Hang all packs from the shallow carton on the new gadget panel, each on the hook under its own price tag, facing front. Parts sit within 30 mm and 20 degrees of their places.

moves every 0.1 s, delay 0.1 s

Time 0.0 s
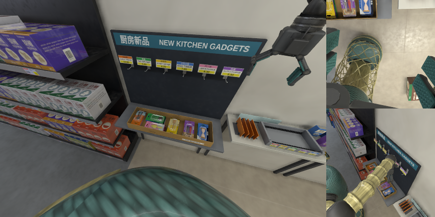C546 R595550344499600500584500445112e626472229 E534545

hold
B496500499
B485500495
B470500491
B458501487
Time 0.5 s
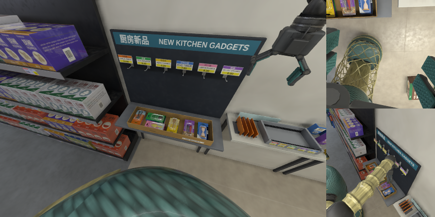C546 R594551343499600499584500445112e626472229 E534545

B448501483
B442501482
B441501483
B444501483
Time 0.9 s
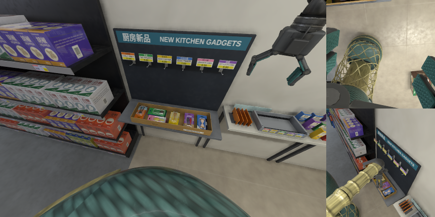C546 R595550344499600500584500445112e628472233 E534545

R500500501 B452501485
B463500489
B477500494
B490500498
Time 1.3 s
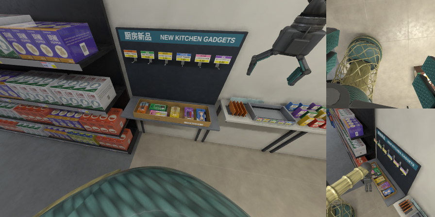C546 R595549344499600500584501445112e627472231 E534545

B498500506
B501500519
B501500532
R497499501 B500500542
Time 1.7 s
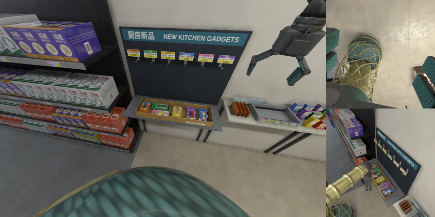C546 R595550344499600500584501445112e626472227 E534545

R497500502 B500500553
B501500562
B501500568
R499500501 B500500573
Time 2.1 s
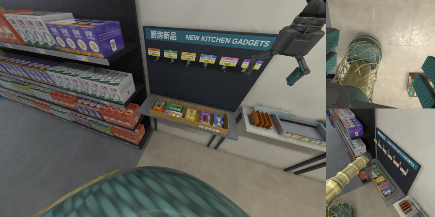C546 R594550344499600500584500445112e626472226 E534545

B500500578
R497499500 B500500578
B500500578
B500500577
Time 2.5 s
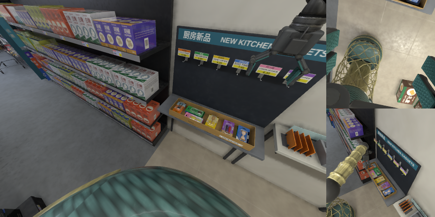C546 R594550344499600500584500445112e626472225 E534545

R500500500 B500500572
B500500565
B500500557
B500500548
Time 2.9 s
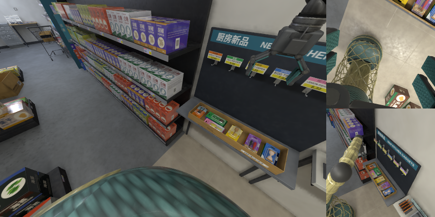C546 R594550344499600499584500445112e626472226 E534545

R501500498 B500500538
B500500526
B500500514
R501499498
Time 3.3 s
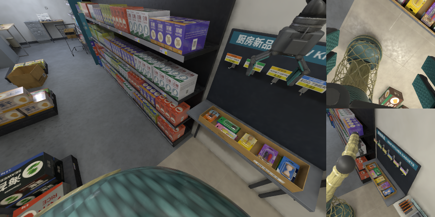C546 R594550344499600499584500445112e626472228 E534545

hold
hold
hold
hold
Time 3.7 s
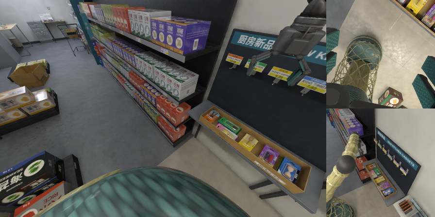C546 R595550344499600500584500445112e626472229 E534545

E498500
E483496
E455489
E420481
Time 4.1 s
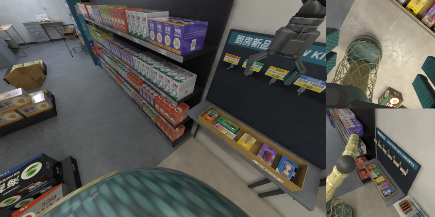C545 R591550347499600500586500448112e626472233 E532545

E389473
E368469
E363467
E372470
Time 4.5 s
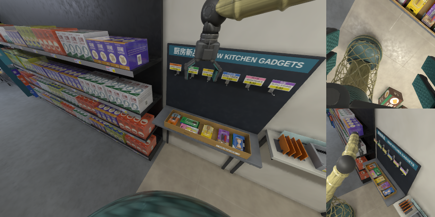C539 R530552374500600499600500492112e612474288 E505539

E396475
E432484
hold
hold
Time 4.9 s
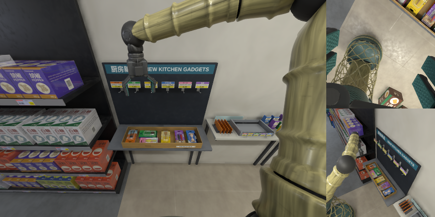C533 R468554372500600499594500534112e578476328 E481533

hold
hold
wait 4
R499501501500500501500
R498503502500499502500
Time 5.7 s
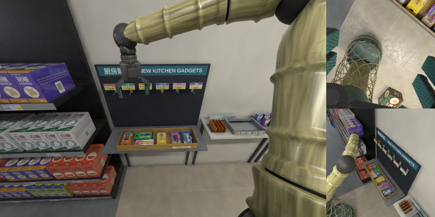C533 R464555371500600499593501536112e575476330 E479532

R498506503500498504500e504502502
R497508504499497505500e505503501
R496509505499497507500e507504503
R495510507500497508500e509506504
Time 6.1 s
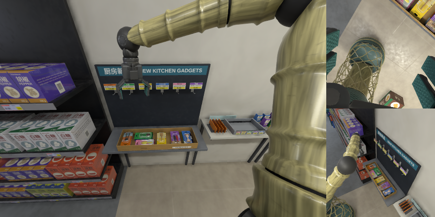C533 R463557373494600498592507539112e577477331 E479532

R495511509500496509500e511506505
R495513510500496511500e512508505
R494514511501496513500e514509505
R494515512501495514500e515510506
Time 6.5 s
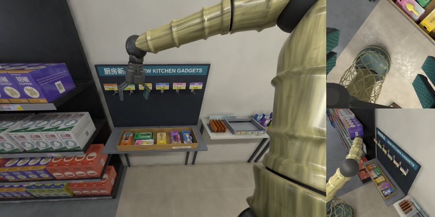C533 R460563377479598497588520544112e581480333 E479532

R494514514502495514500e516511506
R494514515503496515500e517512506
R495515517504497516500e518513506
R496515518505497517500e519514506
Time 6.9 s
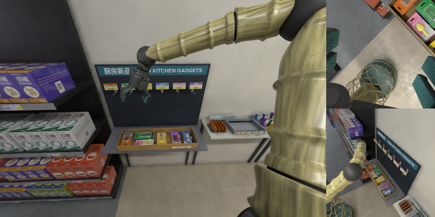C533 R458569383459591498578536550112e587485336 E479532

R498514520507498517500e521515506
R500513522508499517500e521516506
R502512524509500518500e522517506
R504513525510502518500e522518505
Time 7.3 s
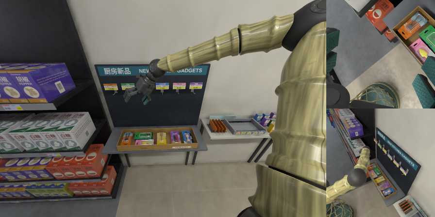C533 R457575392438578505566549557112e595491339 E479532

R508513526512503516500e522518505
R512512527513505515500e522519504
R515511527514506515500e522519503
R520512528514508513500
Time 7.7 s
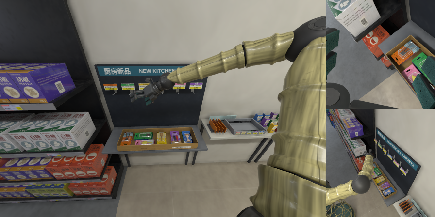C533 R461580403422559520557554562112e604499341 E479532

R524513529515510511500
R528514528515511510500e522521502
R531514526515512508500e522523502
R536515525515514506500e520521501
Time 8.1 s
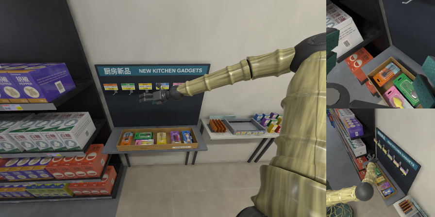C533 R472586416418539543558549565112e614508342 E479532

R539516523515515504500e519520500
R541517520514515503500e518520499
R543518517513516501500e517519499
R545518514512517499500e516519499
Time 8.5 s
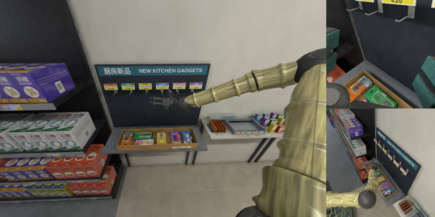C533 R489593426428523566569539561112e623517342 E479532

R546519511511517498500e516518498
R547520508510517496500e514518498
R546519505509517495500e514516497
R544518502508517495500e512516498
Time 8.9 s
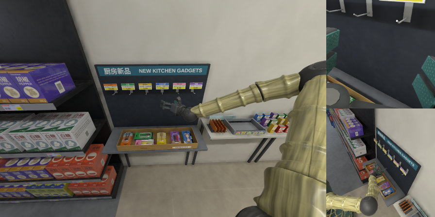C533 R509602430448514584584527548112e630526341 E479532

R542518499507516494500e511516498
R540517497506515494500e511514498
R538516495504514494500e510512497
R534514494504513494500e509513498
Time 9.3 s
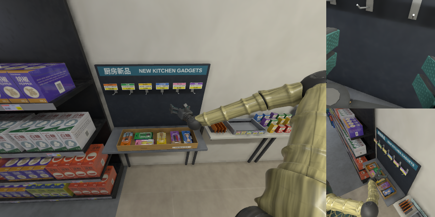C533 R528610430469509595594515529112e636533340 E479532

R531513494503512494500e507511498
R527512493502510494500e506509498
R523509493502509495500e506508498
R519507493502507496500e504506499
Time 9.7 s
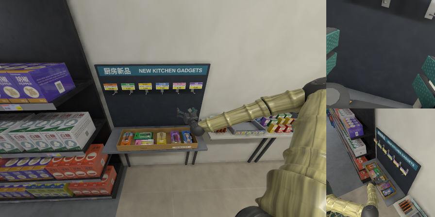C533 R542615427486507599599505514112e640538338 E479532

R514506495501506497500e504505499
R510504496500505497500
R506503497500503498500
R503501498
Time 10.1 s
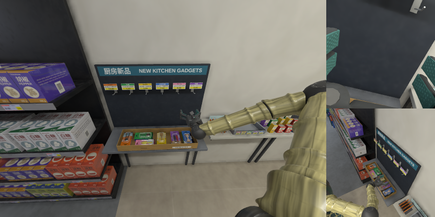C533 R548618426494507600600500506112e641540337 E479532

hold
hold
hold
hold
R499499500
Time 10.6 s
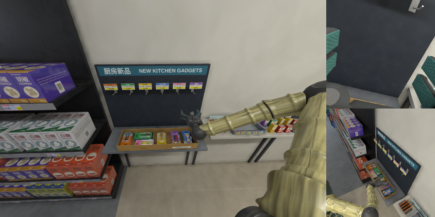C533 R548618425494506600600500506112e642540337 E479532

R498499499
R498499499
hold
R499499500
hold
R499500500500500500460
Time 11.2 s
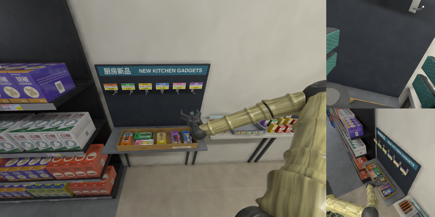C533 R548618425494506600600500506112e641540338 E479532

R500504500497500500460
R501508501493500500460
R503516504486500499476
R504524506479500499500e496483496
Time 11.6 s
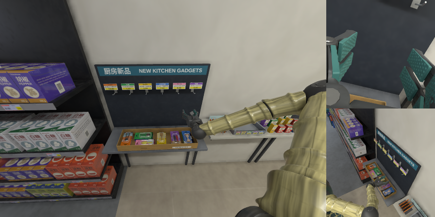C533 R548620426494511599600500506070e641539337 E479532

R505531508473501499500e490476498
R506535508470501499500
R507536508469500499500
R506534507469500499500
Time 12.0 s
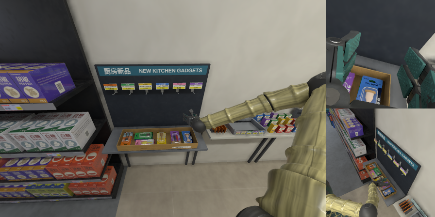C533 R551633429496546589600500505068e637529337 E479532

R505530506472501499500e449456516
R504525505476501498500e455468516
R505523504478500499500e458477516
R505519503482500500500e460481515
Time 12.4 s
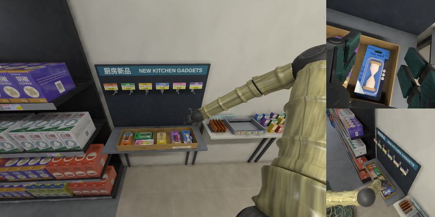C533 R553646432497577564600500504068e619513343 E479532

R503515503486501499500e455481515
R502513502487501499500e453483515
R500512503488500499500e463492514
R502513503488501499500e488507511
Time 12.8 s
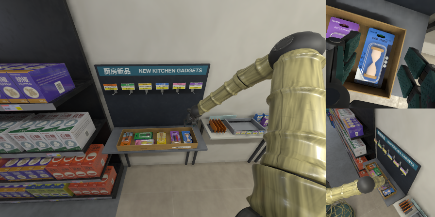C533 R555654433498590544600500504068e600506349 E479532

R505518503485501499500
R506524503482501500500
R505526503480500500500
R503529503481500500500
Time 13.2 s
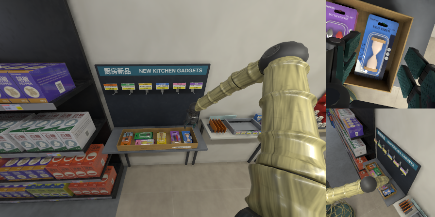C533 R556662435499597524600500503068e603516355 E479532

R502531502484500500500e501541520
R501530501490500499500
R500525500
R500518499499500500500
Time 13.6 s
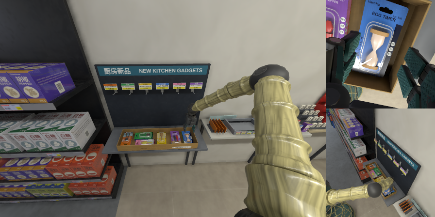C533 R558675436500600501600500503068e605533362 E479532

R500511499
hold
R499500500
hold
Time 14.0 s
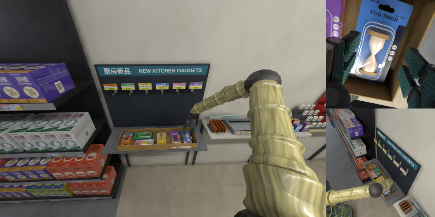C533 R558681436500600500600500503068e604538364 E479532

hold
R498502500
R496505500
R495510500
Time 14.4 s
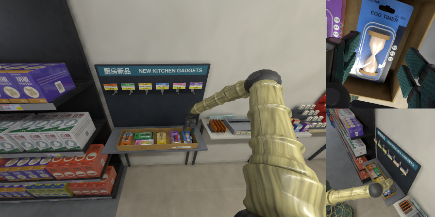C533 R557681437500600500600500503068e604538365 E479532

R495514500501500500500
R497519500
R499520500e492512508
R500516500e493509506
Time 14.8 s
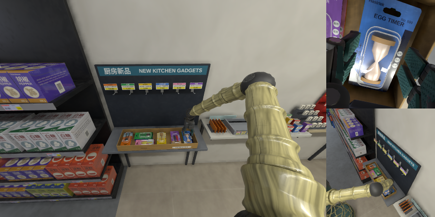C533 R556687437500600500600500503068e602541367 E479532

R499508500
R500503499
hold
hold
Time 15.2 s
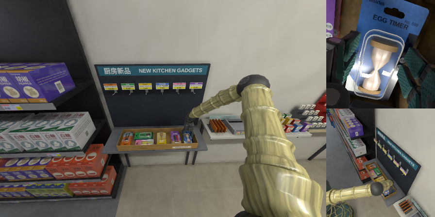C533 R556692437500600500600500503068e600544368 E479532

R499499500500500500479
hold
hold
hold
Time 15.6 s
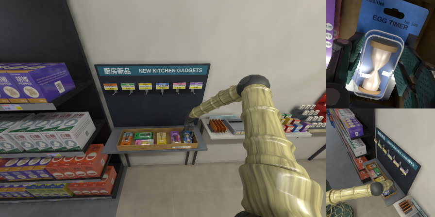C533 R556692437500600501600500503051e600544368 E479532

hold
hold
R500493499
R499484499
R499468499
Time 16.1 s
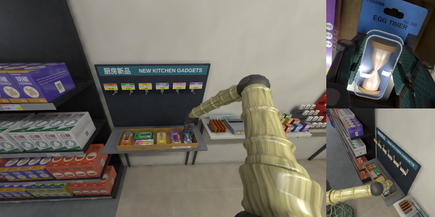C533 R556691437500600501600500503050e600543368 E479532

R497454499502500500500e507470486
R491447500507500500500e503460483
R483449502512500500500e494455483
R478460503516500500500
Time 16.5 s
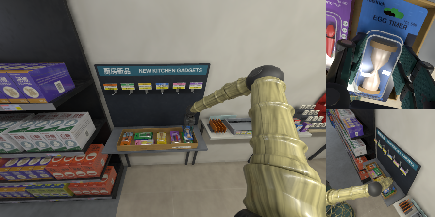C533 R554674437499600506600500503050e603531362 E479532

R475470504519500500500e470457491
R476478504519500500500e466462493
R479482503517499501500e460467495
R482486501514499501500e461473497
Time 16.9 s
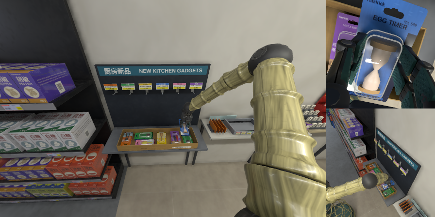C533 R545660439499595531600500503050e593513358 E479532

R483488500512500501500e486488497
R483489501512500500500
R483488503514500501500
R478484504518499501500
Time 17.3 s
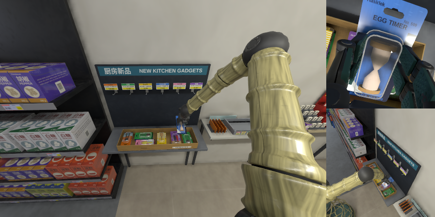C533 R538654439498587549600500504050e587507356 E479532

R473480504522499501500
R468475504526500501500
R466471505529500501500
R463470505531499501500e499530517
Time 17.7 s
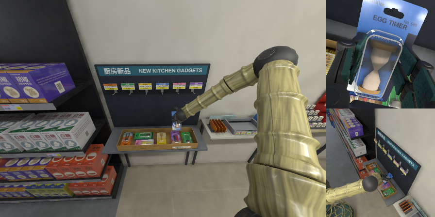C533 R526646441497568573600500504050e599518357 E479532

R461470505532499501500
R463471504531499501500
R466474503529500501500
R473479502523500501500
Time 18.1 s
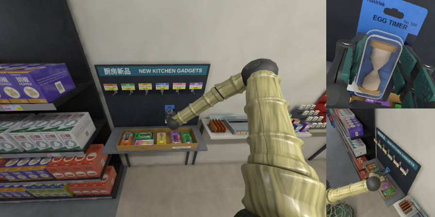C533 R511634443495531595600500505050e593528365 E479532

R482486501515500500500
R491493501508500500500
R496498500
hold
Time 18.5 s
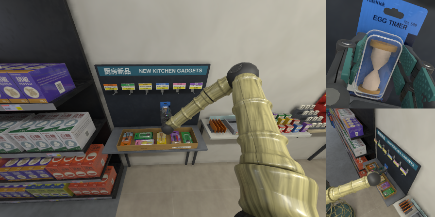C533 R503627443495507600600500505050e584532370 E479532

hold
hold
R501499500
hold
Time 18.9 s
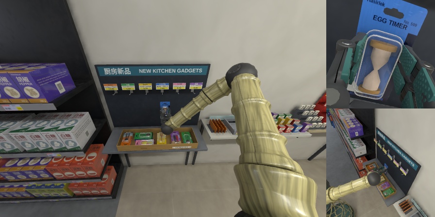C533 R502627444495506600600500505050e583532371 E479532

R502499500
hold
hold
hold
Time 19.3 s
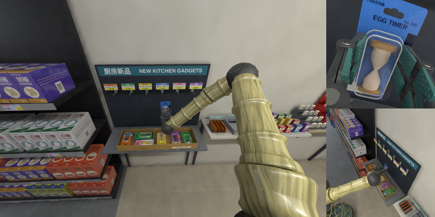C533 R503627444495507600600500505050e584532370 E479532

R497493505502500500500e501501500
R494485511504500500500
R491476516506500500500
R488470519508499499500
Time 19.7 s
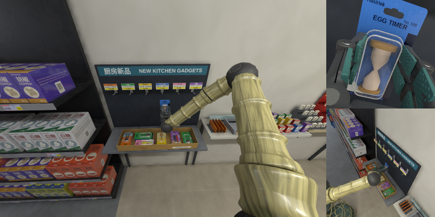C533 R501623447495503600600500505050e583532370 E479532

R489472519507499499500
R492480516505500500500
R496490514
R498497512
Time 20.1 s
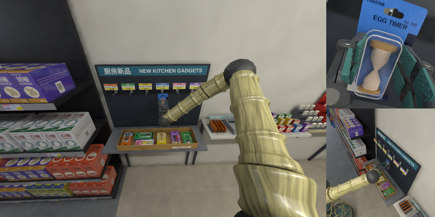C533 R497613455495494600600499505050e580528370 E479532

R499499511
R499500509e501504501
R499502509
R500505509
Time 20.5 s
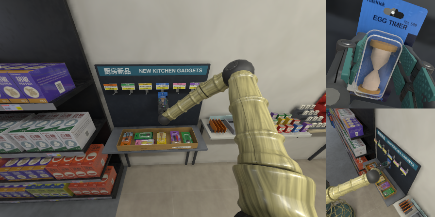C533 R497612460495494600600499505050e579529371 E479532

R499505510
R499503512
R499501514
R499500516
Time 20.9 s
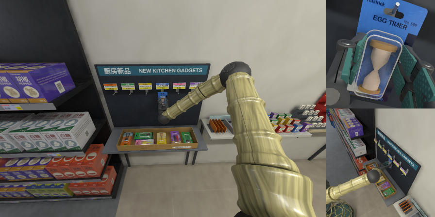C533 R497614465495494600600499505050e577531372 E479532

R499500518
R499501519
R499501515
R499500509
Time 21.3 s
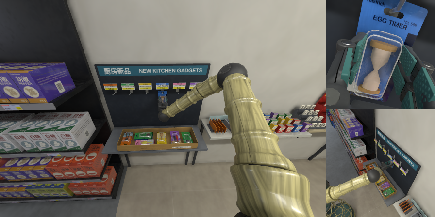C533 R497615473495494600600499505050e575533373 E479532

R499500504
hold
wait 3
R499500499
R498500499
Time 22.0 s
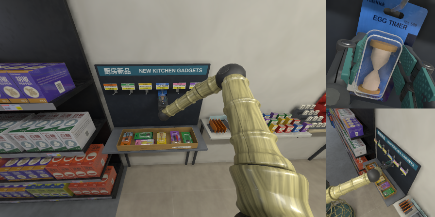C533 R496615475494494600600499505050e574534373 E479532

hold
hold
hold
R499500499500500500518
hold
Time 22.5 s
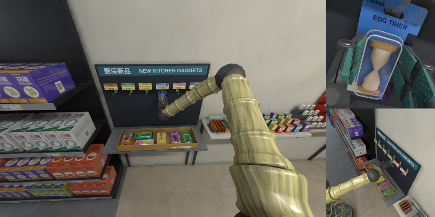C533 R496615474495494600600499505050e573534373 E479532

hold
hold
hold
hold
R500500494
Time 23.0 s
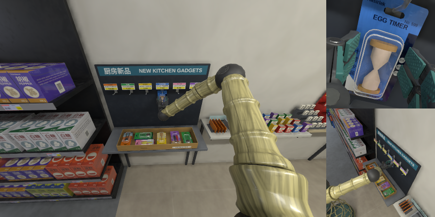C533 R496615474495494600600499505068e573534373 E479532

R501501486e508498498
R501504473498500500500e510497497
R501508463495500501500e512494495
R501515461491500505500e516498495
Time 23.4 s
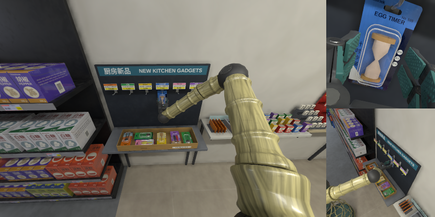C533 R496617466494496600600500506068e576533373 E479532

R501522465486501512500
R500528473481503523500
R499530482478505532500
R499531486476510539500
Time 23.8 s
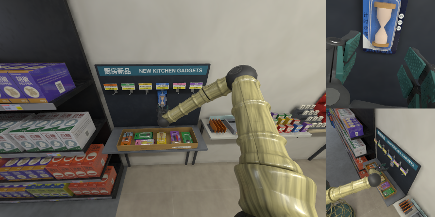C533 R497627452495518598597525500068e584535371 E479532

R498530487476514542500e534532498
R497529487477518542500e529534499
R498530487477521541500
R497530487477524539500
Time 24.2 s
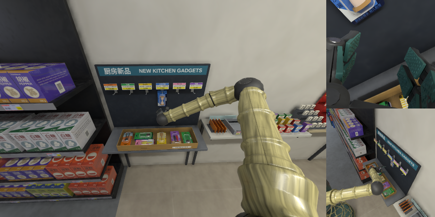C533 R496640447497549587562569463068e597548371 E479532

R497529487477527537500
R497528487477531534500
R498529486477533531500
R498529487477536528500e501527503
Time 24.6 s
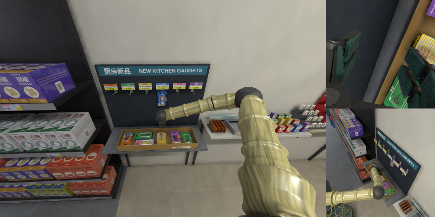C533 R495652441498575567498567425068e602559371 E479532

R498529487477538525500
R497529486478540522500
R497529486478542519500
R497528485478543515500
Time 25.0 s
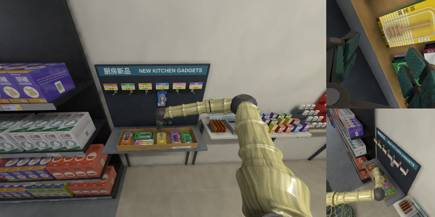C533 R494665435499592539435529430068e601570372 E479532

R497528486478544511500e488524506
R498528488481540507500
R498528490484534504500
R499525492489524501500
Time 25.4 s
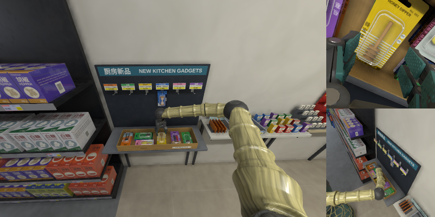C533 R493678430500600509402502478068e597580375 E479532

R499520495493514500500
R499514498497506500500
R500508499
R500504499
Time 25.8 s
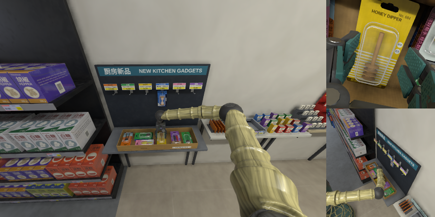C533 R493686428500600500400500497068e593585376 E479532

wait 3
R500499500
hold
R500499500
R500499500
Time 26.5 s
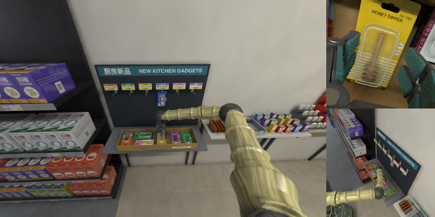C533 R493686428500600500400500497068e593585376 E479532

hold
R500499500
hold
R500500500
R501504498
R502509496
R502512497
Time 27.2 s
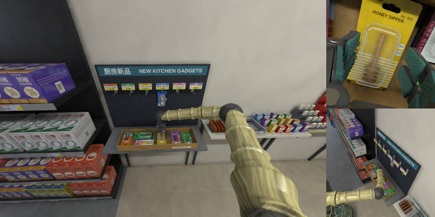C533 R494687428500600500400500497068e593585376 E479532

R502512498
R501509499
R500505499
hold
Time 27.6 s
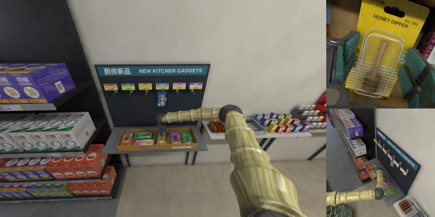C533 R494692427500600500400500497068e593587376 E479532

hold
R500500500500500500479
hold
hold
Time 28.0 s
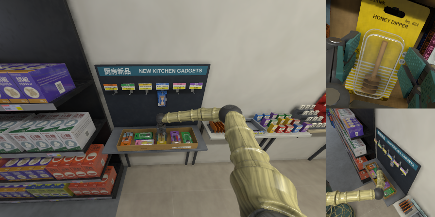C533 R494692427500600500400500497062e593587376 E479532

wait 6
R499500499
hold
hold
hold
R500494500
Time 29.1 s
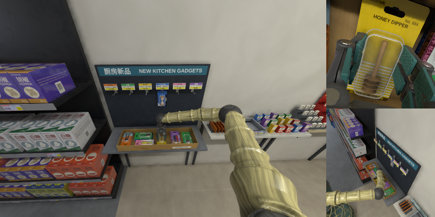C533 R494692427500600500400500497051e593587376 E479532

R500486500
R499472500
R498460499501498500500e510484497
R496453500504492500500e509482497
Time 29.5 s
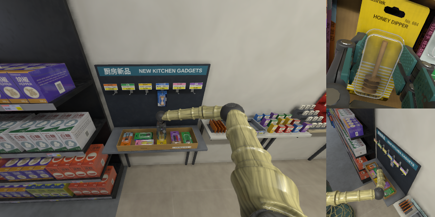C533 R494684427500600500400500496051e594584376 E479532

R495454502507484499500
R492460505512474498500
R489472505516466495500
R487475507520460492500
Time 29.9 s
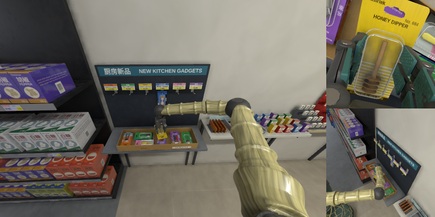C533 R492666428500599514406504467051e598576375 E479532

R486478507521457489500e500484499
R486479507522457485500
R486479507522459481500
R486479508522461478500
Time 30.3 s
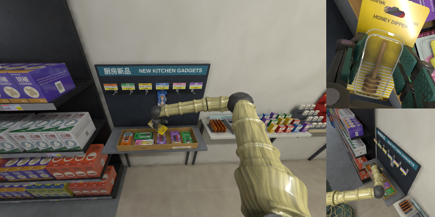C533 R486656432498590545446537424051e597568374 E479532

R486479507522462475500
R486479507523464472500e482479503
R487479507523468470500e480477503
R487479507523471467500e472475504
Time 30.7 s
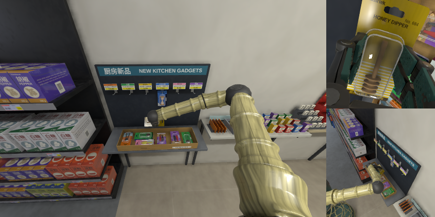C533 R480648435497570571511571430051e591557375 E479532

R486478507523473464500e467470503
R486478507523476462500e460468502
R486478507523480460500e455467501
R486478506523483459500e448468500
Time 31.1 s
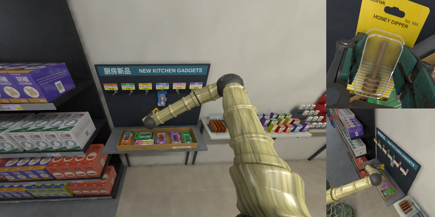C533 R475638439495544590570565472051e578545376 E479532

R486479506523487459500e443469498
R488480505520491462500e443473495
R490483504517495468500
R493488503513498477500
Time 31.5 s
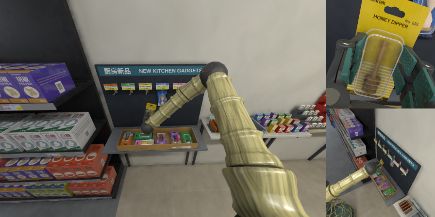C533 R469630441494516599598518503051e555532375 E479532

R496493502508499486500
R499498501503500493500
R500499500
R499500500
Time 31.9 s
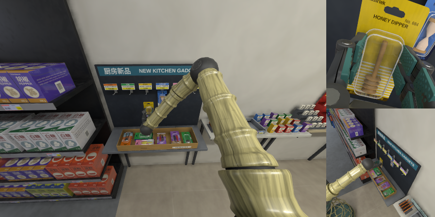C533 R468628442495506600600499505051e543527373 E479532

R500500500500500501500
R500500500
R500498500
R497492505502500500500
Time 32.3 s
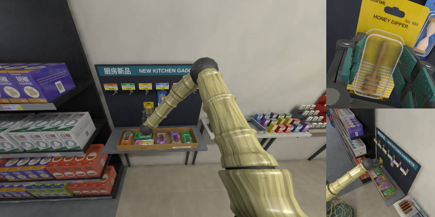C533 R468628442495506600600500505051e543528373 E479532

R494485511504500500500
R491476517505500500500
R489470520506499500500e497492496
R490472520506499500500e498494497
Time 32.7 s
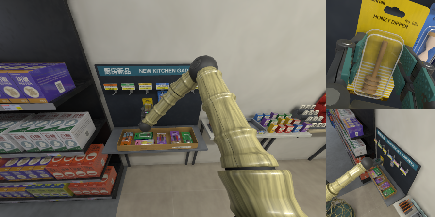C533 R465620448495500600600500505051e542526372 E479532

R493480518504499500500e497497499
R496490515502500500500e498500500
R498497512
R499500510
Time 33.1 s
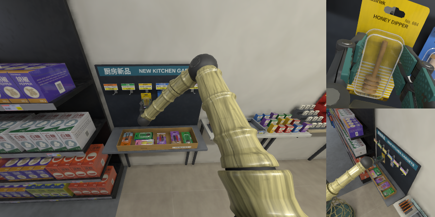C533 R462613455494496600600500506051e541524371 E479532

R500499510
R500503509
R500505509
R499505511
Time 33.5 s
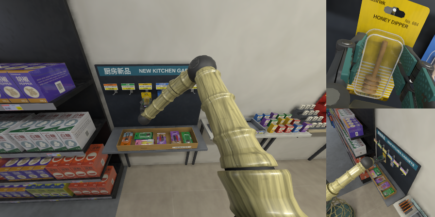C533 R462614460494495600600500506051e540525372 E479532

R499503512
R499501515
R499500517
R499501518
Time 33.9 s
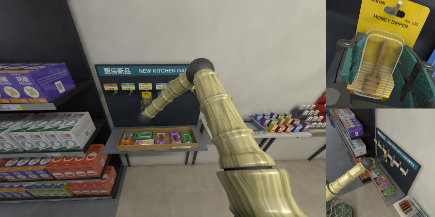C533 R462615466494495600600500506051e539528373 E479532

R499501517
R499501514
R499500510
R499500505
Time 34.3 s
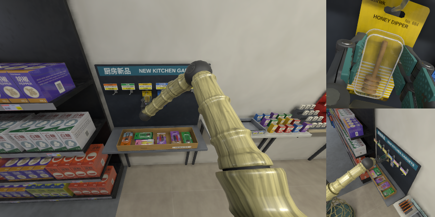C533 R461616473494495600600500506051e538531374 E479532

hold
R500500499
hold
R500500500500500500517
hold
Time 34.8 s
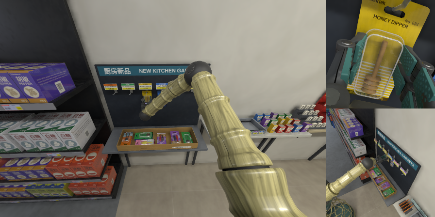C533 R461616473494496600600500506051e537531374 E479532

hold
R500499499
hold
hold
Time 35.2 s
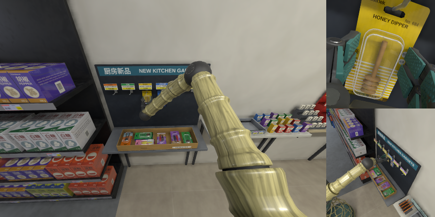C533 R461616474494496600600500506068e538531374 E479532

hold
R500500493
R500501484e504497499
R501504470499500500500e506493498
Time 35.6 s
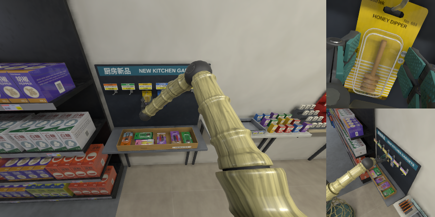C533 R461616471494496600600500506068e538531374 E479532

R502507457496500501500e508490497
R502513446491500507500e515491497
R501519441487501515500e522498500
R500522444484503528500e533512506
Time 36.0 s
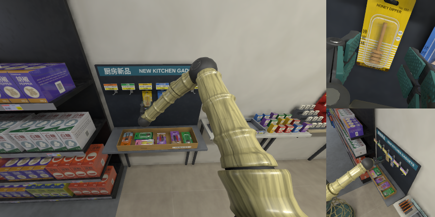C533 R462620452494505600600507506068e542527373 E479532

R498523453482506539500e541526510
R497525468481510546500e543538512
R495525481480513549500e542546512
R494524491480517549500e537550511
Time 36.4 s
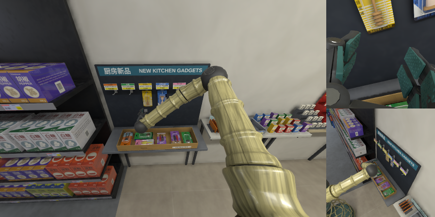C533 R461630434496528596579560486068e557537377 E479532

R495524497480520549500
R495524500481523547500
R495524500481526546500
R494524499481530544500
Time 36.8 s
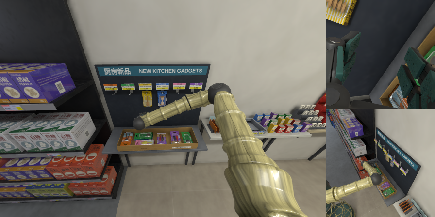C533 R459640432496553585513584448068e570558380 E479532

R494523499481532541500e509545502
R494523499482535539500e506545501
R495523499482537536500
R494524498482539534500
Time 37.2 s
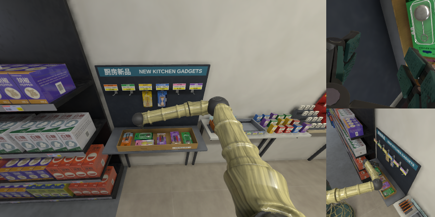C533 R457651432497573568439553441068e575577381 E479532

R493521499482541531500
R494523498482544528500
R494522498482546525500e491535498
R494523499483548522500
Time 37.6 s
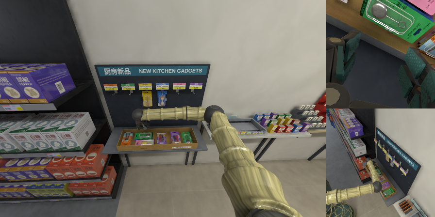C533 R454660432498589546401505487068e573591381 E479532

R494523501483548519500
R494522504483550516500
R494522507483551512500e477526498
R493521511484551509500e473525498
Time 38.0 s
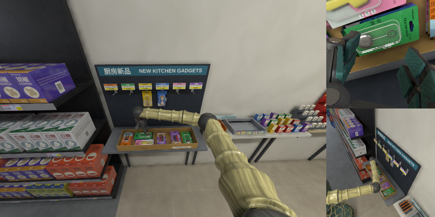C533 R452670433499598522420486559068e567604380 E479532

R494522513486551506500e474522497
R496521512490544503500e477517497
R497520510493534502500
R498518506497522501500
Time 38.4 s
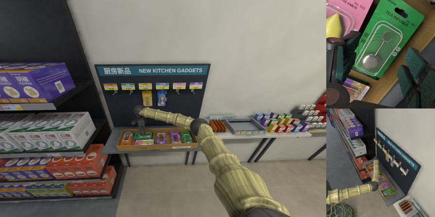C533 R450679438500600502478498597068e556613379 E479532

R500517503499512500500
R500512501
R500507500501501500500
hold
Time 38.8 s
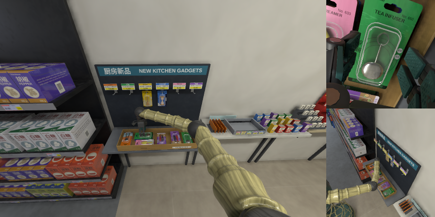C533 R449685439500600499494501600068e552617378 E479532

hold
hold
R498504500500500500500
R496509499500501500500
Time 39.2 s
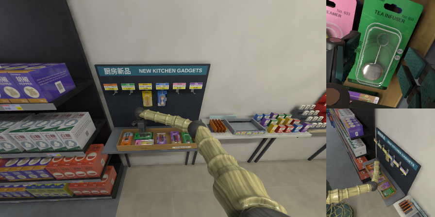C533 R450686439500600500494500600068e552617378 E479532

R496513499
R498513500500501500500
R500509500
R500504500
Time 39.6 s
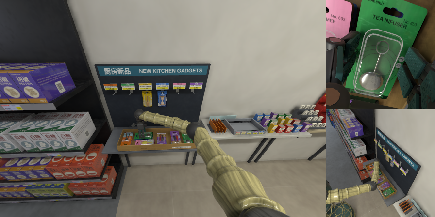C533 R448691439500600500496500600068e550619377 E479532

hold
hold
R500499500500500500479
hold
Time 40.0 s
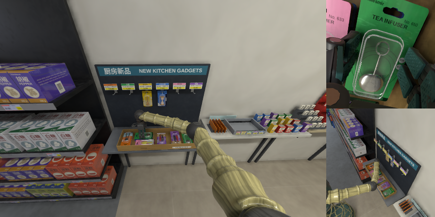C533 R448692439500600500496500600067e550620377 E479532

hold
hold
hold
hold
R500493499
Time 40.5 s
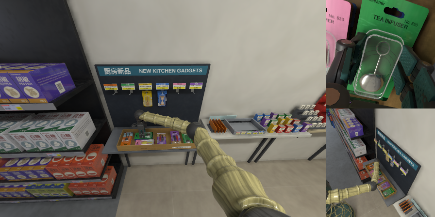C533 R448692439500600500496500600051e550620377 E479532

R500485499
R499472499
R499462497500498500500e505487504
R499460493500491500500
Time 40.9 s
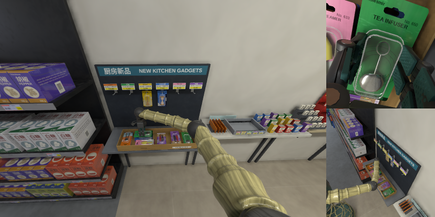C533 R448683439500600500495500600050e552617378 E479532

R498467488500482499500
R497479485499471499500
R496491483499461499500
R495497485499453499500e504496500
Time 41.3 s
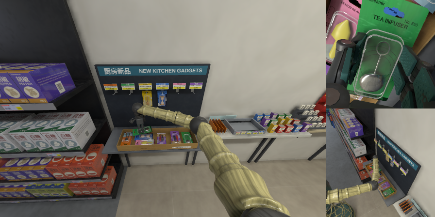C533 R448671434500600500463500593050e555611380 E479532

R495499487499450500500
R494499491499449500500
R494497495500448499500
R493492498501448499500e497490502
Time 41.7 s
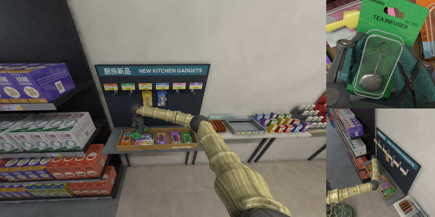C533 R445671429500600500410500543050e555608380 E479532

R494488499503449499500e499491502
R494483500508449498500e503485503
R494479501514449496500e506479504
R494477501520449492500e508475504
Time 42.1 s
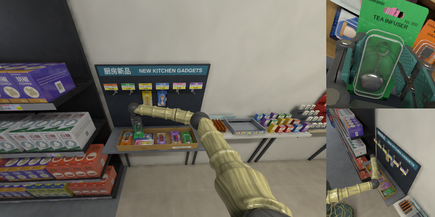C533 R443665429500600509405503468050e555603381 E479532

R494477501523450489500e511473503
R494477501525451484500e507471503
R494477501526453480500e503468503
R494477502526456476500e500467502
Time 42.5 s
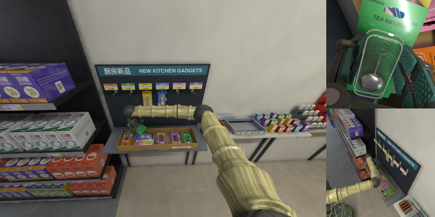C533 R440655430499590543454538420050e558591383 E479532

R494476504526458472500e494464502
R493476506526461467500e489460501
R493478507526465463500e482461500
R493474511527469460500e476457498
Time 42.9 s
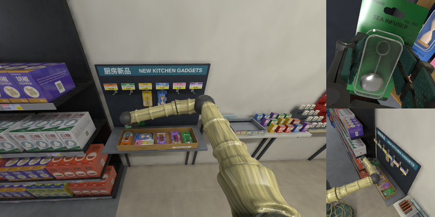C533 R437646432497567574528572436050e556576384 E479532

R493476511527473458500e470456496
R494475511527477455500e465458494
R494475511527482454500e461459492
R494478510525488457500e458465490
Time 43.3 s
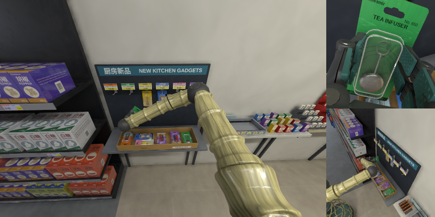C533 R435635437496534594586549486050e544558382 E479532

R494481508521492463500
R496487506515496473500
R498492503509499484500
R499496501504500492500
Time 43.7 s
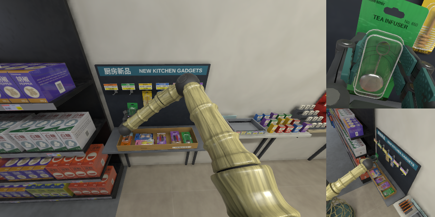C533 R433628440494508600600504505050e529545378 E479532

R500499500
hold
hold
R497493505502500500500
R494484511504500500500
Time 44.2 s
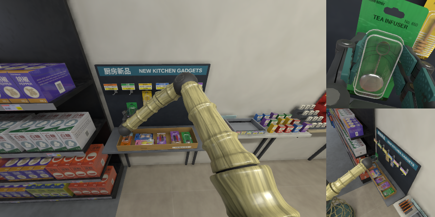C533 R433628440495506600600500505050e526543377 E479532

R491474517505500500500
R489468521506500500500e495493497
R490472520506500500500
R493480518505500500500
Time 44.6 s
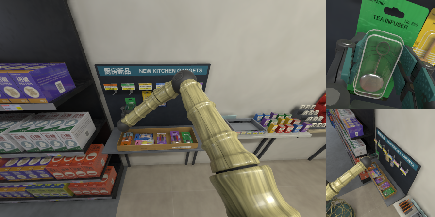C533 R429618447495499600600499505050e524541375 E479532

R496490515
R498496512
R500499509
R500500509
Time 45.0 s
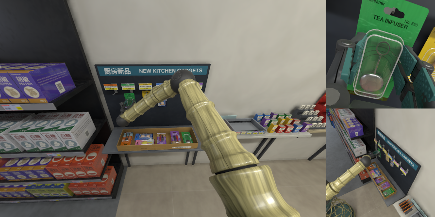C533 R427613454495495600600499505050e522540375 E479532

R499503510
R499506510
R499505510
R499502512
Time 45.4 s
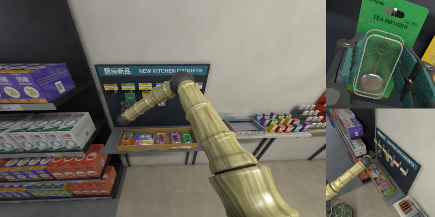C533 R427614459495495600600499505050e521542375 E479532

R500500515
R500500517
R499501518
R499502518e499509502
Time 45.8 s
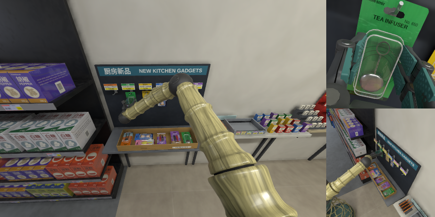C533 R427615465495495600600499505050e520544376 E479532

R500502514e500508502
R500501510e500507502
Re500503501
R500499501
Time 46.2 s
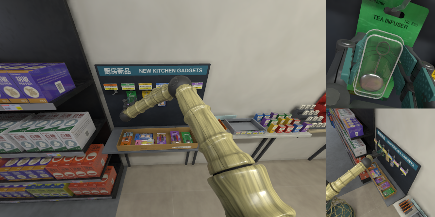C533 R426616471495495600600499505050e519548376 E479532

hold
hold
R500500500500500500517
hold
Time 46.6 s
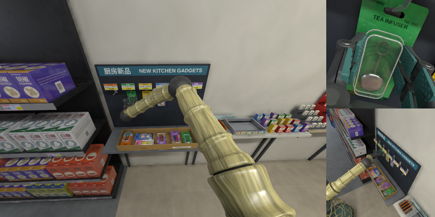C533 R426616472495495600600499505050e520548376 E479532

hold
hold
hold
hold
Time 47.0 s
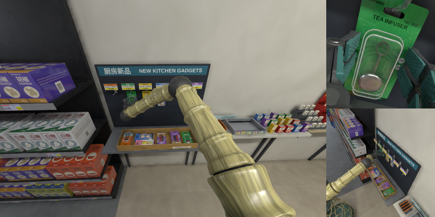C533 R426616472495495600600499505068e520548376 E479532

R500500493
R500501484
R501504471498500500500
R501509461495500501500
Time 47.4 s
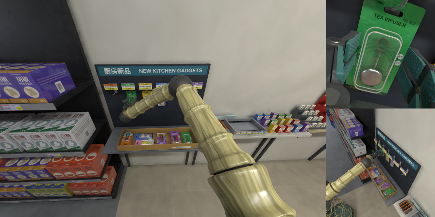C533 R427616467495495600600499505068e520547376 E479532

R501516459489501507500
R499523464484501514500
R497528474480503524500e523518509
R495531482477507533500e527532512
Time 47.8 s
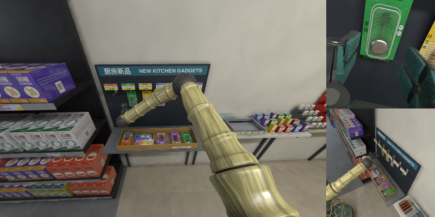C533 R427624451495513599599514503068e525544377 E479532

R493531487476511540500e525539512
R492531488476516543500e523542510
R491530488476520543500e517544508
R491530488476523541500e512546506
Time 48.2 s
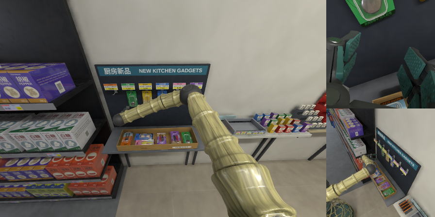C533 R424637445497545589572563471068e535560381 E479532

R491529489476527539500
R491530488476530537500
R491529488477533534500
R491529487478536530500
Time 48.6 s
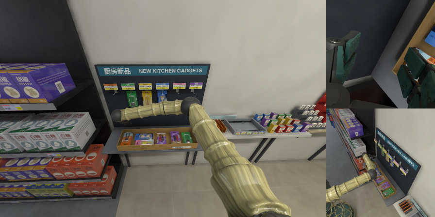C533 R420650440497573568509568428068e538579383 E479532

R491529487478538527500e492542496
R491529487477540524500
R492529488477543520500
R491528488478544516500
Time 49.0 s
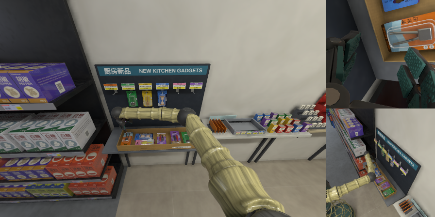C533 R417662434498592540442532425068e534596382 E479532

R491528487479544512500
R492528488480543508500e478529489
R494528490484536505500
R495528492488527502500
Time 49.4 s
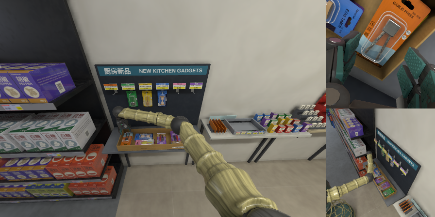C533 R413674429500600510404503471068e525609378 E479532

R497524496493516501500
R498520498497506500500
R500514500
R500509500500500500500
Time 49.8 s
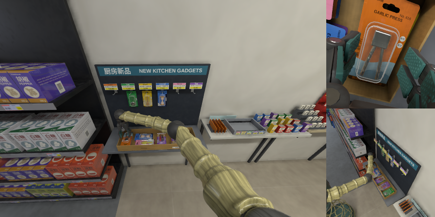C533 R412684428500600500400500491068e520615375 E479532

hold
hold
hold
hold
R501505498
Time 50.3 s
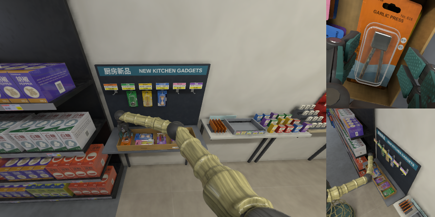C533 R412686428500600500400500491068e519616374 E479532

R501510497500501500500
R501513497
R501512498
R501509499
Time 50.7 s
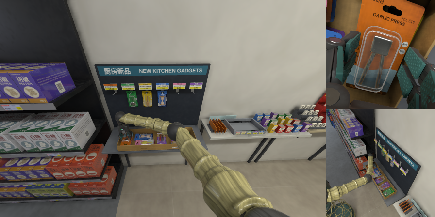C533 R412689427500600500400500492068e519618374 E479532

R500505500
hold
hold
R500499500500501500479
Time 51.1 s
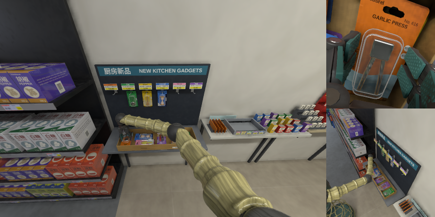C533 R413692427500600500400500492068e519619373 E479532

hold
hold
hold
hold
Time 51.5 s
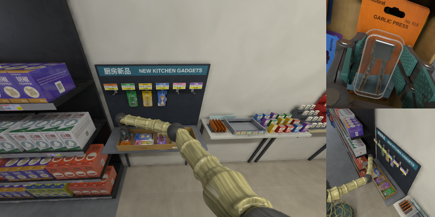C533 R413692427500600500400500493051e519619373 E479532

hold
R500494499
R500486499
R500472500
R499460500501498500500e505485506
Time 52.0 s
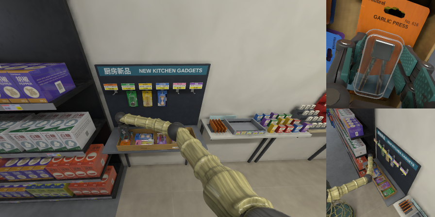C533 R413688426500600500400500493051e520618374 E479532

R499455501503493500500e506482507
R498456502507486499500e507479507
R496462503512476498500
R494469504516467496500
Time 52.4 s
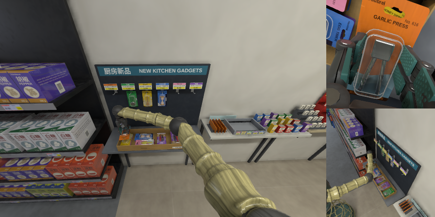C533 R412670427500600508402502478051e523610377 E479532

R493475505519461492500
R493478507521458489500
R492480506521458486500
R492479506522458482500e502473504
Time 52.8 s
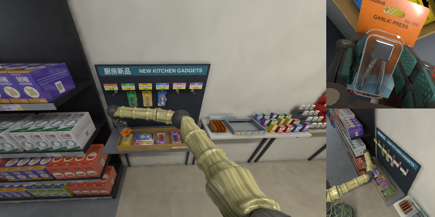C533 R409660430499593536432526431051e526599380 E479532

R492478506522460478500e497471503
R492479506522462475500e495468501
R492478506523464472500e492465500
R492478505523467470500e488464499
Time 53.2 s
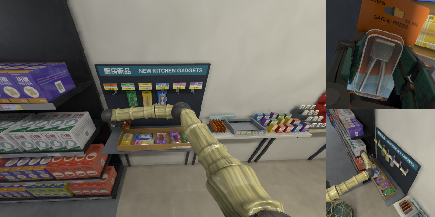C533 R406651433497577564494564423051e525587381 E479532

R493480505523470467500
R493476506523473465500
R493478505523476462500
R492477505523480460500e471465488
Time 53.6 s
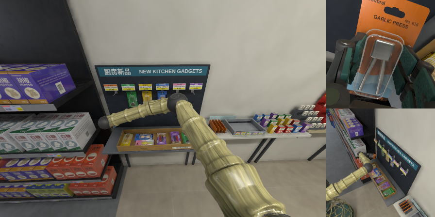C533 R403643435496551586557572460051e519571380 E479532

R492478505523483459500e467467485
R492479505523486459500e465470483
R493479505521491462500e465474482
R494483503517495468500e468481483
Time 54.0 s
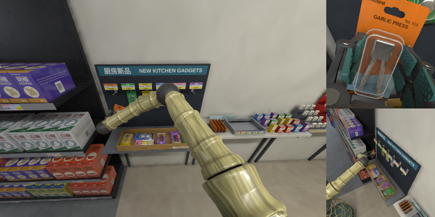C533 R399632438494521598595531499051e505555374 E479532

R496488502512498477500e477487487
R498493501507499486500e486493492
R499496500504499494500e493497496
Re498500499
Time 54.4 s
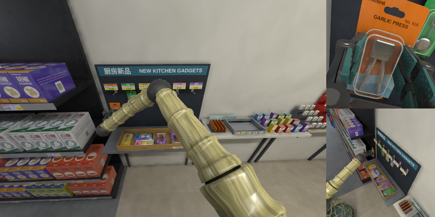C533 R398628439495507600600500505051e495549368 E479532

R500500499500500500500
hold
R499499500
R497493505502500500500
R495485511503500500500
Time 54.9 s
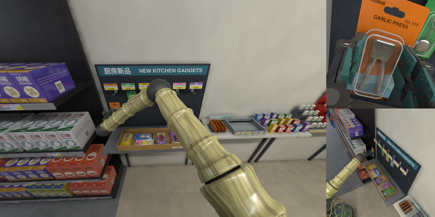C533 R398627439495506600600500505051e495549368 E479532

R492475517505500500500
R490468521506500500500
R490472520506499500500
R493479518505499500500
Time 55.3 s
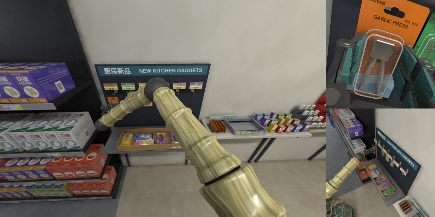C533 R394617447495499600600500505051e492547366 E479532

R497489515
R499496512
R500499510
R499500509
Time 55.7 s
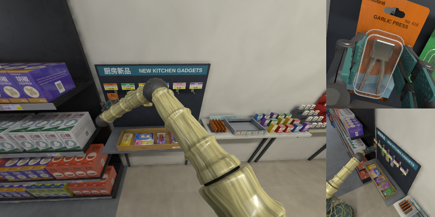C533 R392613453494495600600499506051e491547365 E479532

R499503509
R499505509
R500505511e501510503
R500503512
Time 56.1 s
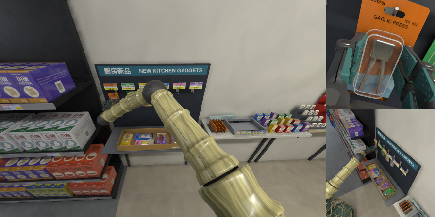C533 R392614458494495600600499506051e490550366 E479532

R500501515
R499500517
R499501518
R499501517
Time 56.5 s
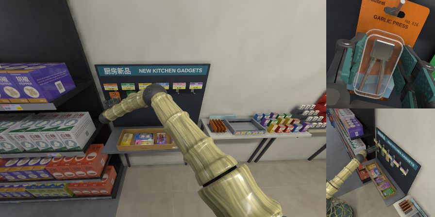C533 R392615465494495600600499506051e490554366 E479532

R500500514
R500500510
R500501505
hold
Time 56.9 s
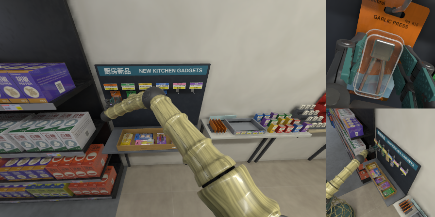C533 R391616470494495600600499506051e489557366 E479532

hold
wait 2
R500499500500500500517
hold
hold
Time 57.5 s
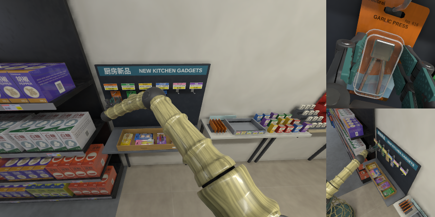C533 R391616470494495600600499506051e489558367 E479532

hold
hold
hold
R500500493
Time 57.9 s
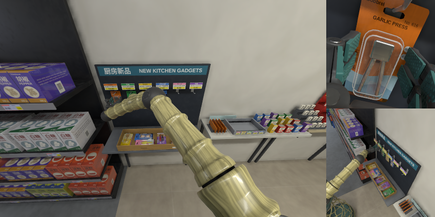C533 R391616470494495600600499506068e489558367 E479532

R501501485
R501503473499500500500
R502506462496500501500
R503511451493500505500e511485503
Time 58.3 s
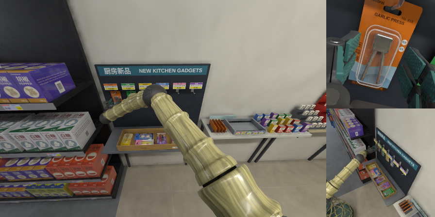C533 R392617462494497600600500506068e490554366 E479532

R506516444489501511500e516489506
R510521445485502521500e525497511
R515522451483504531500
R520523463482508540500
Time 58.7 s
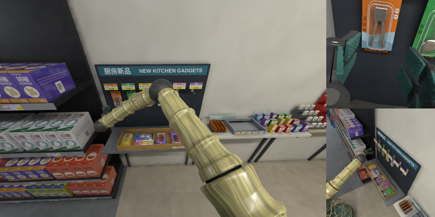C533 R396624439494513599597523503068e497549369 E479532

R523523475481512546500
R525523486481515548500e549540522
R525523493481517547500
R526523496481521546500
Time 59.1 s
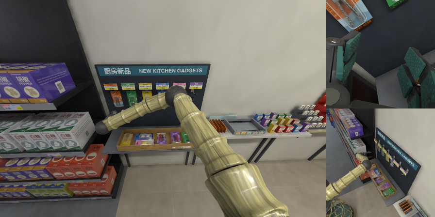C533 R405633429495537593561574473068e516560378 E479532

R525523495482524544500
R524523495482526542500
R524523495482528541500e539548504
R525522495482531539500e534548501
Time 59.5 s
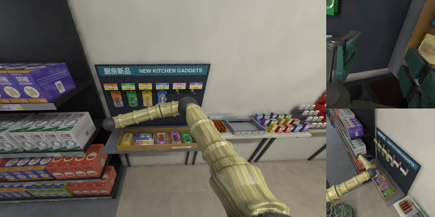C533 R416643427496559580492580440068e534578383 E479532

R526522494483533536500e530546498
R524521494483535534500e528544495
R524523493483538532500e524544493
R524522494483540529500e520540492
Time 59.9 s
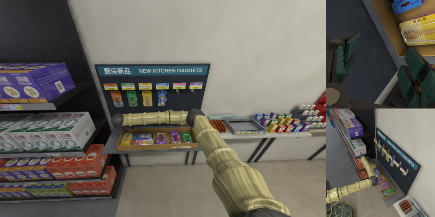C533 R427652425497577563427541446068e548599382 E479532

R524522494483542527500e519540490
R524521494483543525500
R525522493483545522500
R524521494483546518500
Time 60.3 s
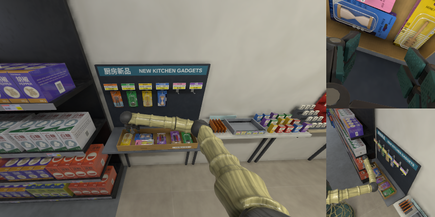C533 R438661422498590543400498499068e556616378 E479532

R524522494483547515500e510533487
R524521494484548513500e508533486
R524521493484549510500e509527488
R522521494485549507500e510512494
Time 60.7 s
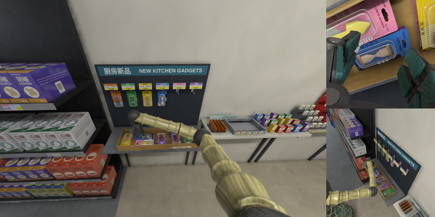C533 R448671419499598519426486566068e561630372 E479532

R519521495487546504500
R513520496491539502500
R509520497494530501500
R504518499497519500500
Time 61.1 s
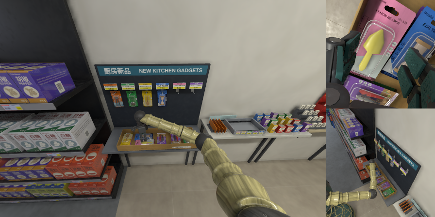C533 R455679417500600502481498598068e565636369 E479532

R501515499499510500500
R499510499
R500506500
hold
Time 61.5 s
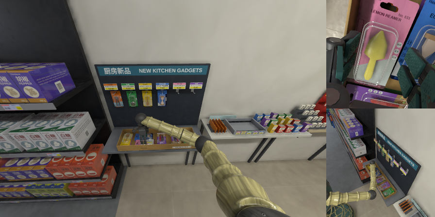C533 R456685417500600500494500600068e565640367 E479532

hold
hold
R498501500499500500500
R497502500497501500500
R497505500496501500500
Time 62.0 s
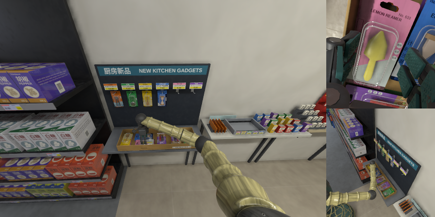C533 R456686418500600500494500600068e564640367 E479532

R497507500497501500500
R498510499
R500511499499500499500
R500508500
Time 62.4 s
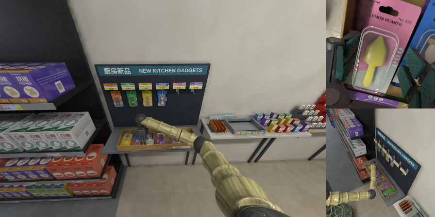C533 R455689417500600495495505600068e562641367 E479532

R499504500501500500500
R499502500503500501500
R500501500505500501500e504504497
R500499500504500500500
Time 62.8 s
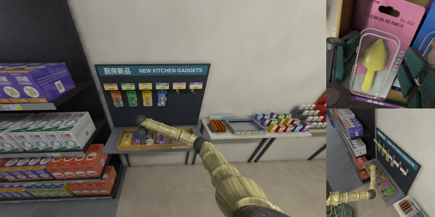C533 R455691417500600496495504600068e562642367 E479532

R500499500
hold
R500500500500500500479
hold
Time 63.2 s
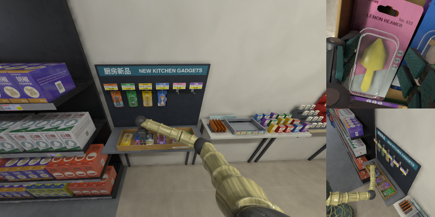C533 R455692418500600500495500600068e563643366 E479532

hold
hold
hold
R500500500
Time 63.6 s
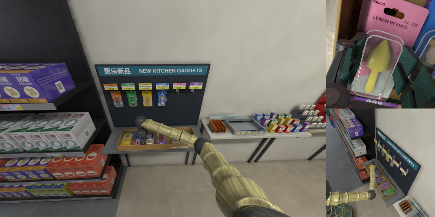C533 R455692418500600500495500600051e563643366 E479532

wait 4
R500501500
hold
hold
R500494500
R500486500
R500472500
R501462500500498500500
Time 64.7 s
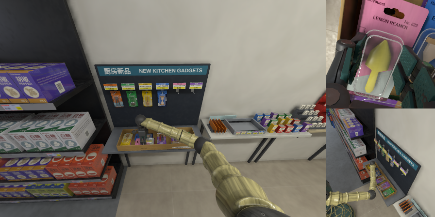C533 R455688418500600500495500600051e563642366 E479532

R505460501500491500500
R511467503500482500500e514471512
R518480505499471499500e520469511
R525490508499461499500e526472507
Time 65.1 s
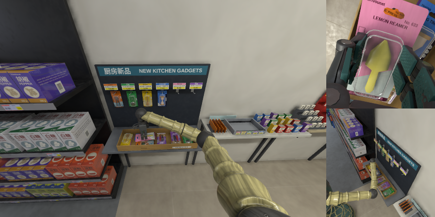C533 R459673419500600501476499597051e567633371 E479532

R528497508499454500500e530469506
R529498509500452500500
R530498509500452500500
R530498508500452499500
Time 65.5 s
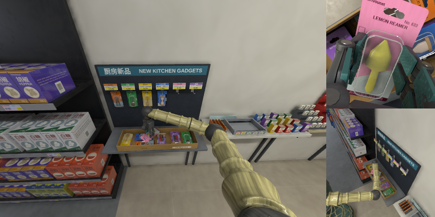C533 R470671423500600500420500560051e578620373 E479532

R530494509501451499500e525486497
R530489509502450499500e526487496
R530484509506450497500e529483495
R531480509511450496500e534478493
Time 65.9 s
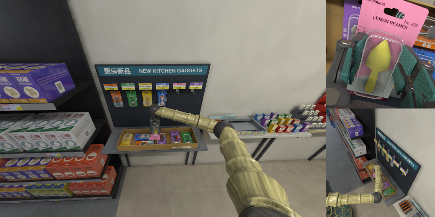C533 R483668427500600503400500491051e590613372 E479532

R531477510517450493500e538476490
R531476511522450490500e542477486
R531477510525450486500e542480483
R531477510526452482500e541480481
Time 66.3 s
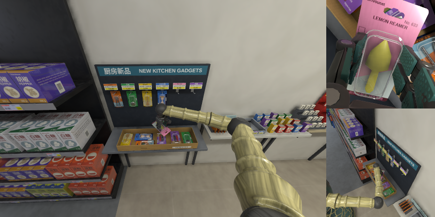C533 R497659431499595531433523429051e606604368 E479532

R530476510526454477500e540479480
R530476510526457473500e538480479
R531476510526460468500e534482479
R531476510527463465500e532484478
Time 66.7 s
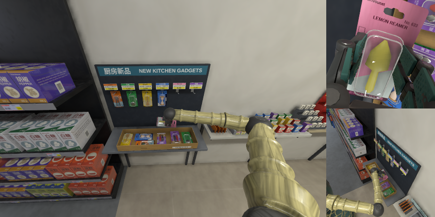C533 R510649436497576565503565424051e623595360 E479532

R531476510527467461500e530487478
R531476510527471459500e527490478
R530476510527476456500
R530476510528480454500
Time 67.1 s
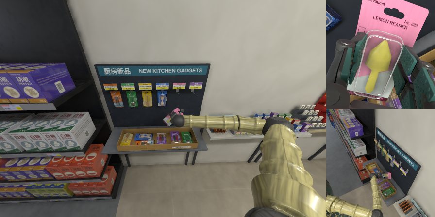C533 R524638441496546589571564470051e636589351 E479532

R528478509526485456500
R525480508523490460500e515499485
R519485506518495469500
R512491503512498480500
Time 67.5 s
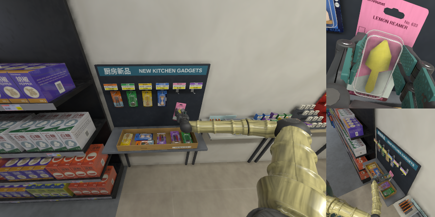C533 R535629445495514599599513503051e644586343 E479532

R505495502506499490500
R501498501502500497500
hold
hold
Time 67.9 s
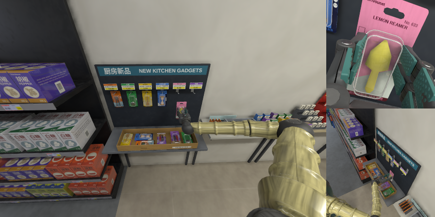C533 R538628445495506600600500505051e645586342 E479532

hold
R499499499
hold
R499498499
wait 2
R497492505502500500500
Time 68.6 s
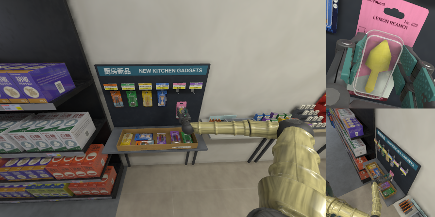C533 R538627445495507600600500505051e645586342 E479532

R494483511504500500500
R490474517506500500500
R488468521507500499500
R490471520506500499500
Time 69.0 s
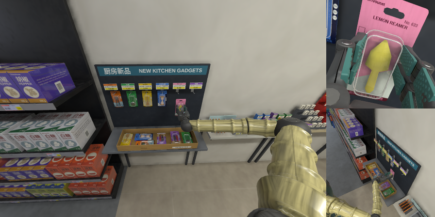C533 R535621450495501600600500505051e643585344 E479532

R492478517504500500500
R496489514
R498495512501500500500e494503505
R499499510
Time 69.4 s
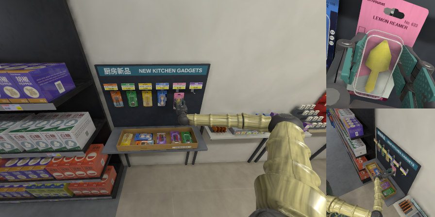C533 R532612458495495600600499505051e639583348 E479532

R499500509
R499503509
R499505509
R499505510
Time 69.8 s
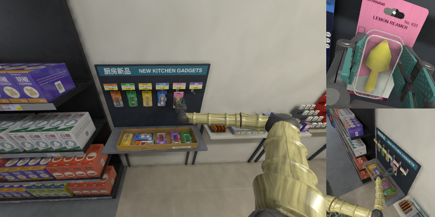C533 R532612462495495600600499505051e637584350 E479532

R499503512
R498501514
R499500517
R499500518
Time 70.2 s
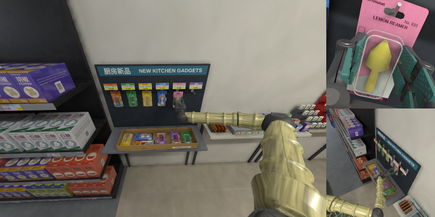C533 R532614468495495600600499505051e634584352 E479532

R499500518
R498501514
R498501510
Re497504502
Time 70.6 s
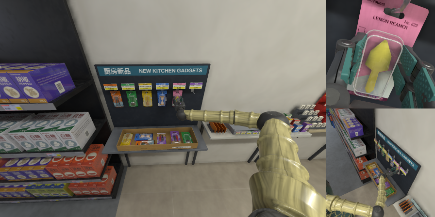C533 R531615475495495600600499505051e631584355 E479532

hold
R500499499
hold
R499499500500500500517
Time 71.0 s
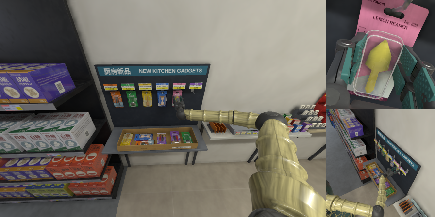C533 R531615477495495600600499505051e630585355 E479532

hold
hold
hold
hold
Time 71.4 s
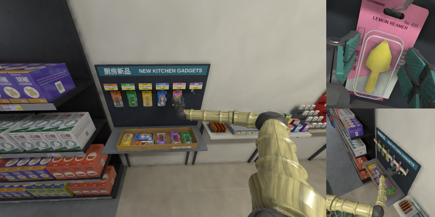C533 R531615477495495600600499505068e631585355 E479532

hold
R500500492
R500501484
R501506471497500500500
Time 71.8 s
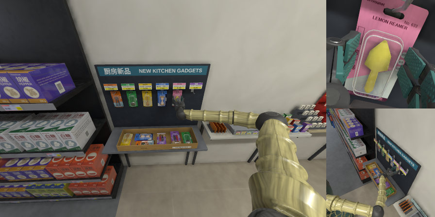C533 R531615476495495600600499505068e631585355 E479532

R501513461493500499500
R501522459486500499500e517499485
R500531463479500499500
R499537472474500499500
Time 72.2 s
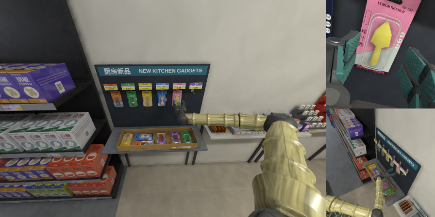C533 R532621461495506600600499505068e637584350 E479532

R498540480471500498500
R496541484469500498500
R496541484468500498500e493492507
R496539484468500498500e491494509
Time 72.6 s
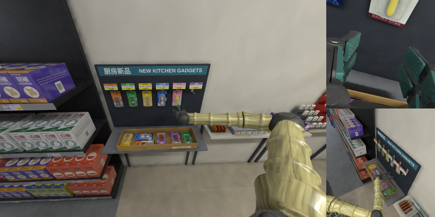C533 R532637451496545589600498505068e638580349 E479532

R496539483468500499500e489495511
R496539484468500499500e486496513
R496540483468499498500
R497539483468499498500
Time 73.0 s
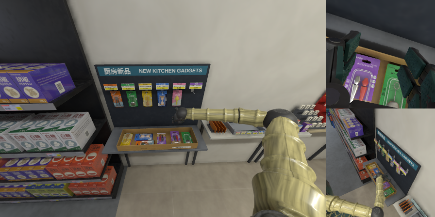C533 R530655444497580560600499507068e634579353 E479532

R497539483469500498500
R497538485472500499500
R497537487475500499500e477513516
R498534490482500499500e480517513
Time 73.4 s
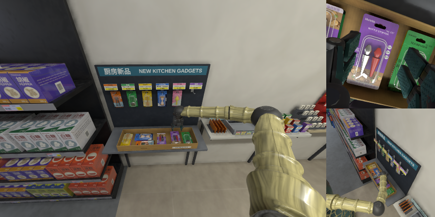C533 R529672437499598519600499508068e624580360 E479532

R498529494489500499500
R499520497495500500500
R499512498
R500505499
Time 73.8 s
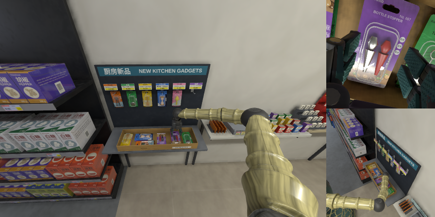C533 R528685434500600500600500509068e617586364 E479532

hold
hold
hold
R498503502500501500500
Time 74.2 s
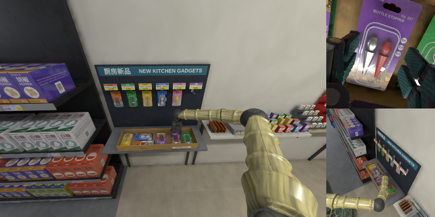C533 R528686434500600500600500508068e617586364 E479532

R497508503500502500500
R497512503
R497512502
R499508501
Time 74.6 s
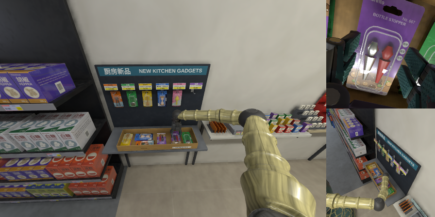C533 R528689435500600500600500507068e616587365 E479532

R500504499
hold
hold
R499500500500501500479
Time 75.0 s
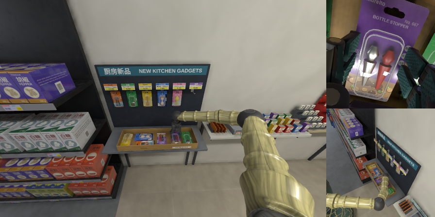C533 R527692435500600500600500507068e615588366 E479532

hold
hold
hold
hold
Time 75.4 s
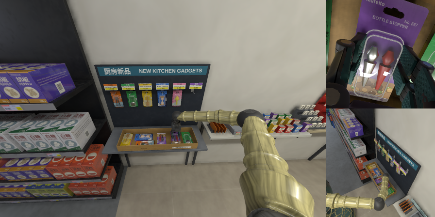C533 R527692435500600500600500506051e614588366 E479532

hold
R500493499
R500483499
R500467500501500500500
R501454500502500500500
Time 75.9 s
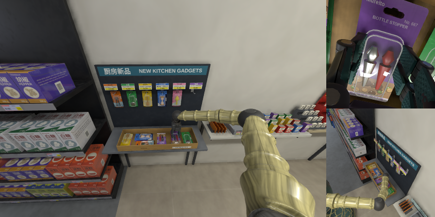C533 R527689435500600500600500506051e615587365 E479532

R506448501507500500500e520482488
R513450503513500500500e528484482
R521457505520500501500e536486474
R527464507525500501500e541491468
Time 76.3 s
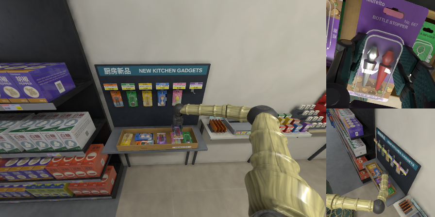C533 R531668436500599511600500506051e624579360 E479532

R531470507529500501500e544499463
R532470508531500501500e543502460
R532470508532500502500
R531472507531500502500
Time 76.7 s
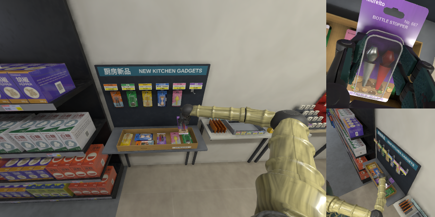C533 R543654440498587550600499506051e642577345 E479532

R532470508532500501500
R532470507532500501500
R531471506531500502500
R530472506531500502500
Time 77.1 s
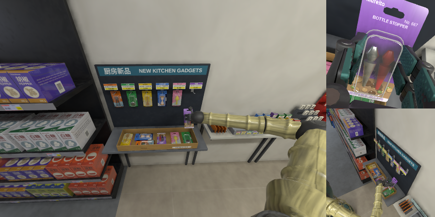C533 R557641444496555583600499505051e655580329 E479532

R528474506529500501500
R525477505525500501500
R519484504518500500500
R511490503512500500500
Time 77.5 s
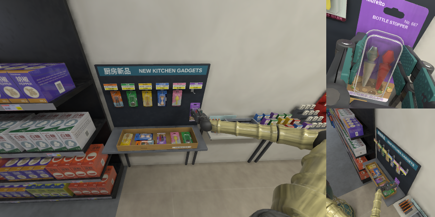C533 R569630446495517598600500505051e662582319 E479532

R505495501506500500500
hold
R500499500501500500500
hold
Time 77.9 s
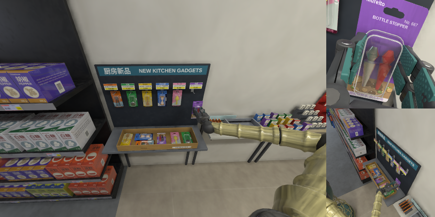C533 R572627447495507600600500505051e663582317 E479532

hold
R497493505501500500500
R494484511503500500500
R490474517506500500500
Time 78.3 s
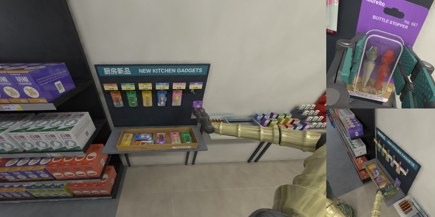C533 R572626448495505600600500505051e663582318 E479532

R488468520507500500500
R490471520506500500500
R492478517505500500500
R496489514e493503509
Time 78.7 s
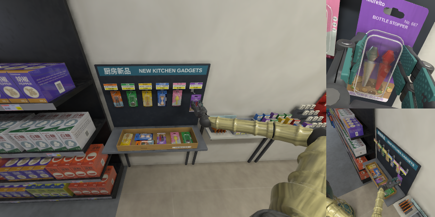C533 R568614456494497600600500506051e659581324 E479532

R498496512
R499500510
R498500509
R499503509
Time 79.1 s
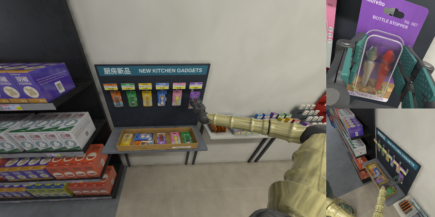C533 R567611462494494600600500506051e657582327 E479532

R499505509
R499504510
R499502512
R498501515
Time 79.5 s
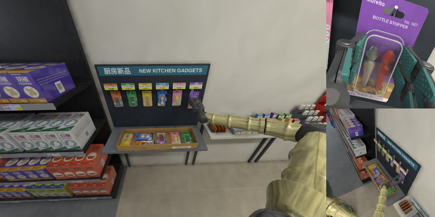C533 R567613466494494600600500505051e655582330 E479532

R498500517
R498500518
R498500517
R499500514
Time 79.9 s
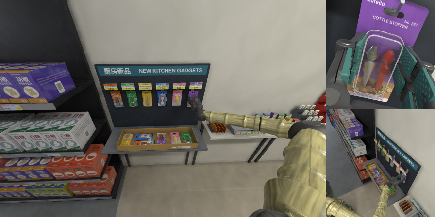C533 R566614474494494600600500506051e651582335 E479532

R499500510
R499500504
hold
hold
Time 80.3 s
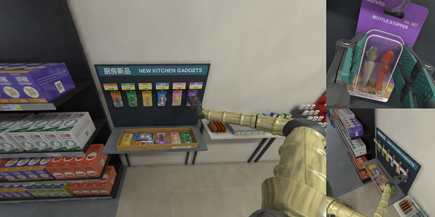C533 R566614478494494600600500506051e649582338 E479532

hold
R499499500501500500517
hold
R499500499500500500500
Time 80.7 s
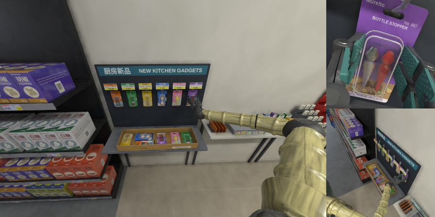C533 R566614478495494600600500505064e649582338 E479532

hold
R499499499
hold
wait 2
R500499493
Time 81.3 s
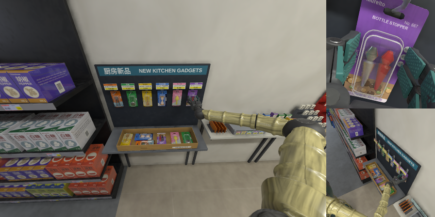C533 R566615478495494600600500505068e649582338 E479532

R500501484
R501506471497500500500
R500513460493500500500
R499524459486500499500
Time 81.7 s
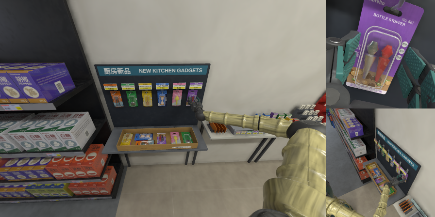C533 R566616472494496600600500506068e652582334 E479532

R494532464479500499500
R486539473473500499500e503499495
R480542479470500499500
R474543483469500498500
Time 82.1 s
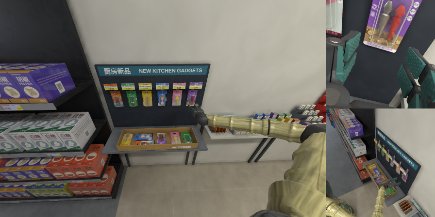C533 R564629457495524597600500505068e657581328 E479532

R470542483468500498500
R468542483468500498500
R468542483468500499500
R469542482468500499500e469496534
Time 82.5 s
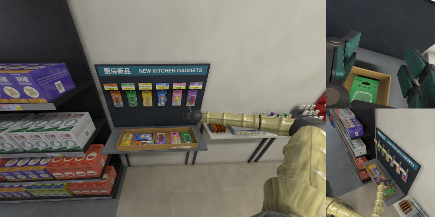C533 R553647449496564577600500505068e649578337 E479532

R469541482468500498500e464499536
R469541482468500498500e460500537
R469540483469500498500e458502536
R472540484471500499500e459507533
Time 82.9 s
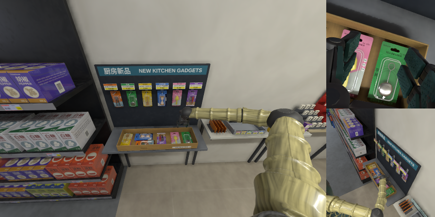C533 R540666441498592540600500506068e635577352 E479532

R476539486475500499500e463513527
R483536490482500499500
R490530493489500499500
R495521496
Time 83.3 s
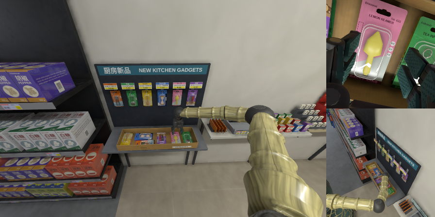C533 R530682435500600504600500506068e619581363 E479532

R499513498
R500505500
hold
hold
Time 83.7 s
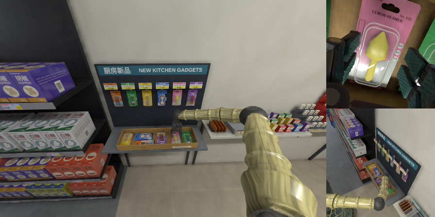C533 R529688434500600500600499506068e616583366 E479532

hold
R498504501500501500500
R496509502
R496513502
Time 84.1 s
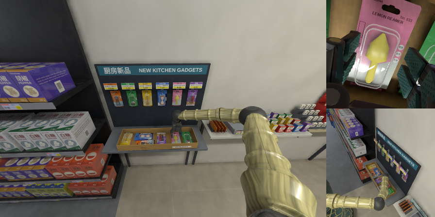C533 R528690435500600500600500506068e615584366 E479532

R499512501500501500500
R500508500
R499504500
hold
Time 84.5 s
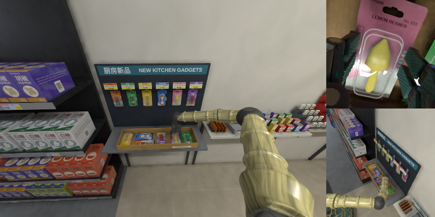C533 R528694435500600500600500505068e613586367 E479532

hold
R499499500500500500479
hold
R500499499
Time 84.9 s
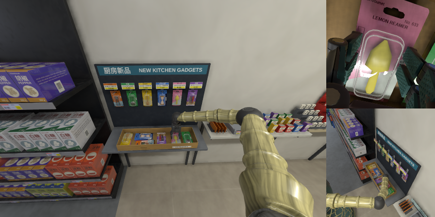C533 R528694435500600500600500505054e613586367 E479532

hold
hold
hold
R499493500
R499485500
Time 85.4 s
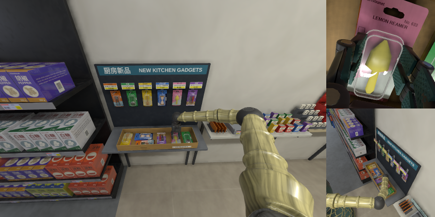C533 R528694435500600500600500505051e613586367 E479532

R499472499
R500461499
R501451500503500500500
R501447501506500500500e518483489
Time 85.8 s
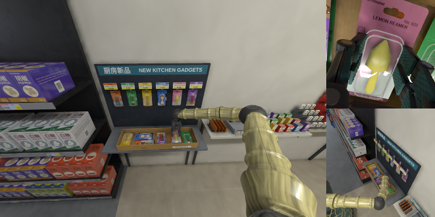C533 R528684435500600501600500505051e615581366 E479532

R502451503512500501500
R504459504518500501500
R506467505524500501500
R506471506527500501500
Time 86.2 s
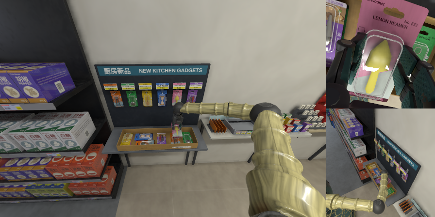C533 R529664437499598518600500505051e625575360 E479532

R506473506529499501500
R506472507530499501500e525505479
R506472507529500501500e522509481
R506472506529500501500
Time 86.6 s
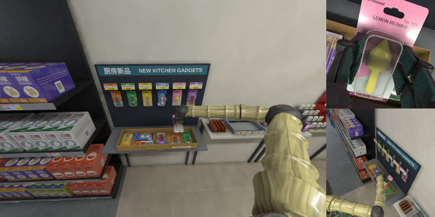C533 R532652440497583556600500505051e636573351 E479532

R506472506530500501500
R506472506530500501500
R507472506530500501500
R506473505529500501500
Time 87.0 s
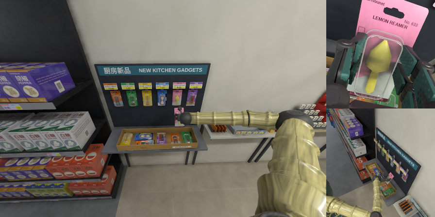C533 R535639443496551586600500505051e642577345 E479532

R505477504526500501500
R505480504523500501500e503513496
R504486503517500501500
R503492502510500500500
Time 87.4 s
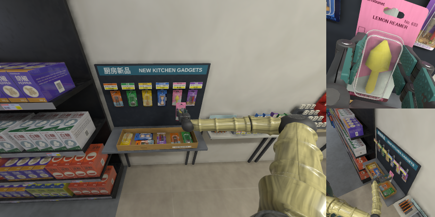C533 R537628445495516599600500505051e645581342 E479532

hold
R499499500502500500500
hold
hold
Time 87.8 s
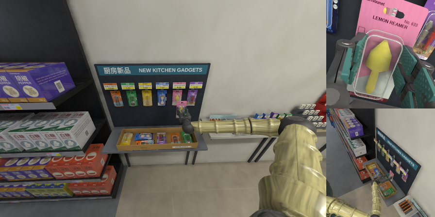C533 R538626445494506600600500506051e645582342 E479532

hold
hold
R497492506501500500500
R494484512503500500500
R490474518506501500500
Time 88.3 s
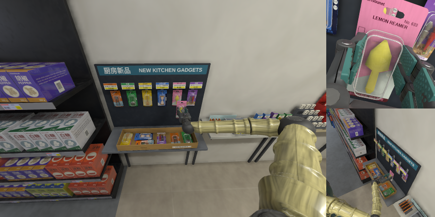C533 R537625446494505600600500506051e644582343 E479532

R488469520508501500500
R489471520507500500500
R492480517505500500500
R496489514
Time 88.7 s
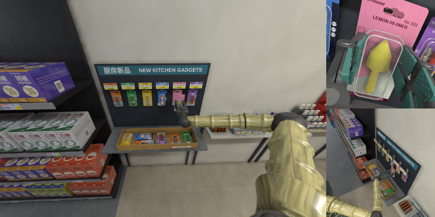C533 R533613454495496600600500505051e640580347 E479532

R498496512
R499499511
R499500509
R499502509e497504502
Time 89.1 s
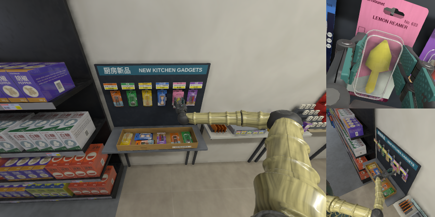C533 R532611460495494600600500505051e637579350 E479532

R499505509
R499505511
R499503512
R498501514
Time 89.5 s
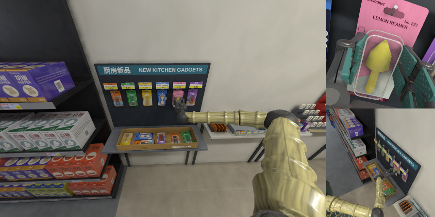C533 R532612465495494600600500505051e635580352 E479532

R499500515
R499501513
R499501510
R499501505
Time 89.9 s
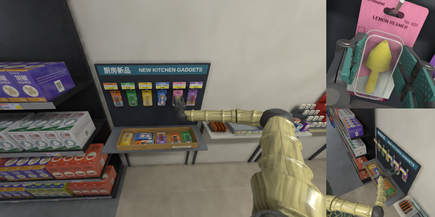C533 R532613471495494600600500505051e632580354 E479532

hold
hold
hold
R499499499500500500517
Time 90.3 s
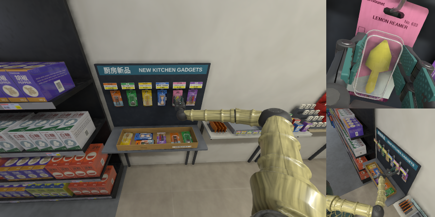C533 R531613473495494600600500505051e631580355 E479532

hold
hold
hold
hold
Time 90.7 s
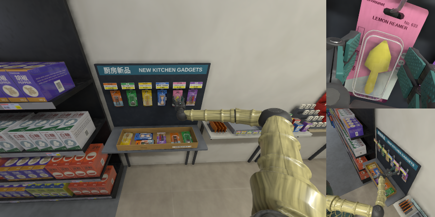C533 R531613473495494600600500505068e631579355 E479532

hold
R500499494
R500500486
R501503473499500501500
R500507460496500503500e517504485
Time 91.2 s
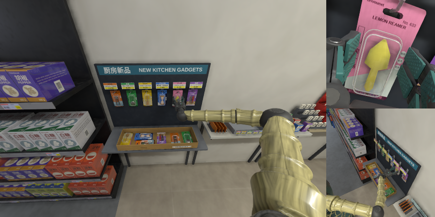C533 R532613470495494600600500505068e633579354 E479532

R498512450492500509500
R493516444489500518500
R485520449486502530500
R477522458483504539500e498511501
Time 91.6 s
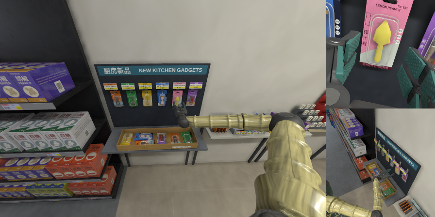C533 R531619450495504600599515504068e640581348 E479532

R471523472481508545500
R468523484481511547500
R466522492481514547500e475514520
R466523496481517547500e475518519
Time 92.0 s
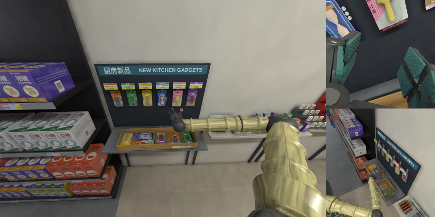C533 R520628437496528596570569483068e636585351 E479532

R466523497481520545500e472517520
R467522498481523544500e471519519
R466521498482526542500e470523518
R467522498482529540500e470526516
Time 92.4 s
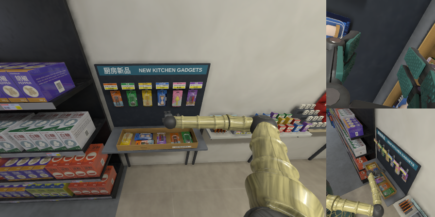C533 R506638435496552585504586448068e624593359 E479532

R467522497482531538500e466525516
R468522497482533536500e465527514
R467522497482536534500e465530512
R467522497482538532500e462531511
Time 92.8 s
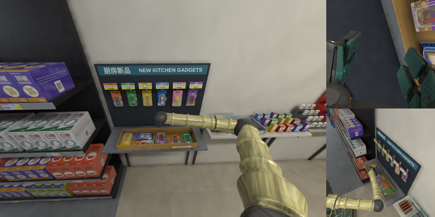C533 R492648434497572570436552444068e611605366 E479532

R467522497482540528500e459531510
R467522497482542526500e458533507
R466521497483544523500e455533505
R467522498483546520500
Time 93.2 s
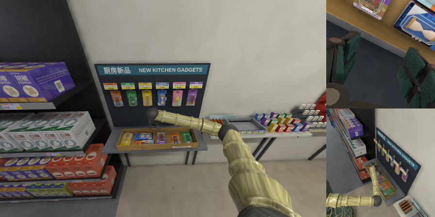C533 R478658433498588548401504487068e593618370 E479532

R467522500484547517500
R467521503484548515500
R467521506484548511500e452510505
R468521509484548508500e453498508
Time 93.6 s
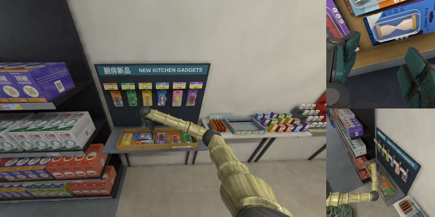C533 R464667433499597524418485556068e573630371 E479532

R472520511487546506500e458495507
R478521510490543504500
R486522508494534502500
R492523506497523500500
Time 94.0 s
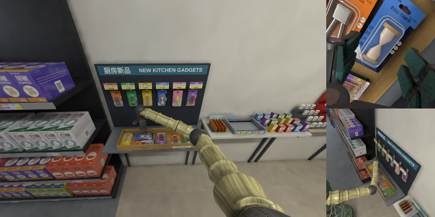C533 R452677437500600503474497597068e554630373 E479532

R497521504499512500500
R499518501
R501514500501501500500
R500508500
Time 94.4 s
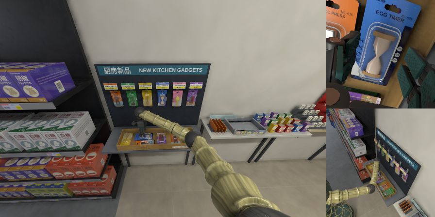C533 R450686439500600499496501600068e548634371 E479532

R500503500
hold
hold
hold
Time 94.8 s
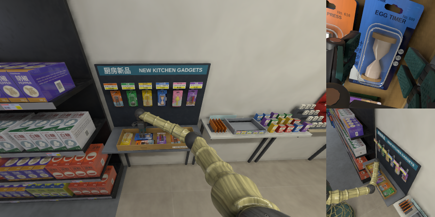C533 R450688439500600500497500600068e548635371 E479532

hold
R498504500
R497509501500501500500
R497513501
R497513500
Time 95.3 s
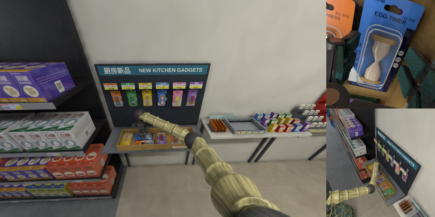C533 R449690439500600500497500600068e547635371 E479532

R498509499
R500505500
hold
hold
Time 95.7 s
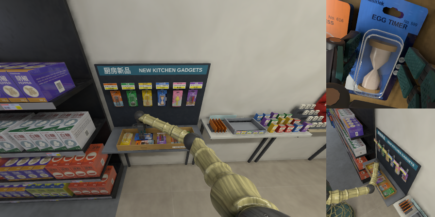C533 R448694439500600500497500600068e546637370 E479532

R500500500500500500479
hold
hold
hold
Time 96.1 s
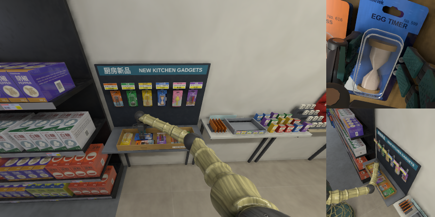C533 R449695439500600500497500600054e546637370 E479532

R500499499
hold
hold
hold
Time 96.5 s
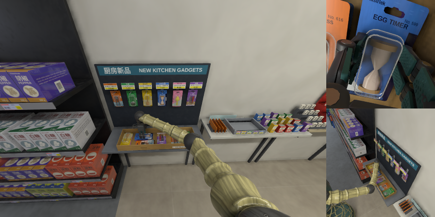C533 R449695439500600500497500600050e547637370 E479532

R499493500
R499484500e501498501
R500470499
R500459497500499500500
R502454495500494500500
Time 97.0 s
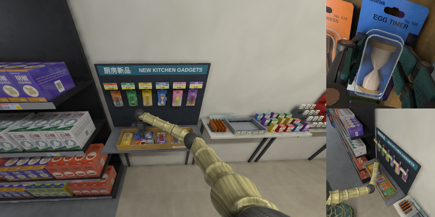C533 R449688439500600500497500600050e547635371 E479532

R505459491500487500500e514477510
R511472488499476500500e523476509
R515485485499465499500
R519495484499455499500
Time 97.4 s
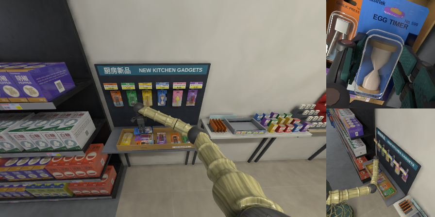C533 R451671436500600501478499597050e554626375 E479532

R521499486499449500500
R522499491499448500500e527492500
R522498494499447499500e524491500
R521494498500447499500e523488500
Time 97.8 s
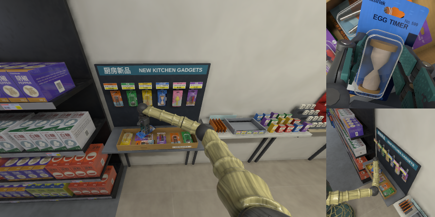C533 R460670430500600501419500559050e566621375 E479532

R521489500502448499500e524484501
R521484501507448497500e527481500
R520480501512447496500e532480498
R520477502517448493500e534478497
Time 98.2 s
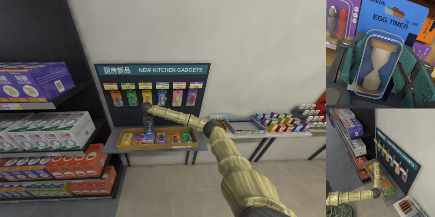C533 R469666430500600506401501484050e577615375 E479532

R521477502522449489500e538476495
R521477502525450485500e538475493
R521476502526451481500e536474492
R520475503526454476500e533474492
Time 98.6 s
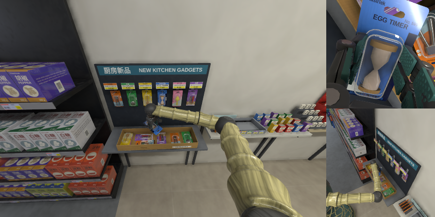C533 R478656431499593537441529425050e593605373 E479532

R520476504526456472500e531475491
R520476507526459467500e525474492
R520476510527463463500e523476492
R520476511527468460500e519477493
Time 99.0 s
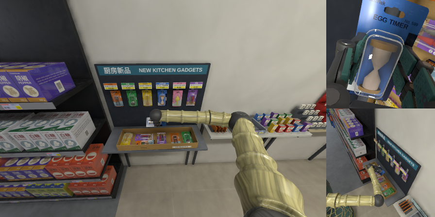C533 R487646433497572569515569429050e606594370 E479532

R520476512528471457500e517477493
R520475513528476454500e514479494
R520476513527481453500e511481495
R517478512525486456500e506483497
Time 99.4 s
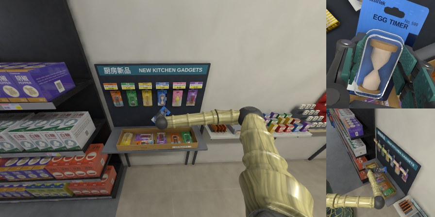C533 R496636439496539592580557479050e613584367 E479532

R514481509522491462500e504485498
R510485506516496472500e503489499
R506491504510498483500
R502496502505500492500
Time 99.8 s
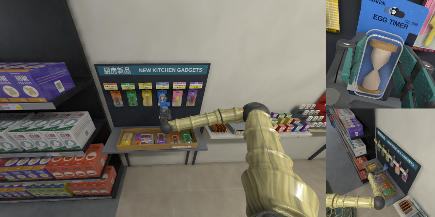C533 R502627443495510599600507504050e615578366 E479532

hold
R500500500500500500500
hold
hold
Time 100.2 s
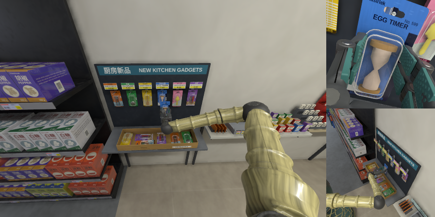C533 R503626444495506600600500505050e615577366 E479532

R497492505502500500500
R494484511503500500500
R490474517505500500500
R488468520506500500500
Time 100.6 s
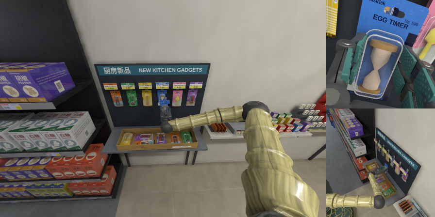C533 R502623446495504600600500505050e614576366 E479532

R489471519505500499500
R492479517504500499500e492497504
R496489514503500500500
R499497512
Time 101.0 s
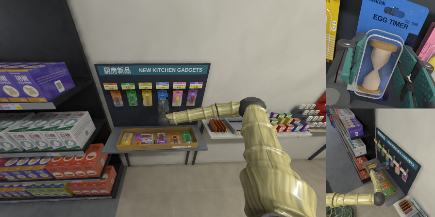C533 R498612455495497600600499505050e610572369 E479532

R500499510
R499500509
R499502509
R499504509
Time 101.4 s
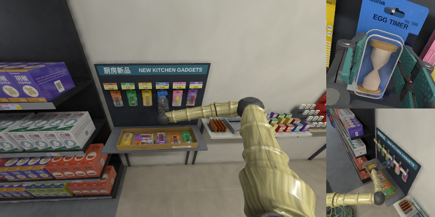C533 R497611459495496600600499505050e608572369 E479532

R499505510
R499503512
R499501514
R499501516
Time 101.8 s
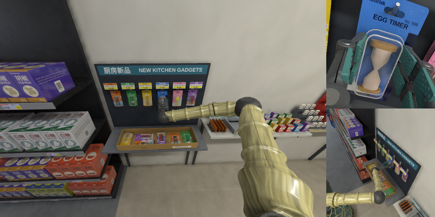C533 R497613464495496600600499505050e606572370 E479532

R498501514
R499502510
hold
hold
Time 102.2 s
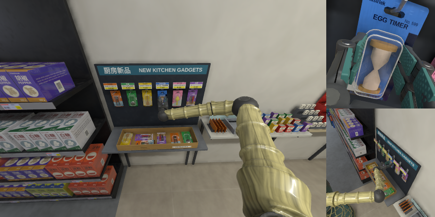C533 R496614470495496600600499505050e604572372 E479532

hold
R499499500
R499499500500500500518
hold
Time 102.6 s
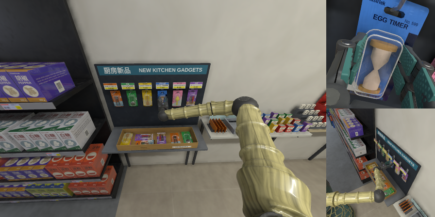C533 R497614471495496600600499505050e604572372 E479532

hold
hold
hold
hold
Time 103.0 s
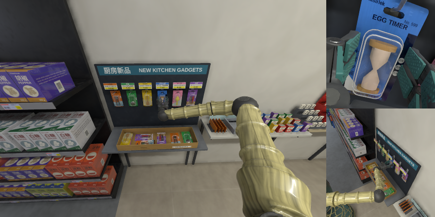C533 R496614471495496600600499505068e604572372 E479532

R500500494e502503499
R500501486e507504497
R501504475498500500500e508502496
R501508467495500502500e510500495
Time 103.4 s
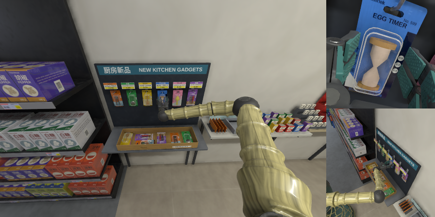C533 R497614468495496600600499505068e605573371 E479532

R500517467491500508500e510506495
R500522473486501516500e510509495
R499529480481503526500e509517496
R498530486478506535500e507519496
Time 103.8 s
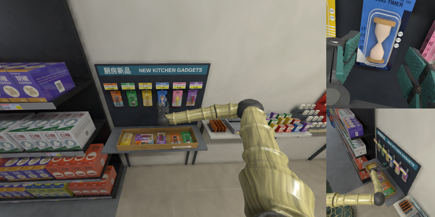C533 R497621455495509600599512504068e610575369 E479532

R498532488477511540500e505520497
R497531487477514541500e504521497
R496531487477518540500e502521498
R497531487476521539500e499519499
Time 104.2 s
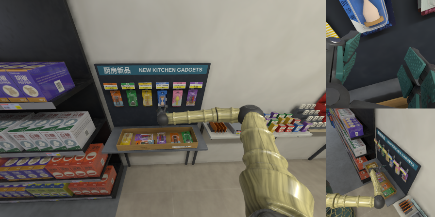C533 R497634449496539592577560478068e612584367 E479532

R497532487477525538500e499520499
R497531487477528536500e498521499
R497531487477530532500e493521501
R497530487477533530500e492522501
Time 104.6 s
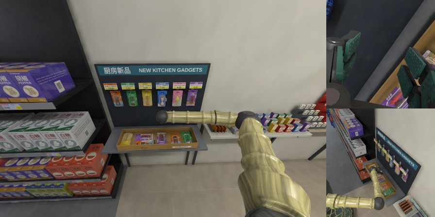C533 R496648444497567574520573435068e612593367 E479532

R498531486478536527500
R498531486478538524500
R497530487478540521500
R497530487478541518500e486522502
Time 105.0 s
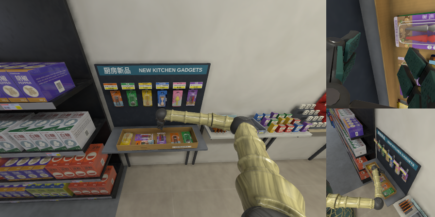C533 R495661438498587549455543422068e608602367 E479532

R497530486478543514500e483525502
R498530486478542510500e482524502
R498530488481538506500e483520502
R498529490485532503500e486517501
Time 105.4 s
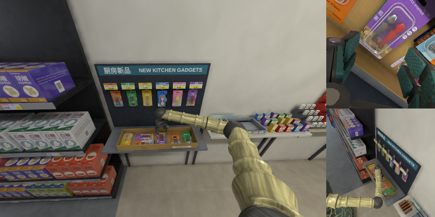C533 R494674432499598518409507458068e602612368 E479532

R498525493490522501500e489515500
R499521496494513500500
R499515498497506500500
R500510499
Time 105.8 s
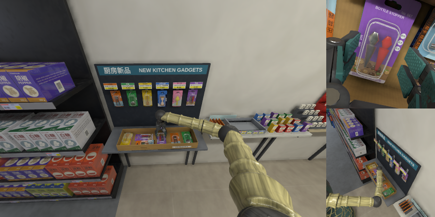C533 R493685429500600501400500492068e597618368 E479532

hold
hold
hold
hold
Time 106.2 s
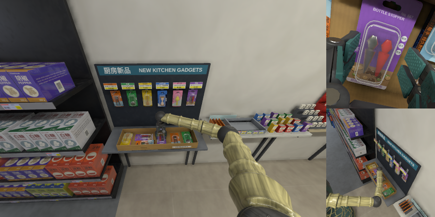C533 R493688429500600500400500494068e596619368 E479532

R501504497
R502509495500501500500
R502513495
R501513497
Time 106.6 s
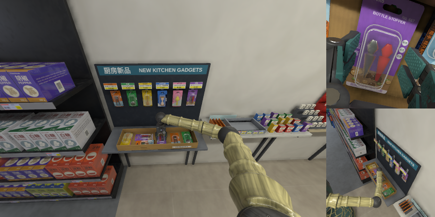C533 R494691428500600500400500495068e597620368 E479532

R500510498
R500505499
hold
hold
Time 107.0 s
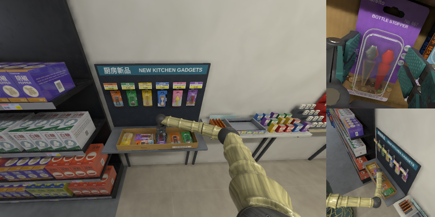C533 R494694427500600500400500495068e597621367 E479532

R499500499500500500479
hold
hold
R500499500
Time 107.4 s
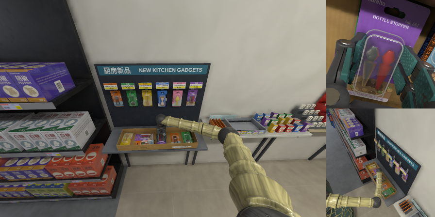C533 R494694427500600500400500495051e597621367 E479532

hold
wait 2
R500493499
R500485499
R499471500e503493501
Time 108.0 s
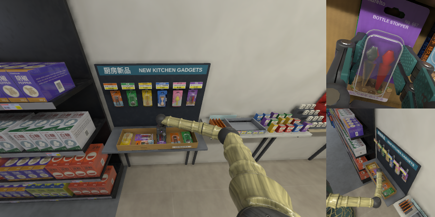C533 R494693427500600500400500495051e597621367 E479532

R500459500501500500500
R504451501503495500500
R510450502505489500500
R518456504509479498500e524478495
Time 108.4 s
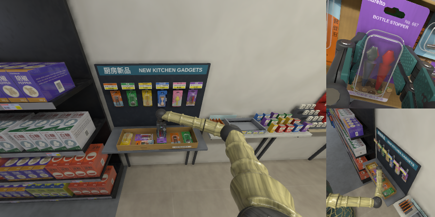C533 R495678427500600502400500492051e600615368 E479532

R527464507514469496500e533479489
R534473508518461494500e541479483
R539477509521457490500e547478477
R541478510522456486500e547478474
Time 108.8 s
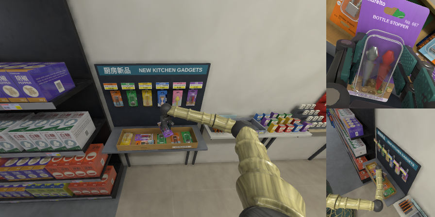C533 R506662430500598522413510452051e614605364 E479532

R540478510522457483500e544480472
R539478510522459479500e541482471
R540478509523461476500e539483469
R540478509523463472500e536484469
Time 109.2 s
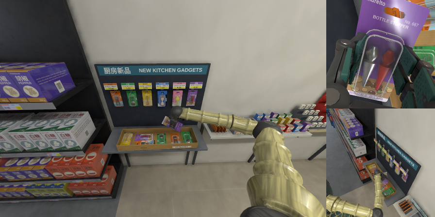C533 R523653435498585552464548420051e633597352 E479532

R540478509523465469500e535485467
R540478509524468467500e532488466
R541478509524471464500
R540478509524475462500
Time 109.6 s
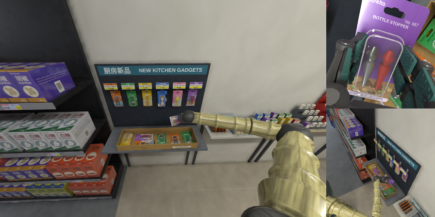C533 R541643439496563578532574441051e648590338 E479532

R540477509524478460500
R540477509524482458500
R539478508523485458500
R535480508521489461500
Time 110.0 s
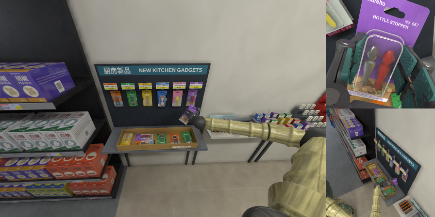C533 R558634444496534594584552485051e658586325 E479532

R530483507519493467500
R521488505514497476500
R512493502508499485500
R505495501504500493500
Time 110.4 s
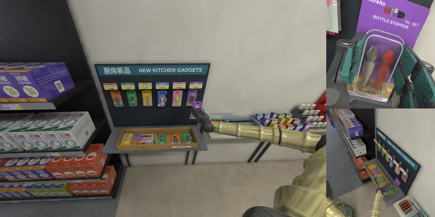C533 R571627447494510599600506505051e663584317 E479532

hold
hold
hold
R497493505502500500500
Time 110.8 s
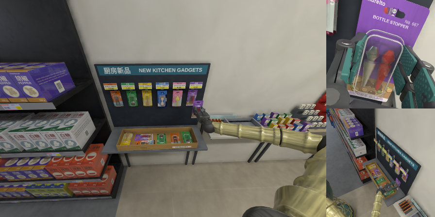C533 R573626447495506600600500505051e664584316 E479532

R494484511504500500500
R490474518505500500500
R487468521506500500500e492504513
R488471520506500500500
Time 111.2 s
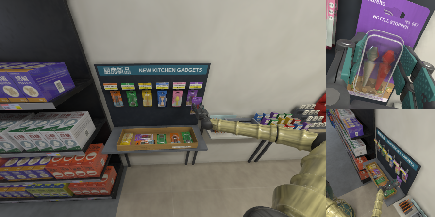C533 R570618453495501600600500505051e662584319 E479532

R492480517505500500500
R496488515
R498497512
R499499510
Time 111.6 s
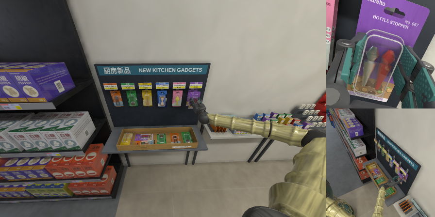C533 R567611460495495600600500505051e658585325 E479532

R498499509
R498502509
R499505509
R499504510
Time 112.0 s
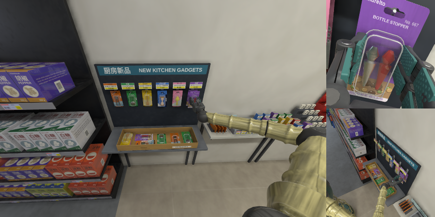C533 R567611465495495600600500505051e656586328 E479532

R499502512
R498501515
R498501516
R499501513
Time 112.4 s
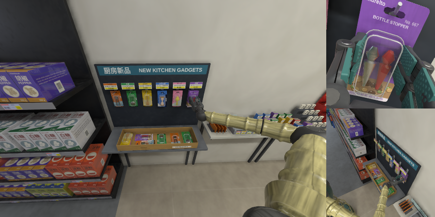C533 R567613471495495600600500505051e654587331 E479532

R499501509
R499500504
R499500501
hold
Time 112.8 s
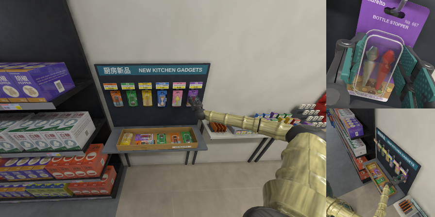C533 R566613474495495600600500505051e652587334 E479532

hold
R500499499500500500517
hold
hold
hold
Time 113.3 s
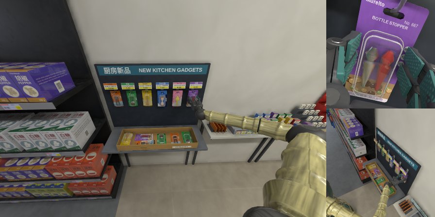C533 R566613474495495600600500505068e652587334 E479532

hold
hold
R499499493
R499501486
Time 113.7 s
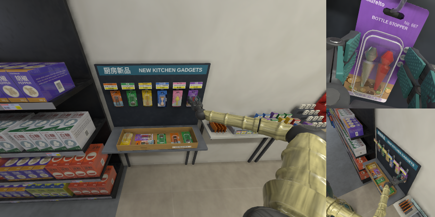C533 R566613474495495600600500505068e652587334 E479532

R500505474498500499500
R500511466494499499500
R500519467488500500500
R498527473482500499500
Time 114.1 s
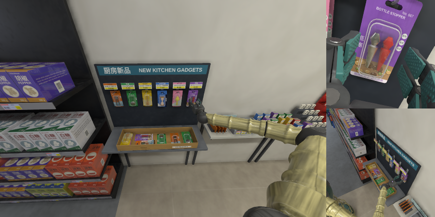C533 R567617463494502600600499506068e656586328 E479532

R496534481476500499500
R494537485472500499500e500497500
R493539485470500498500e497498505
R492538485469500498500e494500509
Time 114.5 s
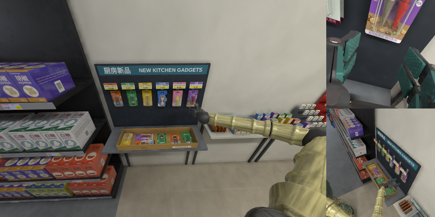C533 R566632454495537593600499506068e658584325 E479532

R491537485469500499500e490498515
R490539484469500499500e488498518
R492537484470501499500e485501520
R492537484470501498500
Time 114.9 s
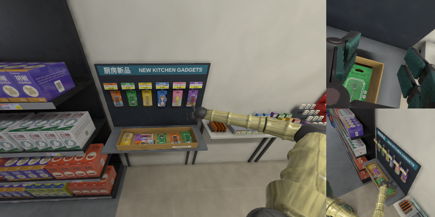C533 R562648448496573568600499506068e655583330 E479532

R492538483469500498500
R491538484469500499500
R492537485471501499500
R493537485473501498500
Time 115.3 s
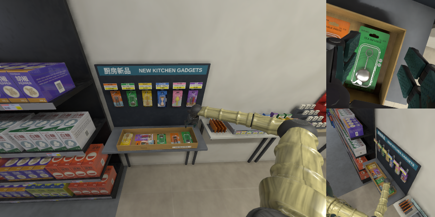C533 R559665441498595530600500506068e646585340 E479532

R495537487478500498500
R496535491484500499500
R498531495491500500500
R499526498e492513506
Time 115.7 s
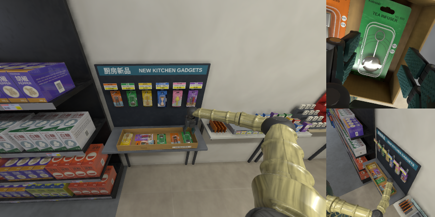C533 R557681436500600501600500506068e637588350 E479532

R499518499
R500511500500500499500
hold
R499501499
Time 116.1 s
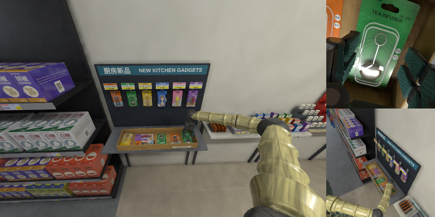C533 R557688436500600500600500506068e634592352 E479532

hold
hold
R498504501500501500500
R496509502
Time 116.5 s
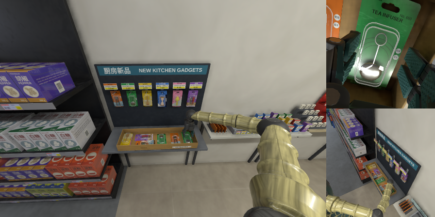C533 R557689436500600500600500506068e634592352 E479532

R496512502
R498511502
R499508500
R499504499
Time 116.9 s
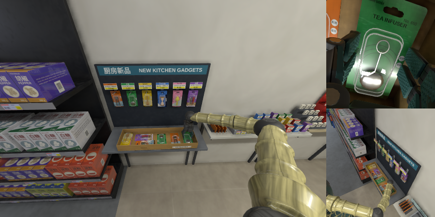C533 R556694437500600500600500506068e632594353 E479532

hold
R500500500
R500500500500500500479
hold
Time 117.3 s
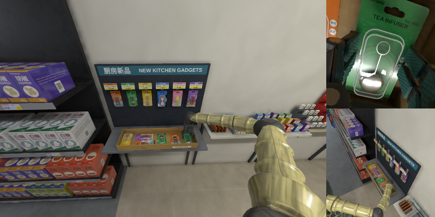C533 R556694437500600500600500506068e631594354 E479532

hold
hold
hold
hold
R500493499
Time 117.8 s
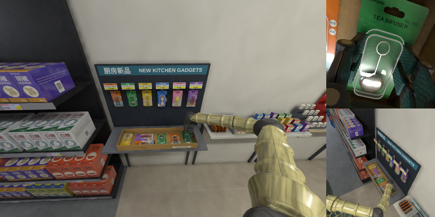C533 R556695437500600500600500506051e631594354 E479532

R499484499
R499469499
R498456500501500500500
R491449500503500500500e508485495
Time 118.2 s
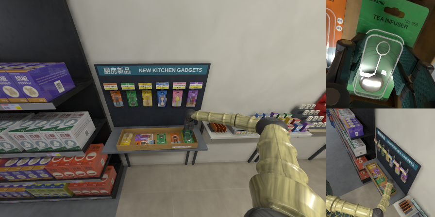C533 R556685437500600500600500506050e633591352 E479532

R481450500506500500500e505487497
R468457501510500500500e500490501
R455466502515500501500e493494506
R444475502519500501500
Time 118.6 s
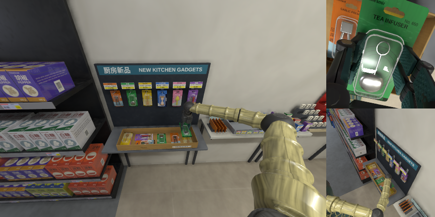C533 R546665437500599512600500505050e635584352 E479532

R438478503522500501500
R435480502523500501500
R436479502522500502500e473504520
R436479502522499502500e468506522
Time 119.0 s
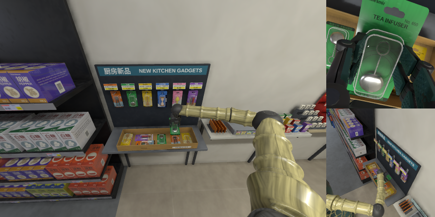C533 R520657438498591542600499505050e628585358 E479532

R436479502522499501500e465505523
R436478502523500501500e458503525
R436479502523500501500e453505525
R436479502523500501500e450508524
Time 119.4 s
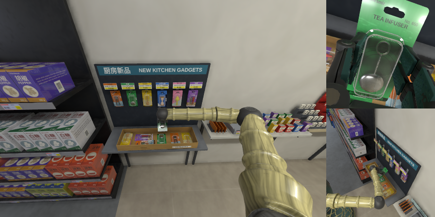C533 R493647439497572569600500505050e612586368 E479532

R436478502523499501500e448509522
R437479501523499501500e444510520
R437479501523500501500e442508518
R437480501523500501500e437507516
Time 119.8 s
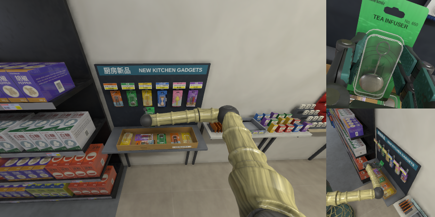C533 R466638440495546589600500505050e590589377 E479532

R438479501522500500500e436504513
R443481501520500500500e441504509
R452484501518500501500e450506505
R466489501513500500500
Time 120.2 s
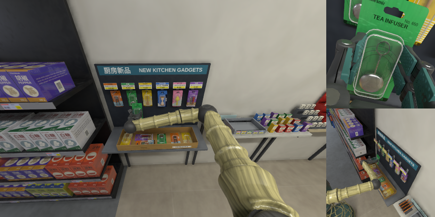C533 R441629440495517598600500505050e564591382 E479532

R480494500508500500500
R492497500
R497500500
hold
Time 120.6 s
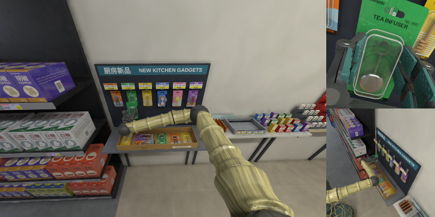C533 R433627440495506600600500505050e552592383 E479532

R500500500
R501500500
hold
R502500500
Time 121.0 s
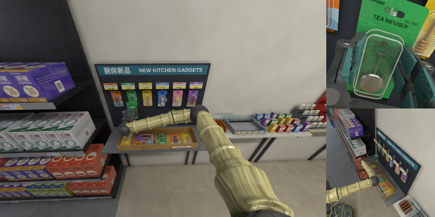C533 R433627440495506600600500505050e552592383 E479532

R502500500
hold
hold
hold
R497493505502500500500
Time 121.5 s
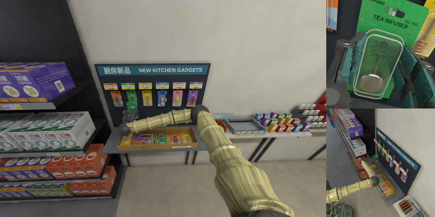C533 R433627441495507600600500505050e553592383 E479532

R494484512504500500500
R491474518506500500500e492490501
R489468521507500500500e490489501
R490471520506500500500e490488501
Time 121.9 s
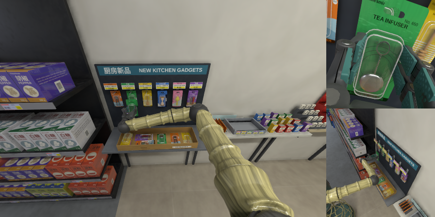C533 R431621445495501600600500505050e550589383 E479532

R493479517505500500500e494491500
R497489514e497497500
R499496512
R499501510
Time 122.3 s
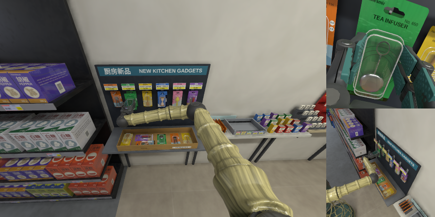C533 R428612453495494600600500505050e547586383 E479532

R499498510
R499503509
R499505509
R500505511
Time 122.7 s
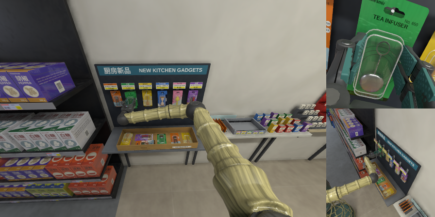C533 R428612458495494600600500505051e546586384 E479532

R499503512
R499501514
R499501516
R499501514e497503500
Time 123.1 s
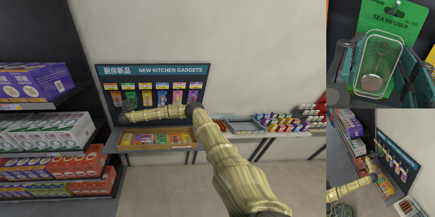C533 R427614463495494600600500505051e544586383 E479532

R500501510e498504500
R500501505
hold
hold
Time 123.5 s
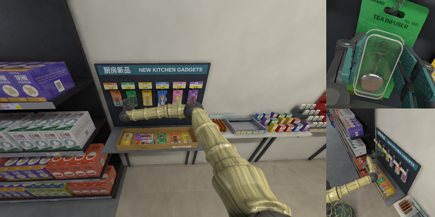C533 R427614468495494600600500505051e543587383 E479532

hold
hold
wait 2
R499499499
hold
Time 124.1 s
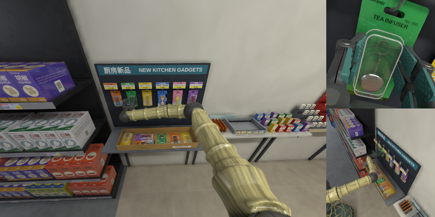C533 R427614468495494600600500505051e543587383 E479532

hold
hold
R499499500500500500517
hold
hold
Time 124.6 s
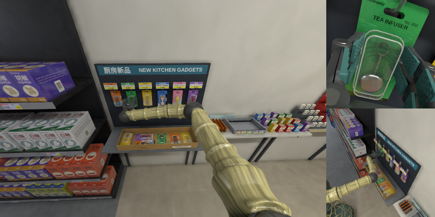C533 R427614468495494600600500505065e543587383 E479532

R500500499
hold
hold
R500500500
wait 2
R500500493
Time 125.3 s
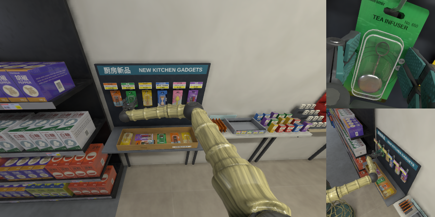C533 R427614468495494600600500505068e543587383 E479532

R500501485
R501504473498500500500
R502509465495500502500e509505500
R500517466489500509500e509515499
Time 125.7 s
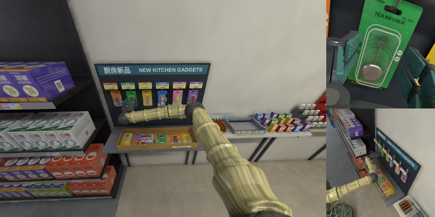C533 R427615459495497600600500505068e545586383 E479532

R498524472484501518500e507523498
R496529480480504529500e504534496
R494532486477507537500e500542494
R493531489476512542500e496544492
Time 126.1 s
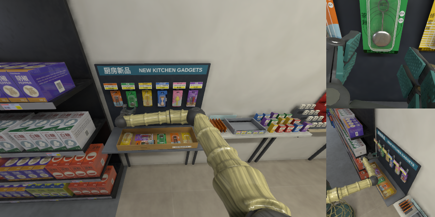C533 R426626449496521598594533497068e548596383 E479532

R492531489476516543500e492545490
R491531488476520542500e487545488
R491531487476523540500e484545486
R491531488477527538500e480543484
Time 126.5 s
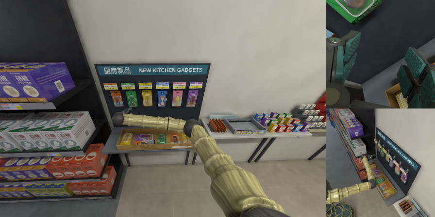C533 R423640444496553585552573456068e545615378 E479532

R491531488477530536500e476542482
R491530488477533533500e473539480
R492531487477536530500e472533481
R492531487477539526500e475515489
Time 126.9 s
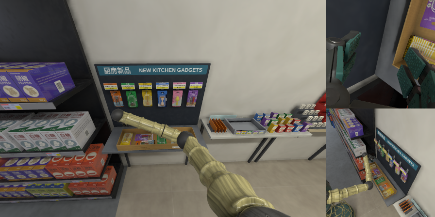C533 R420653439497578562485561422068e535634371 E479532

R492531487477541523500e483495500
R492528488478543519500e486486504
R492528487478544516500e486485505
R492529487478544512500e483488502
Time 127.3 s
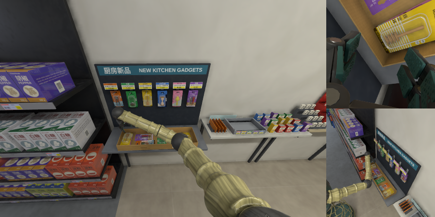C533 R416666433499595533425521438068e526635368 E479532

R493528489479543508500e481494498
R494529490483535505500e484497497
R496529493488526502500e488500497
R498525496493515501500
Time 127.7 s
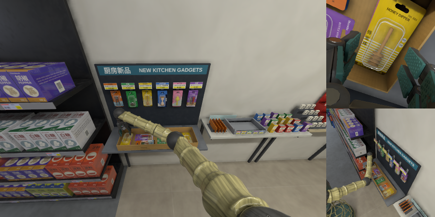C533 R413679428500600505401501486068e519632368 E479532

R499522498497507501500
R500515500
R500509500500500500500
R500503500
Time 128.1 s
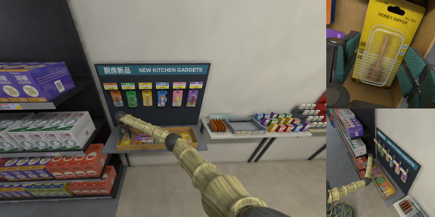C533 R413687427500600500400500497068e516634367 E479532

hold
hold
R500501499500500501500
R500503498500501503500
R500506498500501504500
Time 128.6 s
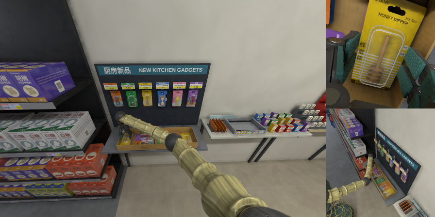C533 R413688427499600500400499496068e516634366 E479532

R501508498500500503500
R500511498500500502500
R499512499
R499509500
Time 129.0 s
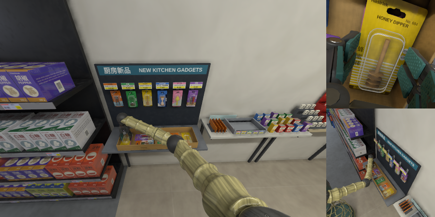C533 R413692427495600500400495497068e519637366 E479532

R500505500
R501502500500500497500
R502500500500500495500
R501499500500500496500
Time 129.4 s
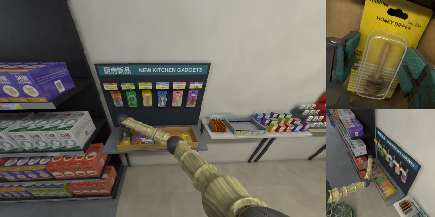C533 R413695427496600500400496498068e518638365 E479532

hold
hold
R500500500500500500479
hold
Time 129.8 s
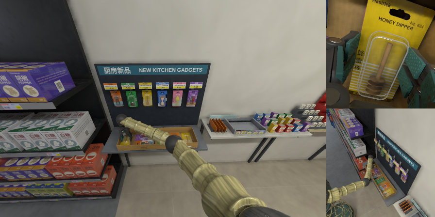C533 R413694427500600500400500497068e517637365 E479532

hold
hold
hold
hold
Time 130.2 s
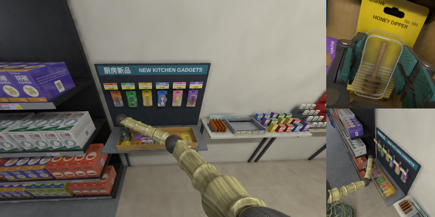C533 R413694427500600500400500497051e516637365 E479532

R500493499
R500485499
R500470500
R501458500500499500500e502487507
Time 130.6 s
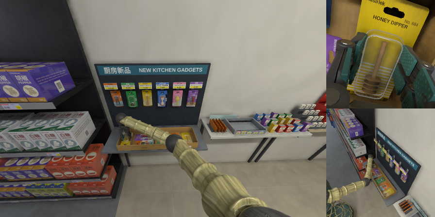C533 R413690426500600500400500497050e517636366 E479532

R502450501502495500500e507482510
R505451501505490499500e516472516
R512457503509480498500e527470518
R519466505513470497500e535478515
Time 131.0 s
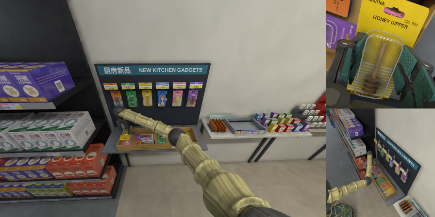C533 R415670427500600506401501486050e521627371 E479532

R524474507518462494500
R527477508521457490500
R529479508522455486500
R528479508521457482500e544474509
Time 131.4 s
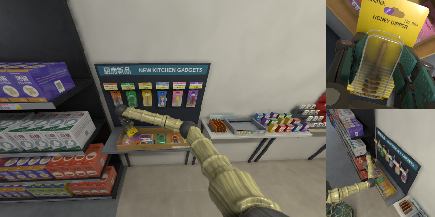C533 R426659430499594534426522437050e539618377 E479532

R528479508522458478500e540472507
R528479508522460475500e538468506
R528478508522463472500e536464505
R528478507522466469500e533465503
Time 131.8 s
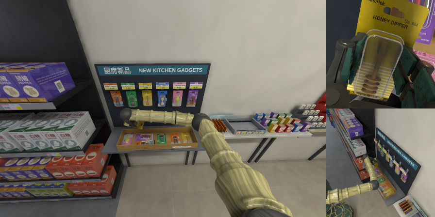C533 R438650434497578563487562423050e557605381 E479532

R528478507523468466500
R528478507523471464500
R528478507523475461500e520460500
R528478508523478459500e517462499
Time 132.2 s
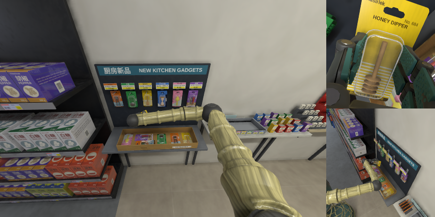C533 R450641437496553585553573457050e569589382 E479532

R528478508523481457500e512462498
R528478507523485458500e511463497
R524480505521490461500e503467498
R521484504518494466500e499473498
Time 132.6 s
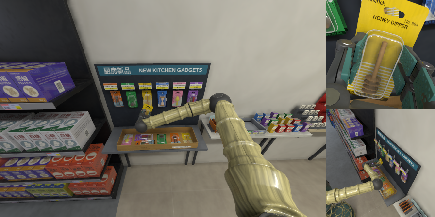C533 R462631441495523597594533498050e576572381 E479532

R514487504513497475500e499478498
R509493502508499485500e497489499
R504496501504500493500
hold
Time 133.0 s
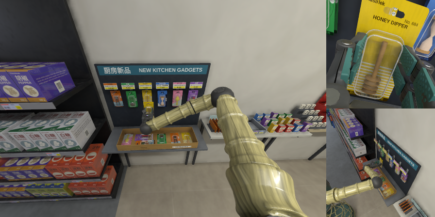C533 R468627442495507600600501505050e576563380 E479532

hold
hold
R497492505502500500500
R494483511504500500500
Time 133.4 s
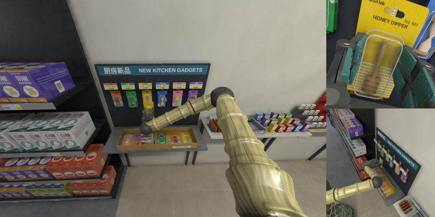C533 R468627442495506600600500505050e575563380 E479532

R490473518505500500500
R488468521506500500500e492491500
R490470521506500500500
R493479518504499500500
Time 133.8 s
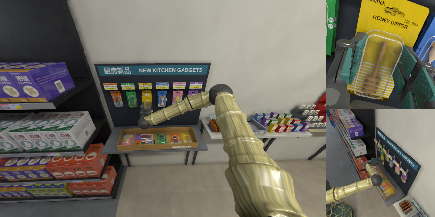C533 R464615450495498600600500505050e572559380 E479532

R496489514
R499496512
R500500510501500500500
R499500510
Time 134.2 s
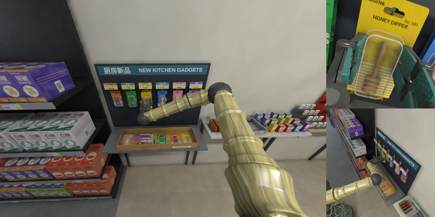C533 R462611457494496600600500506050e571557380 E479532

R499503509
R499505509
R499504511
R499503512
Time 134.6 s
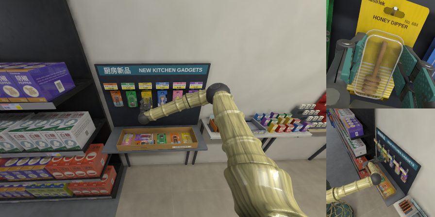C533 R462613461494495600600500505050e569558381 E479532

R499501515e498505501
R499501516
R499502514
R499502509
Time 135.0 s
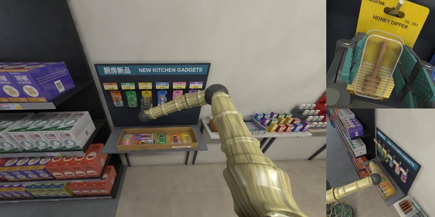C533 R462613468495495600600500505050e568559381 E479532

R500501504
R500499501
hold
hold
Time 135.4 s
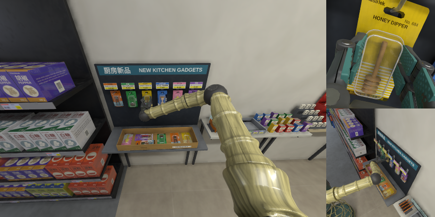C533 R462614470494495600600500506050e567560381 E479532

R499500499500500500517
hold
hold
hold
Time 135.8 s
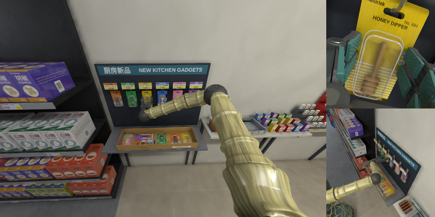C533 R462614469494495600600500506068e567560381 E479532

hold
hold
R500499494
R501500486
R501503473498500501500
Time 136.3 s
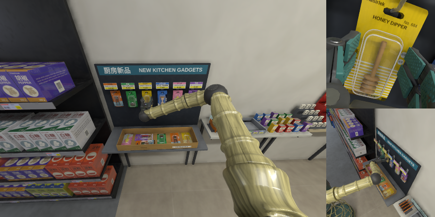C533 R462614468494495600600500506068e567560381 E479532

R501507461496500503500e510502499
R501512450493500509500e514509499
R502518445489501517500e517516499
R500520449485503529500e520524499
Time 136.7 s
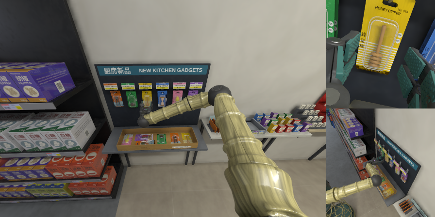C533 R463618450494503600599509505068e572561381 E479532

R499522458482505539500e519534499
R498524471481508544500e517541499
R498524483481512547500e515544498
R497524490481516548500e510544497
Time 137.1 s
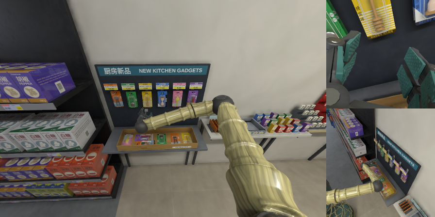C533 R462629434495527596578561487068e580576380 E479532

R497525493481518546500e509544496
R497520495482521544500e506541495
R497523493482523543500
R496522493482526541500
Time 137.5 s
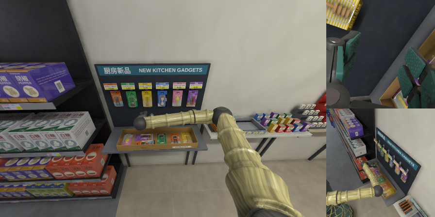C533 R461637431496551586515586451068e583593379 E479532

R496523493482529540500e497539494
R496523493483532537500e494541493
R497523493482534535500e493540492
R497522493483536533500e490536492
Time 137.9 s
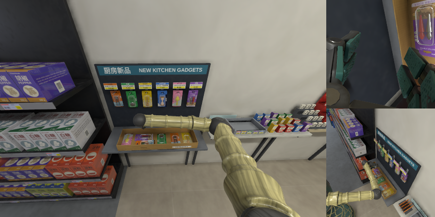C533 R460647428497571571445558440068e582609376 E479532

R497522492483538531500e489537491
R496522492483541528500e485538490
R497522493483542526500e483537489
R497522493483544523500e481536488
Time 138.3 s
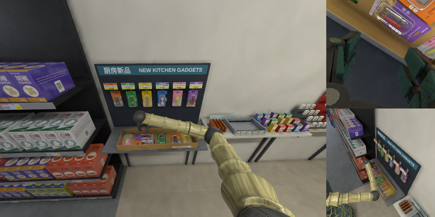C533 R459656425498586551403510478068e577625372 E479532

R497522492483545520500e479534488
R497521492484545516500e477532488
R497521492484546514500e480523491
R497521492484546511500e487507498
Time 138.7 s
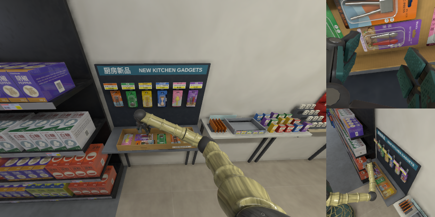C533 R458666422499596528411486544068e568640367 E479532

R497520493484547508500e495488507
R497520494486546505500e500476513
R499520496489543503500e503479511
R499522497493535502500e500495503
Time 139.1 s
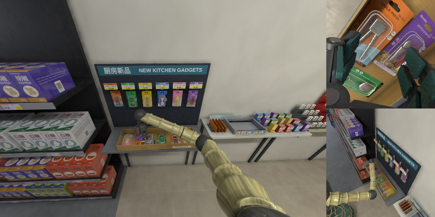C533 R457675419500600506462495592068e565638368 E479532

R500523498496525501500
R499522499498514501500
R499520499499506500500
R500514499
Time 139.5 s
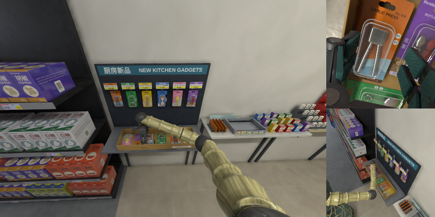C533 R456685418500600500494500600068e565639368 E479532

R500509500
hold
hold
hold
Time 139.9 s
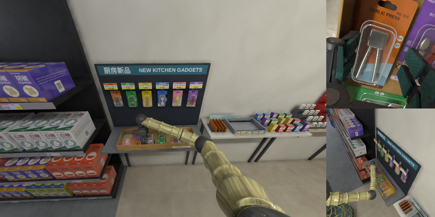C533 R456688418500600500494500600068e564640367 E479532

R499501499498500500500
R497503498495501500500
R496505498493501500500
R497507499494501500500
R499510499496501500500
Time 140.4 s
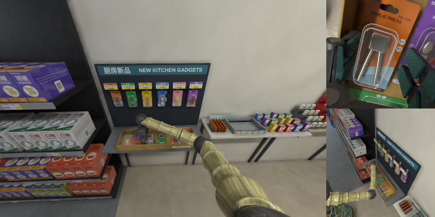C533 R456689418500600493495507600068e562641367 E479532

R500511499
R500508499
R499505500501500500500
R499502502506500500500
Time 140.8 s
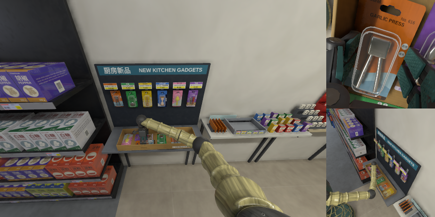C533 R455693417500599490496510599068e561642367 E479532

R500500503510500500500e508503497
R500499502508500500500
hold
hold
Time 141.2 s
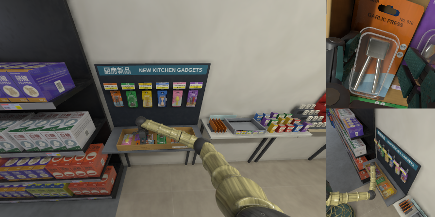C533 R455694418500600500496500600068e562643366 E479532

R500500500500500500479
hold
hold
hold
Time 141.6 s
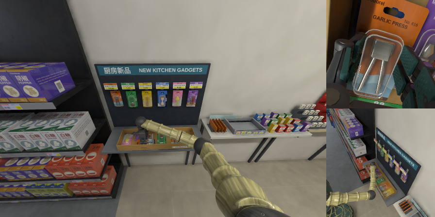C533 R455694418500600500496500600051e563643366 E479532

hold
hold
R500493499
R500485499
R500470500
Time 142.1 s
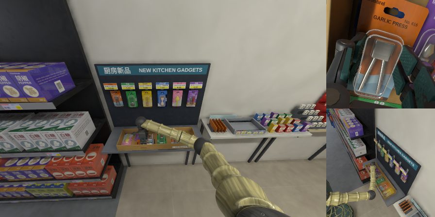C533 R455693418500600500496500600051e563643366 E479532

R499459500500499500500
R497455501500494500500
R494460501499487500500e497473513
R490472503499476499500e494469515
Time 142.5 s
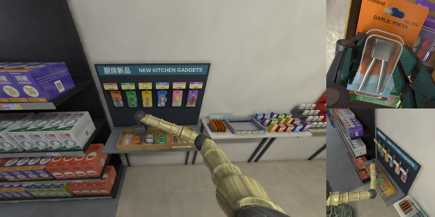C533 R455678419500600501492499600051e563636370 E479532

R485485505500465499500
R481494506500456500500
R479497507500451500500
R479498507500449500500e480486506
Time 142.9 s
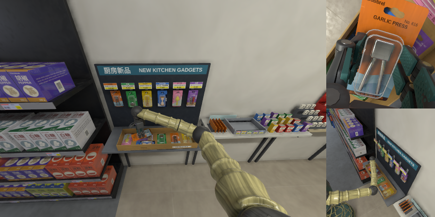C533 R449670420500600500446500584051e559625375 E479532

R478497507500449500500e479488505
R479495507501449499500e480484506
R478489507502448499500e481481506
R478483507507448498500e484479506
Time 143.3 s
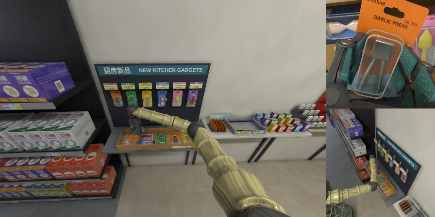C533 R440669423501600500403501524051e550618377 E479532

R478480507512448497500e489478506
R479477508518448494500e493473507
R479477509522448490500e496472506
R478476509525449486500e493469506
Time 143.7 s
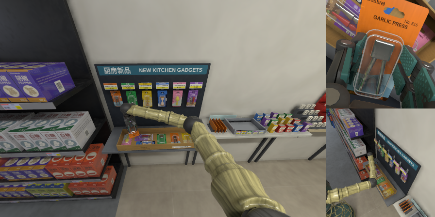C533 R430661427500599517414509450051e544608380 E479532

R478476508526451482500e493468505
R478476508527453477500
R478476508527456473500
R477475508527459468500
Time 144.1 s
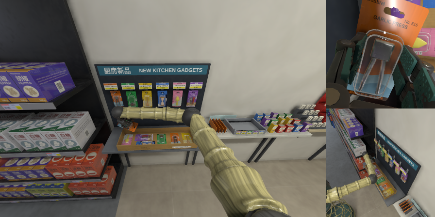C533 R421652431498585553475551418051e541595382 E479532

R478475508527463464500e474458500
R477475507528467460500e468459496
R478475507528471458500e464458493
R478474508528476455500e457458489
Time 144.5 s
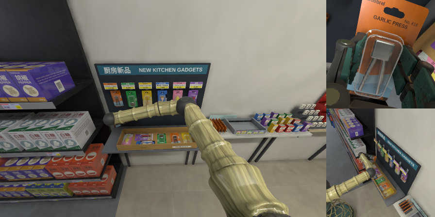C533 R411641434497557582550572452051e529576382 E479532

R478475507527480453500e452460485
R480477506525486456500e453467483
R483479505522491461500e456473482
R488485503517495471500e465483485
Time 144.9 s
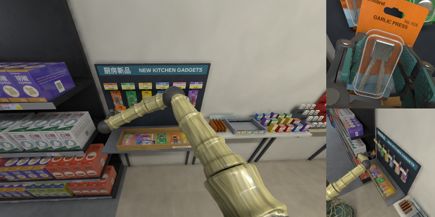C533 R402631438495523597595531498051e510559376 E479532

R492490502511498482500e478491490
R496496501505500492500
hold
R499500499
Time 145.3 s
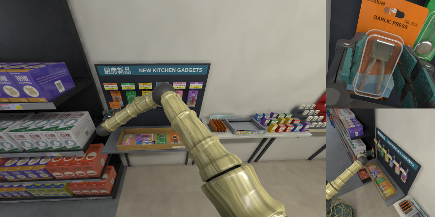C533 R398627439495506600600500505051e500554371 E479532

hold
R500499500500500500500
R499493505501500500500
R496486510503500500500
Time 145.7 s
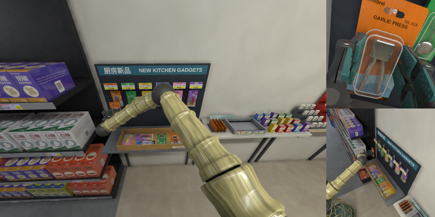C533 R398627439495506600600500505051e500555371 E479532

R491475516505500500500
R489468520507500500500
R490470520506500500500
R492479517504500500500
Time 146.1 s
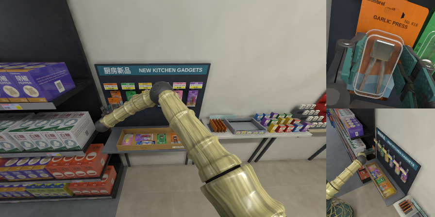C533 R395617446495499600600500505051e497552370 E479532

R496489514
R498496512501500500500
R500499510
R500500509
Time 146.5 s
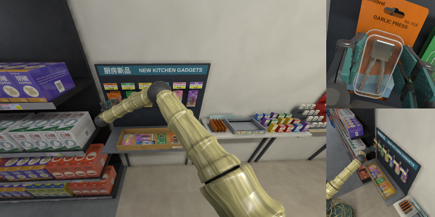C533 R392612452495495600600500505051e495552369 E479532

R500502509e500508502
R499505510
R499505511
R499502512
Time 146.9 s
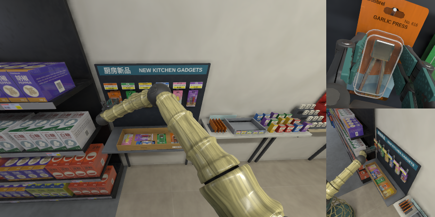C533 R392613457496495600600500504051e495555369 E479532

R499501514
R500501516
R500501514
R499501510
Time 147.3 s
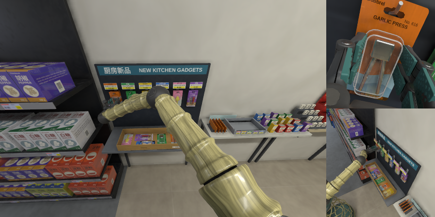C533 R392614463496495600600500504051e493558369 E479532

R499500505
hold
hold
R501500499500500500517
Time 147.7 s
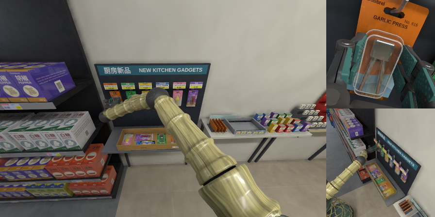C533 R392614466495495600600500505051e493559369 E479532

hold
hold
hold
hold
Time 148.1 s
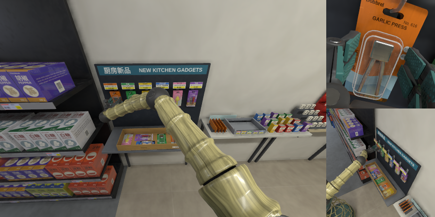C533 R392614466495495600600500505068e493559369 E479532

hold
R500500494
R500500485
R501503472499500500500
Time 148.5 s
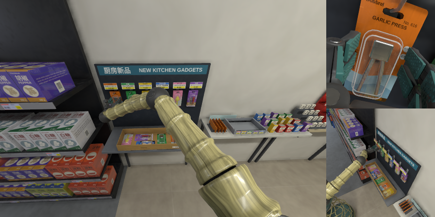C533 R392615465495495600600500505068e493559369 E479532

R502507460496500502500e510488502
R505513449492500510500e516492506
R509518445488501519500e522500510
R514522450484503530500
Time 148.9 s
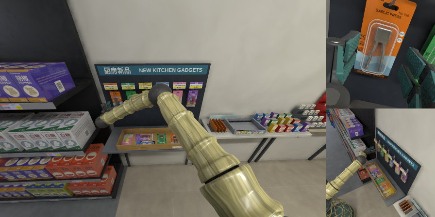C533 R393618449495501600600506505068e497554370 E479532

R518523460482506540500
R522524474481510546500
R523524487481513548500e545543518
R524524496481516549500e544548515
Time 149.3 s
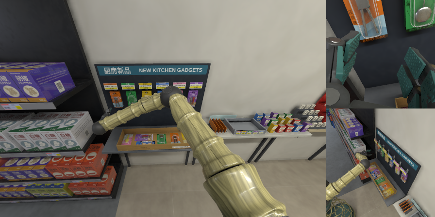C533 R400627431496524597582556489068e512562377 E479532

R524524500481519548500e542549512
R524524501482522546500e539551507
R523523501482525544500e535550503
R523526500482528542500
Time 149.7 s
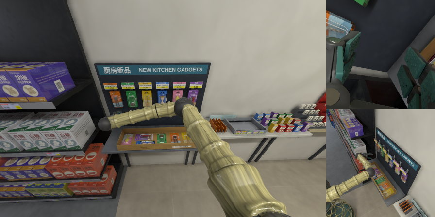C533 R410637430496549587521586453068e530583382 E479532

R523525501482530540500
R523522501482533538500
R523523500482536536500e521546492
R522523500482538533500e517546490
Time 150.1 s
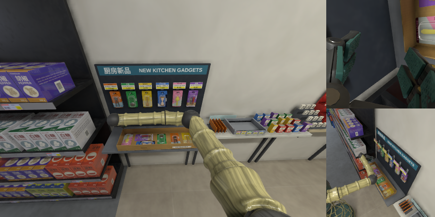C533 R420647430497570572448560439068e542602381 E479532

R522523500483539531500e514542489
R522522500483542528500e511539488
R523523500482544525500e507537487
R522523500482545522500e504534487
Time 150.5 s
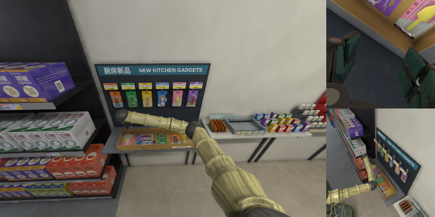C533 R430656430497586552404511476068e548621377 E479532

R522522501483546519500e502531487
R522522503483548516500e503517493
R522522506483550513500e506498501
R522521511484550509500e506489505
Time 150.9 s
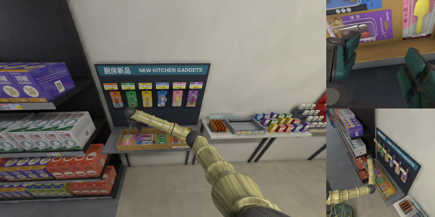C533 R440666431498596527412486545068e550633372 E479532

R520521513485549507500e501494503
R516522513487545505500e497499501
R511523511491539502500e496498501
R506525508495528501500e496502499
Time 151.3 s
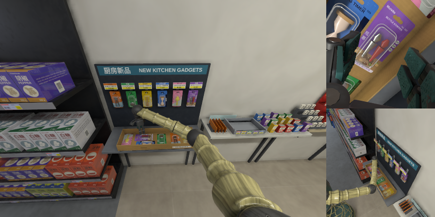C533 R448676436500600505465495594068e551631373 E479532

R502526505498516500500
R501526502500508500500
R500522501
R500515500
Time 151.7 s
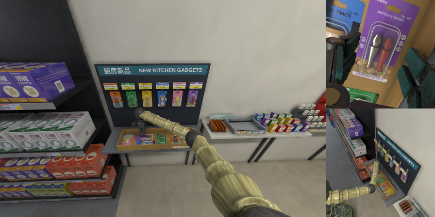C533 R450687439500600500494500600068e549633372 E479532

R500509499
R500504499
hold
R500500500
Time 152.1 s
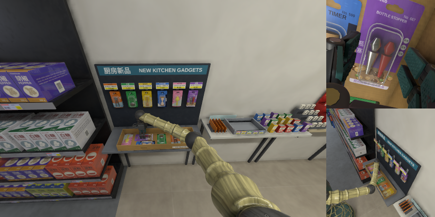C533 R450692439500600500494500600068e549635371 E479532

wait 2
R498504501
R497509502500501500500
R496513501
R497513500500501500500
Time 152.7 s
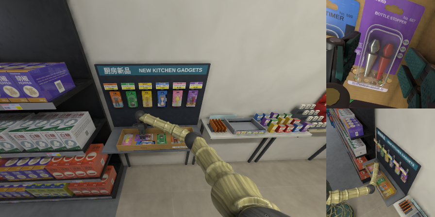C533 R449694439500600500495500600068e548635371 E479532

R499510500
R500505500
hold
hold
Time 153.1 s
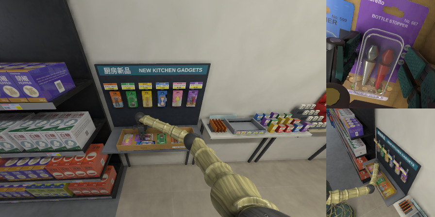C533 R449698439500600500496500600068e547637370 E479532

R500499500500500500479
hold
hold
hold
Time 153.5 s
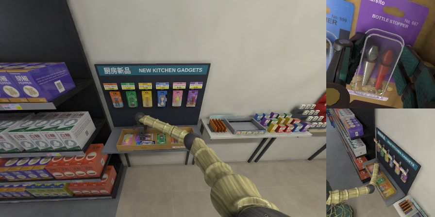C533 R449698439500600500496500600051e547636370 E479532

R499500500
hold
hold
hold
R500494499
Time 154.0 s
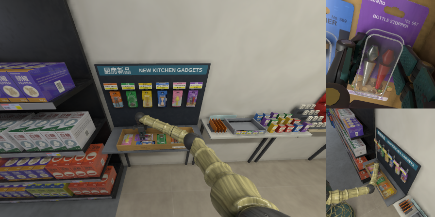C533 R448698439500600500496500600051e546636370 E479532

R500486499
R500472500e503493504
R500461499e503489506
R501453497500498500500e506484507
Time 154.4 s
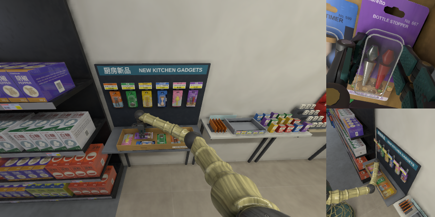C533 R449690439500600500496500600051e547634371 E479532

R505452495499495500500e510482507
R514461491499486499500
R523475487499476499500
R533488485499465500500
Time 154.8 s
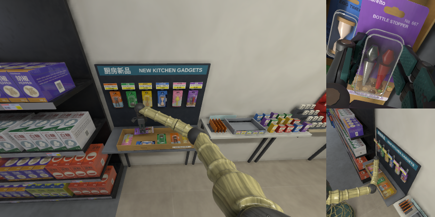C533 R453672437500600501481499598051e553628374 E479532

R541496485499457500500e548495497
R546500488499451499500e550494495
R547500491499450499500e548490494
R547498495499449499500e547487493
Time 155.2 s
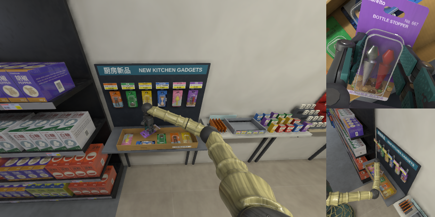C533 R470670431500600501425499566051e572625373 E479532

R547495498499449499500e544485493
R547491501501449499500e544482492
R547486502504450498500e546480489
R546482502510450496500e548479486
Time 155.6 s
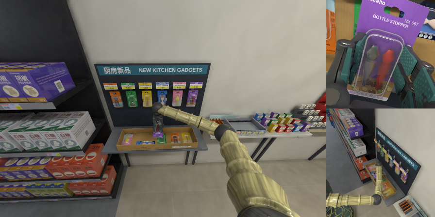C533 R490667431500600503400500497051e592618370 E479532

R545479502515450494500e553476482
R546477502520451491500e556476477
R547477503523451488500e558476471
R546477503524453484500e556475468
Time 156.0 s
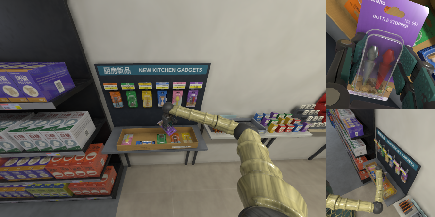C533 R510658432500596528429520433051e614608363 E479532

R545476503525455480500e551477466
R544477504526457475500
R545476506526459471500
R546476509526462467500
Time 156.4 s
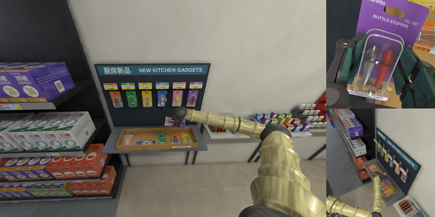C533 R530648434498579562495562421051e637598348 E479532

R545476511526466464500
R544477512526470461500e532487463
R545476513527473458500e529489463
R545476514527478456500e525490466
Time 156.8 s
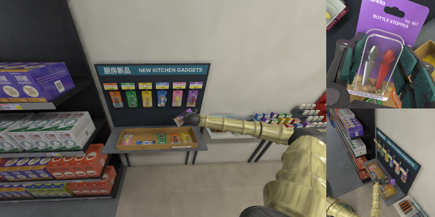C533 R549638439496551586564568463051e653590332 E479532

R545476513527482455500e520492469
R539479512524488458500
R533483510521492464500
R524487507515496475500
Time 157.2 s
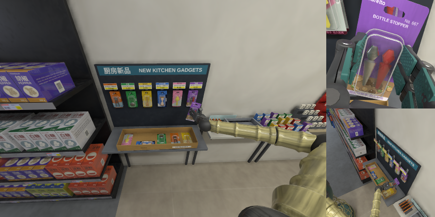C533 R567629445495518598598520501051e662586319 E479532

R514492504509498485500
R506496502505500492500
R501498501
hold
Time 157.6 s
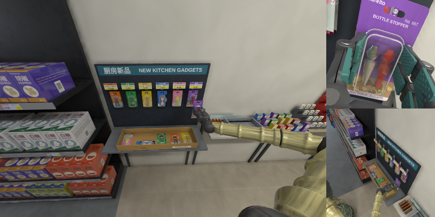C533 R573626447495506600600499505051e664585316 E479532

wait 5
R499499500
hold
hold
R499499499
R498495502501500500500
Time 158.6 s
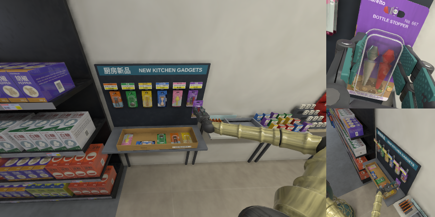C533 R573626447495506600600500505051e664585316 E479532

R495489507503500500500
R491480514504500500500
R488471519506500500500
R488469521507500500500
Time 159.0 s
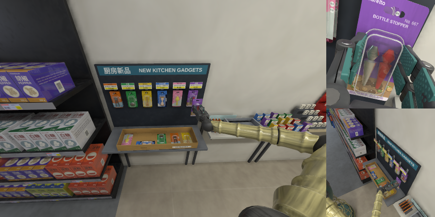C533 R571621450495503600600500505051e662586318 E479532

R491475519506501500500
R494485516
R496493513
R498498510
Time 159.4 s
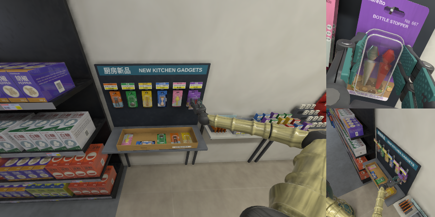C533 R567611459496496600600500504051e658587324 E479532

R499499509
R499501509
R499504509
R499505510
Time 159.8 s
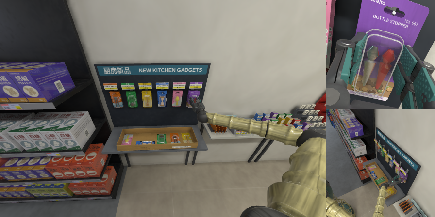C533 R567611463496495600600500504051e657588327 E479532

R499504511
R498502511
R498502509e496505505
R499501506e497506503
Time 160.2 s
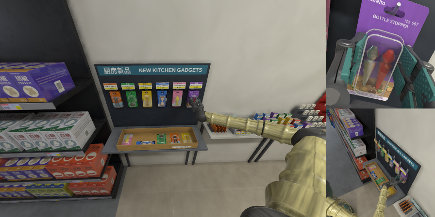C533 R566613468496495600600500504051e654589330 E479532

hold
hold
hold
hold
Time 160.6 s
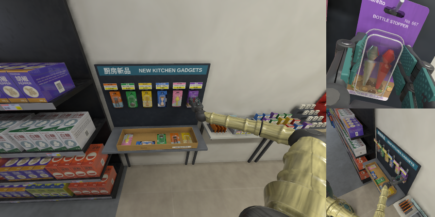C533 R566614470496496600600500504051e654590331 E479532

R499499500501500500517
hold
hold
hold
hold
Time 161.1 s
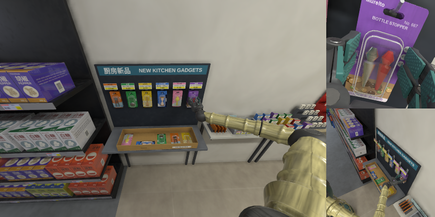C533 R566614470496495600600500504068e653591331 E479532

hold
R500500493
R500501486499500500500
R500505477497500500500
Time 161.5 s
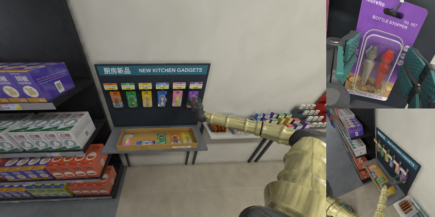C533 R566614468496495600600500504068e654590330 E479532

R500511473494500500500
R499521476488500499500
R498529483482500499500
R495536487476500499500
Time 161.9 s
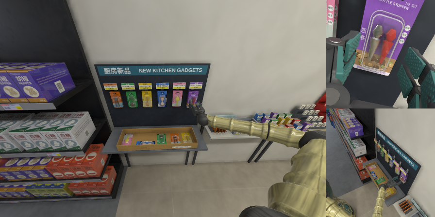C533 R567621458496508600600499504068e658588325 E479532

R494539488472500499500
R492540486470499499500
R492539485470499499500
R492540485469500499500e491503513
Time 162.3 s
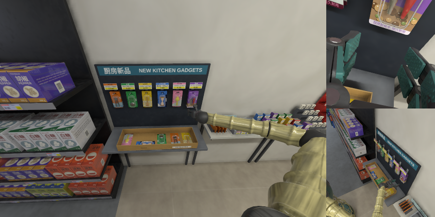C533 R564638453496547588600499505068e658586326 E479532

R493540485469500499500
R493540485470500499500
R493539484470500498500
R492539484469500498500
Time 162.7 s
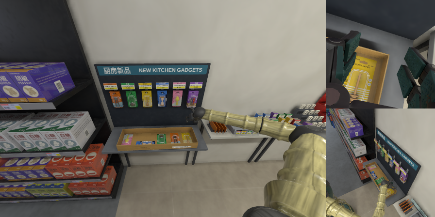C533 R561655446497580560600500506068e653587332 E479532

R492539484469500499500
R493539485471501499500e475510527
R494539485473501498500e474513526
R495538488478500498500e476514522
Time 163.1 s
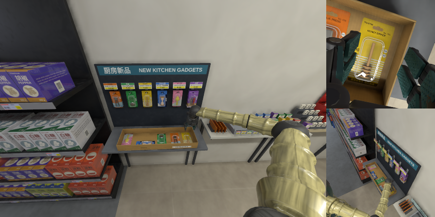C533 R558672439499598520600500506068e644589343 E479532

R496536492485500499500e480514517
R497533495491500499500
R499528497
R500519499
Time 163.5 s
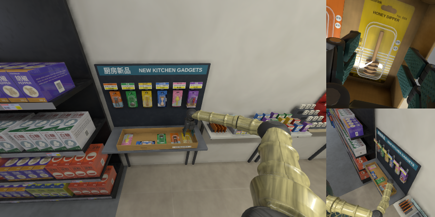C533 R557687436500600500600500506068e635595350 E479532

R500512499
hold
R499501500
hold
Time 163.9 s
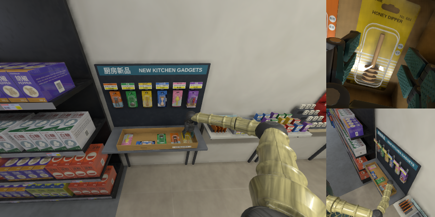C533 R557692436500600500600500506068e634597351 E479532

hold
R498504501
R496509502500501500500
R496512502
R498512501
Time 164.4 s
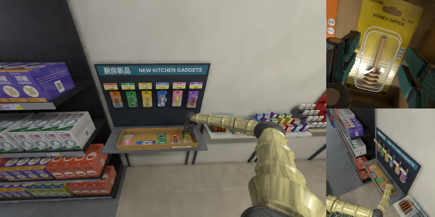C533 R556695437500600500600500505068e633598352 E479532

R500508500
R500504500
hold
R499500499
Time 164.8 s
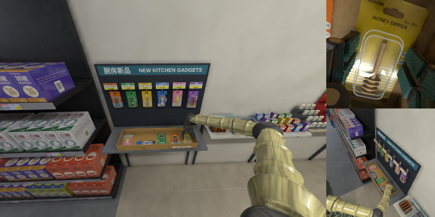C533 R556698437500600500600500505068e631599353 E479532

R499499499500500500479
hold
hold
hold
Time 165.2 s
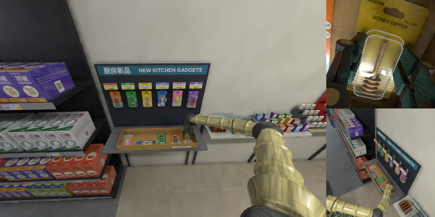C533 R556698437500600500600500505051e631599353 E479532

hold
hold
R499493499
R499485499
R500471500
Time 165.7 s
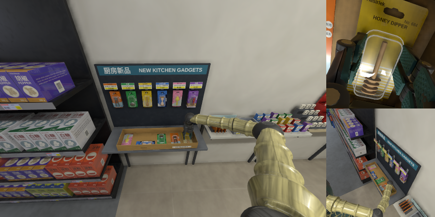C533 R556696437500600500600500505050e632598352 E479532

R499459500e508489495
R496448499501500500500e509488494
R490444500504500500500
R479447501510500500500
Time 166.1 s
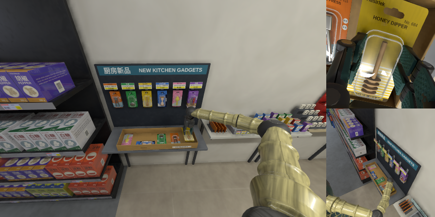C533 R555678437500600502600500505050e635594351 E479532

R466454502516500501500
R452463503522500501500
R443469504527500501500e491499508
R438472504529500501500e486504512
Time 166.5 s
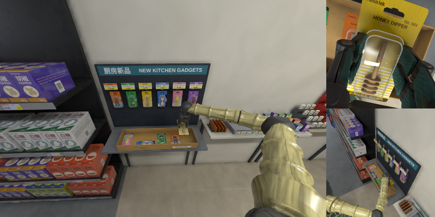C533 R539660438499596529600499505050e636588351 E479532

R438473504530499502500e481507515
R438472504531499502500e475507519
R438471504531500502500e469511522
R437471504531500502500e461515525
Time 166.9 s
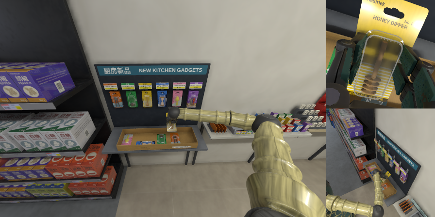C533 R513647440497575567600500505050e628590357 E479532

R437472504531499501500e456515526
R437472503531499501500e451516526
R438472502531500501500e448516525
R444475502528500501500e450516521
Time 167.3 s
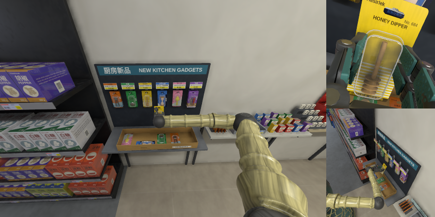C533 R487635442495539592600500505050e610595368 E479532

R452479502524500501500
R467485501517500501500
R481491500511500500500
R491496500
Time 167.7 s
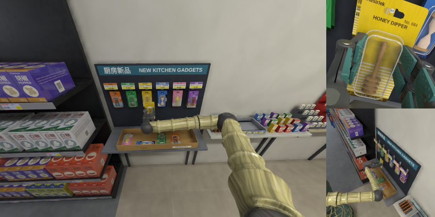C533 R469627442495509599600500505050e591600375 E479532

R496499500
hold
hold
R501500500
hold
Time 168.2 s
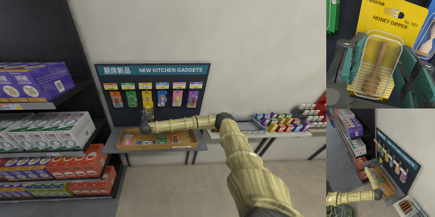C533 R467626442495507600600500505050e588600376 E479532

R502500500
R502500500
hold
hold
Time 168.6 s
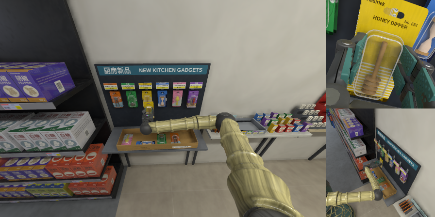C533 R468626442495507600600500505050e589600376 E479532

hold
R497493505502500500500
R494484511504500500500e495498502
R491474518506500500500e490494504
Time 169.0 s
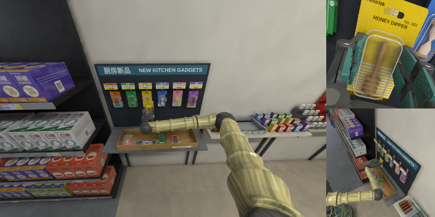C533 R467624444495505600600500505050e589600376 E479532

R489468520507500500500e489490505
R490471520507500500500e489489505
R492480517505500500500e490492504
R496489515e495496502
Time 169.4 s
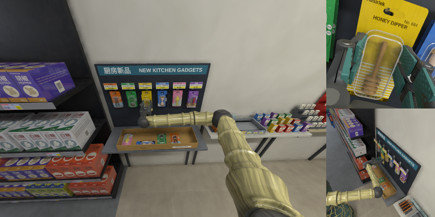C533 R464613453495495600600499505050e584596378 E479532

R498496512e497499501
R499500510e499502500
R499500509e499501500
R499502509
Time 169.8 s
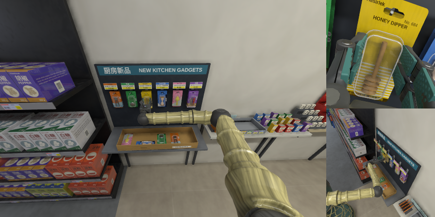C533 R463611458495494600600499505050e582596378 E479532

R499505509
R500505511
R500504511
R499502510
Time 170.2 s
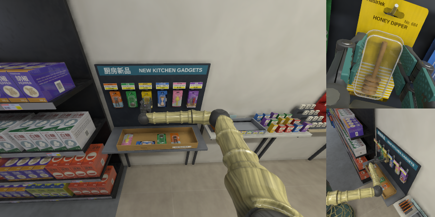C533 R462613462495494600600499505050e581596379 E479532

R499502508
hold
R500500501
hold
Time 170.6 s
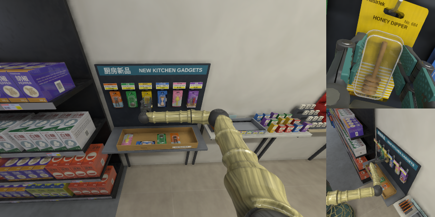C533 R462614465495494600600499505050e580596379 E479532

hold
hold
hold
R499499499
R498499499
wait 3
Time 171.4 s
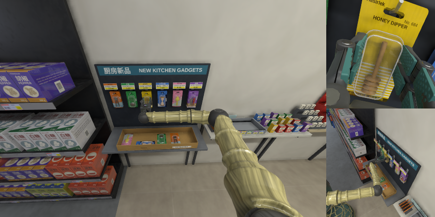C533 R462614465495494600600499505050e580596379 E479532

R500500499501500500517
hold
R499500500500500500500
R499499500
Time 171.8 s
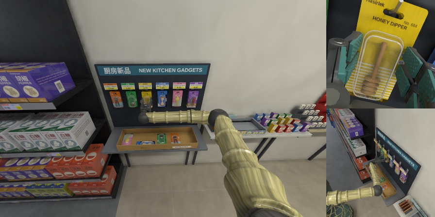C533 R462614465495494600600499505067e580596379 E479532

hold
hold
R500500493
R500501485
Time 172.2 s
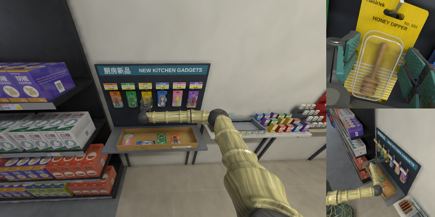C533 R462614465495494600600499505068e580596379 E479532

R501503473498500502500e509506497
R501507461496500506500e510510496
R502512451492500514500e509516495
R500517448488501524500e509525493
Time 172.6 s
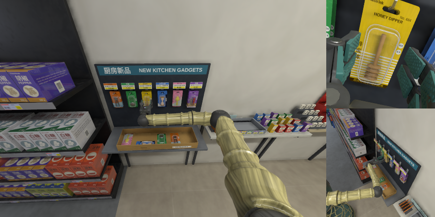C533 R462615454495497600600503505068e583598378 E479532

R499521455485503535500e505533492
R498523466482505544500e502539490
R497524479481509548500e498543489
R497524490481512548500e494543488
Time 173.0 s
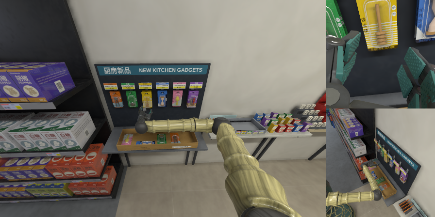C533 R463623435495517598587550496068e586611375 E479532

R497524495481515547500e490543487
R496524495481518546500e487545485
R496523494481522545500e483546484
R496523493482524543500e480545483
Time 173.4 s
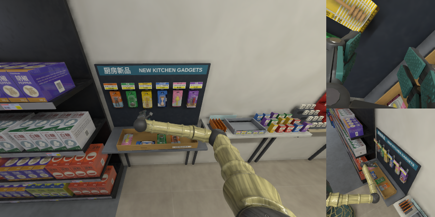C533 R461634432496542591530587461068e582630369 E479532

R497523493482527541500e476545481
R497523493482530539500e472544479
R496523493482533537500e467543478
R496523492482535535500e462543476
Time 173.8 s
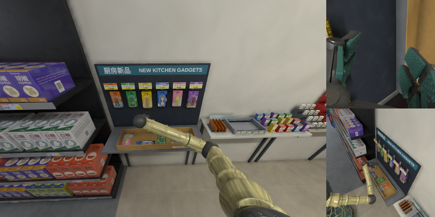C533 R460644429496564577458569440068e572649360 E479532

R496521493483536532500e460538475
R497521493483537528500e468524483
R497520493484537525500e475513490
R497520493484539523500e485503499
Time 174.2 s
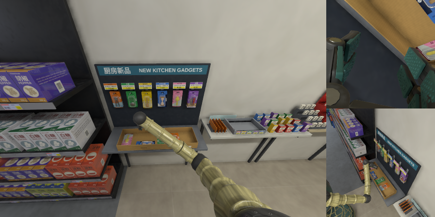C533 R459654426497582557409521465068e557665351 E479532

R497520493484540520500e490497504
R497519494484541518500e496492508
R497519494484543516500e501487511
R498519494484544513500e504483513
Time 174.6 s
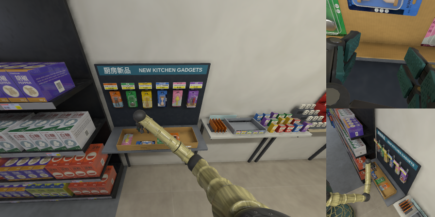C533 R458663423498593537403489523068e552665351 E479532

R498520493484544511500e505483513
R497520494485545509500e507482514
R498520494486545507500e508482514
R499521495488541504500e508484512
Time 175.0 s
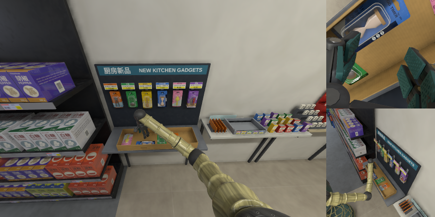C533 R457672420500599515441488580068e554658357 E479532

R499523496491536503500e508487509
R499526498495526501500e509491505
R500526500498516501500e509494503
R500525500499507501500e510494503
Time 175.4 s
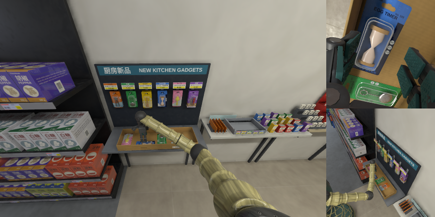C533 R456682419501600501490499599068e557652361 E479532

R500522500e510492505
R500515500e508492505
R500509499e506494503
Re503496502
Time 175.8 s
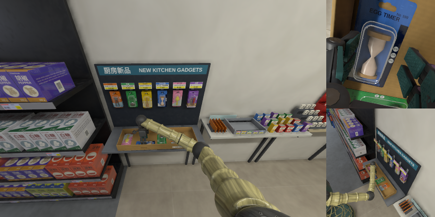C533 R456691419500600500496500600068e561649363 E479532

R500501500
hold
hold
R498501499499501500500e499496502
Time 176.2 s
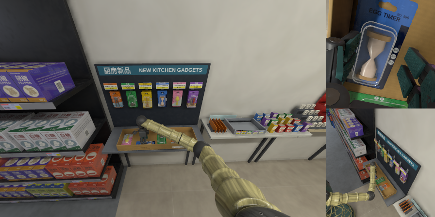C533 R456692419500600500496500600068e562648363 E479532

R497502499498501500500e499493504
R497505499498500500500e499493505
R497508499498500500500e499495504
R498511499
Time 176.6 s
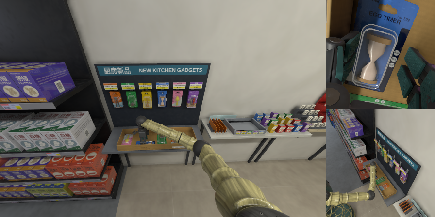C533 R455693419500600498497502600068e561646364 E479532

R499512499499500500500
R500509499
R500504500
R500502501502500500500
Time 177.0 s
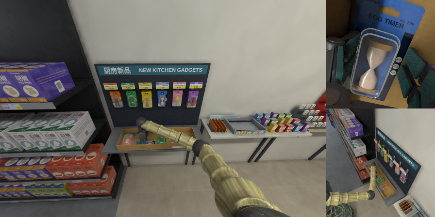C533 R455698418500600496497504600068e561646364 E479532

R500501501504500500500
hold
hold
hold
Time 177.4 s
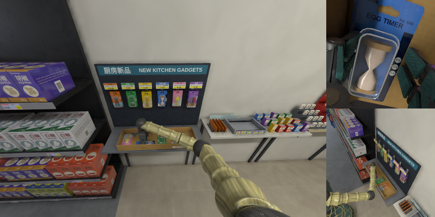C533 R455698419500600500497500600068e561646364 E479532

R499499500501500500479
hold
R500499500500500500500
R500500500
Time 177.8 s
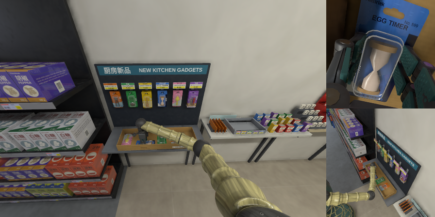C533 R455698419500600501497499600051e562646364 E479532

hold
hold
R500494499
R500486499
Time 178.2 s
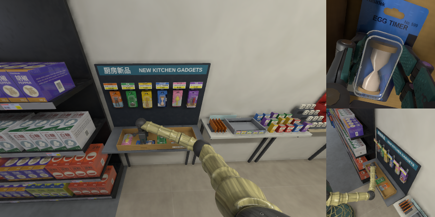C533 R455698419500600500497500600050e562646364 E479532

R500472500
R499461500
R500453500500498500500
R502453500500495500500e506470515
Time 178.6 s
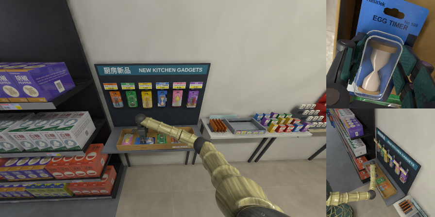C533 R455685419500600501496499600050e562642367 E479532

R505462502499486499500e509468514
R509474504499476499500
R513487506499465500500
R516495508500457500500
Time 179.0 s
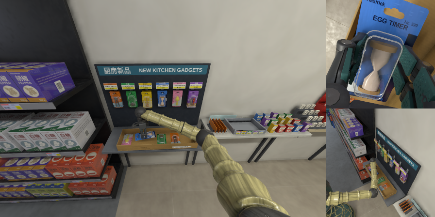C533 R458671420500600500470500595050e566630372 E479532

R517499508500452500500e516487503
R518499508500450499500e516488502
R517498508500450499500e515487502
R518494509500449499500e516484502
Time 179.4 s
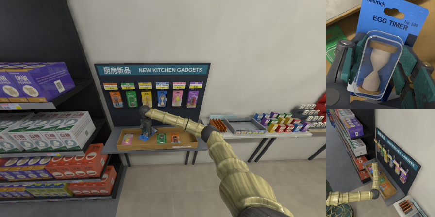C533 R465670423500600501415500552050e573624373 E479532

R518490508502449499500e519483501
R518484509505450499500e521481501
R517481508510450496500e524479500
R518479509516450494500e528479498
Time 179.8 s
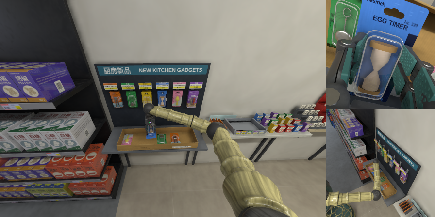C533 R473665427500600506402501480050e581617374 E479532

R518477509520450491500e532477496
R518477509523451488500e532476495
R517477509525453483500e531476494
R517477509526454479500e530475493
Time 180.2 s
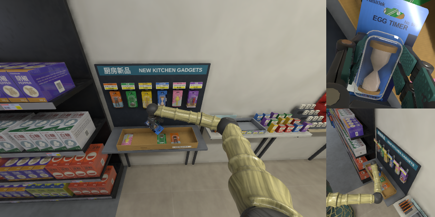C533 R480656432499593537442530424050e593607373 E479532

R517476509525457475500e527475493
R517476509525459471500e527476492
R517477509526463467500e522477493
R518477509527466464500e521479492
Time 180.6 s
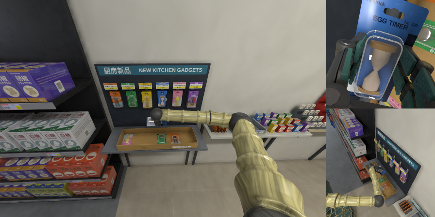C533 R488646436497572569513569428050e605596370 E479532

R517476509526470461500e518478493
R517476509526474458500e515479494
R517476509527479455500e510481496
R517477508526483455500e509482496
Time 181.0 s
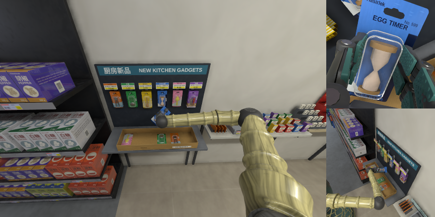C533 R496636440496542591576560476050e613587367 E479532

R515479507524488458500e507484497
R513482506520492464500e503489498
R509487504515496474500e503490499
R505492503509498484500e500494500
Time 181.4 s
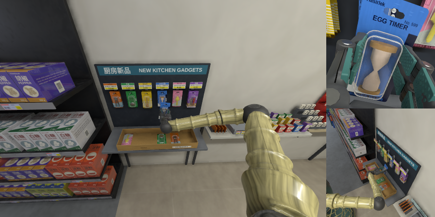C533 R502628443495512599599510504050e616580366 E479532

R501496501504500493500
hold
R499499499501500500500
hold
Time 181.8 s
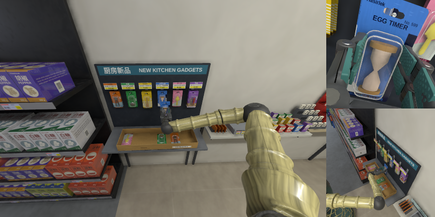C533 R503626444495506600600500505050e616578366 E479532

R500500500
hold
hold
R497492505501500500500
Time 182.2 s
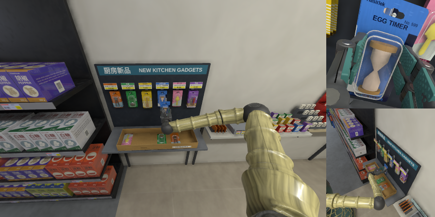C533 R503626444495506600600500505050e616579365 E479532

R494483511503500500500
R490474517505500500500
R488469520506501500500
R489472520506501500500e490493506
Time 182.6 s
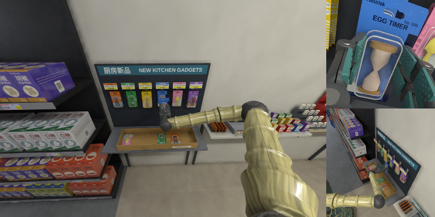C533 R500618449495501600600500505050e614576367 E479532

R492479518504500500500e493496504
R496489515e494497503
R498495512501500500500e496500502
R499499510e498501501
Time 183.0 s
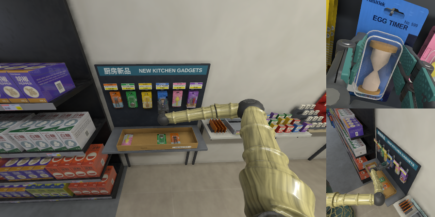C533 R497611457496496600600500504050e610574369 E479532

R499500509
R499502509
R499505509
R499506510
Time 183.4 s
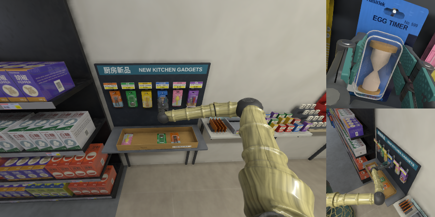C533 R497611461496496600600500504050e608573370 E479532

R499504511
R499503510
R499502507
R499501504
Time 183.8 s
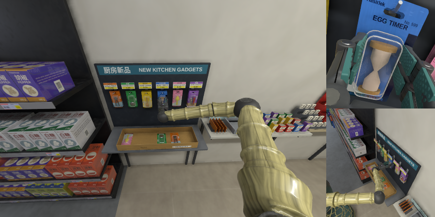C533 R497613466496496600600500504050e606574371 E479532

hold
hold
hold
R500499499500500500518
hold
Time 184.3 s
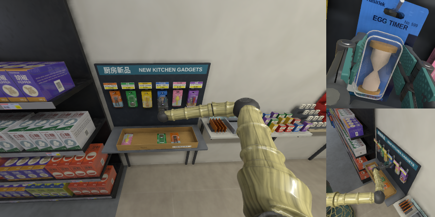C533 R497613467496496600600500504050e606574371 E479532

hold
hold
hold
hold
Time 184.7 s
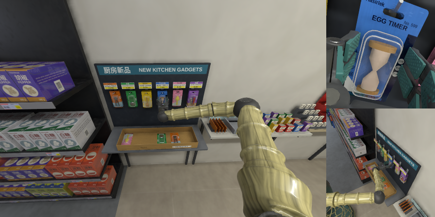C533 R497613467496496600600500504068e606574371 E479532

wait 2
R499500493
R500501485
R501506476498500502500e509504496
R501511472494500506500e510507495
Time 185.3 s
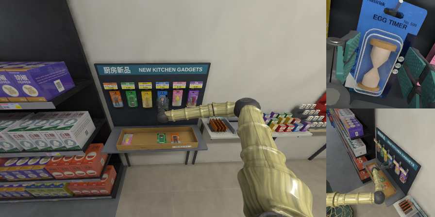C533 R497613464496496600600500504068e607574370 E479532

R500520476489500515500e510512495
R499529483484502525500
R498532488479505535500
R498535488476509541500e506521496
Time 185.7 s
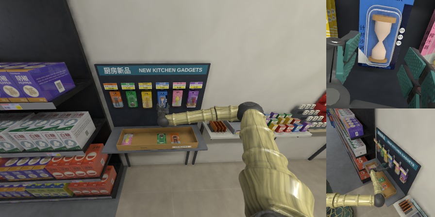C533 R497622454496511599598522502068e611579369 E479532

R498535486475513543500e505523496
R498536486475517543500e505523496
R497536486475521542500e500521498
R497536486475525540500e499523498
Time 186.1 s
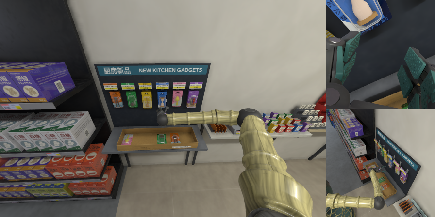C533 R496637448497544590564570468068e613589367 E479532

R497535486475529537500e497522499
R498536485475532535500e493523500
R498535485475535532500e492523500
R498535486476537528500e491524500
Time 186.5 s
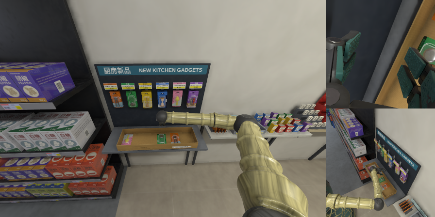C533 R496653442497573568499568427068e611599367 E479532

R497534486476540524500e487523502
R497535485476542521500e485524502
R498534485476544516500e483524502
R498535485476544512500e482525501
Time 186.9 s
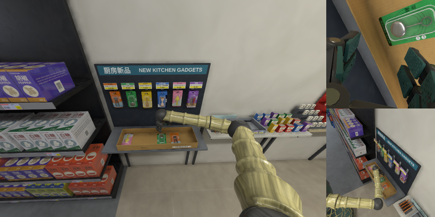C533 R495668436498592538435528430068e606609367 E479532

R498534487479541508500e482523501
R498534489482536505500e484521500
R498530492487526502500e487518499
R499525495493516500500
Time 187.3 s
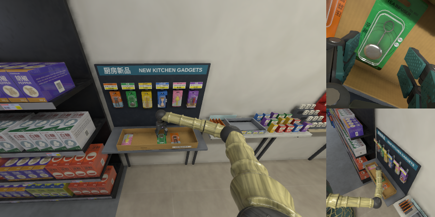C533 R494683430500600507403501477068e599619367 E479532

R499518497497507500500
R500511499
R500504500
hold
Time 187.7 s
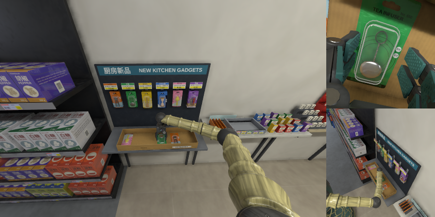C533 R494692429500600500400500492068e596623367 E479532

hold
R501504497500501500500
R503510494
R503513494500501500500
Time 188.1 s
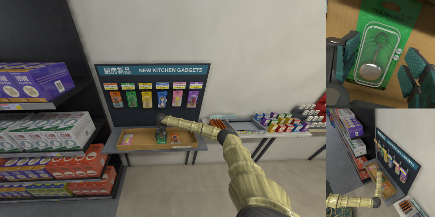C533 R494694428500600500400500492068e596624366 E479532

R501513497
R499509499
R499504500
R500501500
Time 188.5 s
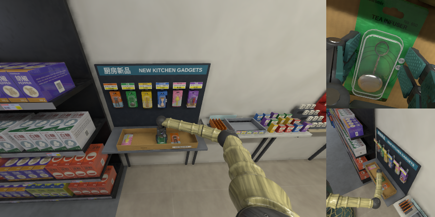C533 R495698427500600500400500493068e597625365 E479532

hold
R500499500500501500479
hold
hold
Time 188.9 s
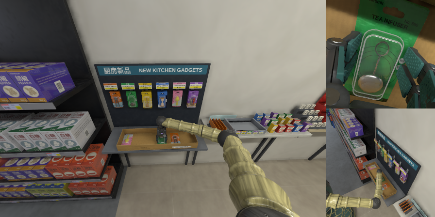C533 R495699427500600500400500494056e597625365 E479532

R500500499
hold
hold
R499494500
R499485500e501497501
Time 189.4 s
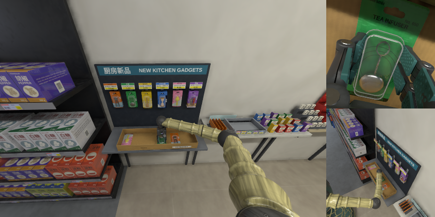C533 R495698427500600500400500494051e597625365 E479532

R500470499e503491503
R499458499501499500500e505485504
R497448500502497499500e504479506
R494445500503493499500e501479507
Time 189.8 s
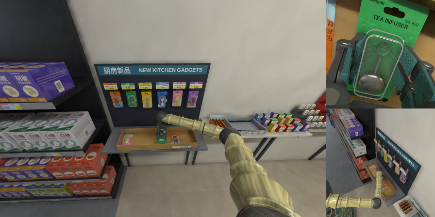C533 R495684427500600501400500493051e599621366 E479532

R488450503507483499500e499480507
R482459505512473498500e495481508
R474469506517464495500e491482509
R469476506521458491500e490483509
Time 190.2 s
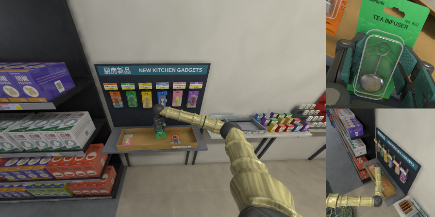C533 R489664429500599515407505463051e598613369 E479532

R467478507523455487500e488484509
R467477507523455484500
R467477507523457480500
R467478507524460477500
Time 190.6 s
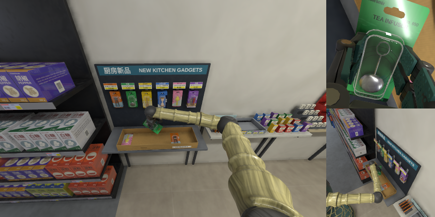C533 R475655432499588547452540422051e593605373 E479532

R466478507524462473500e478478511
R467478508524464470500e474477511
R467477507523467467500e471473511
R468477507524470464500e466468511
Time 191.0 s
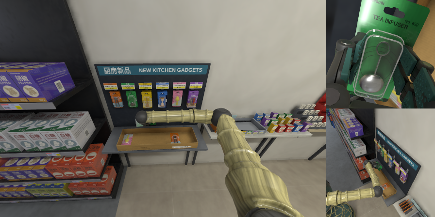C533 R461646435497567574520573435051e583595378 E479532

R467477506524474461500e463467510
R467477506524477459500e457465509
R467476506524481458500e453462507
R468478506524485457500e450463503
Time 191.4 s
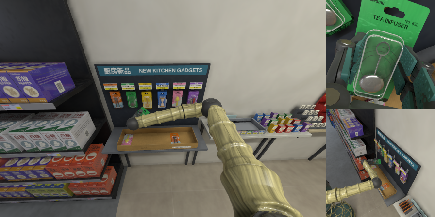C533 R447636438496539592578559479051e567580383 E479532

R470478506522489460500e450466501
R475484504518493465500
R482485503513496475500
R490493501508499485500
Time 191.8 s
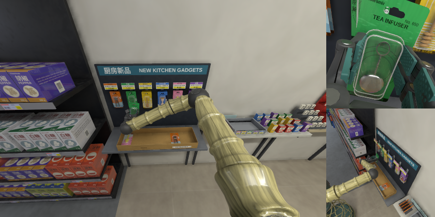C533 R435628440495511599599509504051e547566383 E479532

R496496501504500493500
hold
R499500499
hold
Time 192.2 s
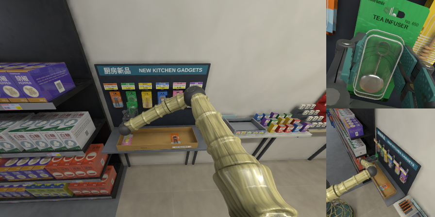C533 R433627441495506600600500505051e540562382 E479532

R500500499
R501500500
R499496503501500500500
R496489508502500500500
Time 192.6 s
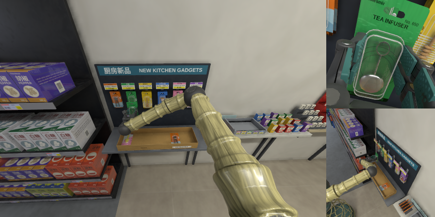C533 R433627441495506600600500505051e540562382 E479532

R492479514504500500500
R489471519506500500500e493491498
R488470521507500501500e493493498
R491476520506499501500e494496499
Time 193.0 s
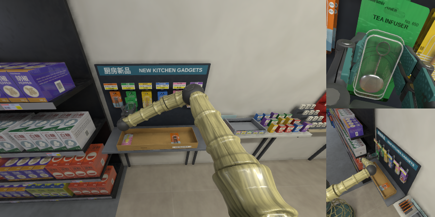C533 R429617448495499600600500505051e538559382 E479532

R494484517
R497493513
R499498510
R500500509
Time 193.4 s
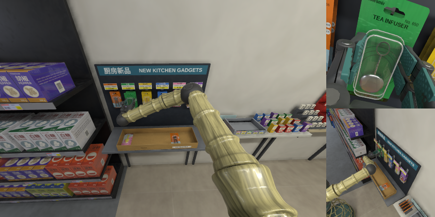C533 R427612455494495600600500506051e536558381 E479532

R500501510
R499504509
R499505510
R499504511
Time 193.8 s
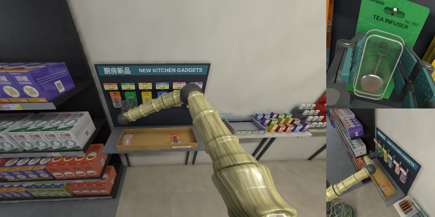C533 R427613459494495600600500506051e535559381 E479532

R499503511
R500503509
R500502506
hold
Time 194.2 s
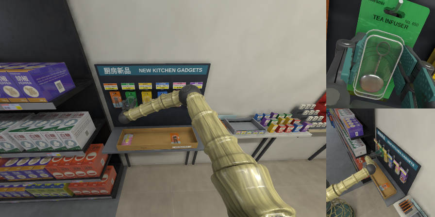C533 R427615463494495600600500506051e534560381 E479532

hold
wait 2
R500500500501501500517
hold
hold
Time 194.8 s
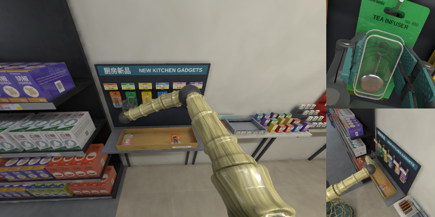C533 R427615464495495600600500505052e533561381 E479532

hold
hold
hold
R500500494
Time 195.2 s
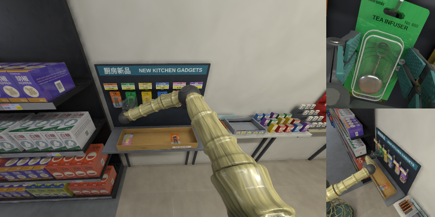C533 R427615464495495600600500505068e533561381 E479532

R500500486499499500500e505501501
R501504477497499501500
R501510471495500504500
R499518474490501513500
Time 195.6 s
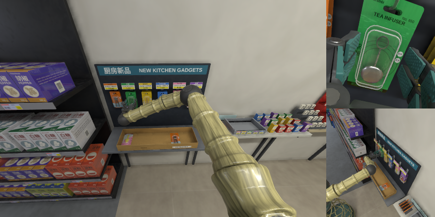C533 R427616457494498600600502506068e535560382 E479532

R496526481485502522500
R495530487480504532500e516534504
R494532489477507538500e516543504
R493533489476511542500e512546503
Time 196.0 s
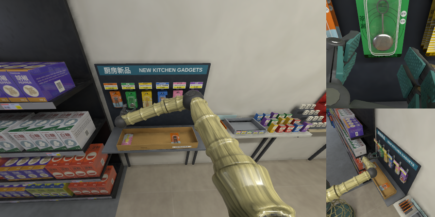C533 R426626449496521598592539496068e540568383 E479532

R492533489476515543500e507545500
R491536487475519541500e503549498
R492530489476523539500e500544496
R493534488476526537500e496546494
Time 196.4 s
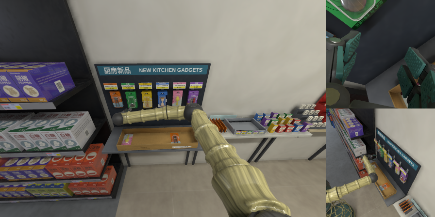C533 R422641444496553585548575455068e543589383 E479532

R492533487477529535500e494545492
R492533487477532532500e488542491
R492532487477535529500e484539490
R492532488477538526500e481537488
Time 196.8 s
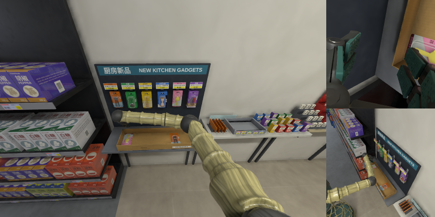C533 R419655438497578562482561423068e540608380 E479532

R492532487477539523500e478535487
R492532487477541519500e475532486
R492532487477543515500e473529485
R492532487478543511500e470525485
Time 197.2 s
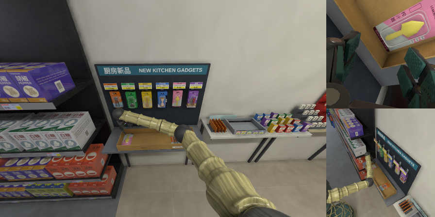C533 R416669433498595531424519438068e531623374 E479532

R493531488480540507500e472521485
R494530490484533504500
R496530493489524501500
R498527497494514500500
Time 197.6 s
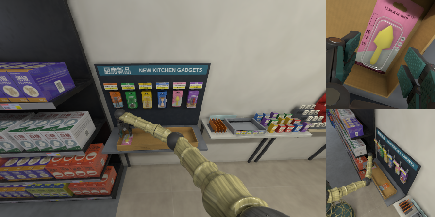C533 R414683429500600504401500485068e519633368 E479532

R499523498498506500500
R500515500
R500509500
R500504500
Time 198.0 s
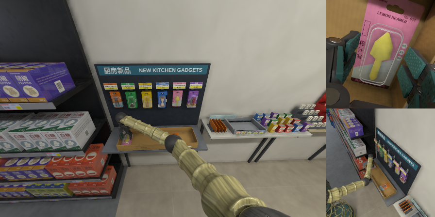C533 R413691428500600500400500494068e516636365 E479532

hold
hold
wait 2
R500505498
R500510497500501500500
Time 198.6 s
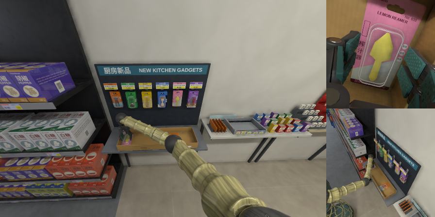C533 R413692428500600501400500494068e516636365 E479532

R500514497
R500513498
R500509499
R500504500
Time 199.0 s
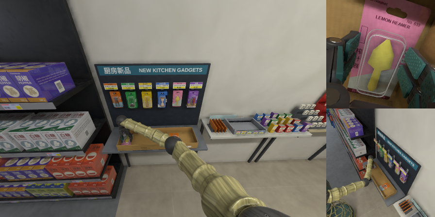C533 R413698427500600500400500495068e516638364 E479532

hold
hold
R500500499500500500479
hold
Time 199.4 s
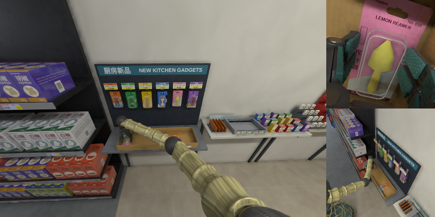C533 R413698427500600500400500495068e516639364 E479532

hold
hold
hold
hold
R500493500
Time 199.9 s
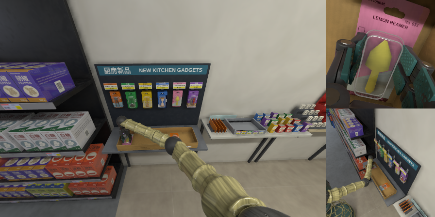C533 R413699427500600500400500495051e516639364 E479532

R500485500e500498501
R500472500e501494504
R500461500e503488507
R503449500501498500500e510476515
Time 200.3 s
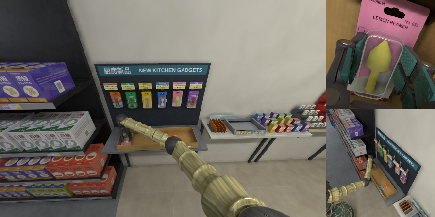C533 R413693427500600500400500495051e516638365 E479532

R508446501502494500500e518470519
R520450503506486499500
R532460504510478498500
R545470507514468496500
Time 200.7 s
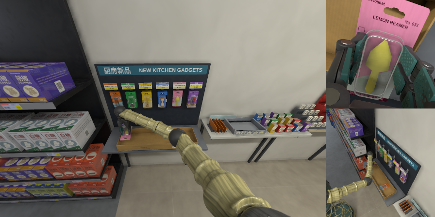C533 R417671427500600506401501485051e525627372 E479532

R555477508517461493500
R560480509519459490500e575482508
R560480509520459487500e574481503
R561481508521460483500e573475500
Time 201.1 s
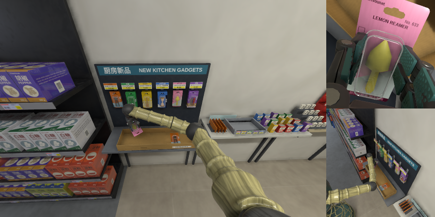C533 R439659431499595531423519439051e553620377 E479532

R561481508521462480500e571471496
R560480509521464477500e569469492
R559480509520465475500e565469488
R560481508520468472500e563471484
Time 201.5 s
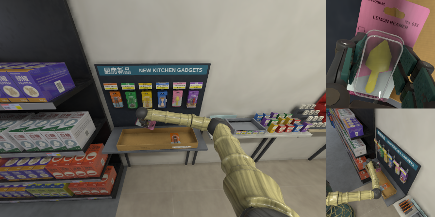C533 R465651435497581559477557421051e584608376 E479532

R560479508521470469500e559471481
R560479508522473467500e556472478
R559479508522475466500e554475474
R560480508522478463500e552478471
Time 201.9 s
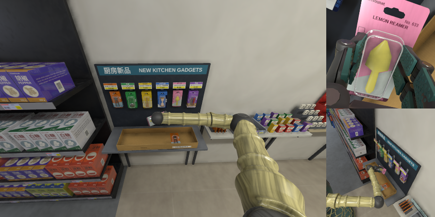C533 R491642439496559581540575447051e610596368 E479532

R560480507522481462500e550482468
R559479507522485461500e546486467
R558479507522487460500
R552482506520491463500
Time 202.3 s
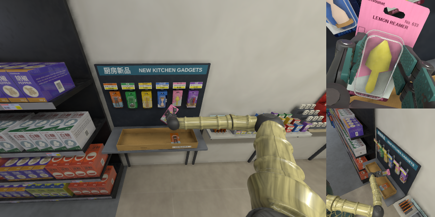C533 R517633442495532595586549488051e632588354 E479532

R544485505517494469500
R531489504512497478500
R519493503508499486500
R508496501504500493500
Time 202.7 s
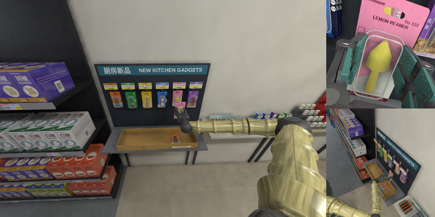C533 R536627445494510599600506505051e644584343 E479532

hold
hold
hold
R497492506502500500500
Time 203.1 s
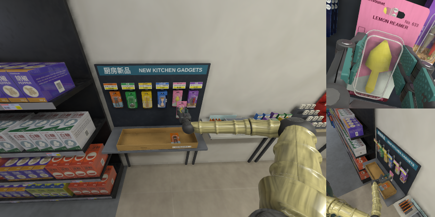C533 R538626445495506600600500505051e645584342 E479532

R494484512503500500500
R489474518505500500500e492498509
R487468520506500500500e489500511
R490471520505500501500e490498510
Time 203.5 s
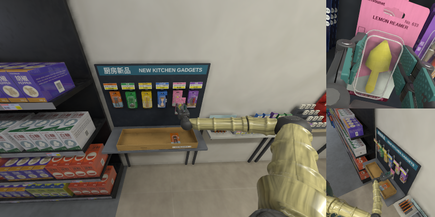C533 R535618451495501600600500505051e643583344 E479532

R492479518504500501500
R496489515
R498497512
R499499510
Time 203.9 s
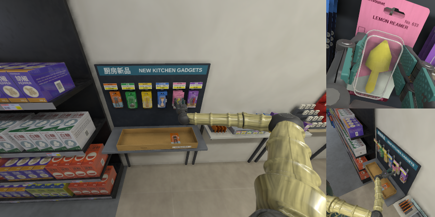C533 R532611459495496600600500505051e639582348 E479532

R499500509
R499502509
R499505509
R499505510
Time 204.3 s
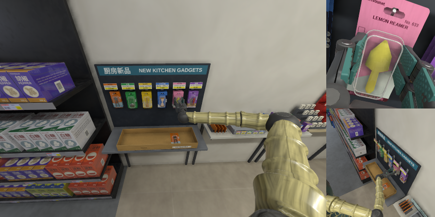C533 R532612463495496600600500505051e637582350 E479532

R499503511
R498502510500499499500
R499501508
R499500504
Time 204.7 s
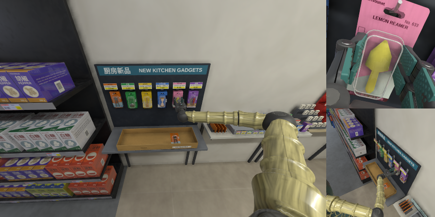C533 R532614468494496600600500506051e635582352 E479532

hold
hold
hold
R500499499501500500517
hold
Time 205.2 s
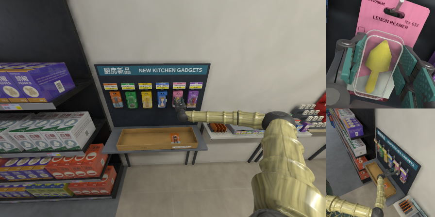C533 R532614469494496600600500506051e635582352 E479532

hold
hold
hold
hold
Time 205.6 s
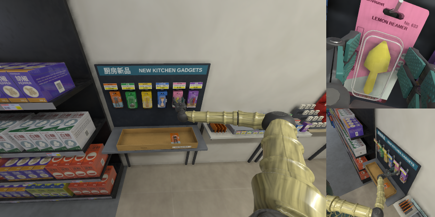C533 R532614468494495600600500506068e635582352 E479532

R499500493
R500501485499500500500
R501507476496500500500
R500514471493500500500e511501490
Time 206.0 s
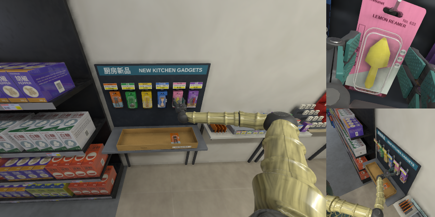C533 R532614464494497600600500506068e636582351 E479532

R499525475487500499500e507502493
R498534483480501498500e505499496
R497540486474500498500
R496543486470500498500
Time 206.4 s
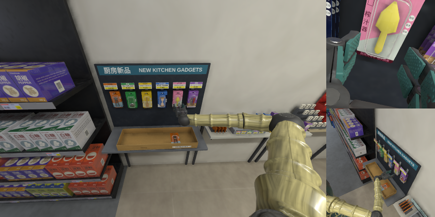C533 R532626455495520598600499506068e639582348 E479532

R496544485469500498500
R496544484469500498500
R497545484468500498500e489494509
R497544484468500498500
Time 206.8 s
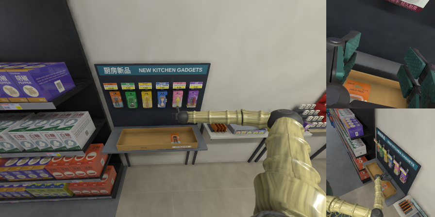C533 R531645448496560580600499507068e637578350 E479532

R496545483468500498500
R496544483468500498500e479500517
R496543483468500498500e479505518
R497542484469500499500
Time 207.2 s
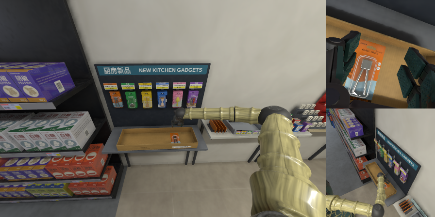C533 R530665441498590544600498508068e630577356 E479532

R497543485472500499500
R497542486476500499500
R497538489483500499500
R498532494489500499500
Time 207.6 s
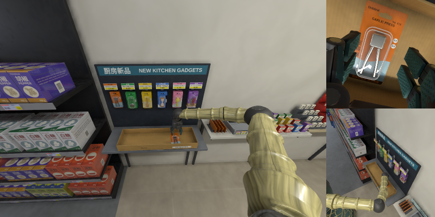C533 R528684435499600507600500508068e620581363 E479532

R500522497
R500513499
R500505499
hold
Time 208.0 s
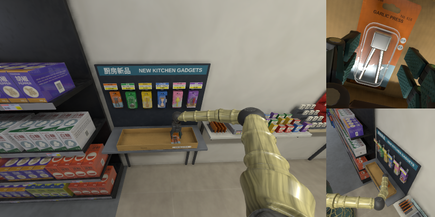C533 R528693434500600500600500508068e615586366 E479532

hold
hold
R500500500
hold
R500500500
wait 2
R498504502500501500500e498505501
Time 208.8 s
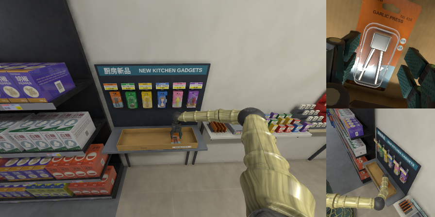C533 R528693434500600500600500508068e615586366 E479532

R497509503500502500500e497508501
R497512502
R497511501500501500500
R498508500
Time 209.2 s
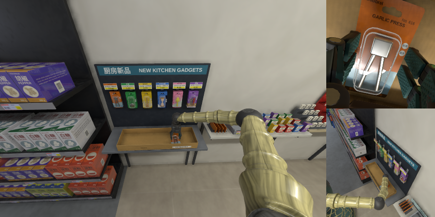C533 R527697435500600500600500506068e613588367 E479532

R499504500
hold
hold
R499500500500500500479
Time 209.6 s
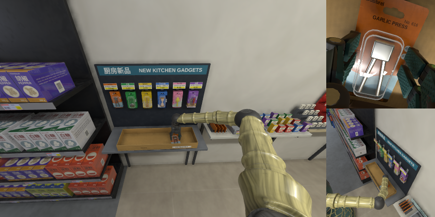C533 R527698435500600500600500506068e612589367 E479532

hold
hold
R500499499
hold
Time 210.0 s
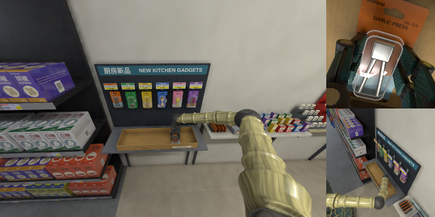C533 R527699435500600500600500506051e612589367 E479532

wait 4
R499498499
hold
hold
hold
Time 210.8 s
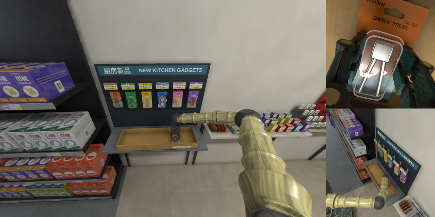C533 R527698435500600500600500506051e612589367 E479532

R500493500
R500485500
R499470500
R498458499
R495448498501500500500
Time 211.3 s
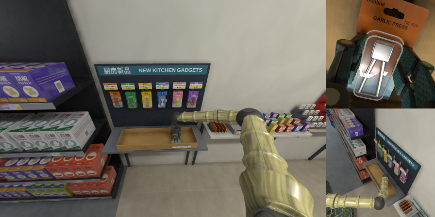C533 R527692435500600500600500506051e614586366 E479532

R491446499503500500500e508481496
R478451501506500500500
R465461501510500500500
R451471502516500500500
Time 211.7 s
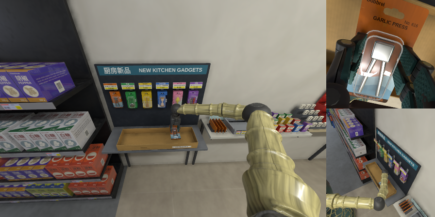C533 R522670436499600506600500506051e616577365 E479532

R443478502519500501500e476491513
R439479502520500501500e471494515
R438480502521500501500e467496516
R437481502521500502500
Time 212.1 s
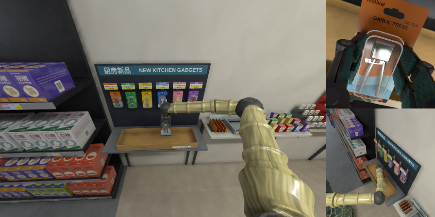C533 R500659436499595531600499506051e606573371 E479532

R437481502521500502500
R438480502521500501500e454495516
R437480501522499501500e450499515
R437480501522499501500e445501514
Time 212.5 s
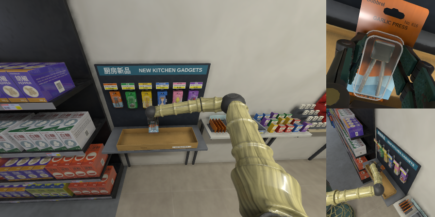C533 R474651437497581558600500505051e588570378 E479532

R437480502522500501500e442499512
R437480502521500501500e438502510
R437480502521500501500e436504507
R437479501522500501500e436501503
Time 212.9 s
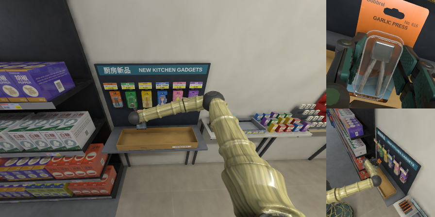C533 R447643438496560580600500505051e563570383 E479532

R438481501522500501500e434505500
R438480501522500501500e434504496
R439480501521500501500e436504493
R445483500519499501500e440507491
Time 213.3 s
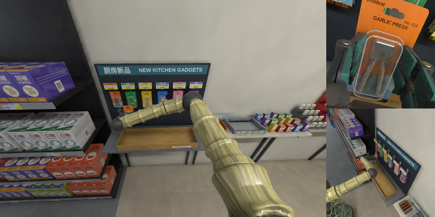C533 R420633439495532595600500505051e535570383 E479532

R453484501516499501500e450505490
R467490500512500500500
R481493500508500500500
R492497500
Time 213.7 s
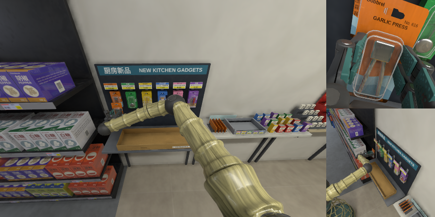C533 R400627439495510599600500505051e514573379 E479532

hold
R500500500
hold
hold
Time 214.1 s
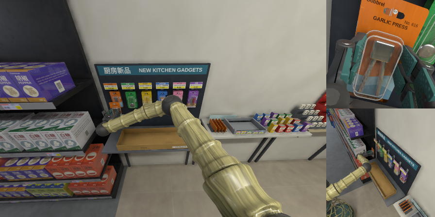C533 R398627439495506600600500505051e511574378 E479532

hold
R501500500
hold
hold
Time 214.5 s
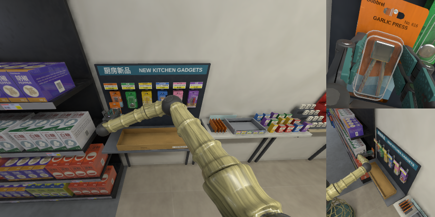C533 R398627439495506600600500505051e511574378 E479532

hold
R497493505502500500500
R494484512504500500500
R491473518506500500500
R489467521507500500500e491492497
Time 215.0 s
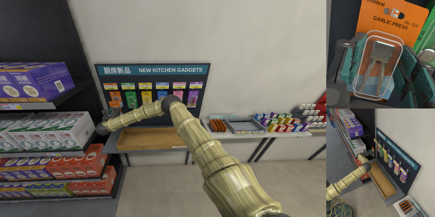C533 R397624442495504600600500505051e510572377 E479532

R490470520507500500500
R494479518505500500500
R496489515
R498496512
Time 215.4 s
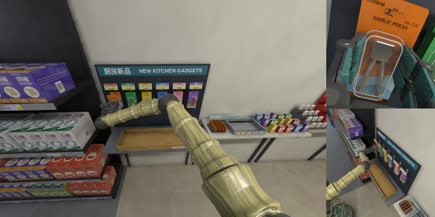C533 R393613450495494600600500505051e506570376 E479532

R500500510
R500500510
R500502510
R500505509
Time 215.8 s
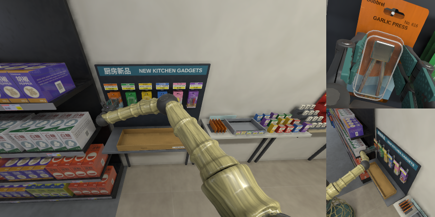C533 R392612455495494600600500505051e505571376 E479532

R500505511
R499503511
R499502510
R499502508
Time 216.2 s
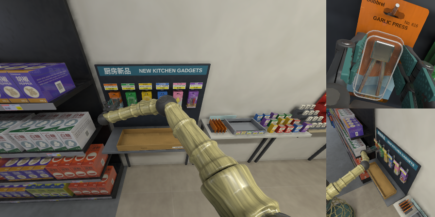C533 R392614460495494600600500505051e504573375 E479532

R500501504
hold
hold
hold
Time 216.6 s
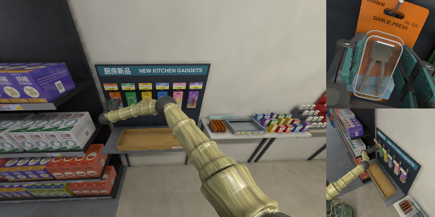C533 R392615462495494600600500505051e503573375 E479532

hold
R500500500501500500517
hold
hold
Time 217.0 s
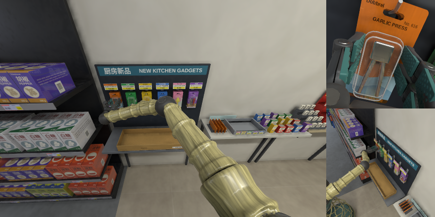C533 R392615462495494600600500505064e503573375 E479532

hold
hold
hold
R500501493
R500503484e505500501
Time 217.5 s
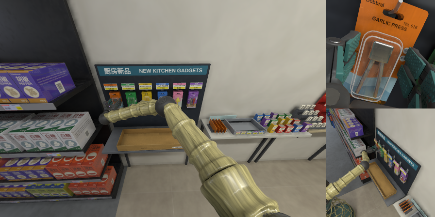C533 R392615462495493600600500505068e503574375 E479532

R501506470e507500502
R502509458e507498502
R502510452500500500500e506499502
R502511453
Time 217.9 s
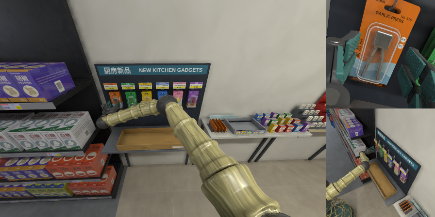C533 R393617450494494600600500506068e505572376 E479532

R502508465
R501506479
R500502491
hold
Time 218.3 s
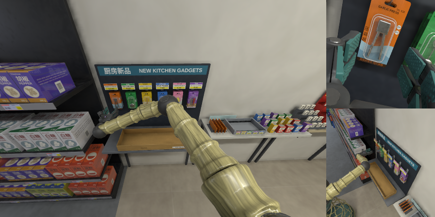C533 R394621435494494600600500506068e506573376 E479532

hold
R500500499
hold
R500500500
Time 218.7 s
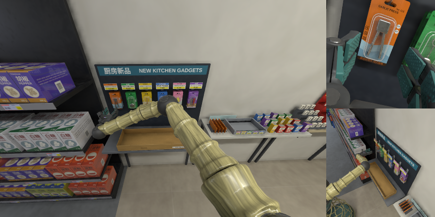C533 R393621434495494600600500505068e506573376 E479532

hold
hold
hold
hold
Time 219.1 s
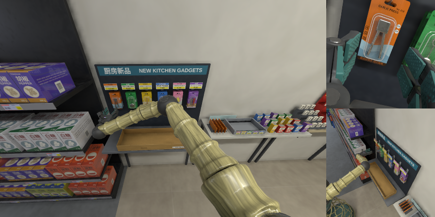C533 R394621434495494600600500505068e506573376 E479532

hold
hold
hold
hold
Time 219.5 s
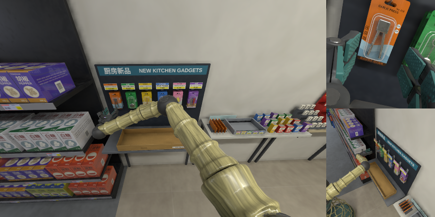C533 R394621435495494600600500505068e506573376 E479532

done
